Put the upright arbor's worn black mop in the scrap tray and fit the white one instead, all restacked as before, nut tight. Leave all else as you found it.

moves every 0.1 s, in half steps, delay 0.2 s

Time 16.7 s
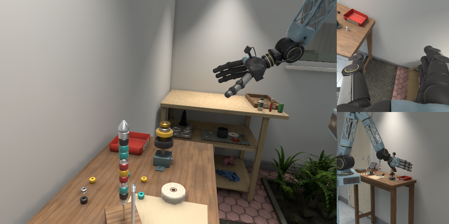C517 R562533478418556513496472596152t500408676i530590678m500590678r470590678e649394420

hold
R497486495498498499500t500503500i500497500m500497500r500497500
R489466485494496498500t500507500i500493500m500493500r500493500
R479438472490494497500t500510500i500490500m500490500r500490500
R473414461488494495500t500510499i500490499m500490499r500490499
R471404454485492493500t500509499i500490499m500490499r500490499
R469404450484490491500t500508500i500490500m500490500r500490500
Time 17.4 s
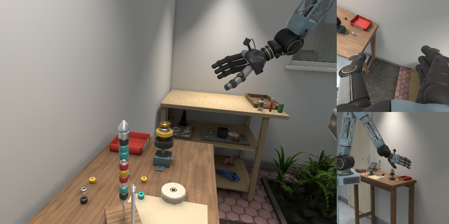C517 R559522473419558507492478597138t500418676i530579678m500579678r470579678e652391406

R466414447482490490500t500507500i500490500m500490500r500490500
R463426436481490486500t500507500i500489500m500489500r500489500
R460440424480488480500t500507500i500495500m500495500r500495500
R459460419478490476500t500507499i500495500m500495500r500495500
R458478417481492473500t500508499i500496500m500496500r500496500
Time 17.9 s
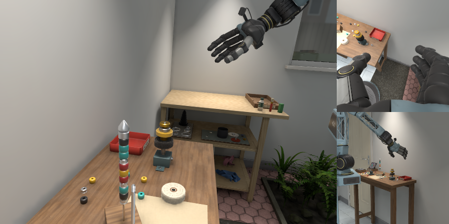C517 R550501457427568490482495598113t500428676i530565678m500564678r470564678e658389385

R460490418485494471500t500501500i500497500m500497500r500497500
R462494425489496472500t500513501i500489500m500489500r500489500
R462498430495500475500t500499500i500499500m500499500r500499500
R461502435498502477500t500503500
R457504437503504481500
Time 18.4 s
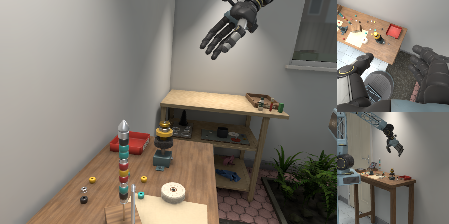C517 R539498434448583480480511597097t500437676i530557678m500557678r470557678e657390383

R454506440506506484500
R450508441509508489500
R447510439511510494500
R443510438510512498500
R438508434510512503500
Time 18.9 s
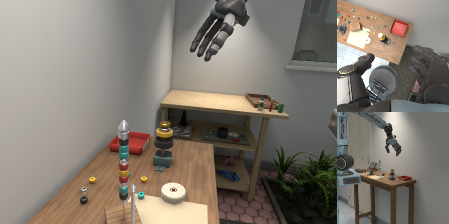C517 R528500420457589488487507599100t500437676i530560678m500560678r470560678e654390385

R436508427509512508500
R436510421508510512500
R442516426504510514500
R449520430500508516500
R457524434500506516500
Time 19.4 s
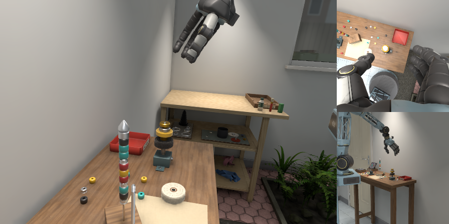C517 R511503400450587499497499600100t500437676i530560678m500560678r470560678e649390390

R467528443498504514500
R478524458498502511500
R490514481
hold
hold
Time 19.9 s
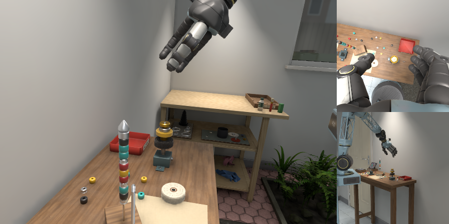C517 R504508389442582500500500600100t500437676i530560678m500560678r470560678e643391395

R502500501
hold
Rt500501500i500498500m500498500r500498500
R499508504500508494500t500505500i500495500m500495500r500495500
R498518509499518492500t500508500i500491500m500491500r500491500
R494526510498528487500t500511500i500489500m500489500r500489500
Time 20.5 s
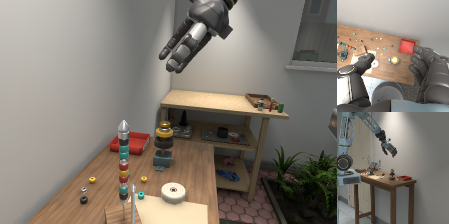C517 R504509390443582501502500600097t500438676i530559678m500559678r470559678e642391396

R492530512496536483500t500509500i500489500m500489500r500489500
R491536511496540480500t500507500i500489500m500489500r500489500e437516527
R489540509496542480500t500506499i500489500m500489500r500489500e431518528
R492546509494542479500t500508499i500488500m500488500r500488500
R493554508493542481500t500510500i500488500m500488500r500488500
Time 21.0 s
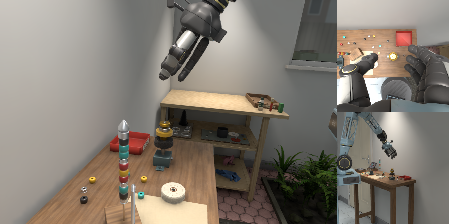C517 R503516392457589512529501596072t500449676i530544678m500544678r470544678e628394401

R493554508492542482500t500511500i500489500m500489500r500489500
R495548506489542482500t500512500i500495500m500495500r500495500
R496538505486542485500t500511500i500496500m500496500r500496500
R495536506485542487500t500506499i500496499m500496499r500496499
R495536506483542486500t500501500i500499500m500499500r500499500
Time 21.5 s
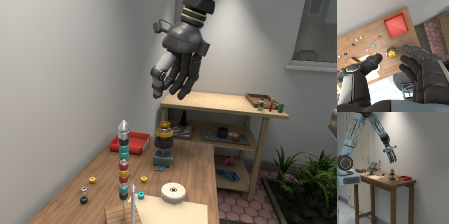C517 R502530394480597517566501575042t500464676i530530678m500530678r470530678e610401406

R495538506483542486500t500502500e452526509
R496538507483542486500t500506499i500498500m500498500r500498500e457522495
R496538505484540488500t500517495i500492498m500492498r500492498e459520483
R496534505485536490500t500501500i500501500m500501500r500501500e465516483
R498530506489528491500i500503501m500503501r500503501e471516485
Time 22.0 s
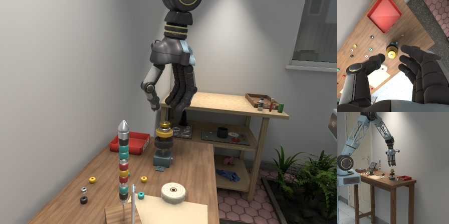C517 R501539395496600508588500548034t500469675i530527678m500527678r470527678e598407407

R500518503494518495500e481510491
Re493504496
hold
hold
R499512502i500499500m500499500r500499500
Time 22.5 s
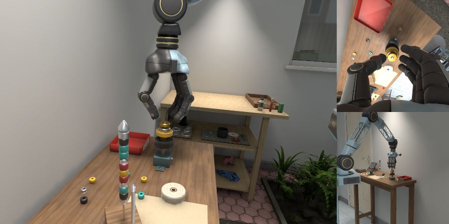C517 R501545396502600501595497531035t500470675i530528678m500528678r470528678e594409405

R497522503t500503501i500497500m500497500r500497500e487508491
R496528502t500507499i500495499m500495499r500495499e483508486
R496526502t500500501i500499500m500499500r500499500e485508487
R499516502t500502500i500497500m500497500r500497500e489504488
R499506502500498500500t500504500i500496500m500496500r500496500e496500486
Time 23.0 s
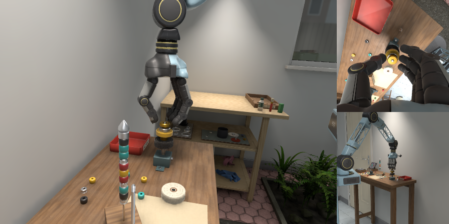C517 R500549396502600501595497532029t500473675i530525678m500525678r470525678e591411403

Rt500505500i500495500m500495500r500495500e500498484
R500498500500500500500t500505500i500495500m500495500r500495500
Rt500504500i500495500m500499500r500495500e502498486
Rt500504500i500495500m500500499r500495500
Rt500505500i500495500m500501500r500495500e500498484
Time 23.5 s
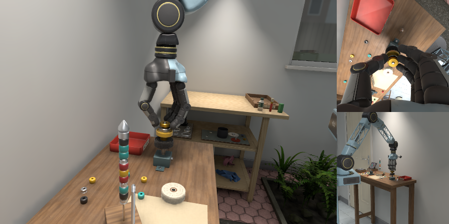C517 R500551397502600501595497532021t500477676i530519678m500522678r470519678e591411399

Rt500499500i500495500r500501500
Rt500506498i500497499m500496499r500496499
R500500500500494500500t500519491i500492496m500489496r500489495
R497500497500458500500t500531484i500486493m500482493r500481492
R495500493500420500500t500530484
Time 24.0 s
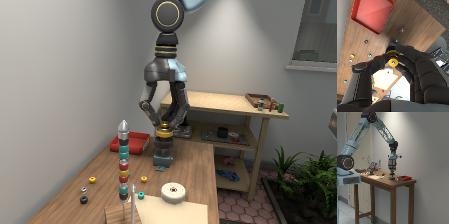C517 R500551397502600501594497534017t500481675i530512677m500521678r470517678e591410398

R497498492500402500500r500482493
R498498493500396500500t500528485m500482494r500481492
R501498493501396498500
R502498494500396500500
R504500495500398500500
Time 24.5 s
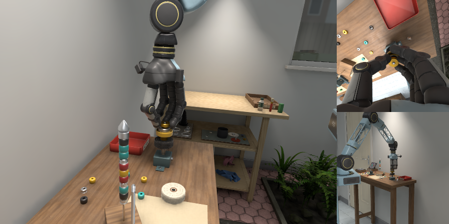C517 R498551394501600502540497592014t500483674i530500671m500521678r470517678e590412403

R507500495500400500500e506502539
R507500495500400500500e506504542
R507500498500400500500e507506543
R508500499500400500500
R509500502500400500500
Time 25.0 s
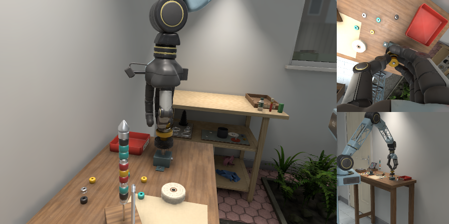C517 R499550391499600502453497588014t500483674i530500671m500521678r470517678e591413412

R509500502500400500500
R509500505501402498500e502512552
R508502507500402497500
R506502508500400497500
R508502509500400500500
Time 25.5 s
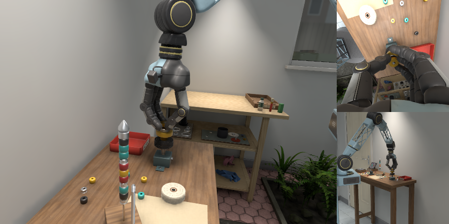C517 R501550390497600501402497519014t500483674i530500671m500521678r470517678e592415423

R505502510500400500500e502524559
R504502511500400497500e499530565
R502502513500400497500e496534563
R501502511501402498500e496534560
R501504511500404500500e494538559
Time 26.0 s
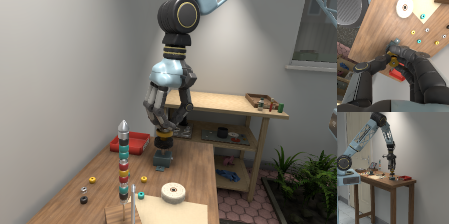C517 R504550391498600498418498443014t500484674i530500671m500521678r470517678e593420437

R498504511500404497500e492542559
R497504510500404497500e489546556
R495504509501404498500e488546553
R495504509501404498500m500481492r500480491e488548551
R493504508501404498500e485550548
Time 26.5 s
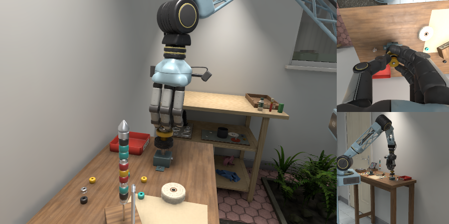C517 R504550394500600497499497400014t500484674i530500671m500521678r470517678e592430452

R493504505501406498500e485550542
R493504505501406498500e481550537
R493504502501406498500e483548532
R493504502501408498500
R493504499501408498500
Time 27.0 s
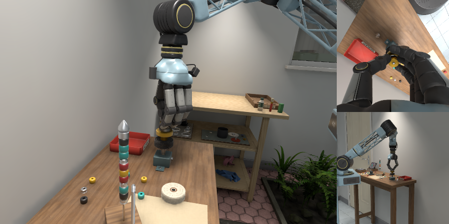C517 R503550397502600498574497433014t500484674i530500671m500521677r470517678e589442463

R494506498501414498500t500521490m500486495r500485494e482544521
R497506497501444498500t500507497m500495499r500495498
R503506497502476501500t500499500m500501500r500501500
Ri500501500
Ri500502500m500501500r500501500
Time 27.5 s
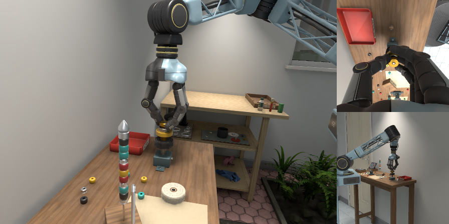C517 R501550397502600499599497484016t500482674i530500671m500521677r470517677e586450467

Rt500501499m500501500r500502500
Rt500499499i500504500m500503500r500504500
Rt500494500i500512503m500507500r500508500
Rt500492501i500518505
R501500498500506500500t500494501i500515505m500502500r500502500
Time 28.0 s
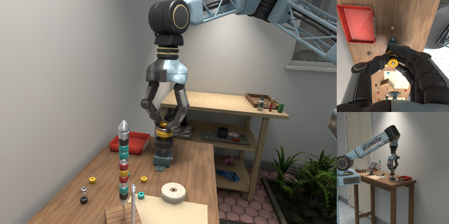C517 R501550397502600500599498484023t500478674i530505672m500525677r470522678e586450467

R503498500500536500500i500511504m500500501r500501501
R507498498500570500500t500499501i500507503m500498501e509470484
R508498497500588500500t500500501
R508500497500590500500i500503501m500497500
R508500497500590500500i500502500e515456471
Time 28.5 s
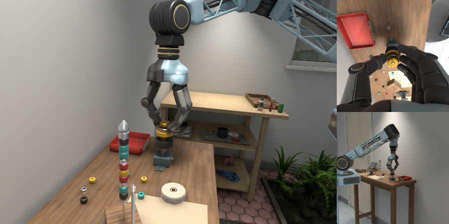C517 R502550396502600499588498453032t500472675i530522678m500527678r470526678e588445464

R507498495499592502500e515458468
R505498494499592502500e514456462
R505498491499594502500e511454457
R502498489500594500500e508456454
R499498492500594500500e508458451
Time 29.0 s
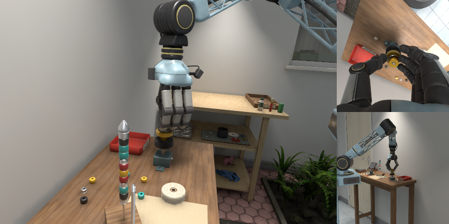C517 R504550395501600498524497403029t500473676i530525678m500525678r470526678e591433454

R498500493499594502500
R498498493499594502500
R497498492500594500500e503464447
R494498492500594500500e500470448
R492500493500596500500e502472446
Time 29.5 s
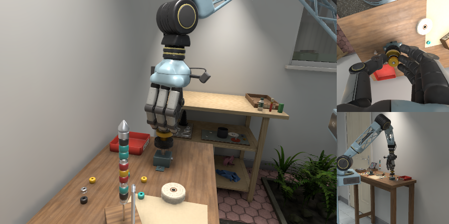C517 R504550392499600498442497418029t500473676i530525678m500525678r470526678e593422441

R494498495500598503500e502474446
R491496495500598503500e502476446
R491498498500596500500
R490498499500598500500
R490500502499598502500
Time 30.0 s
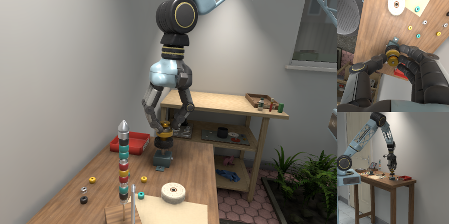C517 R502550391497600500400497493029t500473676i530525678m500525678r470526678e592416427

R492498503499598502500
R493498505499596502500e496490462
R492498506502596501500e494492464
R493500508502598501500
R495500506500598500500
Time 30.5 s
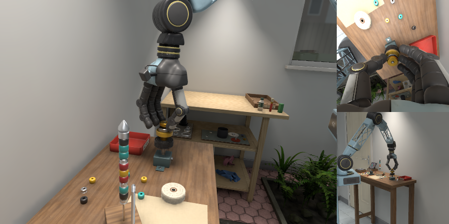C517 R499550392498600501432498573029t500473676i530525678m500525678r470526678e591413415

R496498507499598502500
R499498510499598502500
R501498511500598500500
R501500508500598500500e498498472
R501500508500600500500
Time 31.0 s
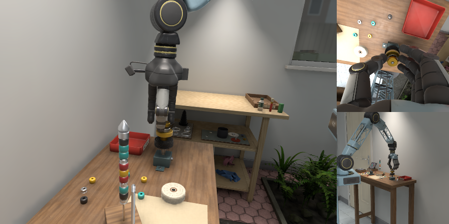C517 R498550394500600502514498599029t500473676i530525678m500525678r470526678e591411405

R505500510500600500500t500503500i500497500m500497500r500496500
R506498508500600500500t500505500i500495500m500495500r500494500
R508500507500594500500t500505500m500495500r500494500
R505500504500560500500t500505500i500495500m500495500r500494500
R503500500500522500500t500505500i500495500m500500499r500495500
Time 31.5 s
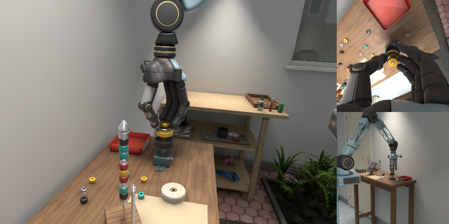C517 R499550396502600501587497550023t500476676i530522678m500522678r470522679e591410397

Rt500506498i500497499m500496499r500496499
R500498500502494501500t500518492i500492497m500489496r500491496
R497498497502460501500t500521490i500491496m500487496r500489495e500500518
R494498495500422500500
R495498493501400498500t500520491i500495498m500486495r500489496
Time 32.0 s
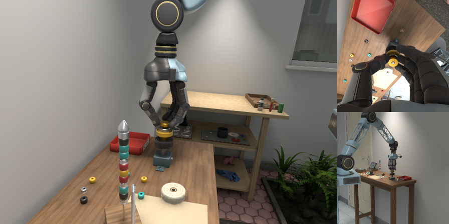C517 R499550396502600502590498543016t500481675i530512676m500520678r470516678e591410397

R497498492501396498500t500522489m500485494r500488495
R498498493500396500500t500521489r500489495
R501498493500398500500t500520491m500485495e504504538
R504496493500400500500
R505498494501400498500
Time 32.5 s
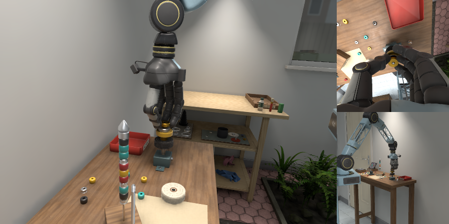C517 R498550394501600503531497595014t500482674i530508674m500520678r470516677e590411405

R507498495501400498500
R507498495498400499500
R508498499498400499500e506506548
R508498499501400498500
R510498501501400498500
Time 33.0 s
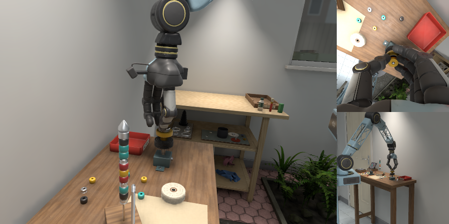C517 R499550391498600502438497578015t500482675i530508674m500520678r470516677e591413414

R510498503501400498500e505512552
R509498505501400498500
R509498508501400498500
R508498509500402497500
R506498511498402499500e503524561
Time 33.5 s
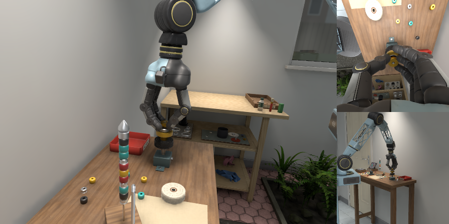C517 R501550390497600501400497509015t500482675i530508674m500520678r470516677e593415426

R506500511500400500500e503528564
R505500512500400500500e500530561
R502500513501402498500e497532558
R500500513501404498500t500518491i500501500m500485494r500490496e494536559
R500500513501404498500e493540557
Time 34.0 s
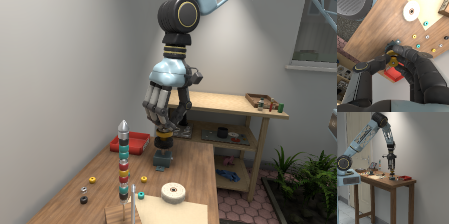C517 R504550392498600498430497429015t500482675i530508674m500520678r470516677e593422441

R498500511501404498500e493542554
R497500510500404500500t500519491i500499500m500484494r500489496e491544553
R494500510500404500500t500521490i500498499m500483493r500488495e491546550
R494500510500404500500e486548546
R493500508501406498500e486548541
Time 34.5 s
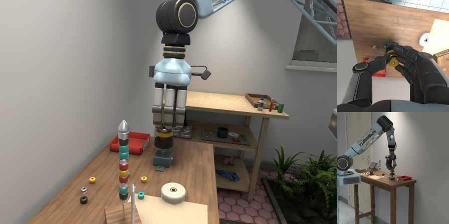C517 R504549395500600497517497401015t500482674i530508674m500521678r470517677e592433455

R492500506501406498500e484548537
R492500503501408498500e484548534
R492500503500408500500t500522489m500482494r500487495e484546531
R492500501500408500500e485544527
R493500499500414500500t500517493m500486496r500490497
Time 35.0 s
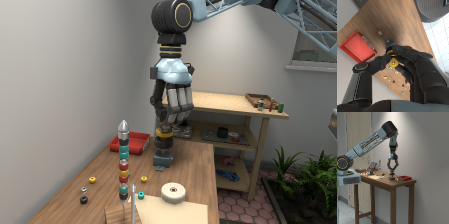C517 R502549397502600498579497439014t500483674i530507673m500520677r470517677e588445465

R496500499500444500500t500506498m500495499r500497499
R501500498500476500500t500499500m500500499r500501500
Ri500501500m500501500
R501500498t500500499i500502500
R501500498t500500499m500501500r500501500
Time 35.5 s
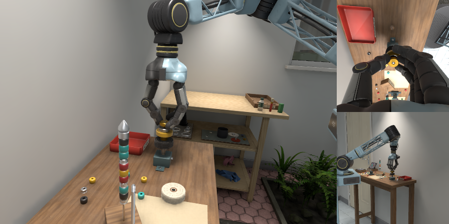C517 R501549397503600499599497485017t500480675i530507673m500521678r470518677e586450468

Rt500498500i500504501m500503500r500503500
Rt500495500i500510502m500506500r500507500
R501500498500502500500t500497500i500509503m500502500r500505500
R503500500500528500500t500495500i500509502m500502500r500504500e504490495
R506500500502564501500t500497501i500507502
R508498499502586501500i500506502m500499500e514460478
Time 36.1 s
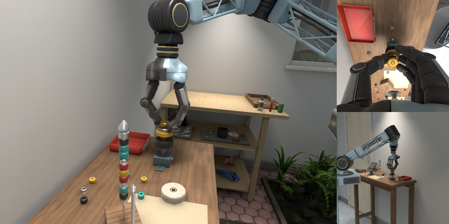C517 R501549397503600499598497482026t500476675i530516675m500526678r470524677e586449467

R510498495500590500500i500505502r500501501
R508500497499590502500
R507500495499592502500
R507498492500594500500e513456464
R504498493500594500500i500501500e510460461
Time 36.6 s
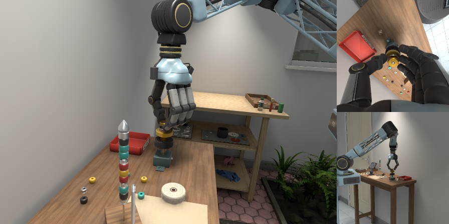C517 R503549396501600498558498419028t500473676i530524678m500525678r470525678e590437459

R502500491499594502500e508458457
R501498490499594502500e509456453
R499498492500592500500e506458450
R498500493500592500500
R497498492499594502500
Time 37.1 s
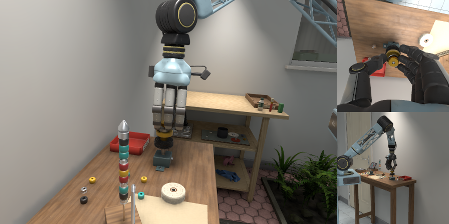C517 R504550393500600498469498405029t500473676i530525678m500525678r470525678e592426447

R495498493499596502500e504468446
R492498493500596500500e500472448
R492500493500596500500e499476446
R491498495500598503500e500476445
R491498498500598503500e500480448
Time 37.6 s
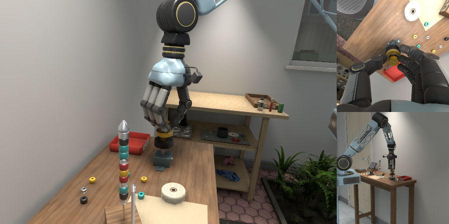C517 R502550391498600499407498463029t500473676i530525678m500525678r470525678e593418433

R490498499499598502500e498482451
R492500501500598500500e496486452
R492498501500598500500
R492498503500596500500
R492498506499596502500
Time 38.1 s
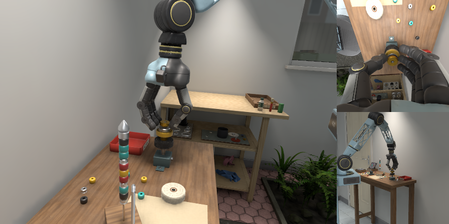C517 R500550391498600501409498541029t500473676i530525678m500525678r470525678e592414420

R493500508500598503500
R496500507502598501500e496494465
R496500507500598500500
R497500510499598502500
R499498510499598502500
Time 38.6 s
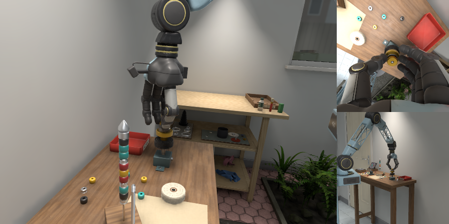C517 R499550393499600503474497597028t500473676i530525678m500525678r470525678e591412410

R501498508500598500500
R502500510500600500500
R505500510500600500500t500502500i500498500m500498500r500497499e499496473
R508500507500600500500t500504500i500496500m500496500r500494499e502496476
R508500507500598500500t500504500m500496500r500495500
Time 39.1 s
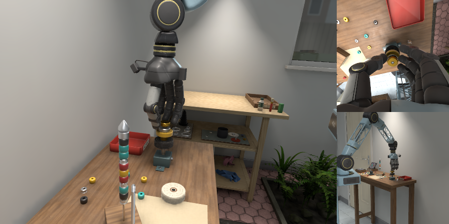C517 R499550395502600502567498574028t500473676i530525678m500525678r470525678e591411401

R505500504500568500500t500504500i500496500m500496500r500496500
R502498501500528500500t500504500i500496500m500496500r500496500
Rt500504500i500496500m500501500r500496500
Rt500502500i500499500m500498500r500499500
R497500497500468500500t500511495i500496498m500493497r500495498
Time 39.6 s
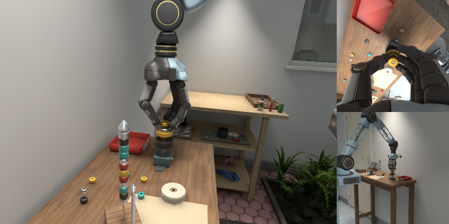C517 R500550397503600501594497533019t500478676i530519678m500521678r470519678e591410397

R495500496500426500500t500519491i500492496m500487495r500490496
R494500495502402501500t500522490i500490496m500486495r500489496
R497498492502398501500t500524488i500490496m500484494r500487495e501502533
R498498493501398498500t500527486i500492497m500482493r500485494e500504537
R501498493501398498500t500528485m500481493r500484493
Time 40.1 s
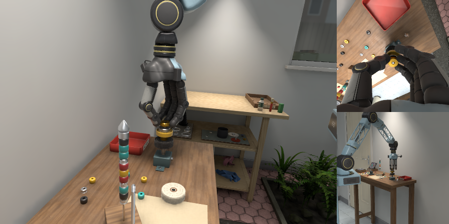C517 R498550395501600502565498576015t500482674i530510674m500520678r470517677e591411402

R502498494500400500500i500496499m500480493r500483493
R505496494500400500500t500527486i500498500m500481493r500484494
R505498497500402500500t500526487e506504539
R505498497501402498500t500525488i500501501m500482493
R508496499501400498500t500524489m500482494r500485495
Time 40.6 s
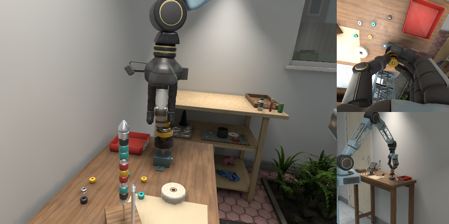C517 R498550392499600503472497596014t500483674i530503672m500520678r470517677e591412410

R508498499500400497500t500523489i500502501m500483494r500486495e508506546
R509498502498402499500t500522490i500502501
R509498505498402499500t500520491i500503501m500484494r500487495
R509498505500400500500t500520491m500485495r500488495e505512552
R509498508501400498500t500519492i500502501r500489496e504516556
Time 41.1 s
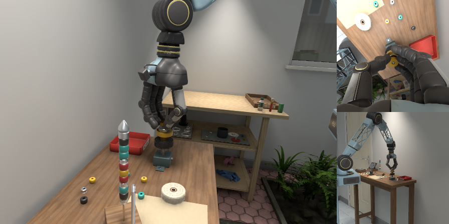C517 R500550390498600501412498547014t500482674i530505673m500520678r470517678e592414420

R508498509501402498500t500518492i500502501m500486495e504520556
R506500511501402498500e503522558
R505500512500400500500t500517492r500490496
R505500512500400500500t500517493i500501500m500487495
R502500513501402498500
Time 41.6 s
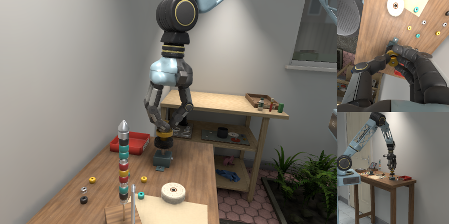C517 R503549391498600499408497460015t500482675i530507674m500520678r470517678e593418434

R500500513501404498500e495538561
R500500513501406498500e493542563
R498500514500406500500
R495500512501406498500
R494500510501404498500
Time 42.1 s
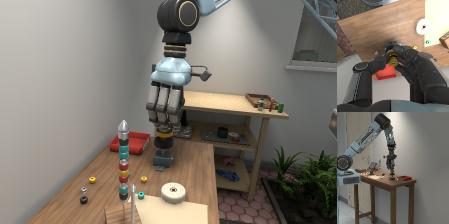C517 R504549393499600498480497402015t500482675i530508674m500521678r470517678e593427449

R494500510501404498500e487552549
R492500509500406500500
R491500508498408499500
R490500505501408498500
R492500503501408498500e483548532
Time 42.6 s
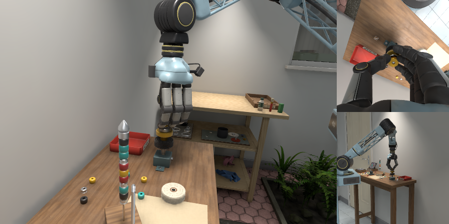C517 R503549396502600498560497420015t500483675i530508674m500521678r470517678e590439461

R492500501500408500500e484550531
R492500501500410500500t500514494m500487496r500490496
R494500500500438500500t500506498m500495499r500496499
R498500499500472500500t500499500m500501500r500501500
Ri500501500
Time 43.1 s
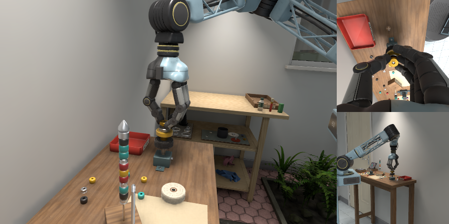C517 R501549397503600499598497480015t500482675i530508674m500521678r470517678e586450467

Ri500502500m500501500r500501500
Rt500500499m500501500
Rt500499500i500503501m500503500r500502500
Rt500494500i500509502m500507500r500506500
Rt500497500i500507502m500501500r500503500
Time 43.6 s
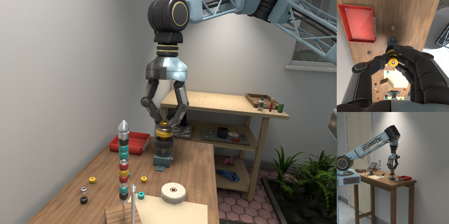C517 R501549397502600499599497486020t500479675i530510674m500523678r470520678e586450468

R503500500500526500500t500494500i500508502m500502500r500503500e501492496
R506500500500562500500i500507502r500502500
R510500498502584501500i500507502m500500499e514460478
R510498495502590501500i500505501m500499500e515456473
R507498495500590500500t500500501
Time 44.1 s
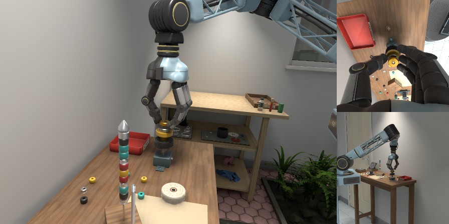C517 R502549397502600499587498451030t500473675i530521677m500526678r470524678e588445465

R505498497499592502500i500502500
R505500494499594502500
R505500491500594500500e511456459
R502500491500592500500e508460460
R501500493500594500500e509460455
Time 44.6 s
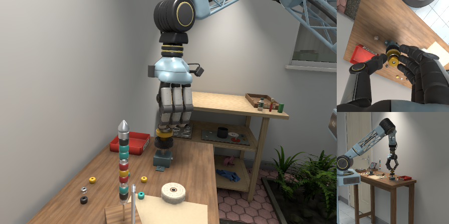C517 R504549394501600498513498401029t500473676i530525678m500525678r470525678e591433455

R501498490499594502500
R498498490499594502500
R497498492499594502500e505464449
R495498493500594500500e502468449
R494498495500596500500e500470448
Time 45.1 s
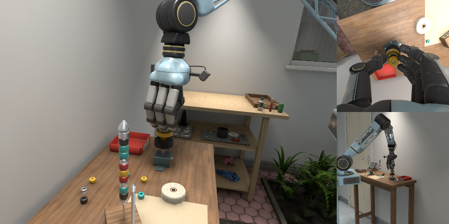C517 R503549392499600498440497420029t500473676i530525678m500526678r470525678e593423442

R492498493500598503500e500472445
R493498496500598503500
R493500496499596502500
R490498497500596500500
R490500499500598500500
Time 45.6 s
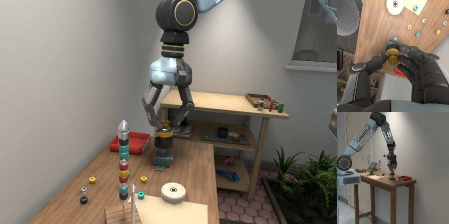C517 R501549391497600500400497504029t500473676i530525678m500526678r470525678e593416428

R490498502499598502500e497490458
R493500505499598502500e497492463
R492498506499598502500e497492461
R493498505500598500500e496492459
R495500506500596500500e496494462
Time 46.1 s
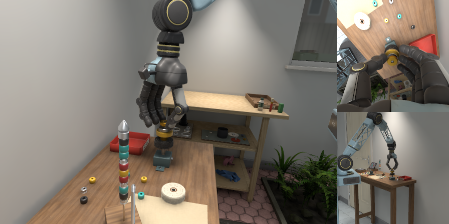C517 R499549392498600501441498581029t500473676i530525678m500526678r470525678e592413416

R497500510502596501500e497494463
R497500510502598501500
R499498510500598500500
R501500508499598502500
R502500510499600502500
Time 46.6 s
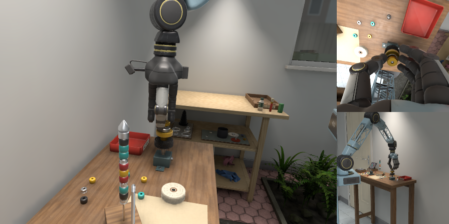C517 R498549394501600502517497599029t500473676i530525678m500526678r470525678e591412406

R505500510500602500500t500503500i500498500m500497500r500498500
R506500508500602500500t500506500i500496500m500494500r500495500e499496473
R508500507500600500500i500496500e502496476
R506500505500570500500t500506500i500496500m500494500r500495500
R502500501500530500500i500496500m500500499r500495500
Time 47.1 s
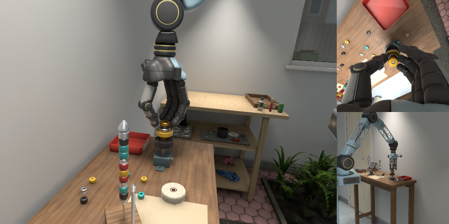C517 R500550396502600501592498540020t500478676i530521678m500521679r470521678e591410399

R500500500500506500500t500501499i500496500
Rt500508497i500497499m500494498r500496499
R498500496500470500500t500519492i500493497m500487496r500491496
R494500495500430500500t500521491i500492497m500486496r500490496
R495498493501406498500r500490496
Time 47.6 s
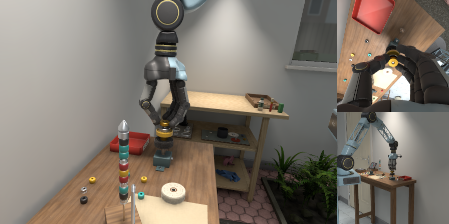C517 R499550396502600501588498547015t500482675i530515676m500520678r470518678e591410398

R497498492503400500500t500519491m500486496r500489496e499502531
R499498492500400500500t500520491i500498499m500485495
R501498493500400500500t500519491m500486495
R504498493500400500500t500518492i500500499r500490496
R504498493500400500500t500517493i500501501m500488496
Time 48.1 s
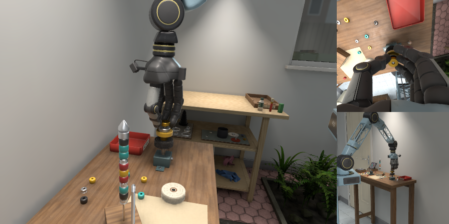C517 R498550394500600503519497598014t500483675i530510674m500520678r470518678e590411405

R507498495501400498500e504506541
R508498497501400498500t500516493r500491497
R510498498501400498500t500516493i500501500r500492497
R511498499500400497500t500515494m500489497
R510498501500400497500i500501500
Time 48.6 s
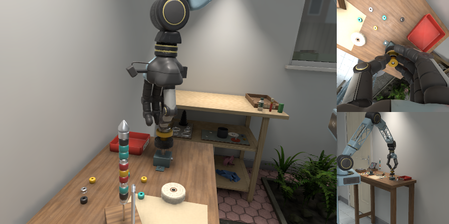C517 R499549391498600502436497577014t500482675i530511675m500520678r470518678e592412414

R510498503500400500500t500514494m500489496r500492497e507510551
R510498506500400500500i500501500e505512555
R509498508501400498500e505516555
R509500511501400498500e504518554
R508498512501400498500e504522556
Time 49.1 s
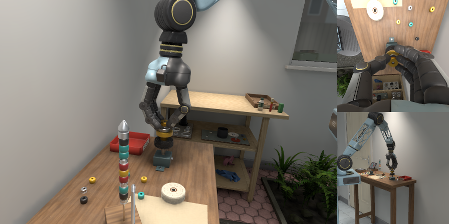C517 R501549390497600500400497507014t500482675i530512675m500519678r470518678e593415426

R507498514501402498500t500516493i500499500m500489496e502524559
R504500514501402498500
R503500515500402500500m500488496r500491497
R501498514500402500500
R498500514501404498500e496540560
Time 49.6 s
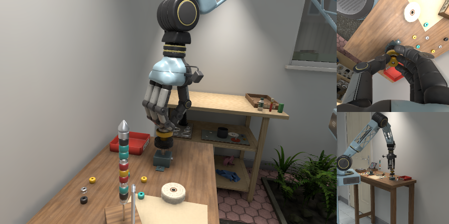C517 R504549392498600498438497421014t500482675i530511675m500520678r470518678e593421440

R495500515501404498500e492546562
R495500515500404500500e491546556
R494500513500404500500e490546552
R492500512500404500500e488548548
R491500511501406498500e486548544
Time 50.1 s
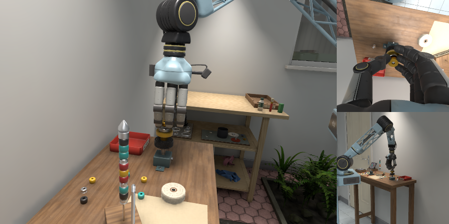C517 R504549395501600497519497402014t500482675i530511675m500520678r470518678e592432454

R491500508501406498500e484548539
R490500505500406500500t500514494e484548534
R489500504500408500500e484548531
R490498502502408501500e484546528
R489500501502408501500t500513494m500488496r500491496e482544524
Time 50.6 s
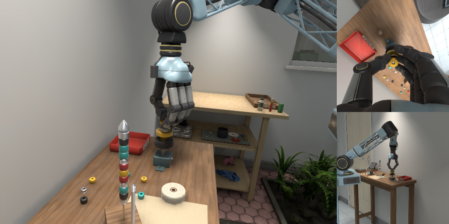C517 R503548397503600498581497442014t500483675i530511675m500520678r470518678e588444464

R493500499500430500500t500506498m500494499r500496499e487534515
R497500497500466500500t500499500m500500501r500500501
R500498497500490500500i500501500m500501500r500501500
hold
Rt500500499i500502500m500501499r500501499
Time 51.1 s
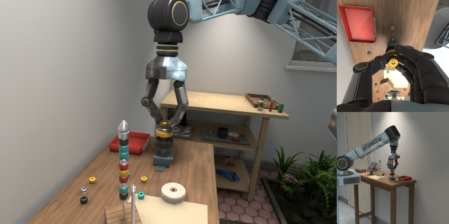C517 R501548397503600500599497486017t500480676i530511675m500521679r470519679e586451468

Rt500499499i500503500m500502499r500502499
Rt500494500i500507501m500505500r500506500
Rt500492500i500509502m500506500
R500500500500516500500t500494500i500506501m500502500r500502500
R500500500500552500500t500495500i500508501m500503499r500503500
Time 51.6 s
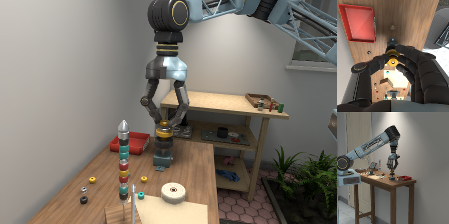C517 R501548397503600500599497486026t500476675i530518676m500526678r470524678e586451468

R500500500502582501500t500495500i500509501m500504500r500505500e508464478
R501498498502592501500m500503500
R502500501499592502500i500505501
R500500500499592502500e513458469
R501498498500594500500
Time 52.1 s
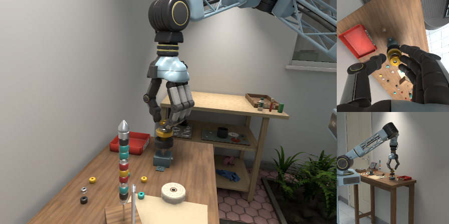C517 R501548397502600498569497428038t500469675i530528677m500530678r470529678e588442462

R500498497500594500500e510458464
R498498499500594503500m500496499
R500498500500594503500
R501498498500596500500m500495499e512458455
R501498498500596500500m500494499
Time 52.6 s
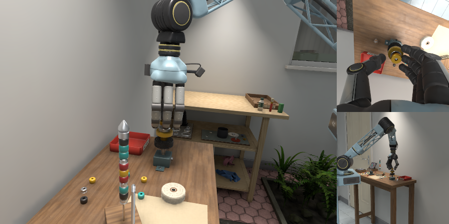C517 R501548396500600498491498400041t500469675i530529678m500533679r470530678e591430451

R500500500499596502500m500494499
R501498498499596502500e509462450
R503498497499598502500
R501498498500598500500e505470449
R501498496500596500500
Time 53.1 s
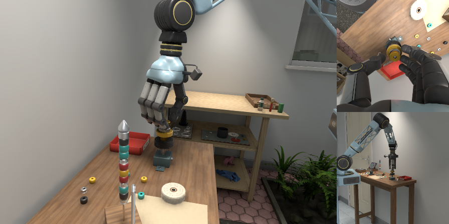C517 R501548395498600498418497444036t500469675i530529678m500529678r470530678e593420438

R501500496499596502500
R501498496499596502500m500502500
R500498494500596500500e502482452
R498498496500596500500t500501500i500498500m500499500r500498500
R498500496500596500500t500504500i500495500m500496500r500495500
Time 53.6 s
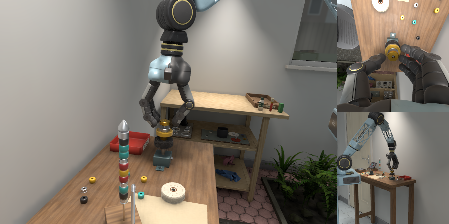C517 R501548394498600500404498528036t500469675i530529678m500528678r470530678e594414424

R500498494500596503500t500508500r500491500
R500500497502572501500t500504500i500495500m500496500r500495500
R500498500500532500500t500504500i500495500m500496500r500495500
R499500502500506500500t500499500m500501500r500497500
R500500500t500502500i500500499m500499500r500499500
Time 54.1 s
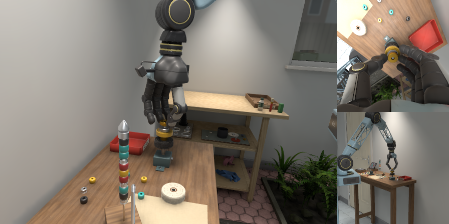C517 R501548393499600502442498582027t500474675i530523678m500524678r470522678e594411414

R500500500500476500500t500508498i500499499m500497499r500497499e500504518
R502500501500438500500t500513496i500496498m500494498r500495498
R502500504500412500500t500512496m500493498
R502500504501404498500t500512496i500495499m500492498r500495499
R499500504501402498500e500518552
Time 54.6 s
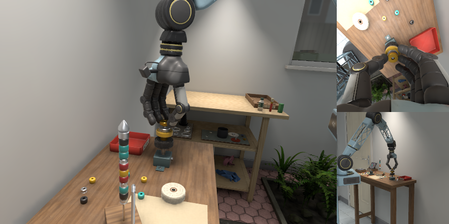C517 R501548393498600501412497548024t500477675i530518676m500524678r470517676e594412419

R499500504500402500500m500491498
R499500504500402500500
R499500504501402498500t500511496i500499500m500490497e496526557
R496500505501402498500m500489497
R498500506500402497500i500499500
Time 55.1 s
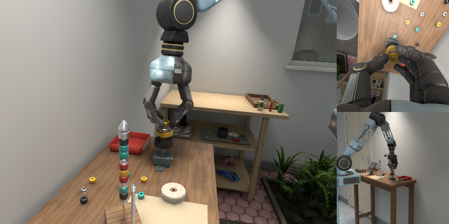C517 R502548394498600499407497463024t500477675i530516676m500525678r470514676e594417432

R497500503498402499500r500499500
R497500503500402500500e490540557
R497500503500402500500m500488497
R496502502501402498500
R496502502501402498500e485546548
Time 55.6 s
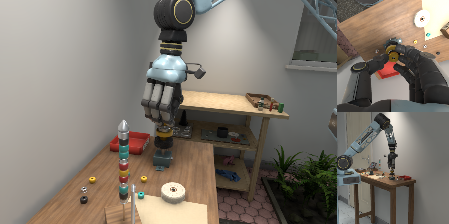C517 R501548394499600497462497408024t500478675i530515676m500525678r470513676e592426447

R497500500501404498500
R497500500501406498500
R498500499501406498500e484548539
R498502499501406498500
R499502502500406500500
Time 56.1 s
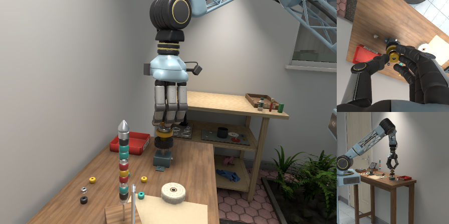C517 R501547394501600498553498415023t500479674i530515676m500526679r470513676e589438458

R498502499500408500500t500509498m500486496e487544531
R500502497501408498500
R500502497501410498500
R501500498501436498500e490532518
hold
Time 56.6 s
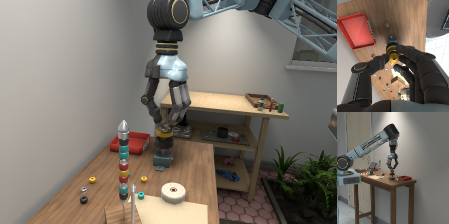C517 R500547394502600500597498475023t500479675i530515676m500526679r470513676e585449465

R502502501500496500500t500508497
Rm500488496
Rt500506498m500490497
Rt500503499m500496499
Rt500501500m500501500
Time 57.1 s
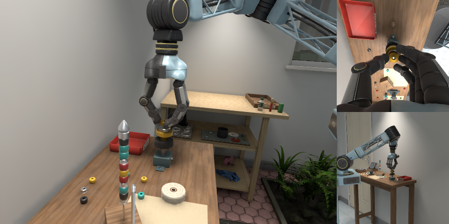C517 R500547394502600500599498486024t500478675i530515676m500525679r470513676e584451467

Rt500499500i500501500r500501500
Ri500502500m500501500r500502500
Rt500499500m500501500
R500500500t500498500i500503500m500503500r500503500
Rt500494500i500507501m500505500r500508501
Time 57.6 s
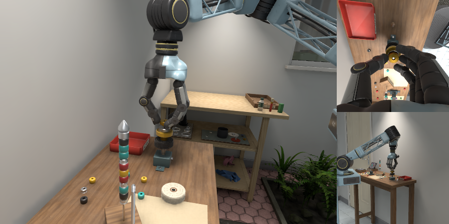C517 R500547394502600500599498486028t500476676i530516676m500527679r470515676e584451467

Rt500491499i500510501m500505499r500513501
Rt500494500i500510502m500503500
Rm500500499r500508501
Ri500504501m500498500
hold
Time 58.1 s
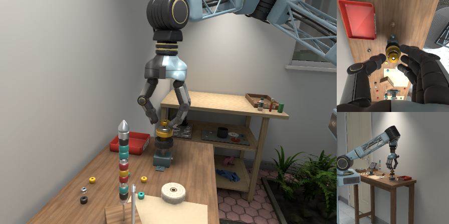C517 R500548394502600500599498486039t500469676i530528678m500532678r470528677e584451467

R500500500
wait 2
R500500500500536500500
R502500501500574500500
R502498501499592502500e514458475
R502498501499592502500
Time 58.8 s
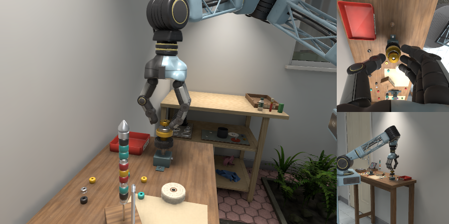C517 R500548394503600499592497461038t500468676i530529678m500530678r470529678e585447464

R500500503499594502500e514458472
R502500501500594500500
R503500500500594500500e513456466
R502498501500596500500
R502498501499596502500
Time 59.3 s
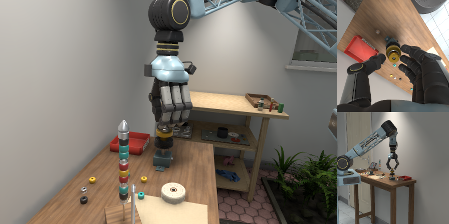C517 R501548394501600498540497408038t500468676i530529678m500530678r470529678e589436456

R503498500499594502500e514458459
R503500500500594500500
R502500501500594500500
R501498498502594501500e511464451
R503498500500594503500
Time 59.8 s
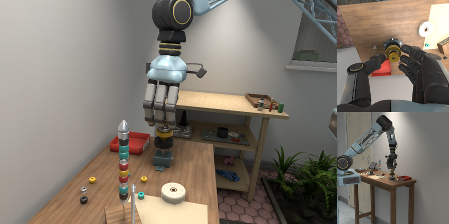C517 R501548394499600498448498415038t500468676i530529678m500530678r470529678e592425444

R500500500499594502500
R501498498499594502500
R501498498500594500500
R501498498500594500500e502478452
R500500497500596500500t500501500m500499500
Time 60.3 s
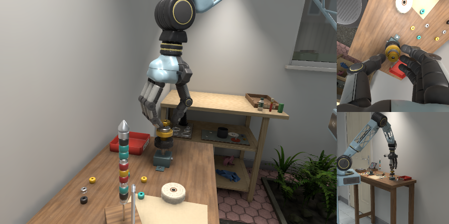C517 R501548394497600499403497475038t500468676i530529678m500530678r470529678e594416431

R498500499499596502500t500504500i500496500m500495500r500496500
R500498497499594502500t500505500r500493500
R500498500500578500500t500505500i500496500m500495500r500496500e500488466
R500500500502544501500t500505500i500496500m500495500r500496500
Rt500505500i500496500m500495500r500496500
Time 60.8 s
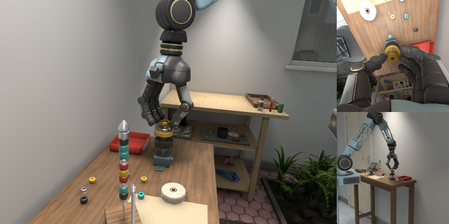C517 R501548394498600501421498562029t500472676i530525678m500525678r470524678e594412419

Rt500499500i500496500m500495500
R500500500500486500500t500502499i500501500m500498499r500501500
R502500501500450500500t500507497i500499499m500495498r500499499
R502500501501420498500t500513496i500496499m500494498r500497499e500514543
R500500503501406498500t500514495i500495498m500492497r500495498
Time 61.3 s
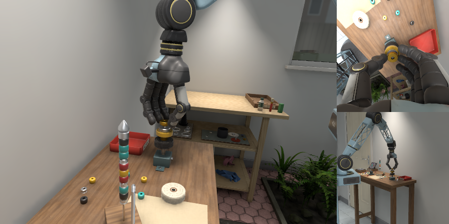C517 R501548394498600502421497561026t500474676i530522678m500523679r470522678e594412420

R499502504500404497500t500512496i500495499m500490497
R500500503498404499500m500489496r500497499
R497502503500406500500t500510497e496526554
R499500502500406500500m500488496
R499500502501406498500m500487496r500499500
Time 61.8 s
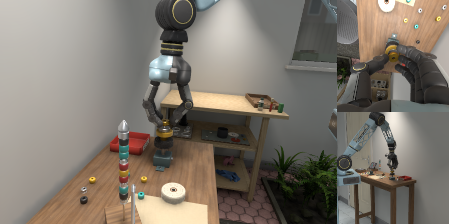C517 R501548394497600499404497472023t500478675i530517676m500525679r470516676e594417433

R499500502501406498500i500499500e491534553
R499502502500406500500
R497502503498404499500
R499500502500404497500
R498502499501406498500e485546548
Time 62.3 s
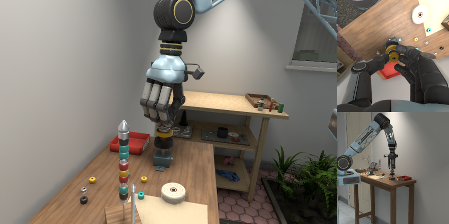C517 R501548394499600497459497409023t500479675i530516676m500526679r470516676e592426447

R500502500501406498500
R499500502500406500500
R498500499500406500500m500485496r500499500e486546538
R498502499501406498500
R500502500501404498500
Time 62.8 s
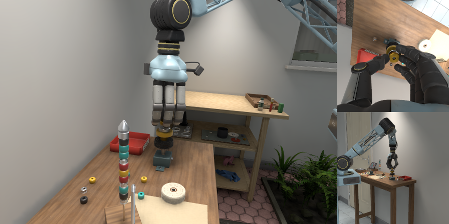C517 R501547394501600498542497409023t500479675i530516676m500526679r470515676e589438458

R500502497501404498500e484546531
R500502500500408500500
R500502500500410500500
R501500498501432498500e488532516
R500502500501468498500
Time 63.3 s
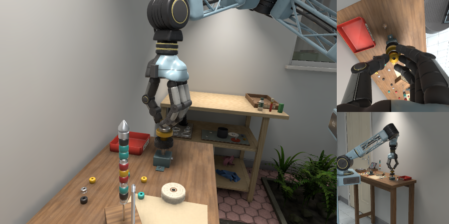C517 R500547394502600499596498472023t500479675i530516676m500525679r470515676e585449466

R500502500500492500500
hold
hold
R502486501
R502464501
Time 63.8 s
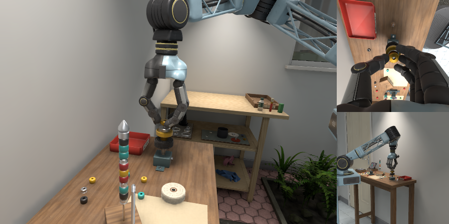C517 R500547394502600500599498487023t500479675i530516676m500525679r470515676e584451467

R497456492500514500500
R488466477500532500500t500509497i500499500m500484495
R476488461500554500500
R467506450500572500500e466484447
R461520450500584500500e463488445
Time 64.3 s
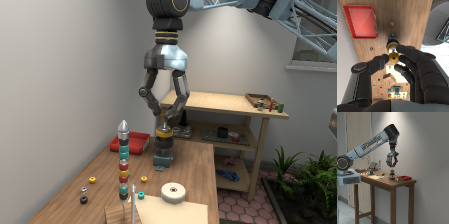C517 R499540391502600499596497472023t500479675i530515676m500526679r470515676e584445461

R457528458500588503500e463492445
R455534466500590503500
R451542474499590502500
R448550481499590502500
R448558490500590503500e461514456
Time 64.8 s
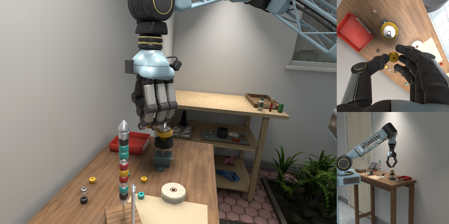C517 R486548379502600498541497409023t500479675i530515676m500525679r470515676e574444446

R453560496500590503500e466516463
R459556502500590503500e472512465
R465550504500590503500
R468550504500590503500
R469550508499582502500
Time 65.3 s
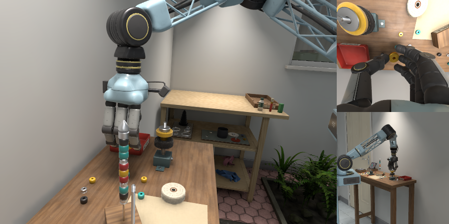C517 R475563378500600498461498408023t500479675i530515676m500525679r470515676e565447435

R475544508499566502500
R483528507500544503500e488510487
R493512502
hold
hold
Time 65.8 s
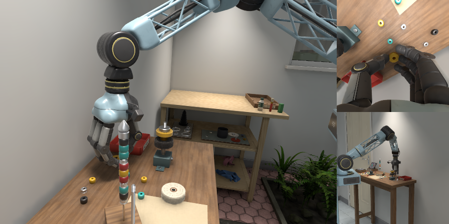C517 R469573379498600498421498438023t500479675i530515676m500525679r470515676e560450430

R500498500500500500500
hold
Rt500508498m500483494
R502508501
R502524501
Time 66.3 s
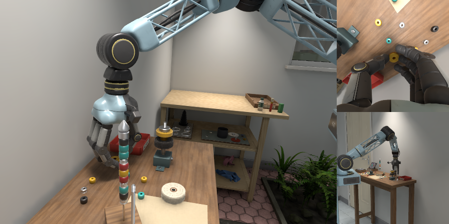C517 R469573379498600498421498438023t500478675i530515676m500525679r470515676e560450430

R500532500
R500526500
R500514500t500505499m500492498
Rt500501500m500500501
Rt500499500i500501500m500501500r500501500
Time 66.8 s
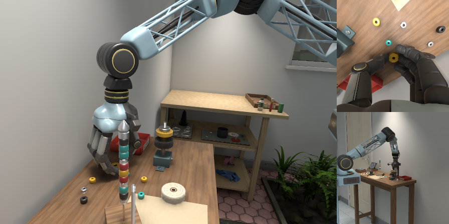C517 R469578379498600498421498438024t500477676i530515676m500525678r470515676e559452429

hold
Rt500499499i500502500m500500499r500502500
Rt500499499i500502500m500501499r500502500
Rt500495499i500506500m500505499r500506500
Rt500495500i500508501m500504499r500508501
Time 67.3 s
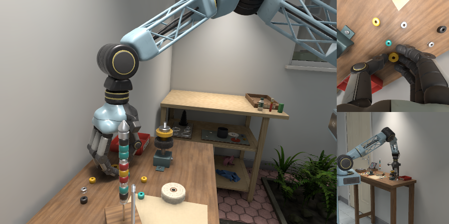C517 R469579379498600498421498438028t500476676i530516676m500527679r470516676e559452429

Ri500508502m500502500r500508502
Ri500506502m500499500r500506502
Rm500497500
Ri500502500
Rr500501500
Ri500501500
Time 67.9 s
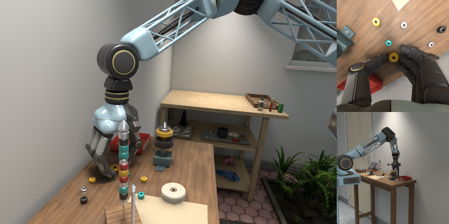C517 R469579379498600498421498438033t500471675i530526678m500527678r470526678e559452429

Rr500501500
R501486498t500497500i500504500m500503500r500504500
R504462498
R514434493i500503500
R530412486e538444501
R544400480e548434502
R548396478e555432497
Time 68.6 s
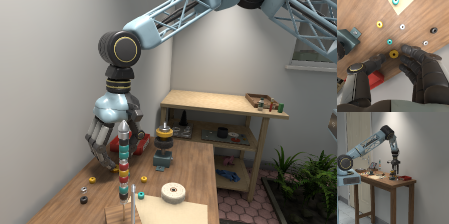C517 R472567378498600498422497438038t500468675i530530678m500530678r470530678e564445429

R545408478e551440493
R538426480
R526450488
hold
hold
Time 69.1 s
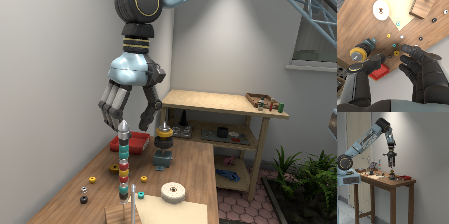C517 R482545373497600499422497438038t500468675i530530678m500530678r470530678e576430428

R499502502
hold
Rt500496501i500505502m500503501r500505502
Rt500482506i500521504m500517505r500523504
Rt500460506i500561498m500539505r500557500
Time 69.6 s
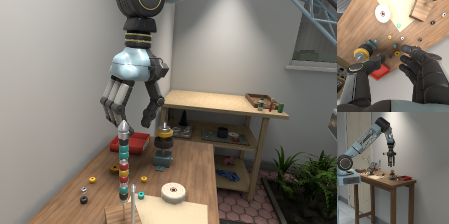C517 R482545373498600499422498438042t500467676i530533679m500532678r470533679e576430428

Rt500448500i500577485m500550500r500573488
Rt500458496i500563480m500543495r500564480
Rt500475495i500534483r500541478
Rt500486496i500516489r500521485
Ri500509493
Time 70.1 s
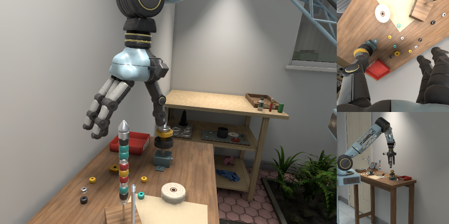C517 R482545373498600499422498438148t500415678i530613665m500587679r470615665e576430428

Rt500495498i500507494
R505498504500510500500t500501499i500505496m500497500
R509498511500524500500t500506500m500493500
R516500519500542500500t500509500m500490500
R523500525500558500500t500510500m500490500
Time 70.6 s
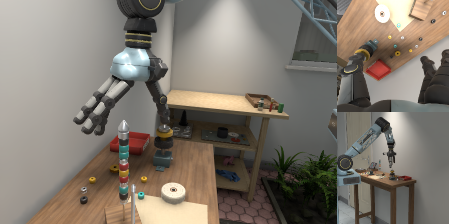C517 R483545374498600499417498445152t500411676i530624657m500586678r470624657e577429427

R528500532500570500500t500509499m500490499e530468489
R531500535500574500500t500508499m500490499
R530502536498576499500t500507499m500489499
R531500535498576499500t500506500m500489500
R531500535498576499500t500507500m500489501
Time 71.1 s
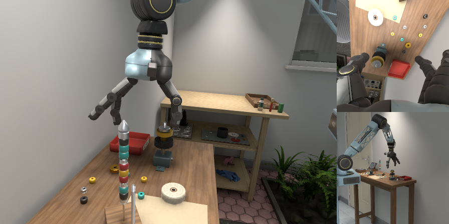C517 R491545383498600500401499510119t500425676i530625657m500568678r470624657e585420423

R531502535498576499500t500508500m500489501
R528504535498574499500t500508500m500489500e524478484
R528504532500572500500t500509500m500489500e522480487
R525504529500564500500t500509500m500489497
R522502524498552499500t500509500m500488492
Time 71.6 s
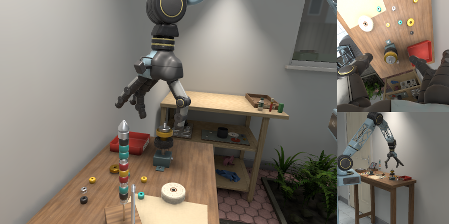C517 R498546391499600500425500566095t500434676i530625657m500553678r470624657e592413418

R513502516498534499500t500509500m500488488
Rt500509500m500490485
R502500501t500509500m500496493
Rt500509496m500497494
Rt500510491m500497498
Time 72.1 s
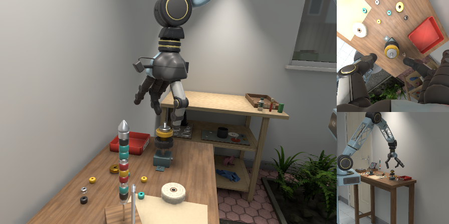C517 R501547394500600499445500583064t500448676i530625657m500536663r470624657e594411417

Rt500511486m500497498
Rt500511485
Rt500504492
Rt500502496
Rt500500498
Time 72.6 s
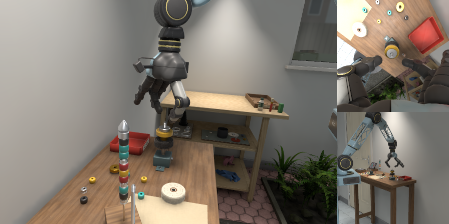C517 R501546394500600499445500583046t500463659i530625657m500533660r470624657e594411417

R500506500t500502499
R501520498t500499503i500499501m500498499
R500530497t500501503i500494505m500495498r500496503
R500532497t500502500i500501500m500501500r500500499
R501528498t500502498m500502501
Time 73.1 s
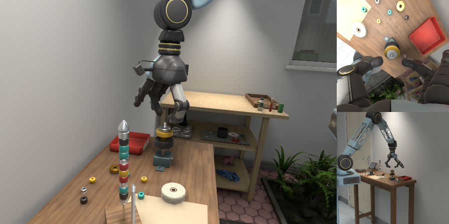C517 R501551394500600499444500583043t500463660i530622659m500530659r470622659e592413417

R503524500i500503498
R500516500m500501500r500502499
hold
R500502500
Rt500503500m500498500
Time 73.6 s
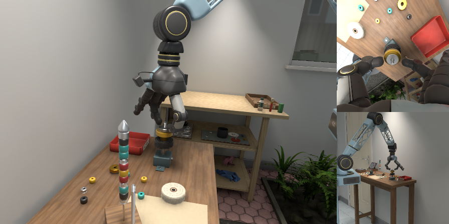C517 R501555394500600499445500583044t500465658i530625657m500532660r470626656e590414417

Rt500507500m500495500
Rt500510500m500492500
Rt500511500m500490500
Rt500500499m500498499
Rt500501498i500496503m500496498r500496503
Rt500501498i500492507m500497498r500492507
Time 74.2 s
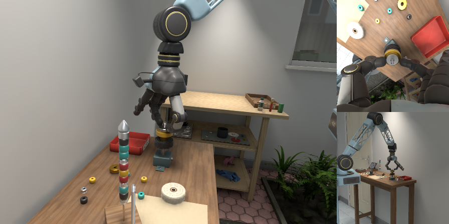C517 R501555393500600499445500583026t500474658i530625657m500524660r470625657e590414417

hold
Ri500492506r500492506
Rt500502499i500493505m500496499r500493505
Ri500495504r500494504
Ri500493505r500492505
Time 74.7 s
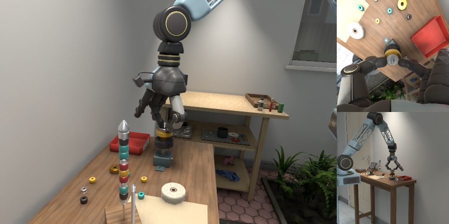C517 R501555394500600499445500583025t500474657i530615665m500523659r470615665e590414417

Rt500503499i500494504r500492505
Ri500498501r500493504
Ri500499500r500494503
R500498500i500498501
R500482500i500496502r500496502
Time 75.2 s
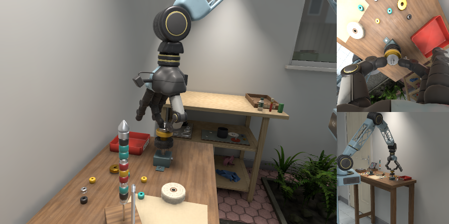C517 R501555394500600499445500583025t500474657i530608670m500523659r470604672e590414417

R500462500i500495503
R502446504
R502446510500502500500i500496502
R507468535500510500500
R516498558501520498500e518494518
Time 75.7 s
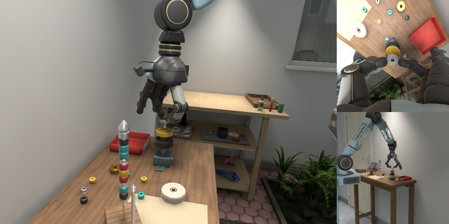C517 R501546394499600500445500583025t500474657i530602673m500523659r470600674e595411416

R531530569500526500500
R541554562500528500500
R551570542500528500500
R554580523500526500500
R553584509500528500500
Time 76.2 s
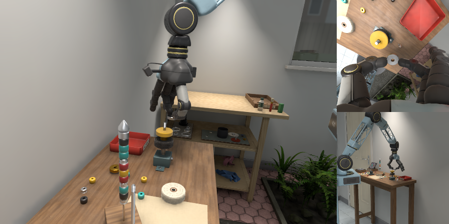C517 R511557409500600500467500594025t500474657i530601674m500523659r470600674e598410420

R551582502500528500500
R539570497500524500500
R530552496500518500500
R518528497500510500500
hold
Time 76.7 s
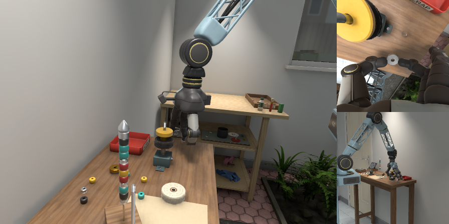C517 R521574409500600499486501599025t500474657i530601674m500523659r470600674e592413418

hold
hold
R500512500
R500524500e483514504
R500528500e482516506
R498522499502500501500e485512503
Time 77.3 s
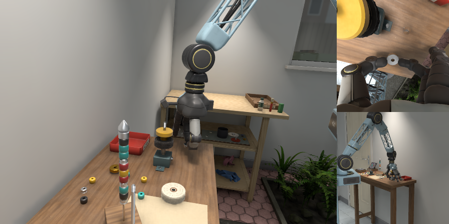C517 R522578409500600499487501599025t500474657i530601674m500523659r470600674e590415418

R500516500
R500514500t500502500
Rt500501500m500499500
Rt500499500m500501500
hold
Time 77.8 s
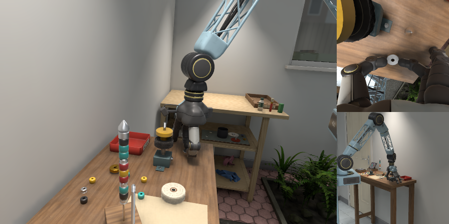C517 R522582409500600500488500599025t500474658i530601673m500523659r470601673e587417418

Rt500498500m500502500
Rm500502500
Rt500496500m500504500
hold
hold
Rt500498500
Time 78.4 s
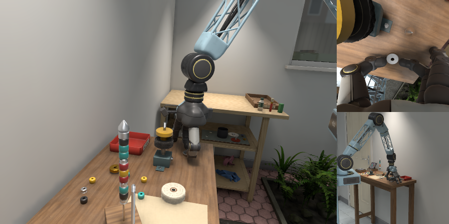C517 R522582409500600501487499599031t500472657i530601673m500526659r470601673e587417418

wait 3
Ri500499501
hold
hold
R500482500t500497500i500505497m500503500r500506497
R500462500i500516490m500504500r500512493
R503450500i500520486r500517489
R503454500i500514490r500516489
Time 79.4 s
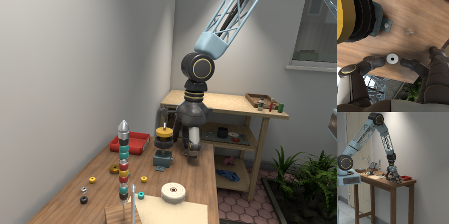C517 R522578409500600500487499599039t500468657i530606671m500530660r470606671e590415418

R500472500t500499501i500510492r500512491
Rr500507494
Ri500504497r500503497
R500500500r500503497
Rt500499500m500501501r500505496
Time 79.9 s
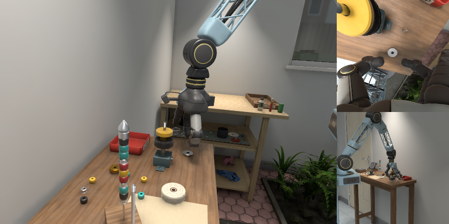C517 R522572409500600500487500599042t500466658i530624658m500531660r470622660e594412418

Rt500493507i500502498m500507507
Rt500478516i500502498m500525517r500503497
Rt500461519m500545518
Rt500451511m500549510
Ri500503497
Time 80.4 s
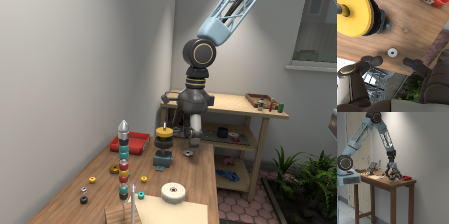C517 R522572409500600500487500599071t500453669i530623659m500548673r470625657e594412418

Rt500478498m500515498
Rt500491498
Rm500501500
R498496499499502502500t500501500i500502498m500498500
R494480495499504507500t500505500m500494500
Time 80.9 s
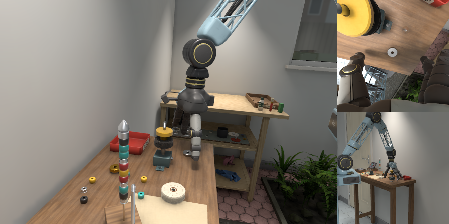C517 R522572409500600500487500599152t500409676i530622659m500590678r470625657e594412418

R488460490500504518500t500508500m500491500
R483442483499506528500t500510500m500490500
R480432477498508536500t500510500m500490500
R471426472500508537500t500509500m500490500
R465428467501508535500t500507500m500490500
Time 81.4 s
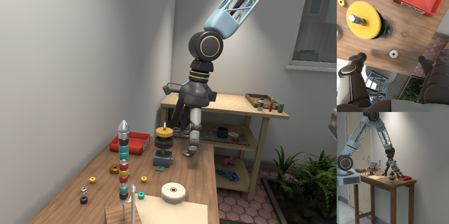C517 R519563406485599500492499600138t500418676i530621660m500579678r470625657e606404412

R462444467501508530500t500506499m500496500e541478464
R462462470499506526500t500506499m500496500e522488474
R463472473500506524500t500507499m500496500e510492467
R470478474501504520500t500498500i500502498m500494500r500498502e504494461
R479486479501502514500t500496500m500500499r500500501e500496463
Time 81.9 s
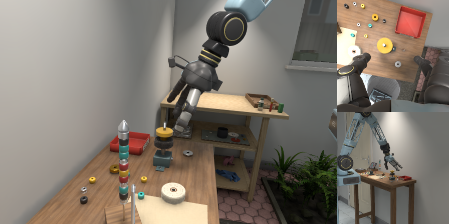C517 R509548399459591502499497600117t500428676i530621660m500569678r470625657e615398402

R482492487501502511500t500499500i500503497m500499500e497498463
R484494488499504510500t500503500i500504496
R486494485501502508500t500505500i500503497m500494501r500499501
Rt500503500i500504496m500500501r500501499
Rt500503500m500497500r500501499
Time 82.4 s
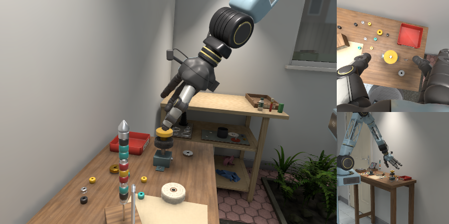C517 R503545394448585504502497600111t500430676i530620661m500564678r470624658e615398393

Rm500503500
Rm500502499r500502498
R500506500t500502500m500499500r500502498
R500522503t500505500m500494500
R502536501t500508500m500491500
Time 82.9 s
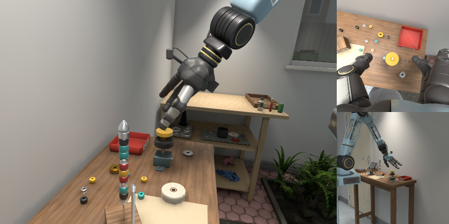C517 R502545393447585504502496600109t500432676i530620662m500565678r470623659e614398391

R502542501t500510500m500489500
R502540501t500509500m500489500
R502534501t500507500m500488500
R500526500t500506500m500488500
R500514500t500507500m500495500e487510473
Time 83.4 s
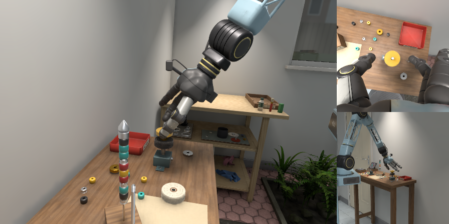C517 R503554394448585504502496600086t500442676i530620662m500551678r470622659e606401382

Rt500508500m500495500e494504482
R500500500t500509500
Rt500501500r500502498
Rt500503500i500503498m500491499r500499500
Rt500502500i500505495m500497500r500502498
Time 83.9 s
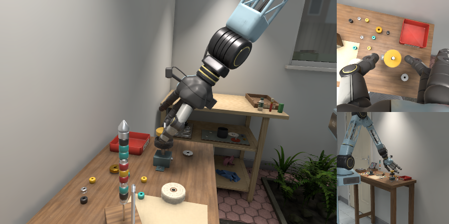C517 R503557394447585504502496600066t500452676i530620662m500541678r470622659e604403379

Rt500506500m500495500
Rt500509500m500495500
Rt500511500
Rt500512500m500495500r500504496
Rt500502499m500497499
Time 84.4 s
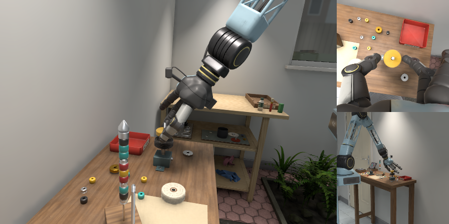C517 R503557394447585505502496600051t500459676i530624657m500533678r470621660e604403379

Rt500503499i500497503m500491498r500501499
Rt500504498i500494505m500488497r500496503
Ri500493506m500490498r500493505
Rt500506499i500492506r500493505
Ri500492506r500496503
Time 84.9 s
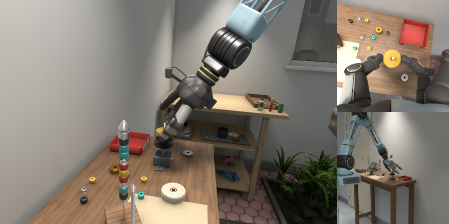C517 R503557394447585505502496600044t500463676i530621660m500530678r470616664e604403379

Ri500492506r500499500
Rt500505499i500492505r500501499
R500498500i500492505r500501499
R500482500i500492505
R502464501i500492505
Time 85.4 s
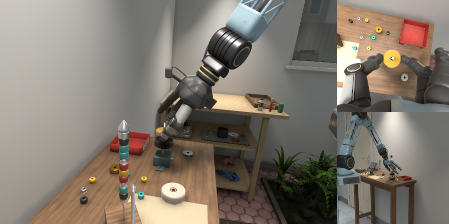C517 R503557394447585505502496600044t500463676i530609669m500531678r470604673e604403379

R502454501i500492504
R502456501i500492504
R500458500
R510464513e537486534
R524476534499502502500e536488526
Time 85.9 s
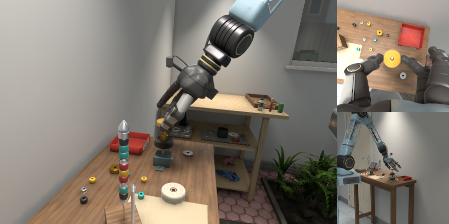C517 R503548394447585505503496600044t500463676i530597675m500531678r470603673e613398390

R536496541499504502500
R543516542498506499500
R547530535498506499500
R542534525500504500500
R536532513500504500500
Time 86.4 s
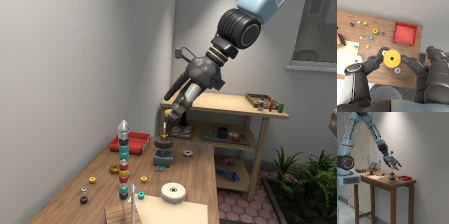C517 R510546402447585506506497600044t500463676i530595676m500531678r470603673e619396392

R530532505e484506463
R529532504501504498500e484508470
R527532502e482508474
R534544497500504500500e472512471
R543564487500506500500e455522461
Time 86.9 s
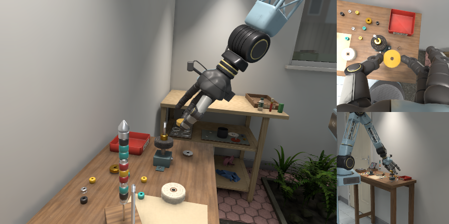C517 R519554405448585507509497600044t500463676i530595676m500531678r470603673e615398384

R547574482502508501500e443528453
R538564483503508500500e445530453
R525542490500504500500e463522466
R512518495e483512486
Re497502497
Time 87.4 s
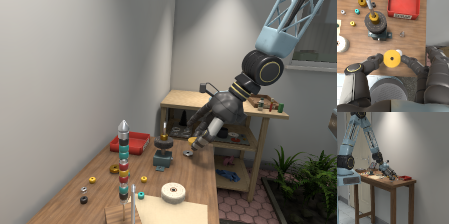C517 R529570402448585511514496599044t500463676i530595676m500531678r470603673e603404374

R500498500
hold
R493504508
R484508518
R475512529
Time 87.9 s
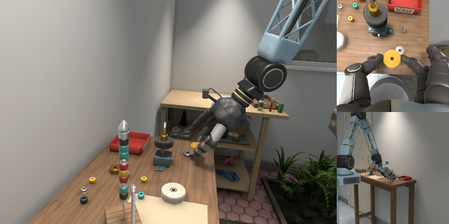C517 R530571402448585510514497599044t500463676i530595676m500531678r470603673e602404374

R474514533
R477518530
R485524521
R489524509
R496518505
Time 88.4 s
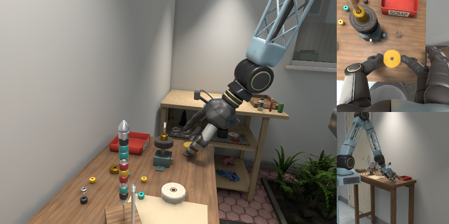C517 R524575409448585510514497599044t500463676i530595676m500531678r470603673e594408379

R500512503t500502500m500495499r500502499
Rt500499500m500499500r500501500
Rm500501500
Rr500498501
Rt500499500m500501500r500499501
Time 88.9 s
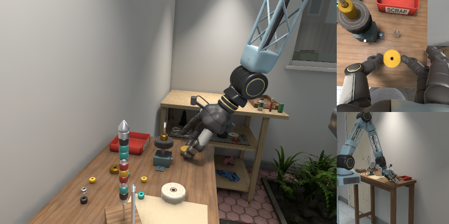C517 R523579410448585510514497599046t500462676i530595676m500531678r470604673e591410379

Ri500502499m500502500r500503498
Rt500497500i500504498m500504500
Rm500503500
Rt500499500i500511494m500503500r500507495
Rt500501500i500516490r500512491
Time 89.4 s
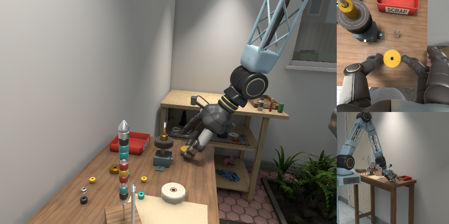C517 R523579410448585510514497599052t500460676i530598675m500535678r470606671e591411379

Ri500516490r500513490
Ri500514490m500501500r500512491
Ri500510493r500508494
Ri500508493r500505496
Ri500506495r500502498
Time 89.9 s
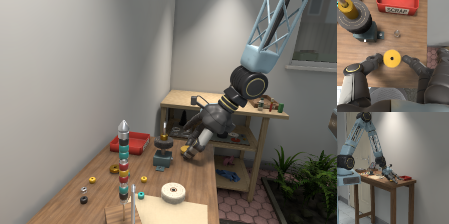C517 R523579410448585510514497599053t500460676i530619662m500537678r470623659e591411379

R500488500t500497500m500503500
R500466500
R501448498r500503497
R503444500
R500458500
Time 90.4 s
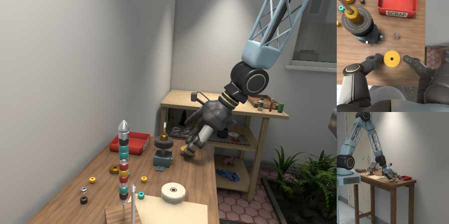C517 R524571409448585510514497599058t500458676i530625657m500539678r470622659e597406380

R500480500
hold
hold
hold
Rt500497501m500503501
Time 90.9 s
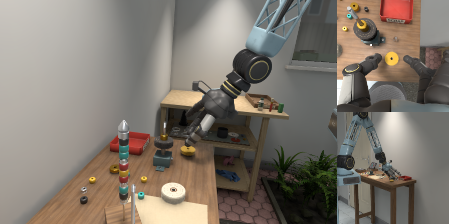C517 R524567409448585510514497599058t500458676i530625657m500539678r470622659e604403382

Rt500485504m500515503
Rt500467505m500533504
Rt500457500m500543500
Rm500536496
hold
Rt500488496
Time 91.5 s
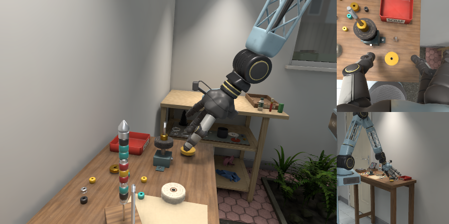C517 R524567409448585510514497599130t500424680i530625657m500577682r470622659e604403382

hold
Rm500501500
R493488496t500501499m500496500r500503497
R482470490500498500500t500506500m500492500
R466450478500494500500t500509500m500490500
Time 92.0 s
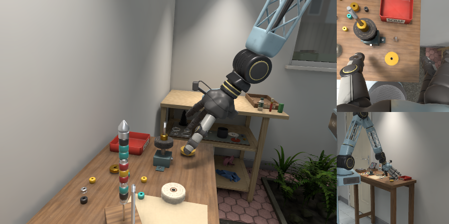C517 R523567409448585510514497599152t500409676i530625657m500589678r470622659e604403382

R451436468497490500500t500510500m500490500r500503497
R436436458497490500500t500510500m500490500
R427444453497490500500t500508500m500490500
R427462450497490500500t500507500m500489500
R439478461497492500500t500506500m500489500
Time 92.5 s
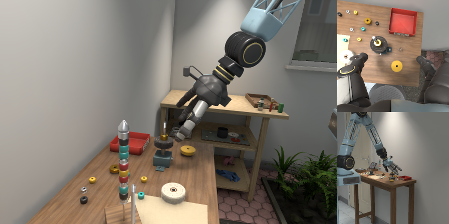C517 R509552400447585505507498600126t500423676i530625657m500573678r470621660e613399388

R460490473t500506500m500489500
Rt500507500m500489500
R497500497500498500500t500508499m500489500
Rt500508499m500488500
Rt500509500m500488497
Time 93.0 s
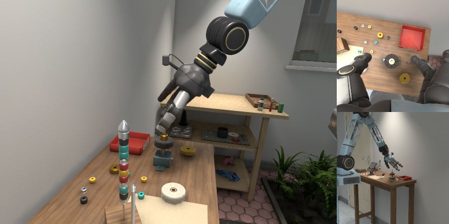C517 R500549394447585502503499600103t500431677i530625657m500558678r470621660e610400391

Rt500509500m500488492
Rt500509500m500489487
Rt500509500m500490485
Rt500509500m500491490
Rt500510496m500490495
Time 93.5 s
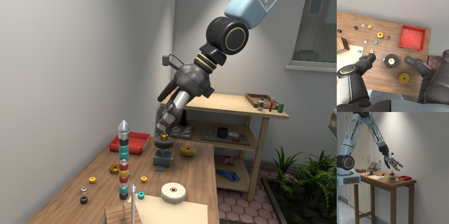C517 R500549394447585502503499600069t500444676i530625657m500537665r470621660e610400391

Rt500511490m500497498
Rt500511486m500497499
Rt500511485m500498499
Rt500510490
R500518500t500508495m500498500
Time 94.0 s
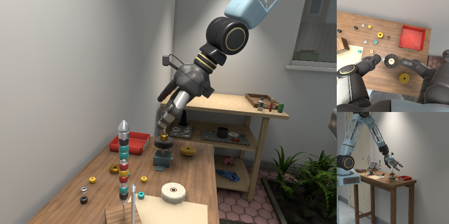C517 R500549394447585502503499600044t500461663i530625657m500529660r470621660e610400391

R501540498t500503501m500499500
R501554498t500496505i500497503m500496499r500502498
R500552500t500495501i500500501m500500501r500504497
R502544501t500500499
R500532500i500501499e471516472
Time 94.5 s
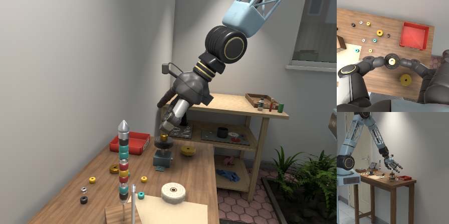C517 R500559394448585502503499600037t500465661i530624658m500526659r470621661e602403387

R500518500e486510477
Rt500502499e495504488
Rt500502499m500500499
Rt500503499m500498499
Rt500506500m500495500
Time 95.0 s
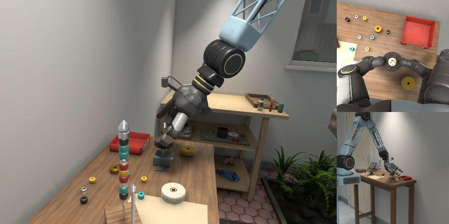C517 R500564394448585502503499600037t500467658i530622659m500527661r470624657e598406384

Rt500509500m500492500
Rt500511500m500495500
Rt500510500m500495500
Rt500497500m500499500
Rt500497499i500501499m500496499r500497503
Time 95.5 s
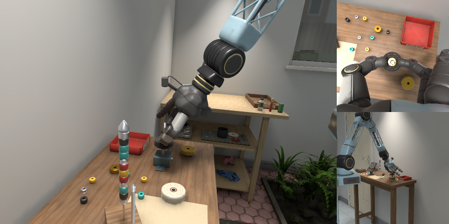C517 R500563394447585502503499600020t500476658i530622659m500520660r470625657e598406384

Rt500498498i500496503m500495497r500493506
Rt500502498i500493505m500494497r500493506
Rt500503499i500493505r500492506
Rt500502500m500497500r500492506
Rt500501500i500503498m500498500
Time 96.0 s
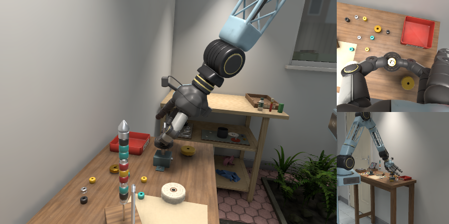C517 R500564394447585502503499600018t500475657i530613666m500517659r470618662e598406384

Ri500507495r500495503
R500498500r500498501
R500482500
R500460500
R503444500t500502500i500503498m500496499
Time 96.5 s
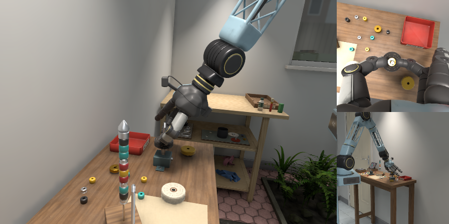C517 R500563394448585502503499600018t500476658i530614666m500517660r470610668e599405384

R502440501
R505440504i500510491m500501501r500514489
R510444506500500500500t500504500
R532470517500502500500t500501500i500507494m500500501r500511491
R556508530500506500500t500501500i500504497m500501500r500505496
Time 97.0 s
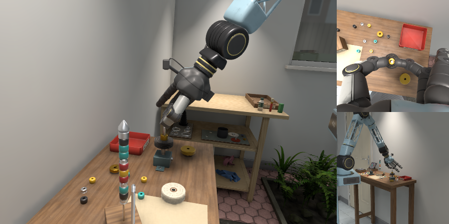C517 R501549394447585502503499600014t500477658i530619662m500514659r470617663e612399392

R565540538500508500500
R552544529500506500500t500503500m500501500
R524526515
R503506505500502500500
R500500500
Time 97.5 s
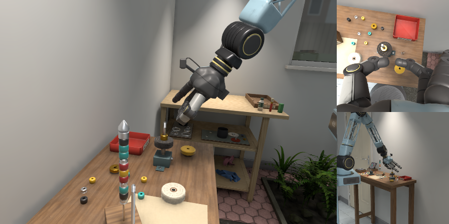C517 R513553401447585505507499600012t500481658i530624658m500516660r470625656e615398388

hold
R500500500
R500500500t500499500m500502500
R491494495t500495500m500505500
R479488487500498500500t500492500m500508500
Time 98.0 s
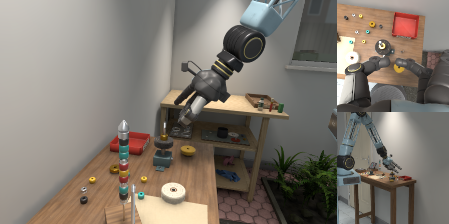C517 R513553401447585505508499600012t500481657i530624658m500517660r470625657e614398388

R463484479500496500500t500490500m500510500
R450484473500494500500
R450488473500494500500
R458494475500494500500
R476496485
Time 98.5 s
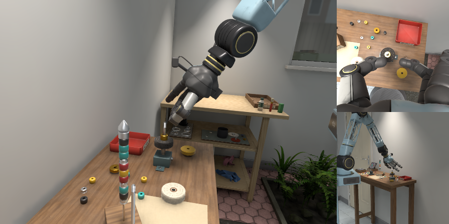C517 R504550396447585503504499600032t500472657i530624658m500527660r470625657e612399390

R490498494
hold
hold
R500522500
R500544500
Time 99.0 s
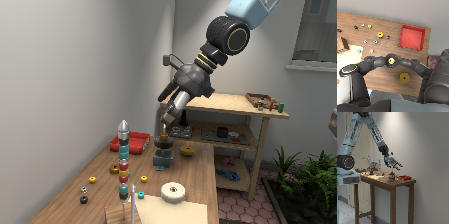C517 R500550394447585502503499600033t500471657i530624658m500527660r470625657e610400390

R498558499
R500552500
R502542501
R500530500
R500516500
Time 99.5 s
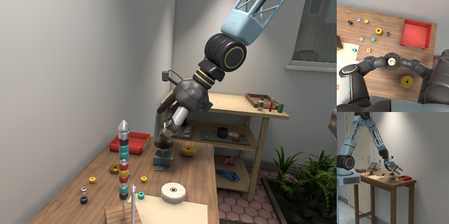C517 R501562394447585502503499600033t500471657i530624658m500527660r470625657e600405385

hold
hold
Rt500503500m500499500
Rt500506500m500495500
Rt500509500m500492500
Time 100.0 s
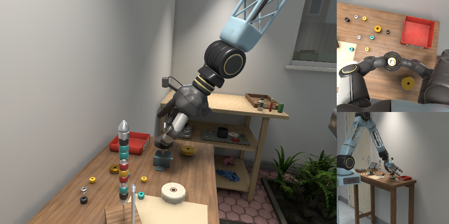C517 R501564394447585502503499600033t500471657i530624658m500527660r470625657e598406383

Rt500509500m500490500
Rt500500499i500499500m500498499r500499501
Rt500500499i500496504m500499498r500495505
Ri500493506r500492507
Rt500503499i500493505m500497499r500492507
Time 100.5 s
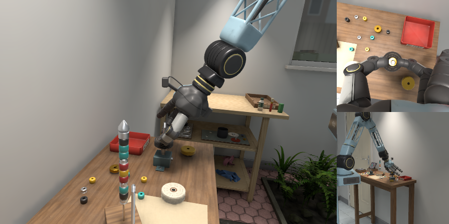C517 R501564394447585502503499600020t500477657i530621661m500520659r470624658e598406383

Ri500493505r500492506
Ri500495504m500497500r500493505
Ri500493505
R500496500i500494504m500497499r500494504
R500478500t500503499i500498501r500494504
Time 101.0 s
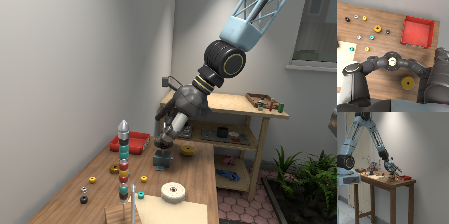C517 R501564394447585502503499600018t500478657i530612668m500519659r470612667e598406383

R500456500i500499501r500494504
R502442501i500498501m500496499
R502438501i500498501
R506440502i500501499
R515446507i500499500r500499500
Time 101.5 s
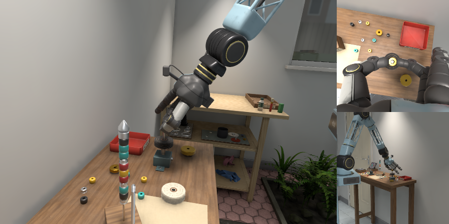C517 R500553394447585503503499600017t500478657i530606671m500519659r470606671e607401388

R537478521500504500500t500503499i500497501
R558516534498506499500
R562542535498506499500i500495502r500497501
R557552536500508500500i500496502r500496502
R550564530500508500500
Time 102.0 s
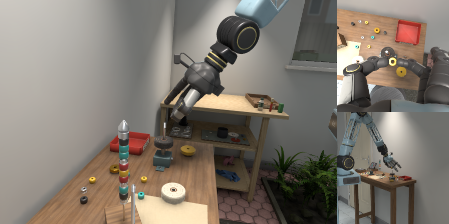C517 R512552401447585504507499600017t500478657i530602672m500519659r470603672e616397391

R547576528500508500500
R542580528501510498500e432532460
R531570519501508498500e436532461
R521548510
R510522506502502501500
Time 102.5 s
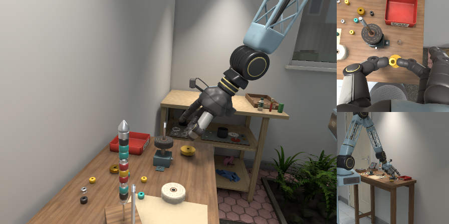C517 R523570407448585508514499599017t500478657i530600673m500519659r470600674e602404383

hold
hold
hold
R492510509
R487518512
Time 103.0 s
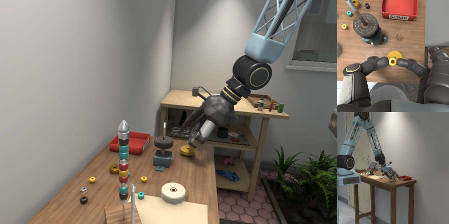C517 R524572408448585509514499599017t500478657i530600673m500519659r470600674e599405381

R488524511
R495522506
R499518502t500503500m500495498
R497514500t500502500m500496498
Rt500501500m500499500
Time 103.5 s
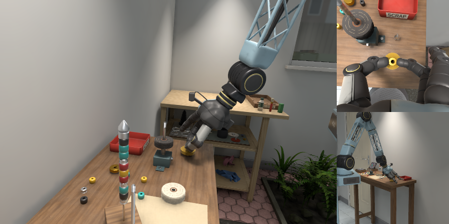C517 R521577409448585508514499599017t500478658i530600673m500519659r470600674e592409381

Rt500500499m500501500
Rt500499499
Rm500501500
Rt500498500m500501500
Rt500497500m500503500
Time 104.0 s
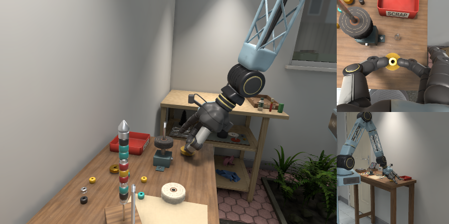C517 R521578409448585509514499599020t500477657i530600673m500521660r470600674e591410381

Rt500497500
Ri500507496r500507496
Ri500514491r500515491
Ri500516490r500518488
Ri500513491r500515489
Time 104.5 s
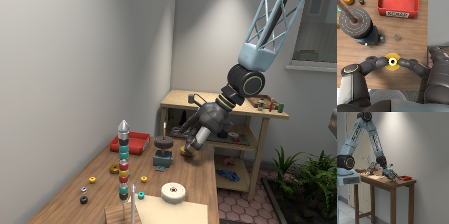C517 R521578409448585509514499599025t500474657i530606670m500523660r470607670e591410381

Ri500510493r500510492
Ri500508494r500507495
Ri500506495
R502496501t500498500m500502500r500502498
R502478501t500497500m500503500
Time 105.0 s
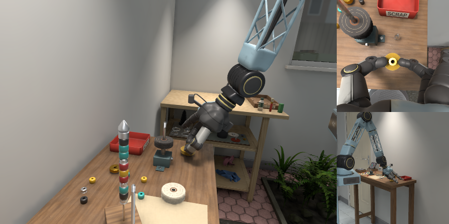C517 R521578409448585509514499599026t500474657i530623658m500523660r470624657e591410381

R502456501
R503444500
R500446500
R500466500
hold
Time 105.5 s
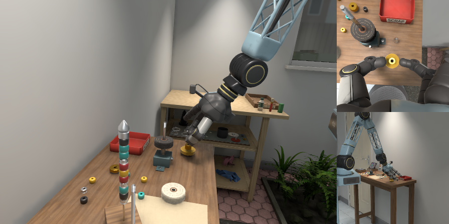C517 R521566410447585509514499599031t500471657i530624657m500526660r470624657e603403384

hold
R498500499
hold
hold
Rt500497503m500503503
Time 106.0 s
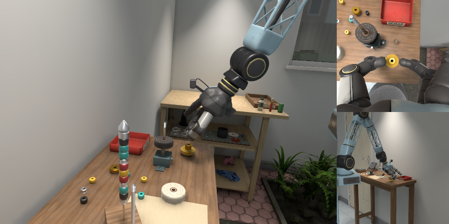C517 R521566409448585509514499599031t500471657i530624657m500526660r470624657e605402385

Rt500485514m500516513
Rt500461521m500539519
Rt500447516m500549515
Rt500453506m500542506
Rm500529499
Rt500485497
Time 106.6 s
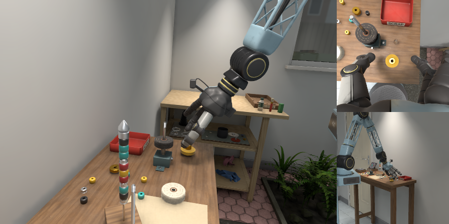C517 R521566409448585509514499599130t500422679i530624657m500576680r470624657e605402385

hold
hold
R492480493500498500500t500503500m500496500
R482458484500496500500t500507500m500492500
R468436473501492498500t500509500m500490500
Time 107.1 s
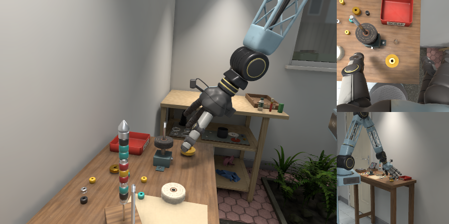C517 R521565409448585508514499599152t500408676i530624657m500590678r470624657e606402385

R458426463501490498500t500510499m500490499
R444430455503490500500t500509499m500490499
R438444449503490500500t500508499m500496499
R442466450503492500500t500507499m500496500
R455482464500494500500t500496500m500496501r500500501
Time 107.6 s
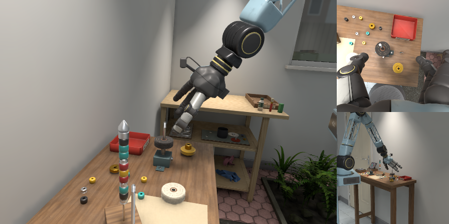C517 R509548399447585506506497600128t500423676i530624657m500574678r470624657e616397388

R477492478t500499501i500495504m500489501r500496504
Rt500499500i500501500m500498500r500501500
Rt500505500r500501499
Rt500503500i500502499m500501500r500501499
R499504502i500501500m500498500
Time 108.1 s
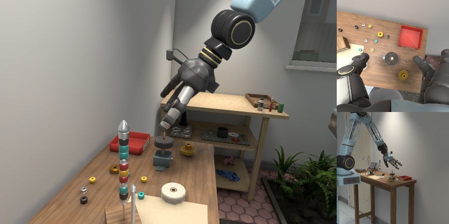C517 R503545394447585505503497600121t500425676i530625657m500569678r470624658e614398388

R500520500t500504500m500494500r500502498
R500538500t500507500m500492500
R500554500t500510500m500490500
R499560502t500511500m500489500
R502554501t500509500m500488500
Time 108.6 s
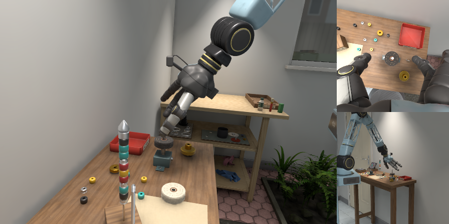C517 R503552393447585504503497600107t500431676i530625657m500561678r470622659e609400385

R502544501t500507500m500488500e461522469
R502534501t500507500m500495500e471518472
R501526498t500508500m500495500e477514480
R500514500t500509500m500497500
Rt500509500m500497500
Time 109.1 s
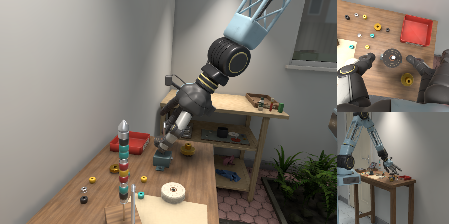C517 R503564394447585504503497600081t500443676i530625657m500548678r470622659e599406379

Rt500503500m500499500
Rt500501499i500498502m500493499r500501499
Rt500501500i500501500m500499500r500503497
Rt500504500m500496500r500503497
Rt500508500m500495500
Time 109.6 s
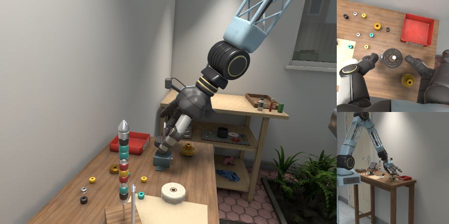C517 R503564394447585504503497600071t500448676i530624657m500542678r470621660e598406379

Rt500510500m500495500
Rt500512500m500495500
Rt500506500i500500499m500495500
Rt500505500m500495500
Rt500502499m500498499
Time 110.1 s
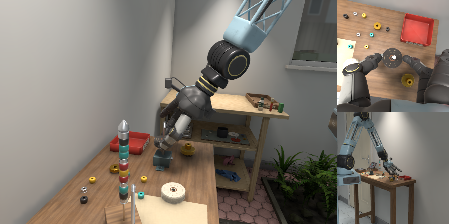C517 R503564394447585504503497600054t500460676i530622659m500537678r470621660e599406379

Rt500505499i500501499m500494499r500501499
Rt500507498i500498502m500491498r500496503
Ri500494505r500493506
Ri500493505m500491498r500493506
Rt500506499i500493505r500495504
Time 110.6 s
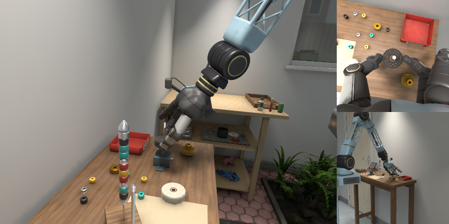C517 R503564394447585504503497600052t500461676i530616665m500536678r470614666e599406379

Ri500495504r500495503
R500496500i500494504r500497502
R500476500i500496503r500498501
R502450501i500499501r500495503
R502432501
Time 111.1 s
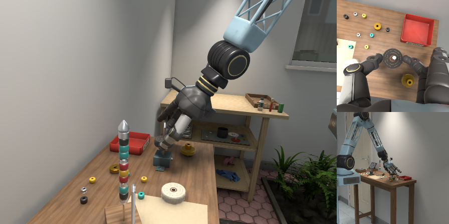C517 R503563394447585505503497600052t500461676i530605672m500536678r470609670e600405379

R502426501
R499426502r500497502
R496430505500502500500
R481452516500512500500
R464480527498524499500e487506484
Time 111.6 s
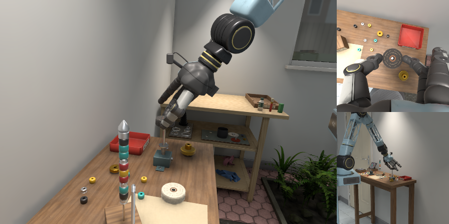C517 R502544394447585505504496600052t500461676i530608670m500536678r470603673e615397388

R450508536500534497500r500501499e454520468
R441520547500542497500
R440530548500544500500
R438538547500546500500r500498501
R440546546500548500500
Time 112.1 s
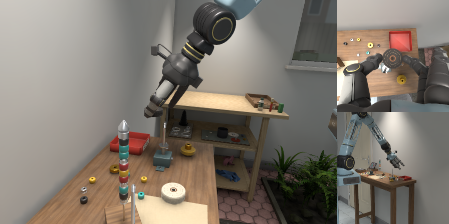C517 R490545404453586520534497594052t500461676i530608670m500536678r470603673e604403381

R440554546501548498500
R445560540501546498500r500497501
R453562533500546500500e416578433
R464554527502542501500e428576430
R470546519502532501500r500496501e443568440
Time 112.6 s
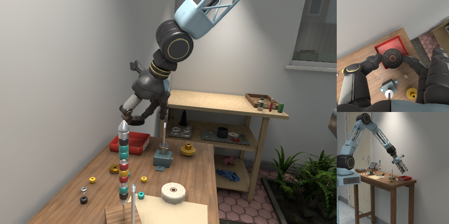C517 R476560416467587537570497572052t500461676i530608670m500536678r470599675e581420367

R481530513502520501500e465548462
R493514508e486524480
Re497506492
hold
R500500500500500500500
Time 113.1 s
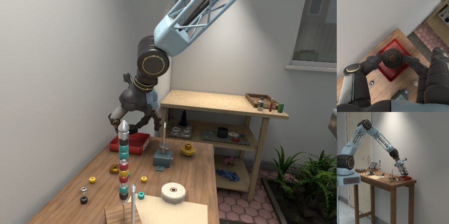C517 R472566419473586542581496559052t500461676i530608670m500536678r470595676e573430359

R500512500
R500528500e486522483
R498542499e480532477
R500546497
R502538501
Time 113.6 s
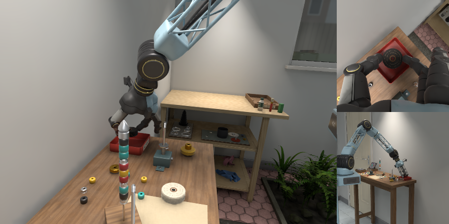C517 R472572419473587542581496559052t500461676i530608670m500536678r470595676e570433356

R502530501r500499501
R500518500t500503500m500496500
Rt500499500m500500501r500500499
Rm500501500r500500499
Rt500499500
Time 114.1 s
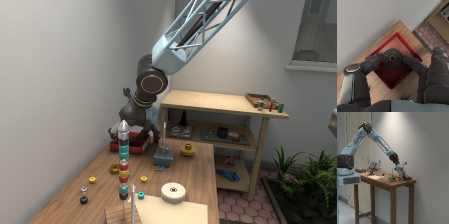C517 R472578419473586542581496559054t500460676i530608670m500537678r470594676e567438355

Rt500499500m500501499r500501500
Rt500498500i500501499m500502500r500503499
Rt500496500m500504500
Rt500497500i500503498m500503500r500505498
Ri500509493r500516492
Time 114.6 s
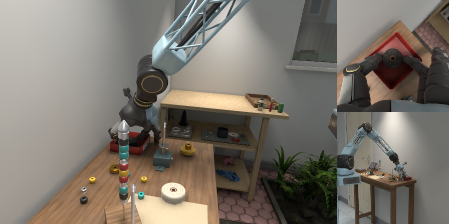C517 R472578419473586542581496559059t500457676i530609670m500540678r470597675e567438355

Ri500511491m500501500r500519489
Ri500510492r500519488
Ri500509493r500513490
Rr500508493
Rr500504497
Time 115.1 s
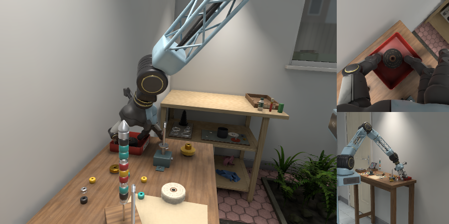C517 R472578419473586542581496559062t500456676i530623659m500541678r470620661e567438355

Ri500501499
R500486500
R500464500
R511444494500498500500t500496500m500504500
R526438482500494500500r500501499
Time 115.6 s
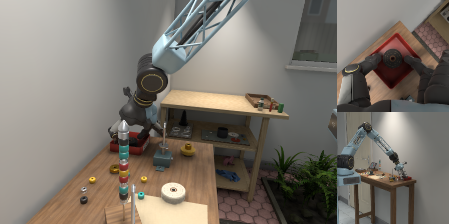C517 R472574419473586542581496559062t500456676i530624657m500541678r470624658e569436355

R548454462500488500500
R570480447500480500500
R583498434500476500500
R585502428502476501500
R582502426500476503500
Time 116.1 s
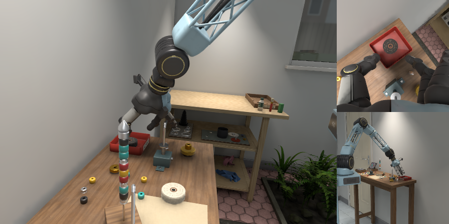C517 R488566406466586537570497571069t500453676i530625657m500545678r470625657e584423351

R578504419500476500500
R573504418500476500500
R567504413500476500500
R558504408500476500500
R550504406500476500500
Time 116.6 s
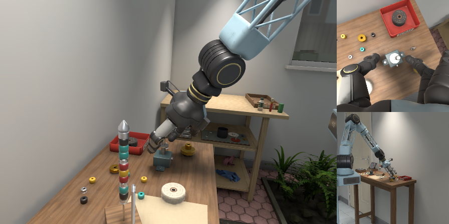C517 R507567384457585529553498585069t500453676i530625657m500545678r470625657e601416340

R535508401500474500500
R517508398500474500500
R500508411498478499500
R489508430497484500500
R488506458499490502500
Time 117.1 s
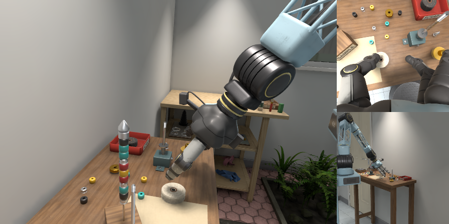C517 R512568361452585520535497594069t500453676i530625657m500545678r470625657e612415331

R494502482500494500500
hold
hold
R500502500
R499518502
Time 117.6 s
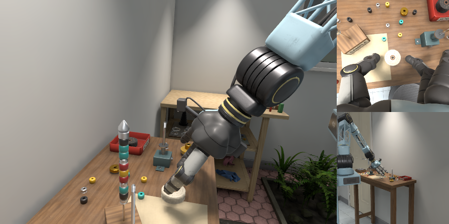C517 R511569356451585517530498595069t500453676i530625657m500545678r470625657e612415330

R498534506
R498540506
R497536503
R499528502
R502522501
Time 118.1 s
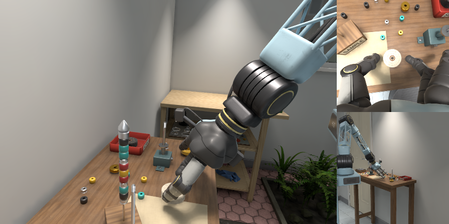C517 R511576357451585517530498595069t500453676i530625657m500545678r470625657e607420327

R502512501
R502504501
hold
Rt500502500m500498500
Rt500505500m500495500
Rt500509500m500492500
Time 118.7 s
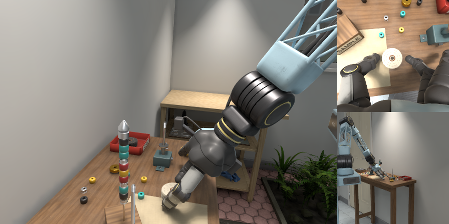C517 R511579357451585517530498595069t500453676i530625657m500545678r470625657e604422325

Rt500506500m500495500
Ri500498502m500495499r500498502
Ri500500499m500499500r500500501
Rt500504500m500496500
Rt500501500m500499501
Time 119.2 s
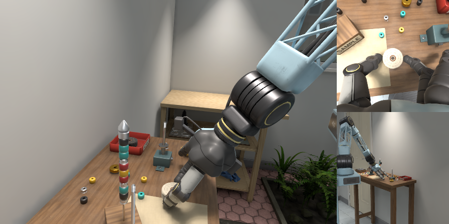C517 R511579357451585517530498595055t500459676i530623659m500538678r470625657e604422325

Rt500504499i500501499m500495499r500498501
Rt500506499i500498502m500491498r500495505
Ri500494504r500491507
Rt500506499i500493505m500491499r500491507
Ri500493505r500492506
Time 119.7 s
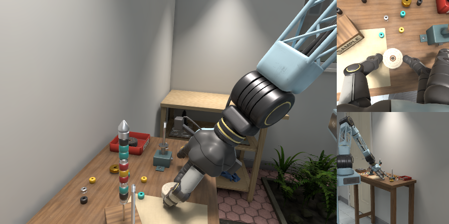C517 R511579357451585517530498595052t500461676i530617664m500536678r470618663e605422325

Rt500506499i500492505r500492505
Ri500492505m500491498r500494504
R500496500i500492505r500495503
R500478500i500492504r500493504
R502456501
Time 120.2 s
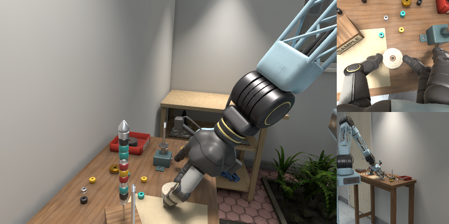C517 R511579357451585517530498595052t500461676i530605671m500536678r470608670e605422325

R509438511500496500500i500495502r500495502
R517430520500492500500i500495502r500496502
R524424534500490500500r500496502
R530420542500486500500r500495502
R528422553500484500500
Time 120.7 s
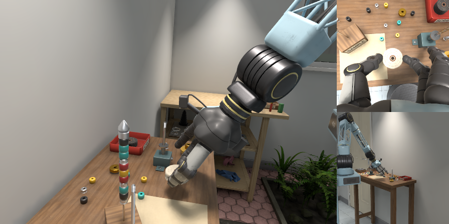C517 R514561361450585514524498597052t500461676i530596676m500536678r470599675e615410337

R522428564500484500500
R513442561500486500500
R502464547500490500500
R495482533500494500500
R491488526501496498500
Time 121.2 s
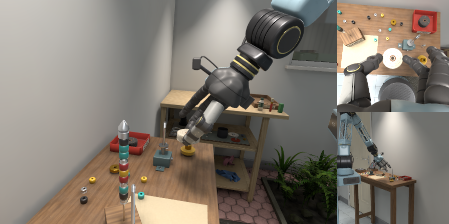C517 R518547374448585508512498599052t500461676i530595676m500536678r470595676e626397364

R491488526501496498500
R492486528500496500500
R492488528499494502500
R489488528500494500500
R485490527500494500500
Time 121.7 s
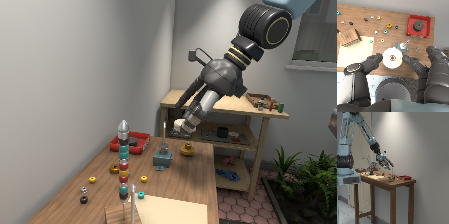C517 R516544381448585506508498600052t500461676i530595676m500536678r470595676e626395374

R483492523
R483494523498496499500
R485494521500494500500
R488496516
R493498508
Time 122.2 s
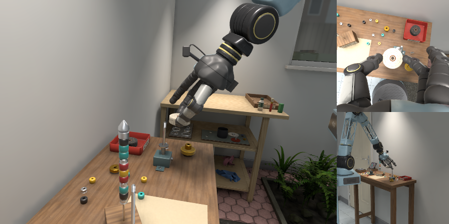C517 R512542387448585504503498600052t500461676i530595676m500536678r470595676e624395384

hold
hold
R491502508
R480506514
R472508521
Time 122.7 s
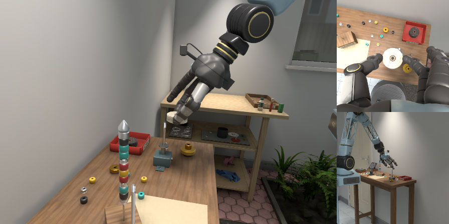C517 R510542389448585503503498600052t500461676i530595676m500536678r470595676e623395385

R472506521
R474506518
R478506516
R485508511
R495510506
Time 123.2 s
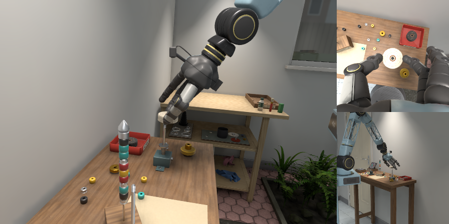C517 R503544393448585503503498600052t500461676i530595676m500536678r470595676e616397389

R500510500
R500506500
R500502500
R501502498
hold
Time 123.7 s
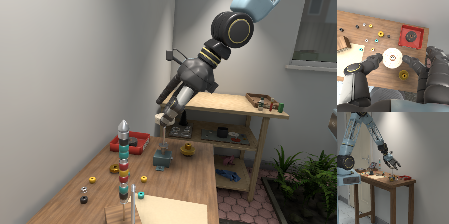C517 R502546393448585503503498600052t500461676i530595676m500536678r470595676e614398390

R503502500
R503502503
R502502504
R499502502
R498502499
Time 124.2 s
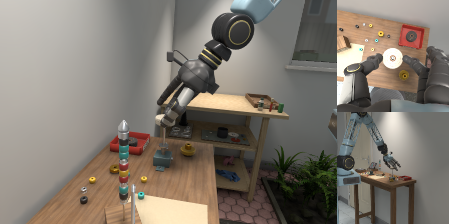C517 R503547394448585503503498600052t500461676i530595676m500536678r470595676e614398389

R498502499
hold
hold
hold
R500514500
R500530500
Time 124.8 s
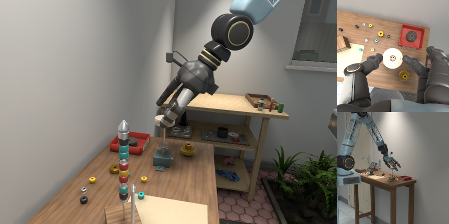C517 R503547393448585503503498600052t500461676i530595676m500536678r470595676e613398389

R500538500
R500538500
R502538501
R500538500
R500536500
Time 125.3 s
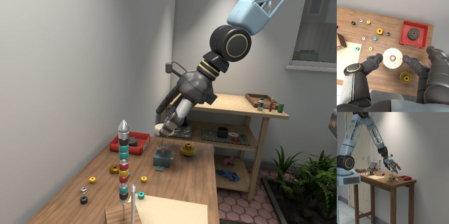C517 R503556394448585503503498600052t500461676i530595676m500536678r470595676e606402387

R500532500
R501526498
R501518498t500505499m500493498r500499500
Rt500501500m500498500r500499500
Rt500499500m500500501r500501500
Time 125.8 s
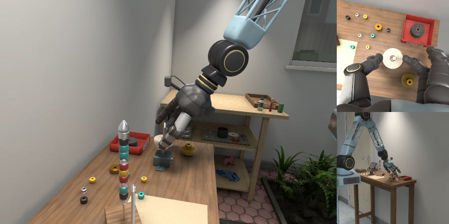C517 R503564393448585503503498600052t500461676i530595676m500536678r470595676e599405385

R499500502m500501500r500501500
Rt500499500
Rt500499500m500501499
Rt500496500m500503500
hold
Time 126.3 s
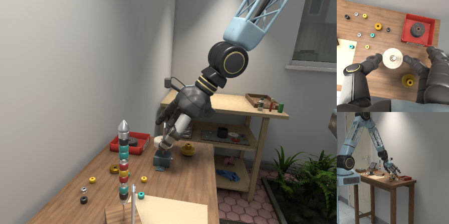C517 R503564393448585503503498600055t500459676i530595676m500538678r470596676e599405385

Rt500497500i500507497r500507497
Rt500499500i500518490r500516491
Ri500520488r500517490
Ri500518488r500516489
Ri500513490r500514490
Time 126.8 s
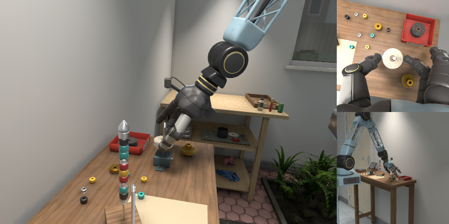C517 R503564393448585503503498600060t500457676i530613666m500541678r470611668e599405385

Ri500509493r500511492
Rr500507494
R502496501t500499500i500503498m500502500
R502480501t500497500m500504500r500502498
R501458498m500503500r500503497
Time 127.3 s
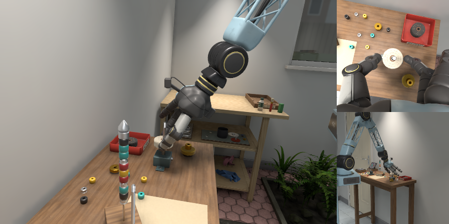C517 R503563394448585503503498600061t500456676i530625657m500541678r470621660e599405385

R501436498r500503497
R501424498r500505496
R500430500i500502498r500503497
R500446500r500504496
R499470502
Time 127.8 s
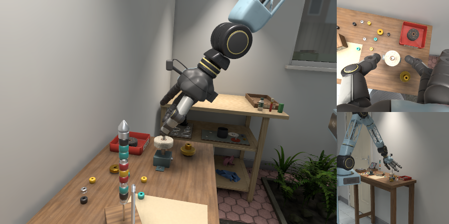C517 R503548393448585503503498600066t500454676i530623658m500543678r470623658e612399388

Rr500501499
hold
hold
Rt500497501m500503501
Rt500486504m500514503
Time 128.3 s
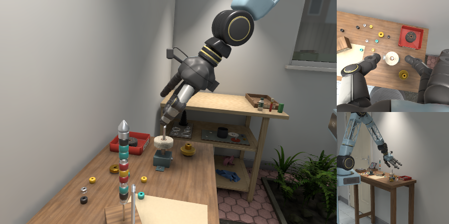C517 R503545393448585503503498600066t500454676i530623659m500544678r470625657e615398389

Rt500469504m500530503
Rt500460500m500537500
Rm500533497
Rt500483497
Rt500490497
hold
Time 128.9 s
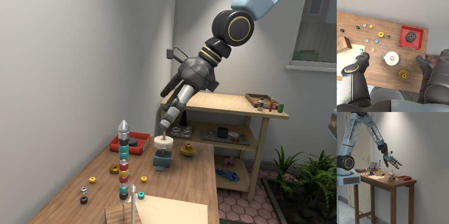C517 R503545393448585503503498600148t500414678i530623659m500586680r470625657e615398389

hold
R518508516500502500500t500501499i500502498m500497500
R536520531498506499500t500506500m500493500
R555540547498508499500t500509500m500491500
R562560554500508497500t500510499m500490499
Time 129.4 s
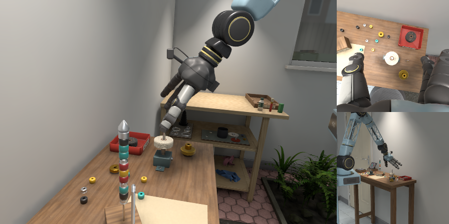C517 R506547397448585504505498600152t500411676i530622659m500586679r470625657e616397390

R559580551500510497500t500510499m500490499
R547588543500510497500t500508499m500490499
R534580532500510497500t500507500m500490500
R523562522500508500500t500506500m500490500
R515534510500504500500t500507500m500489500
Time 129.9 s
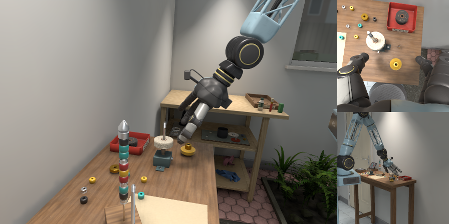C517 R519564408450586507512499599124t500424676i530622659m500572678r470625657e605402392

Rt500507500m500489500
Rt500508500m500488500
Rt500508500m500488500
Rt500509500m500488498
Rt500509500m500489493
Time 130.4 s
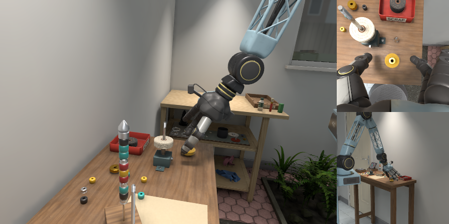C517 R521570409450586508514499599095t500434676i530622659m500553678r470625657e601404392

Rt500509500m500489488
Rt500509500m500489485
R499502502t500509500m500490489
R499516502t500509497m500490494
R499534502t500510492m500497498
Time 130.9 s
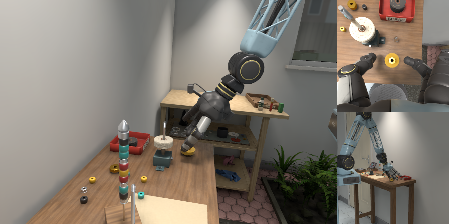C517 R521570410450586508514499599067t500445676i530622659m500536664r470625657e601404392

R499538502t500511487m500497499
R500532500t500511484m500497500
R502518501t500510488
Rt500509493
R500500500t500505500m500499500
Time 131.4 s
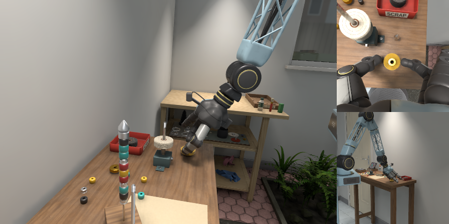C517 R521578410450587508514499599042t500462662i530622659m500528660r470625657e593409392

Rt500496505i500501499m500496499r500497503
Rt500494503i500503497m500499500r500501500
Rt500499499i500503497m500496500
Rt500504498m500495500r500501499
Rt500509498m500495500
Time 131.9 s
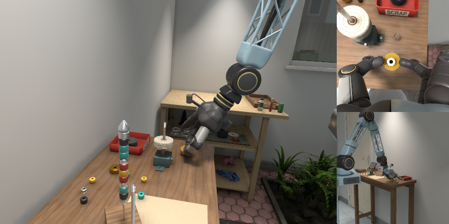C517 R521578410450586508514499599037t500464660i530621660m500525660r470625657e593409392

Rt500509499m500495500
Rt500510499m500495500
Rt500511500
Rt500500499i500503497m500498499r500501498
Rt500499498i500499500m500495497r500498502
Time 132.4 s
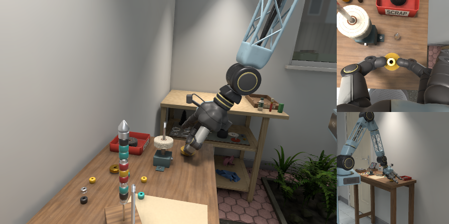C517 R521578410450586508514499599019t500476658i530621660m500518660r470623659e593409392

Rt500498498i500496503r500495504
Rt500502499i500495504m500494498r500494505
Ri500496503r500494505
Rm500496500r500494505
Rt500504499i500499500
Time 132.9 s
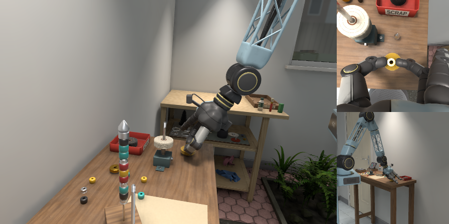C517 R521578410450586508514499599017t500475657i530612667m500515659r470616665e593409392

R500496500m500495499
R500480500
R500460500
R497442497500498500500
R491432492500496500500
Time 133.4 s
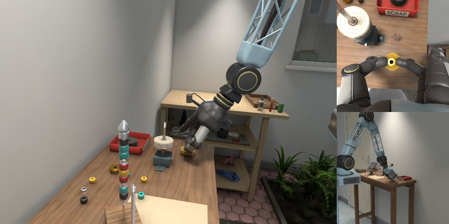C517 R521574410450586508514499599017t500475658i530605672m500516660r470609669e597406392

R479422485500494500500
R468412475500490500500
R456416465500488500500
R447428457500490500500
R446452456500492500500
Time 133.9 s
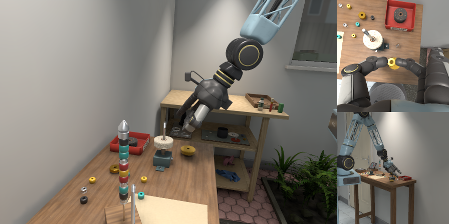C517 R516556406450586505509499600017t500475658i530605672m500516661r470609669e615398394

R455472461500492500500
R473488479
R490496494i500505496m500494497
hold
hold
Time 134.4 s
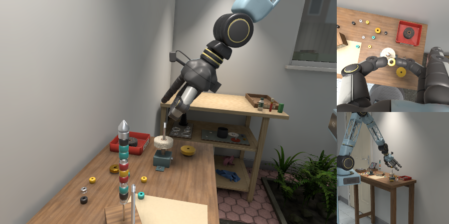C517 R505546397450586503503499600017t500475658i530605672m500516660r470609669e615398393

R490504497
R479508490
R476510488
R481510489
R490510494
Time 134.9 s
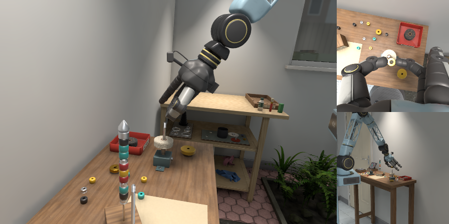C517 R502548395450586502503499600017t500475658i530604672m500516660r470609669e612399392

R494510498
R500508500
R500504500
R500504500
hold
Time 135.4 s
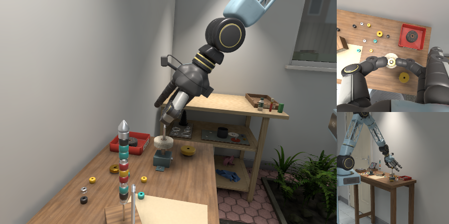C517 R500550394450586502503499600017t500475658i530604672m500516660r470609669e609400391

R503502500
R504502501
R502502501
R500502503
R499502502
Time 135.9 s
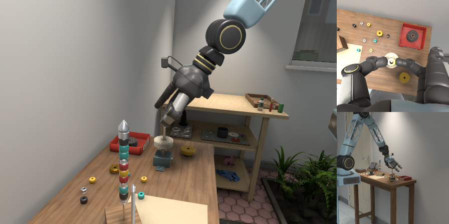C517 R501551394450586503503499600017t500475658i530604672m500516660r470609669e609400391

R500502500
hold
hold
hold
R500514500
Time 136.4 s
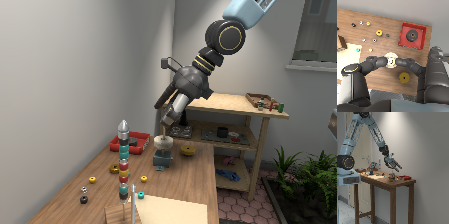C517 R500551395450586502503499600017t500475658i530604672m500516660r470609669e608401391

R500528500
R498538499
R501538498
R501534498
R500530500
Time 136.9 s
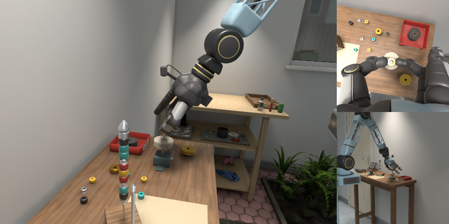C517 R500558394450586502503499600017t500475658i530604672m500516660r470609669e602403389

R500524500
R500518500t500502499i500505497m500495497r500501499
Rt500501500i500502499m500498499
Rt500499500i500499500m500501500r500501500
Ri500498501
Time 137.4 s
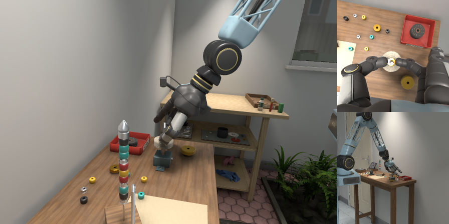C517 R500564394450586502503499600017t500475658i530606671m500515660r470607671e598406388

Rt500499500m500501500
Rt500499500i500497502m500501500
Rt500497500i500500501m500504500
Rt500496500i500501500m500505500r500502499
Rt500497500i500506496r500502499
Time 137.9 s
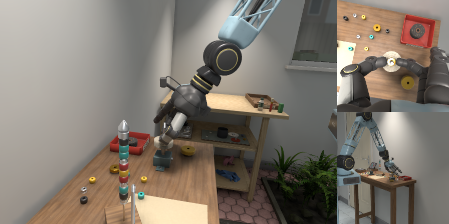C517 R500564394450586502503499600021t500473658i530603673m500518660r470609669e598406388

Rt500499500i500513491m500503500r500508494
Rt500502500i500514490r500508493
Rt500504500i500513490r500510492
Ri500507494r500509492
Ri500506495r500509493
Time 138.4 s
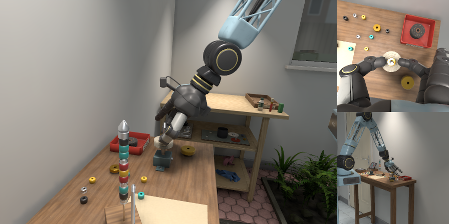C517 R500564394450586502503499600026t500473658i530619662m500523660r470617663e598406388

Ri500504496r500505496
Rr500505496
R502490501t500497500i500502498m500503499
R502474501
R502456501m500503500r500501499
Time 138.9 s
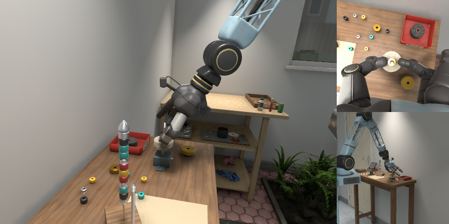C517 R500563394450586503503499600027t500473658i530624657m500524660r470623658e598406388

R501442498r500502498
R500442500
R500450500
R500468500
Rr500503497
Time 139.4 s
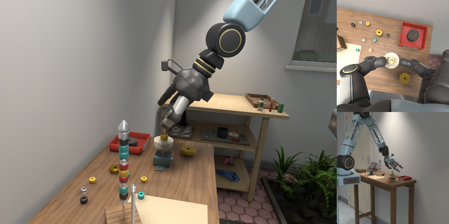C517 R501549394449586503503499600031t500472658i530625657m500526660r470623659e609400390

hold
R499500502
hold
hold
Rt500500501
Rt500492509m500509508
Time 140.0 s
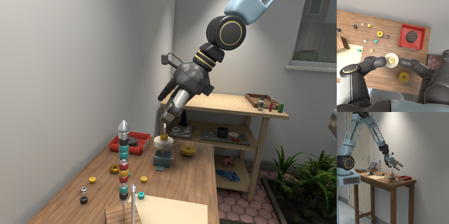C517 R500549394450586503503499600031t500471658i530625657m500526660r470622659e610400391

Rt500472519m500530518
Rt500452519m500545518
Rt500448510m500549510
Rt500464502
Rt500478497m500521498
Rm500509498
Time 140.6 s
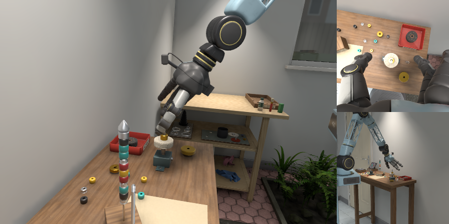C517 R501549394450586502503499600141t500417679i530625657m500582680r470622659e610400391

hold
R505502504t500500499m500499499r500502498
R522506514500502500500t500505500m500495500
R543516527500506500500t500508500m500492500
R564530539501508498500t500510500m500490500
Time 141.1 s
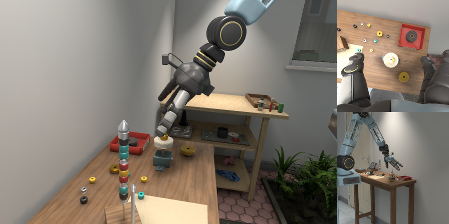C517 R502549396450586503503499600152t500410676i530625657m500588678r470622660e611399391

R573548547503510500500t500510499m500490499
R573568547503510500500t500509499m500490499
R564578539503510500500t500507499m500496499e454518479
R545570531501508498500t500505500m500496500e446524477
R530554518501506498500t500498501i500498502m500494501r500502498e453522481
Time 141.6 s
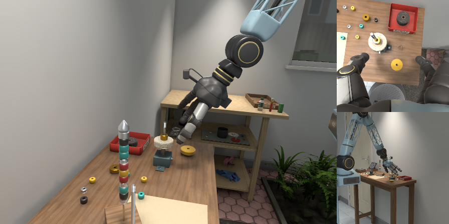C517 R520563407450586508511497599125t500424676i530625657m500573678r470621660e608401389

R516530509t500496500i500501500m500498501r500503497
R506510505t500500499
Rt500501500m500499500
Rt500505500i500498502m500494500r500502498
R500502500t500503500i500500499m500499500r500504496
R500516500t500506500i500500499m500498500
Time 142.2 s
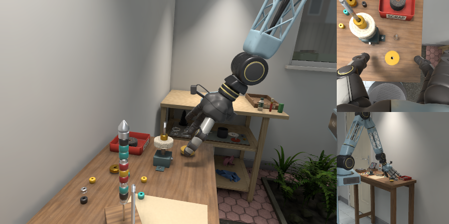C517 R524570409451586510514497599120t500425676i530624657m500568678r470620661e602404387

R499528502t500508500m500496500
R499532502t500510500m500492500
R502528501t500510500m500489500
R502522501t500508500m500489500
R500520500t500507500m500489500
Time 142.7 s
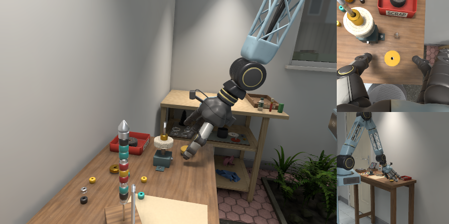C517 R524576409451587510514497599101t500435676i530619662m500560678r470620661e595407387

Rt500506500m500489500
Rt500507500m500489500
Rt500508500m500495500
Rt500508500m500495500
Rt500509500m500494500
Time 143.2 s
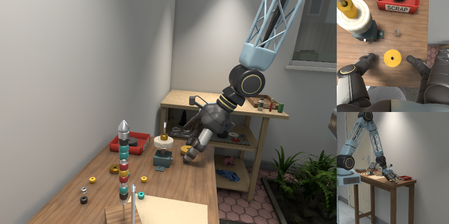C517 R524579409451586510514497599079t500443676i530619662m500545678r470620661e592409387

Rt500510500m500490500
Rt500511500m500489500
Rt500512500m500494500
Rt500512500m500494500
Rt500502499m500496499
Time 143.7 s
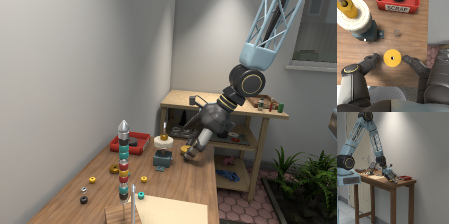C517 R524579409451587510514497599055t500457676i530619662m500535679r470620661e592409387

Rt500504499i500503498m500489498r500502498
Rt500504498i500498502m500488497r500497502
Rt500506499i500494505m500490498r500494505
Rt500507499i500491507r500494505
Ri500492506r500496503
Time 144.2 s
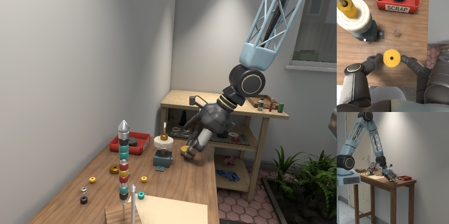C517 R524579409451587510514497599044t500462676i530618663m500530678r470614666e592409387

Ri500494504r500496502
hold
Rt500506499i500497502r500498501
R500486500i500496503r500494504
R500466500i500495503r500492504
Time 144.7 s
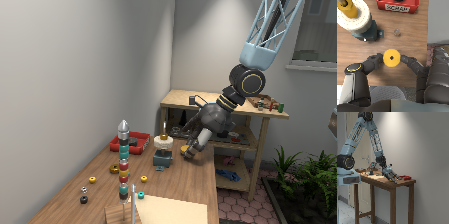C517 R524579409451587510514497599044t500463676i530609670m500530678r470608670e592409387

R498444499i500498501r500494503
R495434496500498500500
R488422490500494500500i500499500r500496502
R479410485500492500500
R470404477500490500500i500496502m500490498r500495502
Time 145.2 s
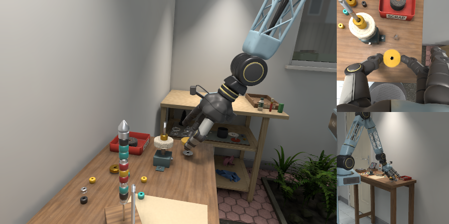C517 R523567409451586510513496599044t500463676i530605672m500530678r470601674e607401388

R461410466500488500500i500495502
R455430461500490500500
R456454462500492500500i500496502r500499500
R468478473i500495502
R485492490
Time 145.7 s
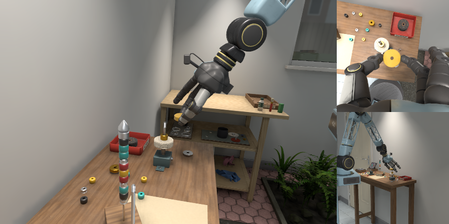C517 R513545401450586506504496600044t500463676i530599674m500530678r470595676e621395391

hold
hold
R498502499
R487504491
R475508483
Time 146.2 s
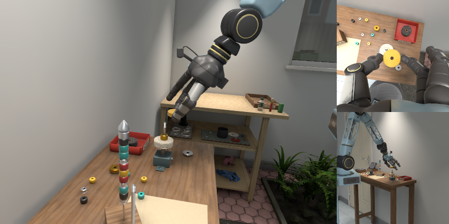C517 R510544399450586505503496600044t500463676i530594676m500530678r470595676e621396391

R466510481
R468510483
R479510487
R490510494
R497508497
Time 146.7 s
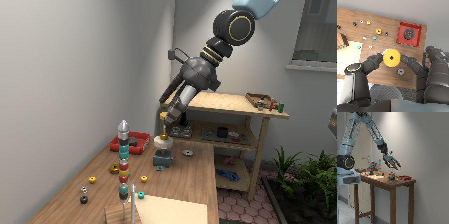C517 R504546395450586505503496600044t500463676i530594676m500530678r470595676e614398388

R497506500
R500504500
R501504498
hold
R503502500
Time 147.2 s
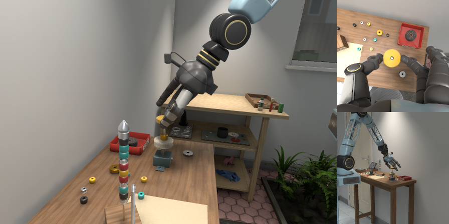C517 R503548394450586505503496600044t500463676i530594676m500530678r470595676e612399387

R503502503
R500502503
hold
R500504500
hold
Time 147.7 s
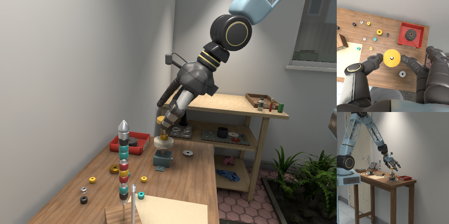C517 R503548394450586505503496600044t500463676i530594676m500530678r470595676e612399387

hold
hold
R500512500
R500528500
R500536500
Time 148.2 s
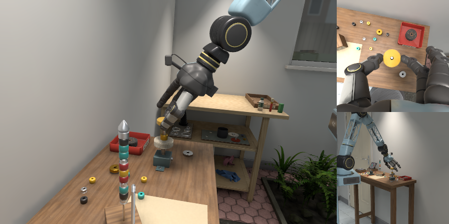C517 R503550394450586505503496600044t500463676i530594676m500530678r470595676e611399387

R500532500
R500522500
R500516500t500504499m500493498
Rt500501500m500497500
Rt500499500m500501500
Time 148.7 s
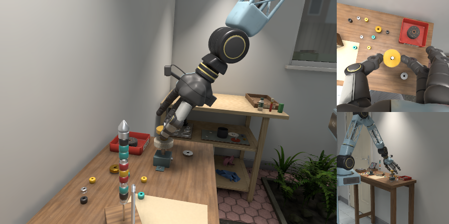C517 R503557394450586505503496600044t500463676i530594676m500530678r470595676e605402385

hold
Rt500499500m500501500
Rt500499500m500501500
Rt500497500m500503500
Rt500496500m500504500
Rt500497500i500506497r500505498
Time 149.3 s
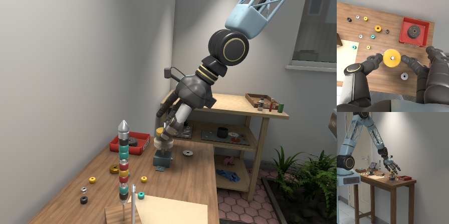C517 R503557394450586505503496600050t500460676i530594676m500533679r470595676e605402385

Rt500499500i500516491m500504500r500517491
Rt500501500i500517491m500502499r500520489
Rt500502500i500516490r500519488
Ri500513491r500514489
Rt500502500i500512491r500509492
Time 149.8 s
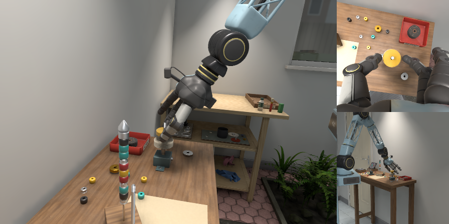C517 R503557394450586505503496600055t500459676i530611667m500537678r470614665e605402385

Ri500509493r500506495
R500496500t500499500m500502500
R500476500t500498500i500503498m500503500r500502499
R502452501
R502440501
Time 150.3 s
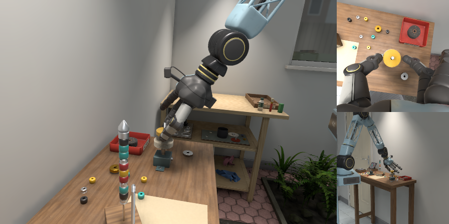C517 R503555394450586505503496600055t500459676i530624657m500538678r470625657e606401385

R502444501
R500466500t500499500
R500486500i500502498
Re501500514
hold
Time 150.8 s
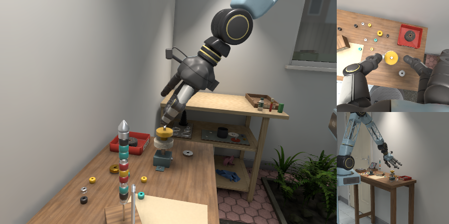C517 R503545394450586505503496600058t500458676i530623659m500540678r470625657e615398387

hold
Ri500503497
Rm500501500
Rt500492502m500508502
Rt500476505m500524504
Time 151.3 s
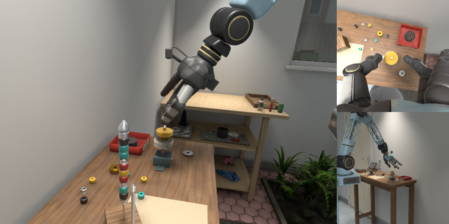C517 R503545394450586505503496600058t500458676i530622659m500540678r470625657e615398389

Rt500460503m500540502
Rt500457498m500541498
Rt500471496m500528496
Rt500483495
hold
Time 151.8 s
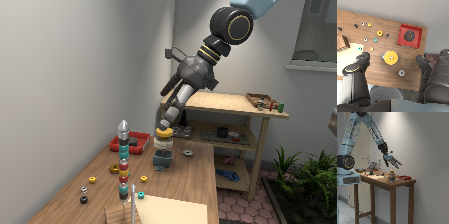C517 R503545394450586505503496600149t500414679i530622659m500586679r470625657e615398389

Rt500496498
R503502503498498499500t500500499i500502498m500499500
R514508512499498492500t500504500m500495500e500500516
R527516523499496486500t500508500m500492500e500500524
R541532532498494477500t500510500i500503497m500490500e491504535
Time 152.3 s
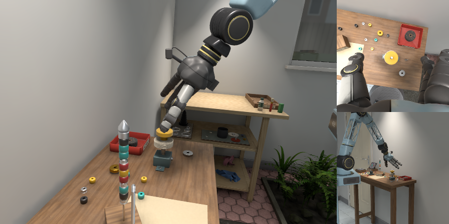C517 R504545395452587504502496600152t500410676i530622660m500588679r470625657e615398391

R552550544499492470500t500511499m500490499e476512543
R552570544497492466500t500509499m500490499
R547582538497492466500t500507500m500490500
R536588531499492465500t500506500m500490500
R529588528501490462500t500506500m500489500
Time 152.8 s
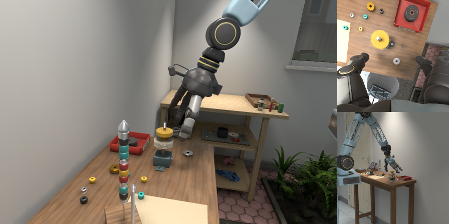C517 R518562405477597500494499600122t500424676i530621660m500570678r470625657e607402401

R520578520502492467500t500507500m500488500
R515562513501494474500t500508500m500488500
R511536509502496486500t500508500m500489500
R503514505t500509500m500489500
Rt500509500m500489495
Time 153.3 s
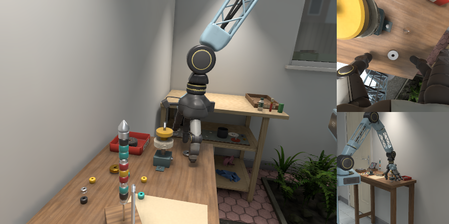C517 R523578410500600500488500599095t500434676i530621660m500553678r470625657e589412405

R500498500500500500500t500509500m500488490
Rt500509499m500489485
Rt500509500m500490487
Rt500509499m500496493
Rt500510494m500497497
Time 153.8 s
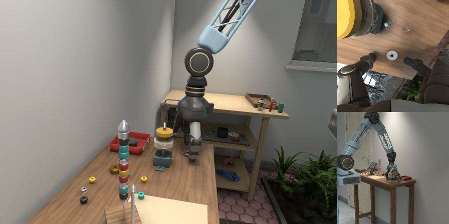C517 R523578410500600500488500599067t500445676i530621660m500536664r470625657e589413405

Rt500511489
Rt500511485
R498508499t500508489m500499499
R497520497t500503494
R497526497t500501496
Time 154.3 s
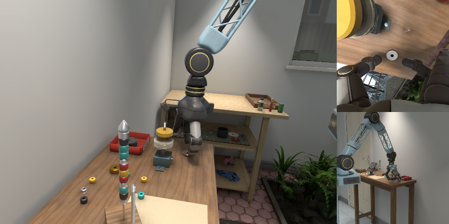C517 R523578409500600500488500599047t500462662i530621660m500533660r470625657e588413405

R498524499t500501498
R500516500t500501500
Rt500500503i500502498m500496499r500498501
Rt500501500i500504496m500500501r500500499
Rt500500499i500504496m500499500r500500499
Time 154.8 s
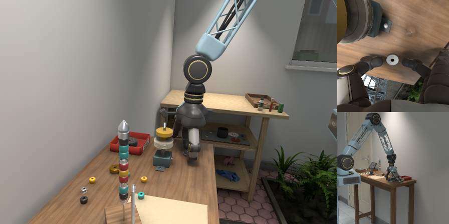C517 R522583409500600500488500599044t500464659i530620661m500531660r470623658e585416405

Rt500499499r500502498
Rt500502499m500496500
Rt500506500m500493500r500501500
Rt500510500m500490500
Rt500510500m500495500
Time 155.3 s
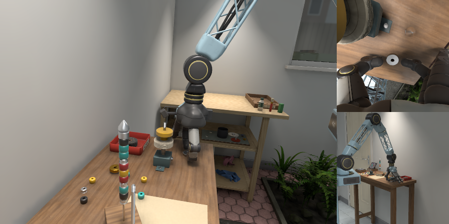C517 R522583409500600500488500599036t500467658i530620661m500527660r470626656e585416405

Rt500510500m500495500
Rt500499499i500504496m500498499r500499501
Rt500499498i500501499m500495498r500496504
Ri500497502r500492507
Rt500502499i500495504m500495499r500491507
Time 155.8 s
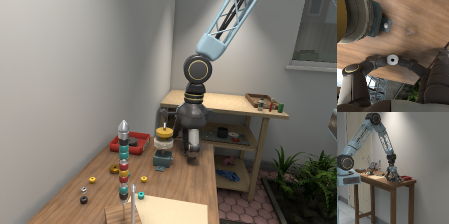C517 R522583409500600500488500599025t500473658i530619662m500521660r470624658e585416405

Rt500503499i500496503r500492507
Rt500504499i500498501m500495499r500494505
Rr500492505
Ri500501500r500495503
Rr500499501
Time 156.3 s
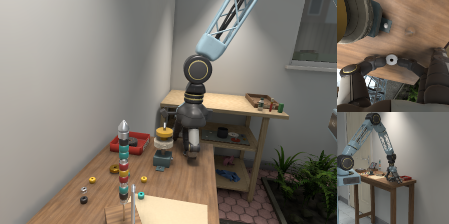C517 R522583409500600500488500599025t500472658i530609669m500520660r470612667e585416405

R501488498
R500470500i500499500m500494497
R498452499499496502500i500496502
R497444497500488500500i500495503
R491432492498470499500i500494503
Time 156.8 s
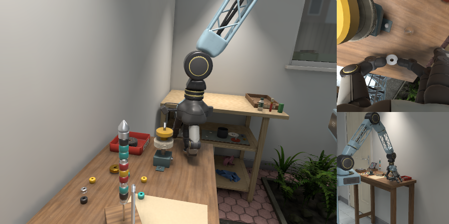C517 R522576409499600500486499599025t500472658i530608670m500520660r470610669e589413405

R484422488498452499500
R478414486500438500500i500495502
R472414481501432498500
R463422473501432498500e522490514
R454432468501434498500
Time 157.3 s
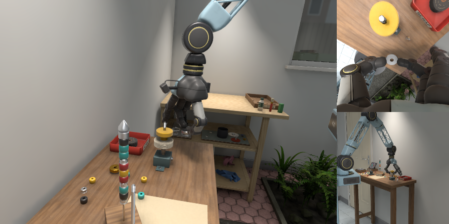C517 R516555405500600500441499581025t500472658i530601673m500520660r470610669e600406406

R454450468498446499500
R460468470498458499500
R473486482500476500500
R490494494500490500500
hold
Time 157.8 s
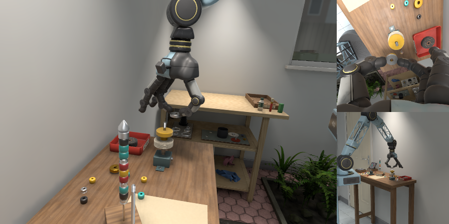C517 R507546399500600500415500553025t500472658i530600673m500520660r470610669e600406408

hold
R489506491
R477508483
R471512478
R474510481
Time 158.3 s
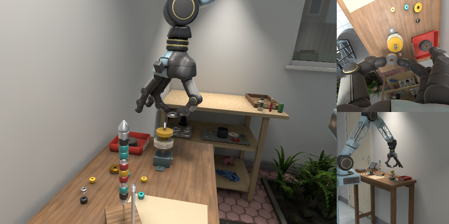C517 R505546397500600500415500552025t500472658i530600673m500520660r470610669e597408408

R485510487
R491512495
R496510499
hold
R500502500
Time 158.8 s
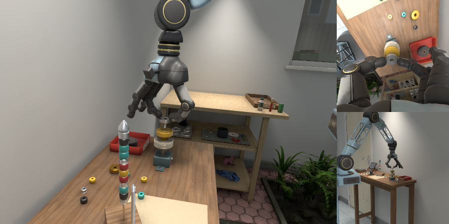C517 R500550394500600500415500552025t500472658i530600673m500520660r470610669e593410407

R501502498
R503502500
R503502500
R502502501
R500502503
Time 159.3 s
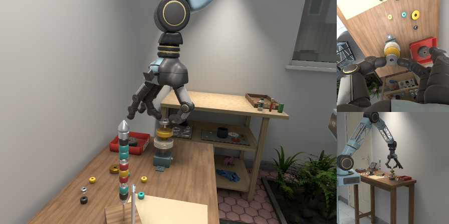C517 R501550394500600500415500552025t500472658i530600673m500520660r470610669e593410407

R499502502
R500502500
hold
hold
hold
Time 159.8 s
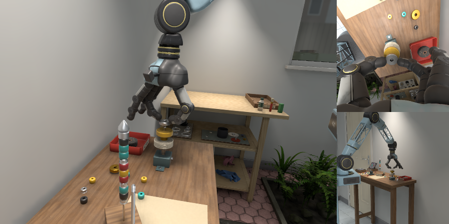C517 R501551394500600500415500552025t500472658i530600673m500520660r470610669e592411407

R500512500
R500524500
R500526500
R502518501t500502499m500495497r500501499
R502508501t500501500m500498499r500501500
Rt500499500m500501500
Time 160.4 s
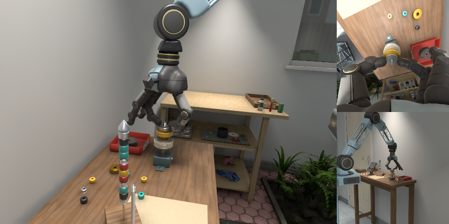C517 R501555394500600500415500552025t500472658i530600673m500520660r470609669e590412408

R500502500r500501499
Rt500499500
Rt500498500m500502500
Rt500496500m500504500
Rt500494500i500508496m500508500r500505497
Rt500497500i500514492r500510493
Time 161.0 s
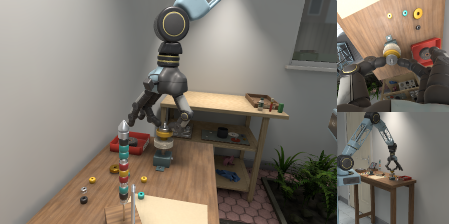C517 R501556394500600500415500552029t500470658i530600673m500522660r470610669e589413408

Rt500499500i500515490r500511491
Rt500501500i500514490r500508493
Ri500511491
Rt500501500i500508494r500507494
hold
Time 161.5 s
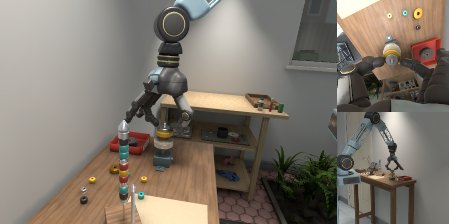C517 R501556394500600500415500552038t500468658i530620661m500529660r470617663e589413408

Ri500502498r500508493
Rr500504496
Rr500502498
R500496500t500499500m500502500
R500476500t500497500m500503500
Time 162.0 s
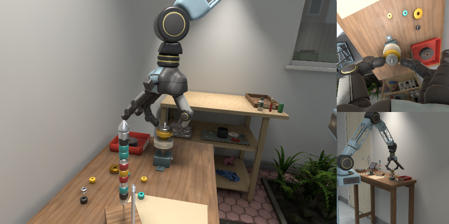C517 R501556394500600500415500552037t500468658i530624657m500529660r470624657e589413408

R500452500
R503440500
R503444500
R500466500
hold
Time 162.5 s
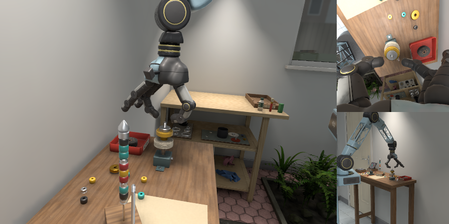C517 R501545394500600500415500552043t500466658i530624657m500532660r470625657e595409406

R500500500
hold
Rt500500501
Rt500494508i500496504m500507507r500495504
Rt500476518i500485511m500525516r500485511
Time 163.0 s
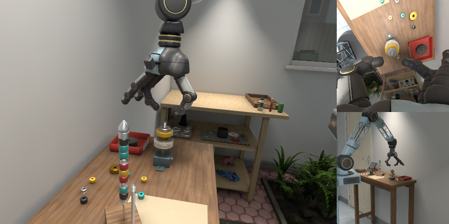C517 R501543394500600500415500552043t500466658i530624657m500532660r470625657e596408406

Rt500458519i500474518m500545518r500474517
Rt500454512i500471517m500548510r500472517
Rt500467503r500480511
Rt500479497m500515498
hold
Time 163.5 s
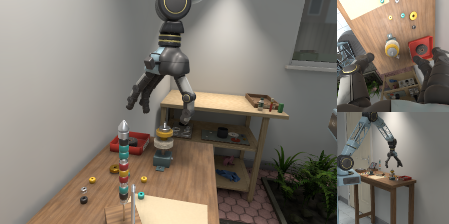C517 R501543394500600500415500552137t500422679i530597675m500582680r470598675e596408406

hold
R494492498500484500500t500499499i500497500m500498500r500497500
R487482494500464500500t500504499i500494500m500495500r500494500
R479474490502446501500t500508500i500491500m500491500r500491500
R474470488500434503500t500510500i500490500m500490500r500490500e495506524
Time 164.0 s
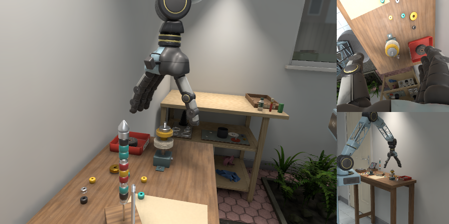C517 R500542393500600500411500545152t500409676i530589678m500589678r470589678e596408407

R472470486500426500500t500510500i500490500m500490500r500490500e494510529
R471472488500424500500t500509500i500490500m500490500r500490500e489514528
R463472481502428501500t500507500i500490500m500490500r500490500
R450472475500430503500t500506500i500489500m500489500r500489500
R432492468499432502500t500506500i500489500m500489500r500489500
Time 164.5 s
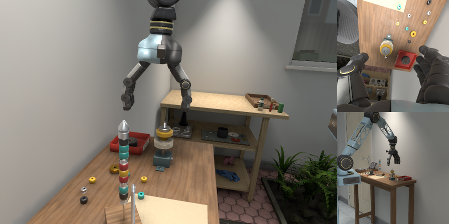C517 R492534389498600500402498478124t500424676i530572678m500571678r470572678e593411413

R424522466500438500500t500507499i500489500m500489500r500489500
R434558469500460500500t500508499i500489500m500489500r500489500
R453584475499482502500t500509499i500488500m500489500r500489500
R469598484500494503500t500509500i500488500m500488500r500489500
R475602489t500510500i500488500m500488500r500488500
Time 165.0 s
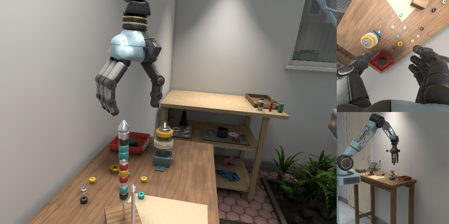C517 R476542382499600498421498438098t500434676i530555678m500555678r470555678e577425416

R479604490t500510500i500488500m500488500r500488500e452550501
R484598491t500511500i500488500m500489500r500488500
R487584494t500510500i500488500m500489500r500488500
R488562495t500510500i500495500m500495500r500494500
R494534498t500511500i500495500m500494500r500495500
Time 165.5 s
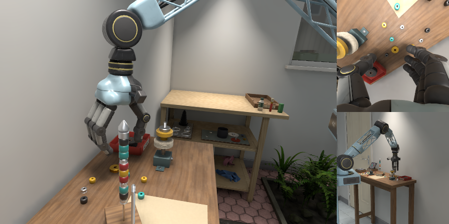C517 R470566379498600498422498438070t500446676i530539678m500539678r470540678e564438415

Rt500512500i500496500m500496500r500496500
R503500500t500512500
Rt500501500i500499500
Rt500503499i500497499m500497499r500497499
R499504502t500502500i500499500m500499500r500499500
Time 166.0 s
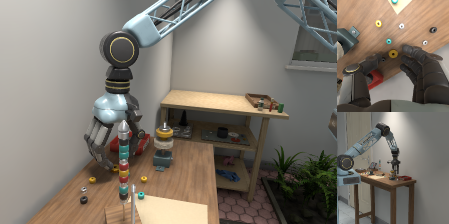C517 R469572379498600498422497438047t500461676i530531678m500532678r470532678e562440415

R497520503t500505500
R495534503i500501500
R497538503t500501500i500500501
R499526502t500503499i500498499m500498499r500498499
R500512500t500502500i500501500m500500499r500500499
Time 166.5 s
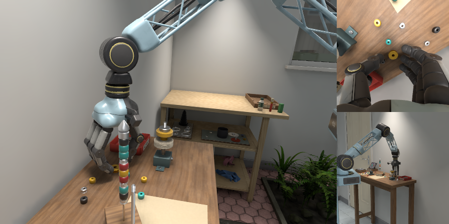C517 R469578379498600498422497438043t500465676i530531678m500531678r470531678e560443415

R500504500i500501500m500501500r500501500
Rt500500501i500500501m500500501r500500501
Rt500503500i500496500m500496500r500496500
Rt500506500i500492500m500492500r500492500
Rt500509500i500495500m500494500r500495500
Rt500511500i500495500m500495500r500495500
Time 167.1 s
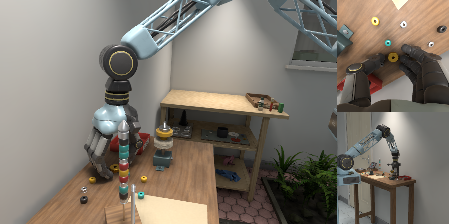C517 R469579379498600498422497438039t500467676i530529678m500529678r470529678e559444415

Rt500505500i500495500m500495500r500495500
Rt500505500i500495500m500495500r500495500
Rt500502499i500499499m500498499r500500499
Rt500506498i500499499m500497499r500499499
Rt500509497i500498499m500495498r500498499
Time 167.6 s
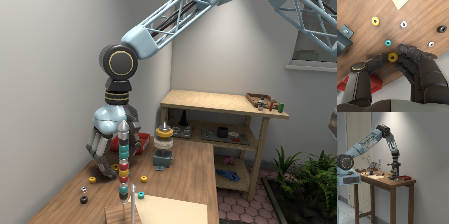C517 R469579379498600498422497438026t500474676i530520678m500523679r470521678e559444415

hold
Rt500509497i500497499m500493498r500497499
Rm500491498
Rt500507498
Rm500490497r500499500
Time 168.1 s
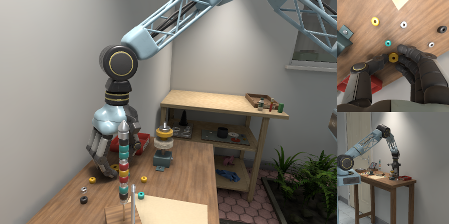C517 R469580379498600498422497438024t500477675i530518677m500525679r470519677e559444415

R500500500
R500486500
R500464500
R504444501500494500500
R512434505500482500500
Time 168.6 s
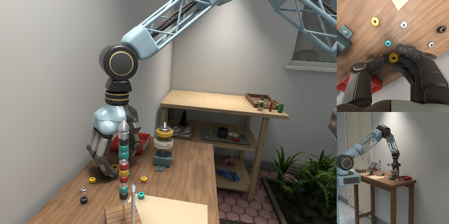C517 R469577379498600498422497438024t500477675i530518676m500525679r470517676e561442415

R524426512501464498500
R537414516500446497500e547460540
R547412522500436497500e556456551
R557416528500432500500e563454552
R568430532501432498500
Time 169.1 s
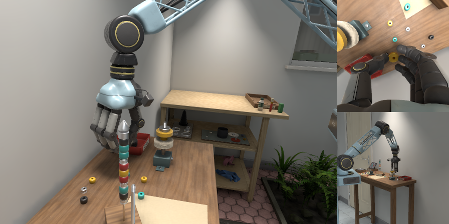C517 R474559381498600498444497417024t500477675i530518676m500525679r470517676e572432422

R579442534500432497500
R573460534500442497500
R560476528500454497500
R537488516500472497500
R516498506
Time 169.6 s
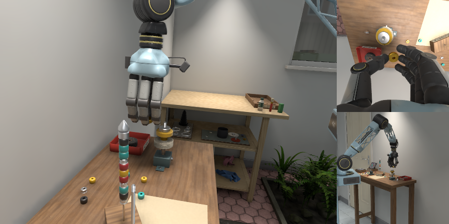C517 R492543390499600497497497400024t500477675i530518676m500525679r470517676e589421433

R503500503
hold
hold
R507502504
R518506510
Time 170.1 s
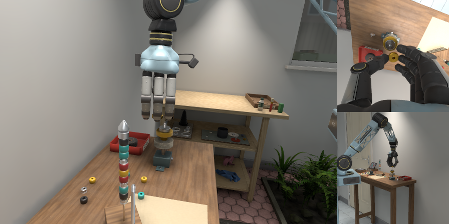C517 R495542391500600497506497400024t500477675i530518676m500525679r470517676e590421434

R525506514
R525506514
R518508510
R509512505
R500510503
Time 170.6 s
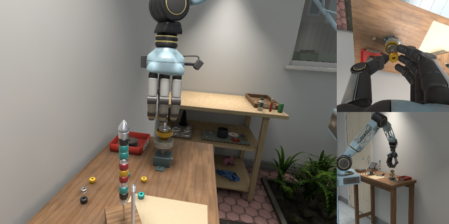C517 R500544394500600497506497400024t500477675i530518676m500525679r470517676e594419435

R499506502
R500504500
hold
R501502498
R503502500i500499500m500489496
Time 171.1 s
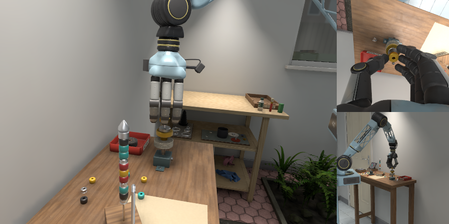C517 R500546394500600497506497400024t500477675i530518676m500525679r470517676e593419435

hold
R500502503
R499502502
R500504500
R500502500
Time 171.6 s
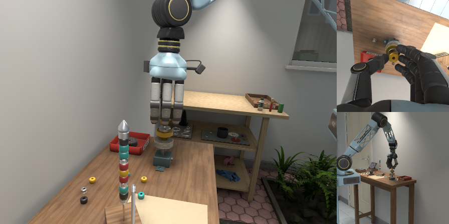C517 R501547394500600497506497400024t500477675i530517676m500525678r470517676e593419435

hold
hold
R500504500
R500508500t500505499m500492498
R502508501t500502500m500497499
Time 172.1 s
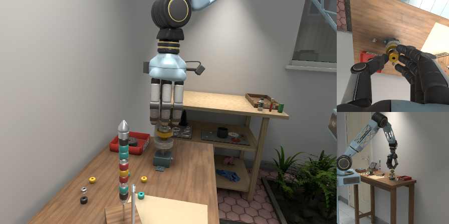C517 R501547394500600497506497400024t500477675i530517676m500525678r470517676e592420435

Rt500499500m500501500
Ri500501500r500501500
Ri500502500m500501500r500502500
Rt500499500
Rt500496500i500504500m500503500r500504500
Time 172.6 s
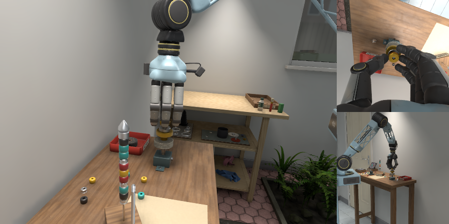C517 R501548394500600497506497400027t500476675i530517676m500527678r470518676e592420435

Rm500503500
hold
Rt500498500i500505501m500500499r500504501
Ri500505501m500498499r500504501
Rt500499500m500498500r500504501
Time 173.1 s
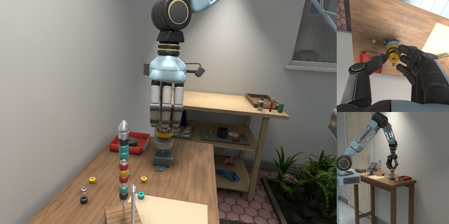C517 R501548394500600497506497400034t500472676i530523677m500529678r470523677e592420435

Ri500503501r500503501
hold
Rt500499500m500499500
Rt500501500i500499500m500498500r500499500
R511502499t500502500i500499500
R523506498t500508498i500496499m500496499r500496499
R520504499500498500500t500519493i500490497m500490497r500490497
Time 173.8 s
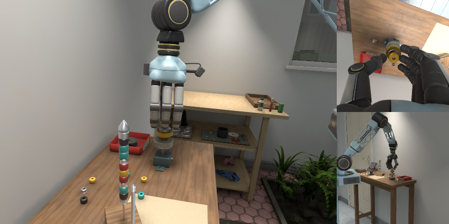C517 R501549394500600497506497400031t500472676i530526678m500527678r470526678e593420435

Rt500529487i500484495m500484495r500484495
Rt500529485i500484494m500483494r500483494
Rt500527487i500487496m500482494r500487496
Rm500481494r500487496
R498498496500506500500
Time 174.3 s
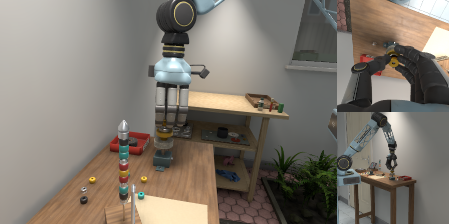C517 R504549394501600497506497400015t500483672i530508672m500522677r470517676e594419436

R497498492502540501500i500499500m500480493r500486495
R498498487502576501500e503480460
R496498486502592501500
R493498486499596502500
R492498488499596502500
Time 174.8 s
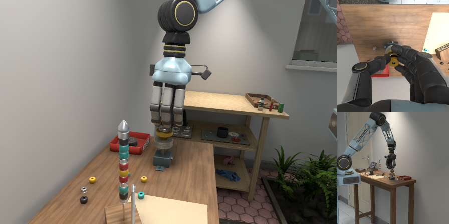C517 R504549393499600498463498407015t500483673i530505671m500522677r470517676e595415429

R489498491500596500500
R487496491500594500500
R487496494502594501500
R485496495500596503500
R484496497500596503500
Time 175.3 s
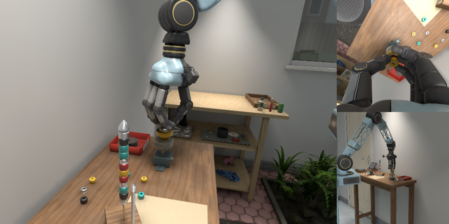C517 R503550391498600499406498467015t500483673i530505671m500522677r470517676e594411416

R484496500499594502500
R485496503500594500500
R486496504500596500500e492498467
R486496507502598501500e493500468
R488496508500598503500e495500466
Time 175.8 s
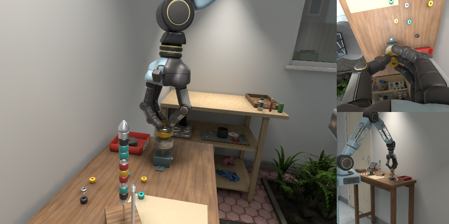C517 R500550390498600501418498557015t500483673i530505671m500521677r470517676e593410405

R491494511499598502500
R492494512500598500500t500526487i500499500m500479492r500485494
R494496513500598500500
R497496513500600500500
R498494514499600502500
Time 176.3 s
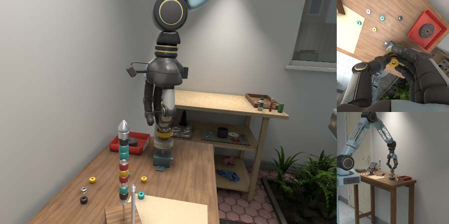C517 R498550392500600503492497600015t500483673i530504671m500522677r470517676e591410396

R501496514500598500500
R505494512500598500500
R506494511500600500500
R508494509499602502500
R509496508499600502500t500524489m500480493r500486495
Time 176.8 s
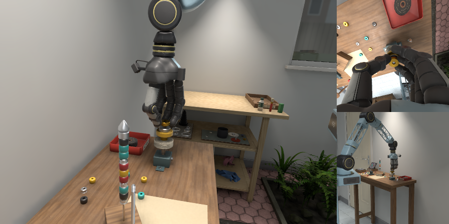C517 R498550395502600502567497574015t500483673i530504671m500522677r470517676e590410388

R509494505500572500500t500511496m500491497r500493498
R506494502500532500500t500499500m500499500r500499500
R503496500500508500500i500501500m500501500r500501500
Rt500500499
Rt500501499i500502500m500501499r500501499
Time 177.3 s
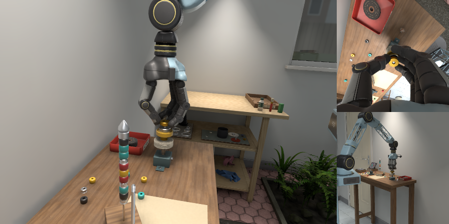C517 R500550396502600501595497532019t500480674i530504671m500523678r470518677e591410384

Rt500500499i500503500m500502499r500502499
Rt500498499i500504501m500504500r500504500
Rr500504500
R498500499500478500500m500501500r500501500e501498514
R495500496500438500500m500498500
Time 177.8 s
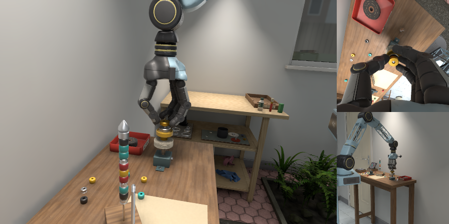C517 R500549396503600501594497534025t500478673i530508672m500527677r470522676e591410384

R494500495500408500500t500501500m500497500
R495500493501400498500m500497500
R497500492501402498500t500500501i500503501
R498500490500402500500i500504501
R499500492500402500500
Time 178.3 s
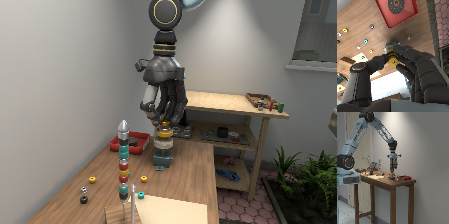C517 R498549394502600503548497588022t500478673i530509672m500524677r470522676e590410390

R502498491500402500500
R502500491500404500500e506498536
R504500493500404500500e506500539
R505500494500402500500
R507500492501402498500t500499500i500502501r500501501
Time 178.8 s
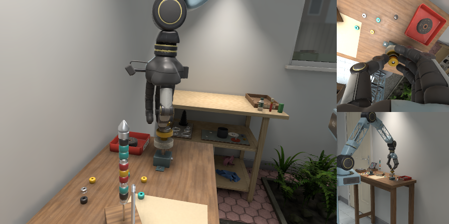C517 R498549392499600503462497592022t500478674i530512673m500524677r470522676e592410399

R510500495501402498500
R510502498500404500500
R510500498500406500500
R508500499501406498500
R510500501501406498500e504506548
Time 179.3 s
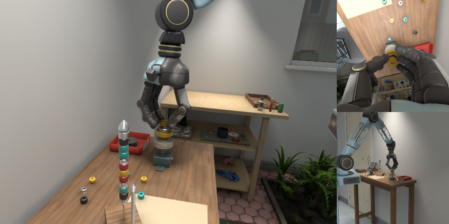C517 R501549391497600501404497529024t500477674i530514674m500524677r470523677e594410407

R510502503498406499500e502508552
R509500505498406499500t500501500e502510549
R506502505501406498500e502514547
R506502505501406498500
R505500510500408500500
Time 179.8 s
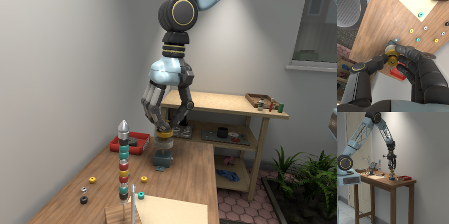C517 R503549391498600499416497447024t500476674i530514674m500524677r470523677e594412419

R505500510498408499500
R503502508500406497500t500502499
R501502508501402498500
R499502510500402500500e493530557
R498500509500402500500e492534559
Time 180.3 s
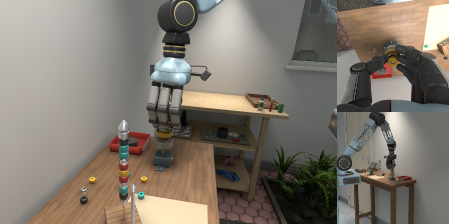C517 R504550393500600497485497401023t500477674i530514674m500524677r470523677e594417432

R495500509500402500500e489536556
R495502506501402498500
R495502506501402498500
R493502505501402498500t500496502i500506504m500499501r500499501
R492500503500402500500i500503504m500497501r500497501
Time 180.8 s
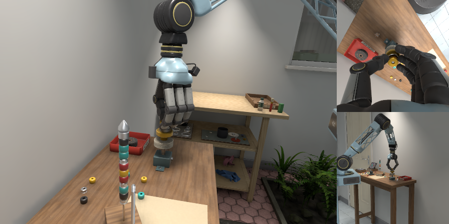C517 R503549396502600498574497433023t500477674i530514674m500524677r470523677e592426446

R490500502500404500500m500496501e485546545
R493500502501430498500i500498501m500495500r500495500
R497502500501468498500t500502500i500499500m500498499r500499500
Rt500515494i500493497m500491496r500493497
R500500500500502500500t500528488i500487495m500485494r500487495
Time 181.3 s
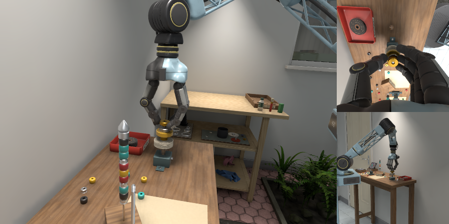C517 R501549396503600500599497485024t500474676i530516678m500522679r470519678e588435455

R503500500499530502500t500532484i500484493m500481492r500484493
R507498498499566502500t500527486i500489495r500487495
R511498496500588500500t500526488i500494498m500478492r500486495
R511498494500596500500t500527486i500497499m500477491r500485494
R511496491499600502500r500484494e515458455
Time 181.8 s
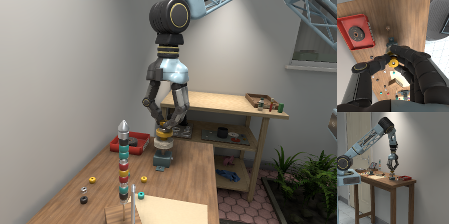C517 R502550396503600498582497442015t500482673i530500671m500521678r470515676e590430450

R509496489500600503500t500526487e515460452
R505496488502600501500
R503496487500600500500
R500496487499600502500t500525488i500501501m500478492r500485494
R500496487500600503500
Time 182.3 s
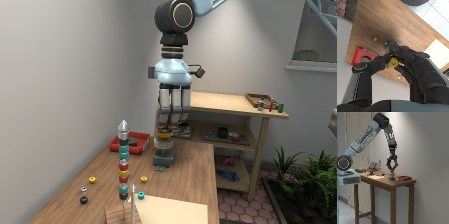C517 R504550394501600497506497400015t500482673i530499671m500521678r470515677e593420438

R498496487502598501500t500524489
R495496488500596500500
R492496491499596502500t500523490m500480493r500487495
R491496492500596503500t500522490i500501501
R491496492502596501500i500502501m500481493r500488495e499486455
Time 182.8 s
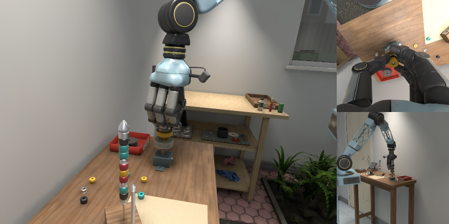C517 R504550392499600497434497425016t500481674i530500672m500521678r470515677e594413423

R490496494500596500500t500520491
R487496497499596502500t500519492i500502501m500482494r500489496
R489496498500596503500t500518492i500502501
R489496501500596503500
R487496502500596500500t500518492m500483493
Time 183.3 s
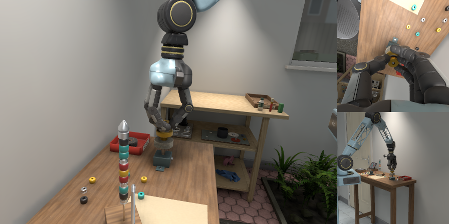C517 R501550390497600500401497510016t500481674i530502673m500520679r470515677e594411412

R489496504500596500500t500517493r500490496
R489496506502596501500i500501501m500484494
R491494508500598503500i500501500
R492496509499598502500t500517493i500501500
R494496510500598500500
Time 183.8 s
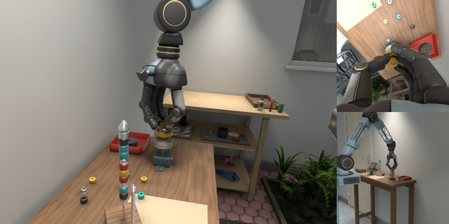C517 R499550391498600502437497578016t500481674i530503674m500520678r470515677e592410401

R497496510500598500500
R498496511500598500500e498500475
R501496511500598500500t500516493i500501500m500485494r500491496e498500477
R502496510500598500500
R505496510500598500500
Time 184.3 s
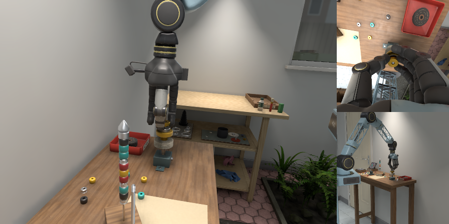C517 R498551394501600502521498598016t500481675i530504674m500520678r470515677e590410394

R505496510500598500500m500484494r500490496
R506496508500600500500t500517493
R508496507500598500500t500516494i500498500m500485495
R507496504500568500500t500507498i500499500m500494498r500496499
Rt500499500i500501500m500500499r500501500
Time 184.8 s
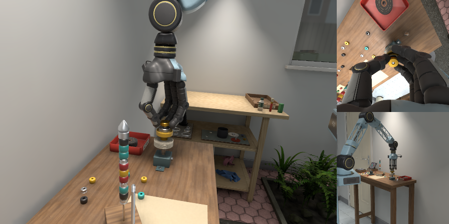C517 R500551396502600501592497538016t500481675i530504674m500520679r470515677e590411386

Rm500501500
Rt500499499i500502500
R500498500i500502500m500500499r500501499
Rt500498499i500503500m500502499r500502499
Rt500494500i500509502m500505500r500508500
Rt500496501i500510503m500501500r500505501
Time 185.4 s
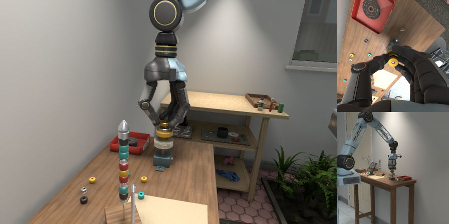C517 R500550396503600501594497533022t500478675i530506674m500523678r470518677e590410384

R498498499500470500500t500495501i500513503m500502500r500506501
R495500496500430500500t500498501i500511502m500500499
R494500495500406500500m500500499
R494500492500402500500i500505501m500499500
R495500490500402500500e503498534
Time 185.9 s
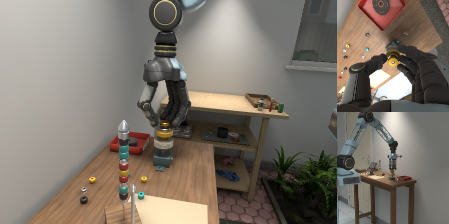C517 R499550395502600502573497568029t500473676i530522677m500525678r470525678e590410388

R498500490503402500500e503498534
R501500493503402500500
R501498490500402500500
R502498491498402499500
R504500493500402500500
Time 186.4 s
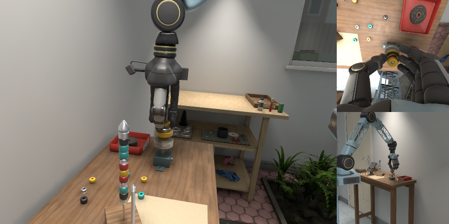C517 R498550393499600503483497599029t500472676i530524678m500525678r470525678e591410396

R507502492500404500500
R509500492501404498500
R510500495501404498500
R508500497500404500500
R508500499498404499500e505504546
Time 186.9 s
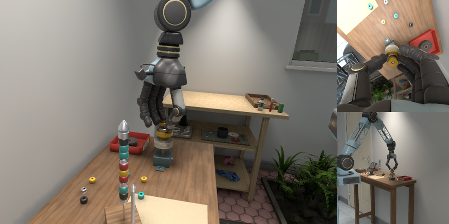C517 R500550391498600502418497557029t500472676i530524678m500525678r470525678e593410404

R510500501501406498500
R509502502501406498500
R510500501500406500500
R507500504498406499500e504512551
R508500507500408497500e501516554
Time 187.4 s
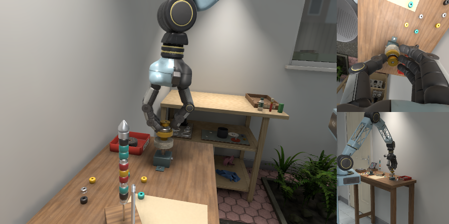C517 R502550391497600500403497474029t500472676i530524678m500525678r470525678e594411414

R506502508501408498500e500516552
R505500507500406500500
R506502508500406500500
R502502510501404498500
R502502510501404498500
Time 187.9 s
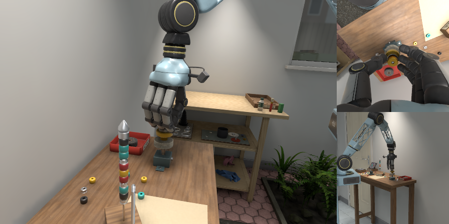C517 R504550392498600498456497410029t500472676i530524678m500525678r470525678e594415428

R499500510500402497500
R498500509500402497500e492536559
R496500507500402500500e490540557
R495502506500404500500
R495500506500402500500
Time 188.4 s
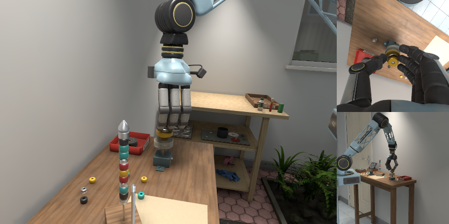C517 R503550395501600498542497409029t500472676i530524678m500525678r470525678e593423442

R492502506501402498500t500503500i500498500m500497500r500497500
R492502503501404498500t500505500i500496500m500495500r500496500
R490500502500410500500r500496500e483544541
R494500500500438500500t500505500i500496500m500499500r500496500
R497500500500472500500t500500501i500496500m500500499r500496500
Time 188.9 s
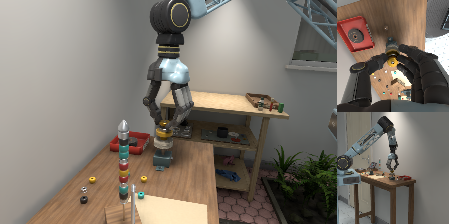C517 R501550396503600499596497474023t500476676i530521678m500523678r470522678e589433453

Rt500499500i500496500r500496500
R501500498500504500500t500503499i500499500m500498499r500499500
R503500500500532500500t500514495i500496498m500492498r500496498
R507500498500568500500t500518493i500494497m500490497r500494497
R510498498500590500500t500520492i500493497m500488497r500492497
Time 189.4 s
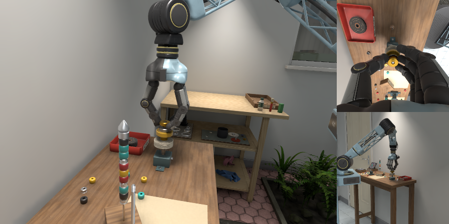C517 R501550396503600499596497471019t500480675i530516677m500522678r470517677e589434454

R511498494499596502500t500521490i500493497m500486495r500492497
R509498492499598502500t500524489i500494498m500484495r500490497e514460456
R509498489499600502500t500526487i500494498m500482494r500488496e514462454
R508498488500600500500t500528485i500494498m500480493r500486495e510462448
R505498485500598500500t500527486i500497499r500487495e509464444
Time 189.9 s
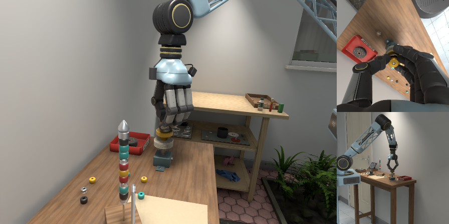C517 R503550396501600497547497412016t500482675i530507673m500522678r470516677e592424443

R502498486500598500500t500525487i500499500m500481493e507466443
R499496486500598503500t500523488i500501501m500482494r500488495e507470443
R496496486502598501500t500522489i500502501m500483494r500489495
R495496488500596500500t500521490
R494496489499596502500i500502500m500484494r500490496
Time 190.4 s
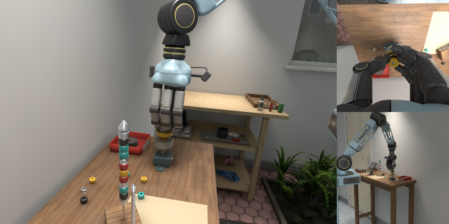C517 R504550393499600498461497408016t500482674i530505673m500522678r470516677e594416429

R491496489500596503500t500520490
R489496491502594501500i500501500
R488496492500594500500t500521490
R487496497499594502500t500522489m500483494r500489496
R487496497499596502500
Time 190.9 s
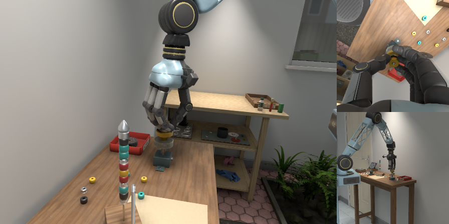C517 R503551391498600499403498477016t500482674i530507673m500522678r470516677e594411415

R487496500500596503500
R487496502502594501500e494496464
R488496505500594500500
R488496508499598502500t500523489i500498500m500481494r500487495
R489496509499598502500
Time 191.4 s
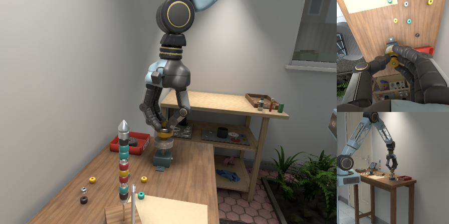C517 R500551390498600501414498551016t500482674i530507673m500522678r470516677e592410405

R491496511500598500500
R492496512500598500500
R495496512500600500500t500521490m500483493r500488495
R498496514499600502500t500520491i500501501m500483494r500489496
R501496514500598500500
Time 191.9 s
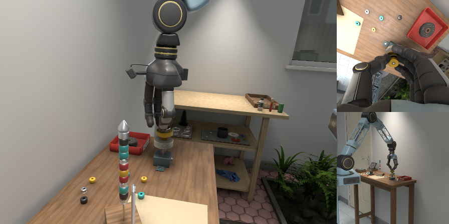C517 R498551392500600502486498599016t500482675i530505673m500521678r470516677e591410396

R502496513500598500500t500519491i500502500m500484494r500490496
R505496512500598500500t500519491i500501500
R506496511499600502500t500518492i500502500m500485495e501498477
R509498511500600500500e503498479
R511496509500596500500t500515494i500501500m500487496r500492497
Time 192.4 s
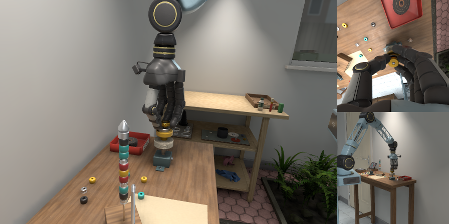C517 R499551395502600502575498566016t500482675i530507674m500521678r470516677e590411388

R509496505500564500500t500506498i500499500m500495499r500497499
R506496502500526500500t500500499i500499500m500501500r500501500
Rt500500499i500500499
Rt500500499i500501500m500501500r500501500
Ri500502500m500501500r500501500
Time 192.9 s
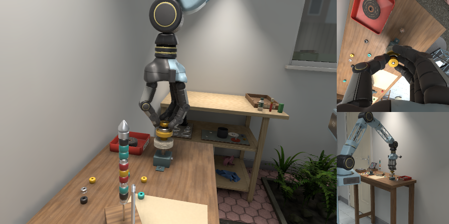C517 R500551396503600501594497534021t500478675i530507673m500523679r470517677e590411385

Rt500499500i500504501m500503500r500503500
R500500500t500495500i500510502m500506500r500508500
Rt500499500i500508503m500500499r500503501
R498500499500470500500t500496500i500509503m500502500r500504501
R495500496500430500500i500508502m500500499
R492498493500406500500i500507501m500499500r500502500
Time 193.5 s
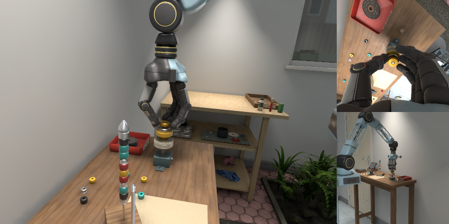C517 R500551396503600501591497541027t500476676i530517676m500526678r470523678e590411385

R494498492500402500500i500505501m500499500
R497500492500402500500i500503501r500501500
R498500490500402500500
R498500490500402500500
R501500490502402501500e505498534
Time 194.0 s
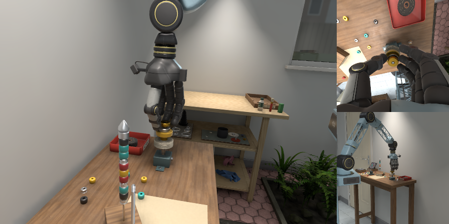C517 R498551394501600502527497596029t500473676i530524678m500525678r470524678e590410392

R504500493502402501500e507498538
R505498494501402498500
R507500492501402498500
R507500492500402500500
R510500495500404500500
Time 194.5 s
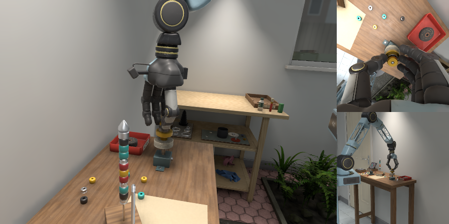C517 R499551391498600503435497576029t500473676i530524678m500525678r470524678e592410401

R510498498501406498500
R508500497500406497500
R508502499498406499500e504506548
R510502503500406500500
R510500503500406500500
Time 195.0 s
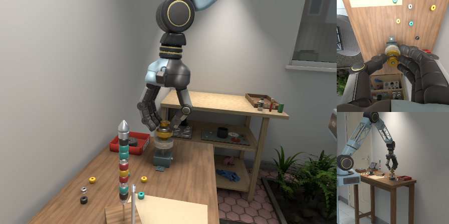C517 R501550390497600500400497508029t500473676i530524678m500525678r470524678e593410410

R509500502501406498500
R506502505501406498500e501514551
R506500508501406498500
R506500508500408497500
R505500507500408497500
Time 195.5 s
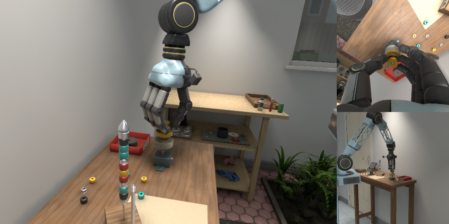C517 R503550392498600499429497430029t500473676i530524678m500525678r470524678e594413422

R502500510500404500500
R501500511500402500500
R499500510500402500500e493532560
R496502507500404497500e489538559
R495502509501404498500e489538556
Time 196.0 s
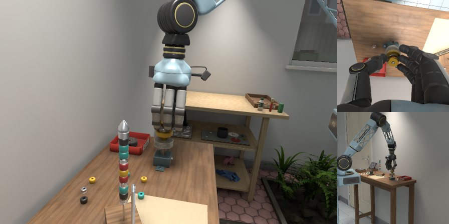C517 R504550394500600497517497402029t500473676i530524678m500525678r470524678e593419436

R495502506501402498500
R495500506500402500500
R493500505498404499500t500502500i500497500m500497500r500497500
R492500503501404498500t500504500i500495500m500495500r500495500
R490502502501408498500t500504500i500495500m500495500
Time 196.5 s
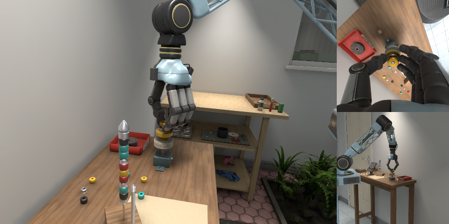C517 R502550396502600498587497451027t500474676i530523678m500524678r470523678e590429450

R494502500500436500500t500504500i500495500m500499500r500495500
R497500500500472500500t500504500i500496500r500495500
Rt500504500
R501500498500504500500t500508497i500496498m500494498r500496498
R504500498499534502500t500517492i500492496m500488496r500492496e507490492
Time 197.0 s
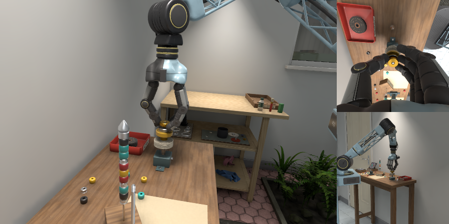C517 R501550396503600500599497487021t500478676i530517678m500523678r470517678e588435454

R507500498499568502500t500526487i500487494m500483494r500488494
R510498495500590500500t500528485i500488495m500482493r500487494
R511496494500596500500t500529485i500491497m500480493r500486495
R509496492500598500500t500529485i500494498m500479492r500485494
R508496491500598503500i500497499e514460454
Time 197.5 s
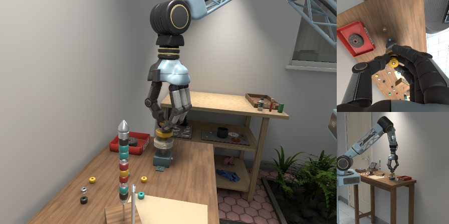C517 R503551396502600498569497428016t500482674i530502672m500522678r470515677e591428448

R508496488500598503500t500527486i500499500r500485494
R506496487499600502500t500525487i500501501m500480493
R502496486500600500500t500524488i500502501r500486494
R499496486500598500500t500523489i500502501m500481493r500487495
R498496487502596501500
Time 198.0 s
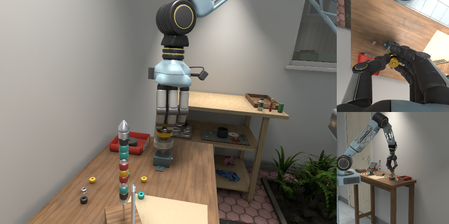C517 R504551394500600497487497401016t500482674i530502672m500522678r470515677e593419435

R495496488502596501500
R494496489499596502500t500522490i500501501m500482494
R491496489499596502500
R489494491500594500500e498486453
R488496492502594501500t500521490i500501500r500489496e498490456
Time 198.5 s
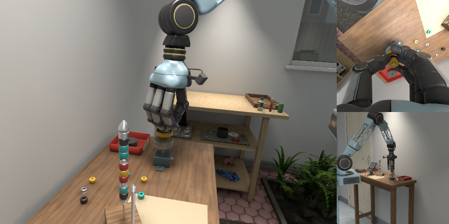C517 R503551391498600498416497446016t500482674i530503673m500521678r470515677e594413421

R488496495500596503500m500483494e498490456
R487494497500596503500t500520491i500502500m500484494r500490496
R487496500500594500500t500519491
R487496502500594500500r500490496
R489496504499596502500
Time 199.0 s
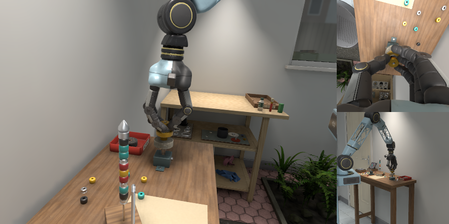C517 R501551390498600500402498519016t500482674i530505673m500521678r470515677e593411409

R489494506500598503500t500520491
R489494506502598501500
R492496509500598500500
R494496510499598502500
R495496512499598502500
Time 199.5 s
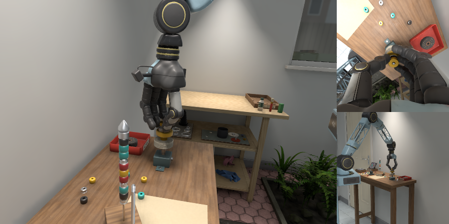C517 R499551391499600502453498588016t500482674i530505673m500521678r470515677e591410399

R497496513500598500500
R500496513500598500500e497502476
R502496513500598500500
R505496512500600500500
R506496511500602500500
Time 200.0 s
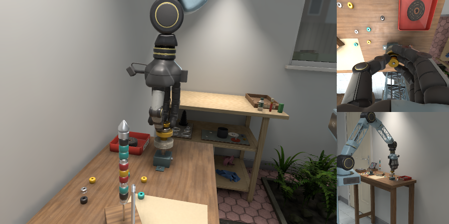C517 R498551394501600502539497592016t500482674i530505673m500521678r470515677e590411392

R508496509499602502500
R509496508499596502500t500515494m500487496r500492497
R506496505500560500500t500505498m500496499r500497499
R504496501t500499500m500501500r500501500
R502496501500502500500i500501500
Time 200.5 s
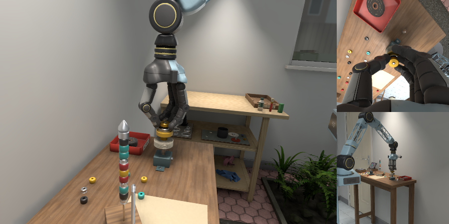C517 R500551396502600501594497535017t500481675i530505673m500522678r470515677e590411384

Ri500502500m500501500r500501500
Rt500500499
Rt500498499i500504500m500503499r500503499
Rt500494500i500510502m500506499r500508500
R501500498500496500500t500497501i500510503m500501500r500505500
R500500497500462500500t500496501i500511503m500502500r500506501
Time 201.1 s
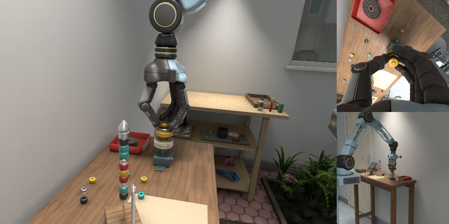C517 R500551396502600501594497534025t500477675i530510673m500526678r470520677e590411384

R495500496501424498500i500509503m500500501r500502501
R494498495501404498500i500507502m500499500
R494500492500400500500m500498500
R495500490500400500500i500503501e503498537
R498500490500402500500
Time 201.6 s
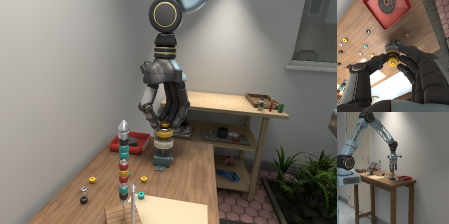C517 R499551395502600502563497578029t500474676i530523677m500527678r470525678e590411389

R499500492500402500500
R502498491500402500500
R502498491500402500500
R505500491500402500500
R507502492500402500500
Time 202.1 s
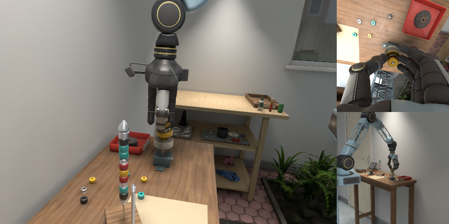C517 R498551393499600503478497598028t500473676i530525678m500525678r470525678e591410398

R508500494501404498500
R508500497501404498500e506502542
R508500497500406500500
R510500501500406500500
R511500499500406500500
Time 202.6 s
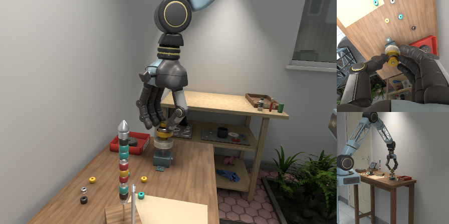C517 R500551391497600501407497537028t500473676i530525678m500525678r470525678e593410407

R508500499500406497500
R507500504500406497500
R508500507501406498500
R509500505500406500500e502512552
R508500507500406500500e501516557
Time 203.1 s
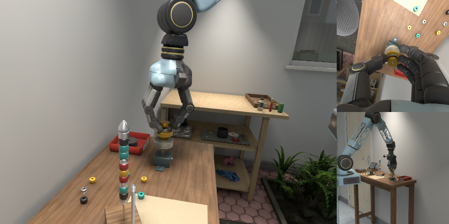C517 R502551391498600499408498462028t500473676i530525678m500525678r470525678e594412417

R505502510498406499500
R503502508500406497500
R503500508501404498500
R502500510501402498500
R499500510500402500500
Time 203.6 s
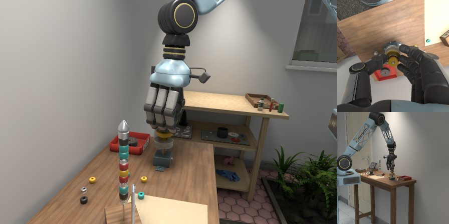C517 R504551393499600497469497405028t500473676i530525678m500525678r470525678e594417431

R497502510500402500500t500502500i500497500m500497500r500497500e492536559
R495502509500402500500t500504500i500495500m500495500r500494500e489540559
R493500508501406498500i500495500m500495500e487540552
R496500505501434498500t500504501i500495500m500495500r500494500e490528533
R499500502500470500500t500504501i500495500m500499500r500494500
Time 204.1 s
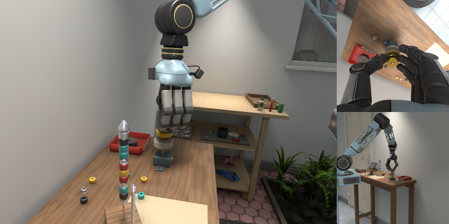C517 R503550395501600498555497416024t500475676i530522678m500523678r470521678e591426446

R500500500500494500500t500499500i500495500r500494500
R500500500500502500500i500495500m500500499
Rt500511496i500496499m500492498r500495498
R500500500500504500500t500522491i500492496m500487496r500492496
R501500498500532500500t500527489i500490495m500484495r500487494
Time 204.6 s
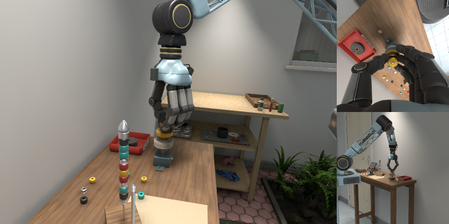C517 R503550396502600498571497430021t500477676i530514678m500522678r470514679e591427447

R505500494500570500500t500524489
R506498490500592500500t500525487i500494497m500482493r500485493
R505498488499598502500t500528486i500495498m500480492r500483492
R503498487500598503500t500531483i500495498m500478491r500481491
R500498487502598501500
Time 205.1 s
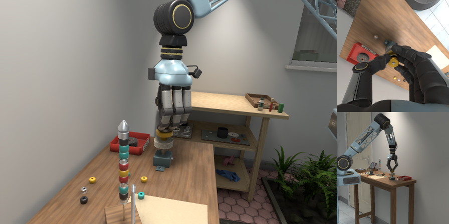C517 R504551395501600497528497404016t500482675i530504673m500522678r470514678e593421439

R499498489500596500500t500530484
R496496489500594500500e503478450
R494496489500594500500e501482450
R492496491500594500500e499484449
R491496492500594500500e499484449
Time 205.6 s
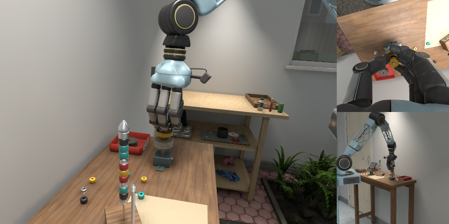C517 R504551392499600497445497417016t500482675i530500671m500521678r470515678e594414425

R488496492500596500500e498486451
R488496495502596501500e496490452
R487496497502594501500
R487496500500594500500
R486496501499594502500
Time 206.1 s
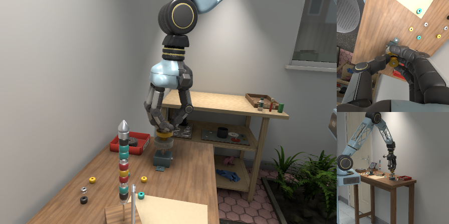C517 R502551391497600500401497488016t500482675i530500671m500521678r470515678e593411412

R487494502499594502500
R488494505499596502500
R488496508500598500500
R491494511500600500500
R492494512499600502500
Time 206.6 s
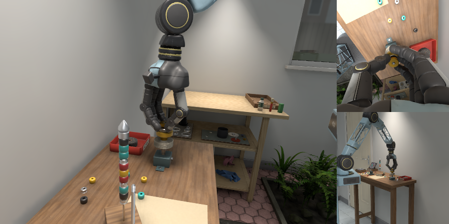C517 R500551391498600502426497568016t500482675i530500671m500521678r470515678e592410402

R494494513499600502500
R497496513499600502500
R504496514498600499500r500476490e497500476
R510496513498600499500t500526486r500473488e498500477
R513498509498594499500t500527485m500485494r500476491e500498476
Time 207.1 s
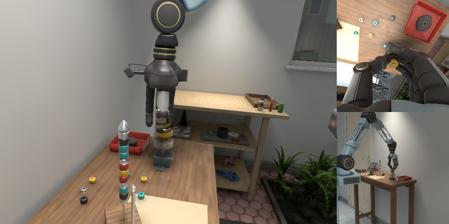C517 R497551394500600503516498599007t500486673i530500671m500516677r470520679e590411393

R515498505500560500500
Rt500526486i500498500m500488495r500474490
R515498492500504497500
Rt500522487i500499500m500491496r500474490
R515500489t500521489i500501501r500475491
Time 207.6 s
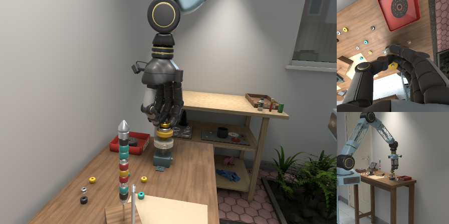C517 R497551396501600503557498582000t500490672i530499671m500509675r470521680e589411390

R515500492t500518490i500503501m500493497r500476491
hold
Rt500511495i500501500m500496498r500486496
Rt500501500i500498500m500499500r500499500
Rt500500499i500498499m500501500r500501500
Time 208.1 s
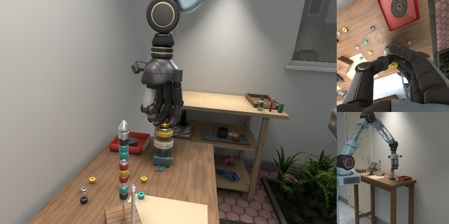C517 R497551396501600503557497582000t500490672i530501672m500510675r470521680e589411390

Rt500500499i500500499
Rt500500499i500501500m500501499r500500499
R515500492498498499500t500500499i500502500r500501499
R513492490t500497500i500505501m500504500r500504500
R512472492t500489501i500517504m500511501r500505499
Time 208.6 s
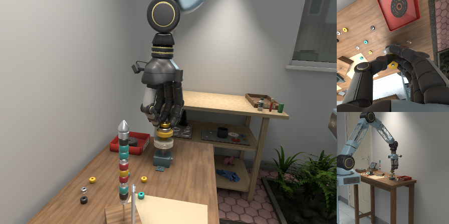C517 R497551396501600502557498582002t500487673i530500672m500512676r470524680e589411390

R515450492502496501500t500482502i500523505m500517501r500506499
R518436494503494505500t500478502i500524505m500520501r500507499
R523430498508490512500i500520503m500515501r500509499
R528422498511484520500t500487501i500517502m500511501r500510499
R541414496512480526500t500489501i500515501m500508501r500511500
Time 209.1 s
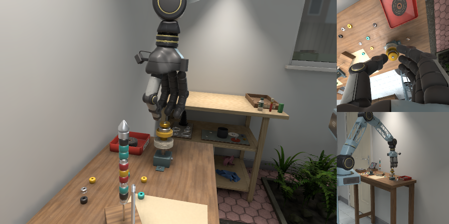C517 R500539395496600505554498584045t500466675i530527677m500534678r470532679e600404389

R549418495513478527500t500489500i500513500m500509500r500511499
R554426496513478527500t500492500i500509500r500507500
R561438494511480528500
R568448495509480526500t500498500
R568460495509482523500
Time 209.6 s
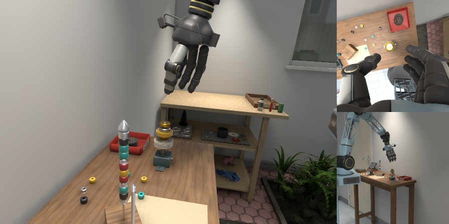C517 R511520394473595512539499592067t500453676i530544678m500544678r470545678e633392388

R561472494507486519500i500501500
R544486495504492514500
R520496499500496506500
hold
hold
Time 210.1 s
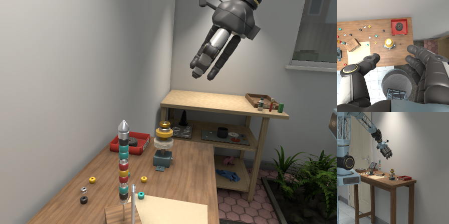C517 R525512393454588513527500596069t500453676i530545678m500545678r470545678e655389389

hold
R502498501
hold
hold
hold
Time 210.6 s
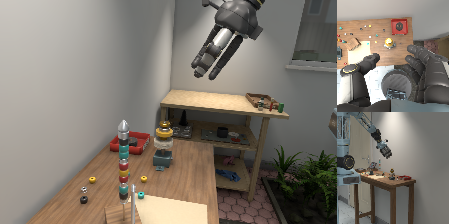C517 R525512393455588512527500596069t500453676i530545678m500545678r470545678e655389389

hold
hold
hold
hold
hold
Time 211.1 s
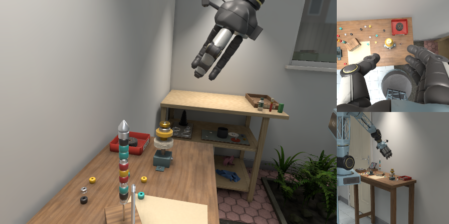C517 R525512393455588512527500596069t500453676i530545678m500545678r470545678e655389389

hold
hold
hold
hold
hold
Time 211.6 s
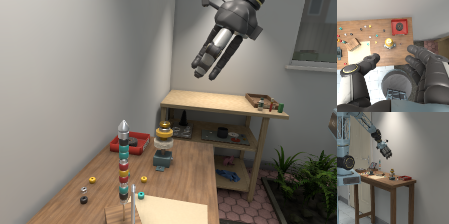C517 R525512393455588512527500596069t500453676i530545678m500545678r470545678e655389389

done
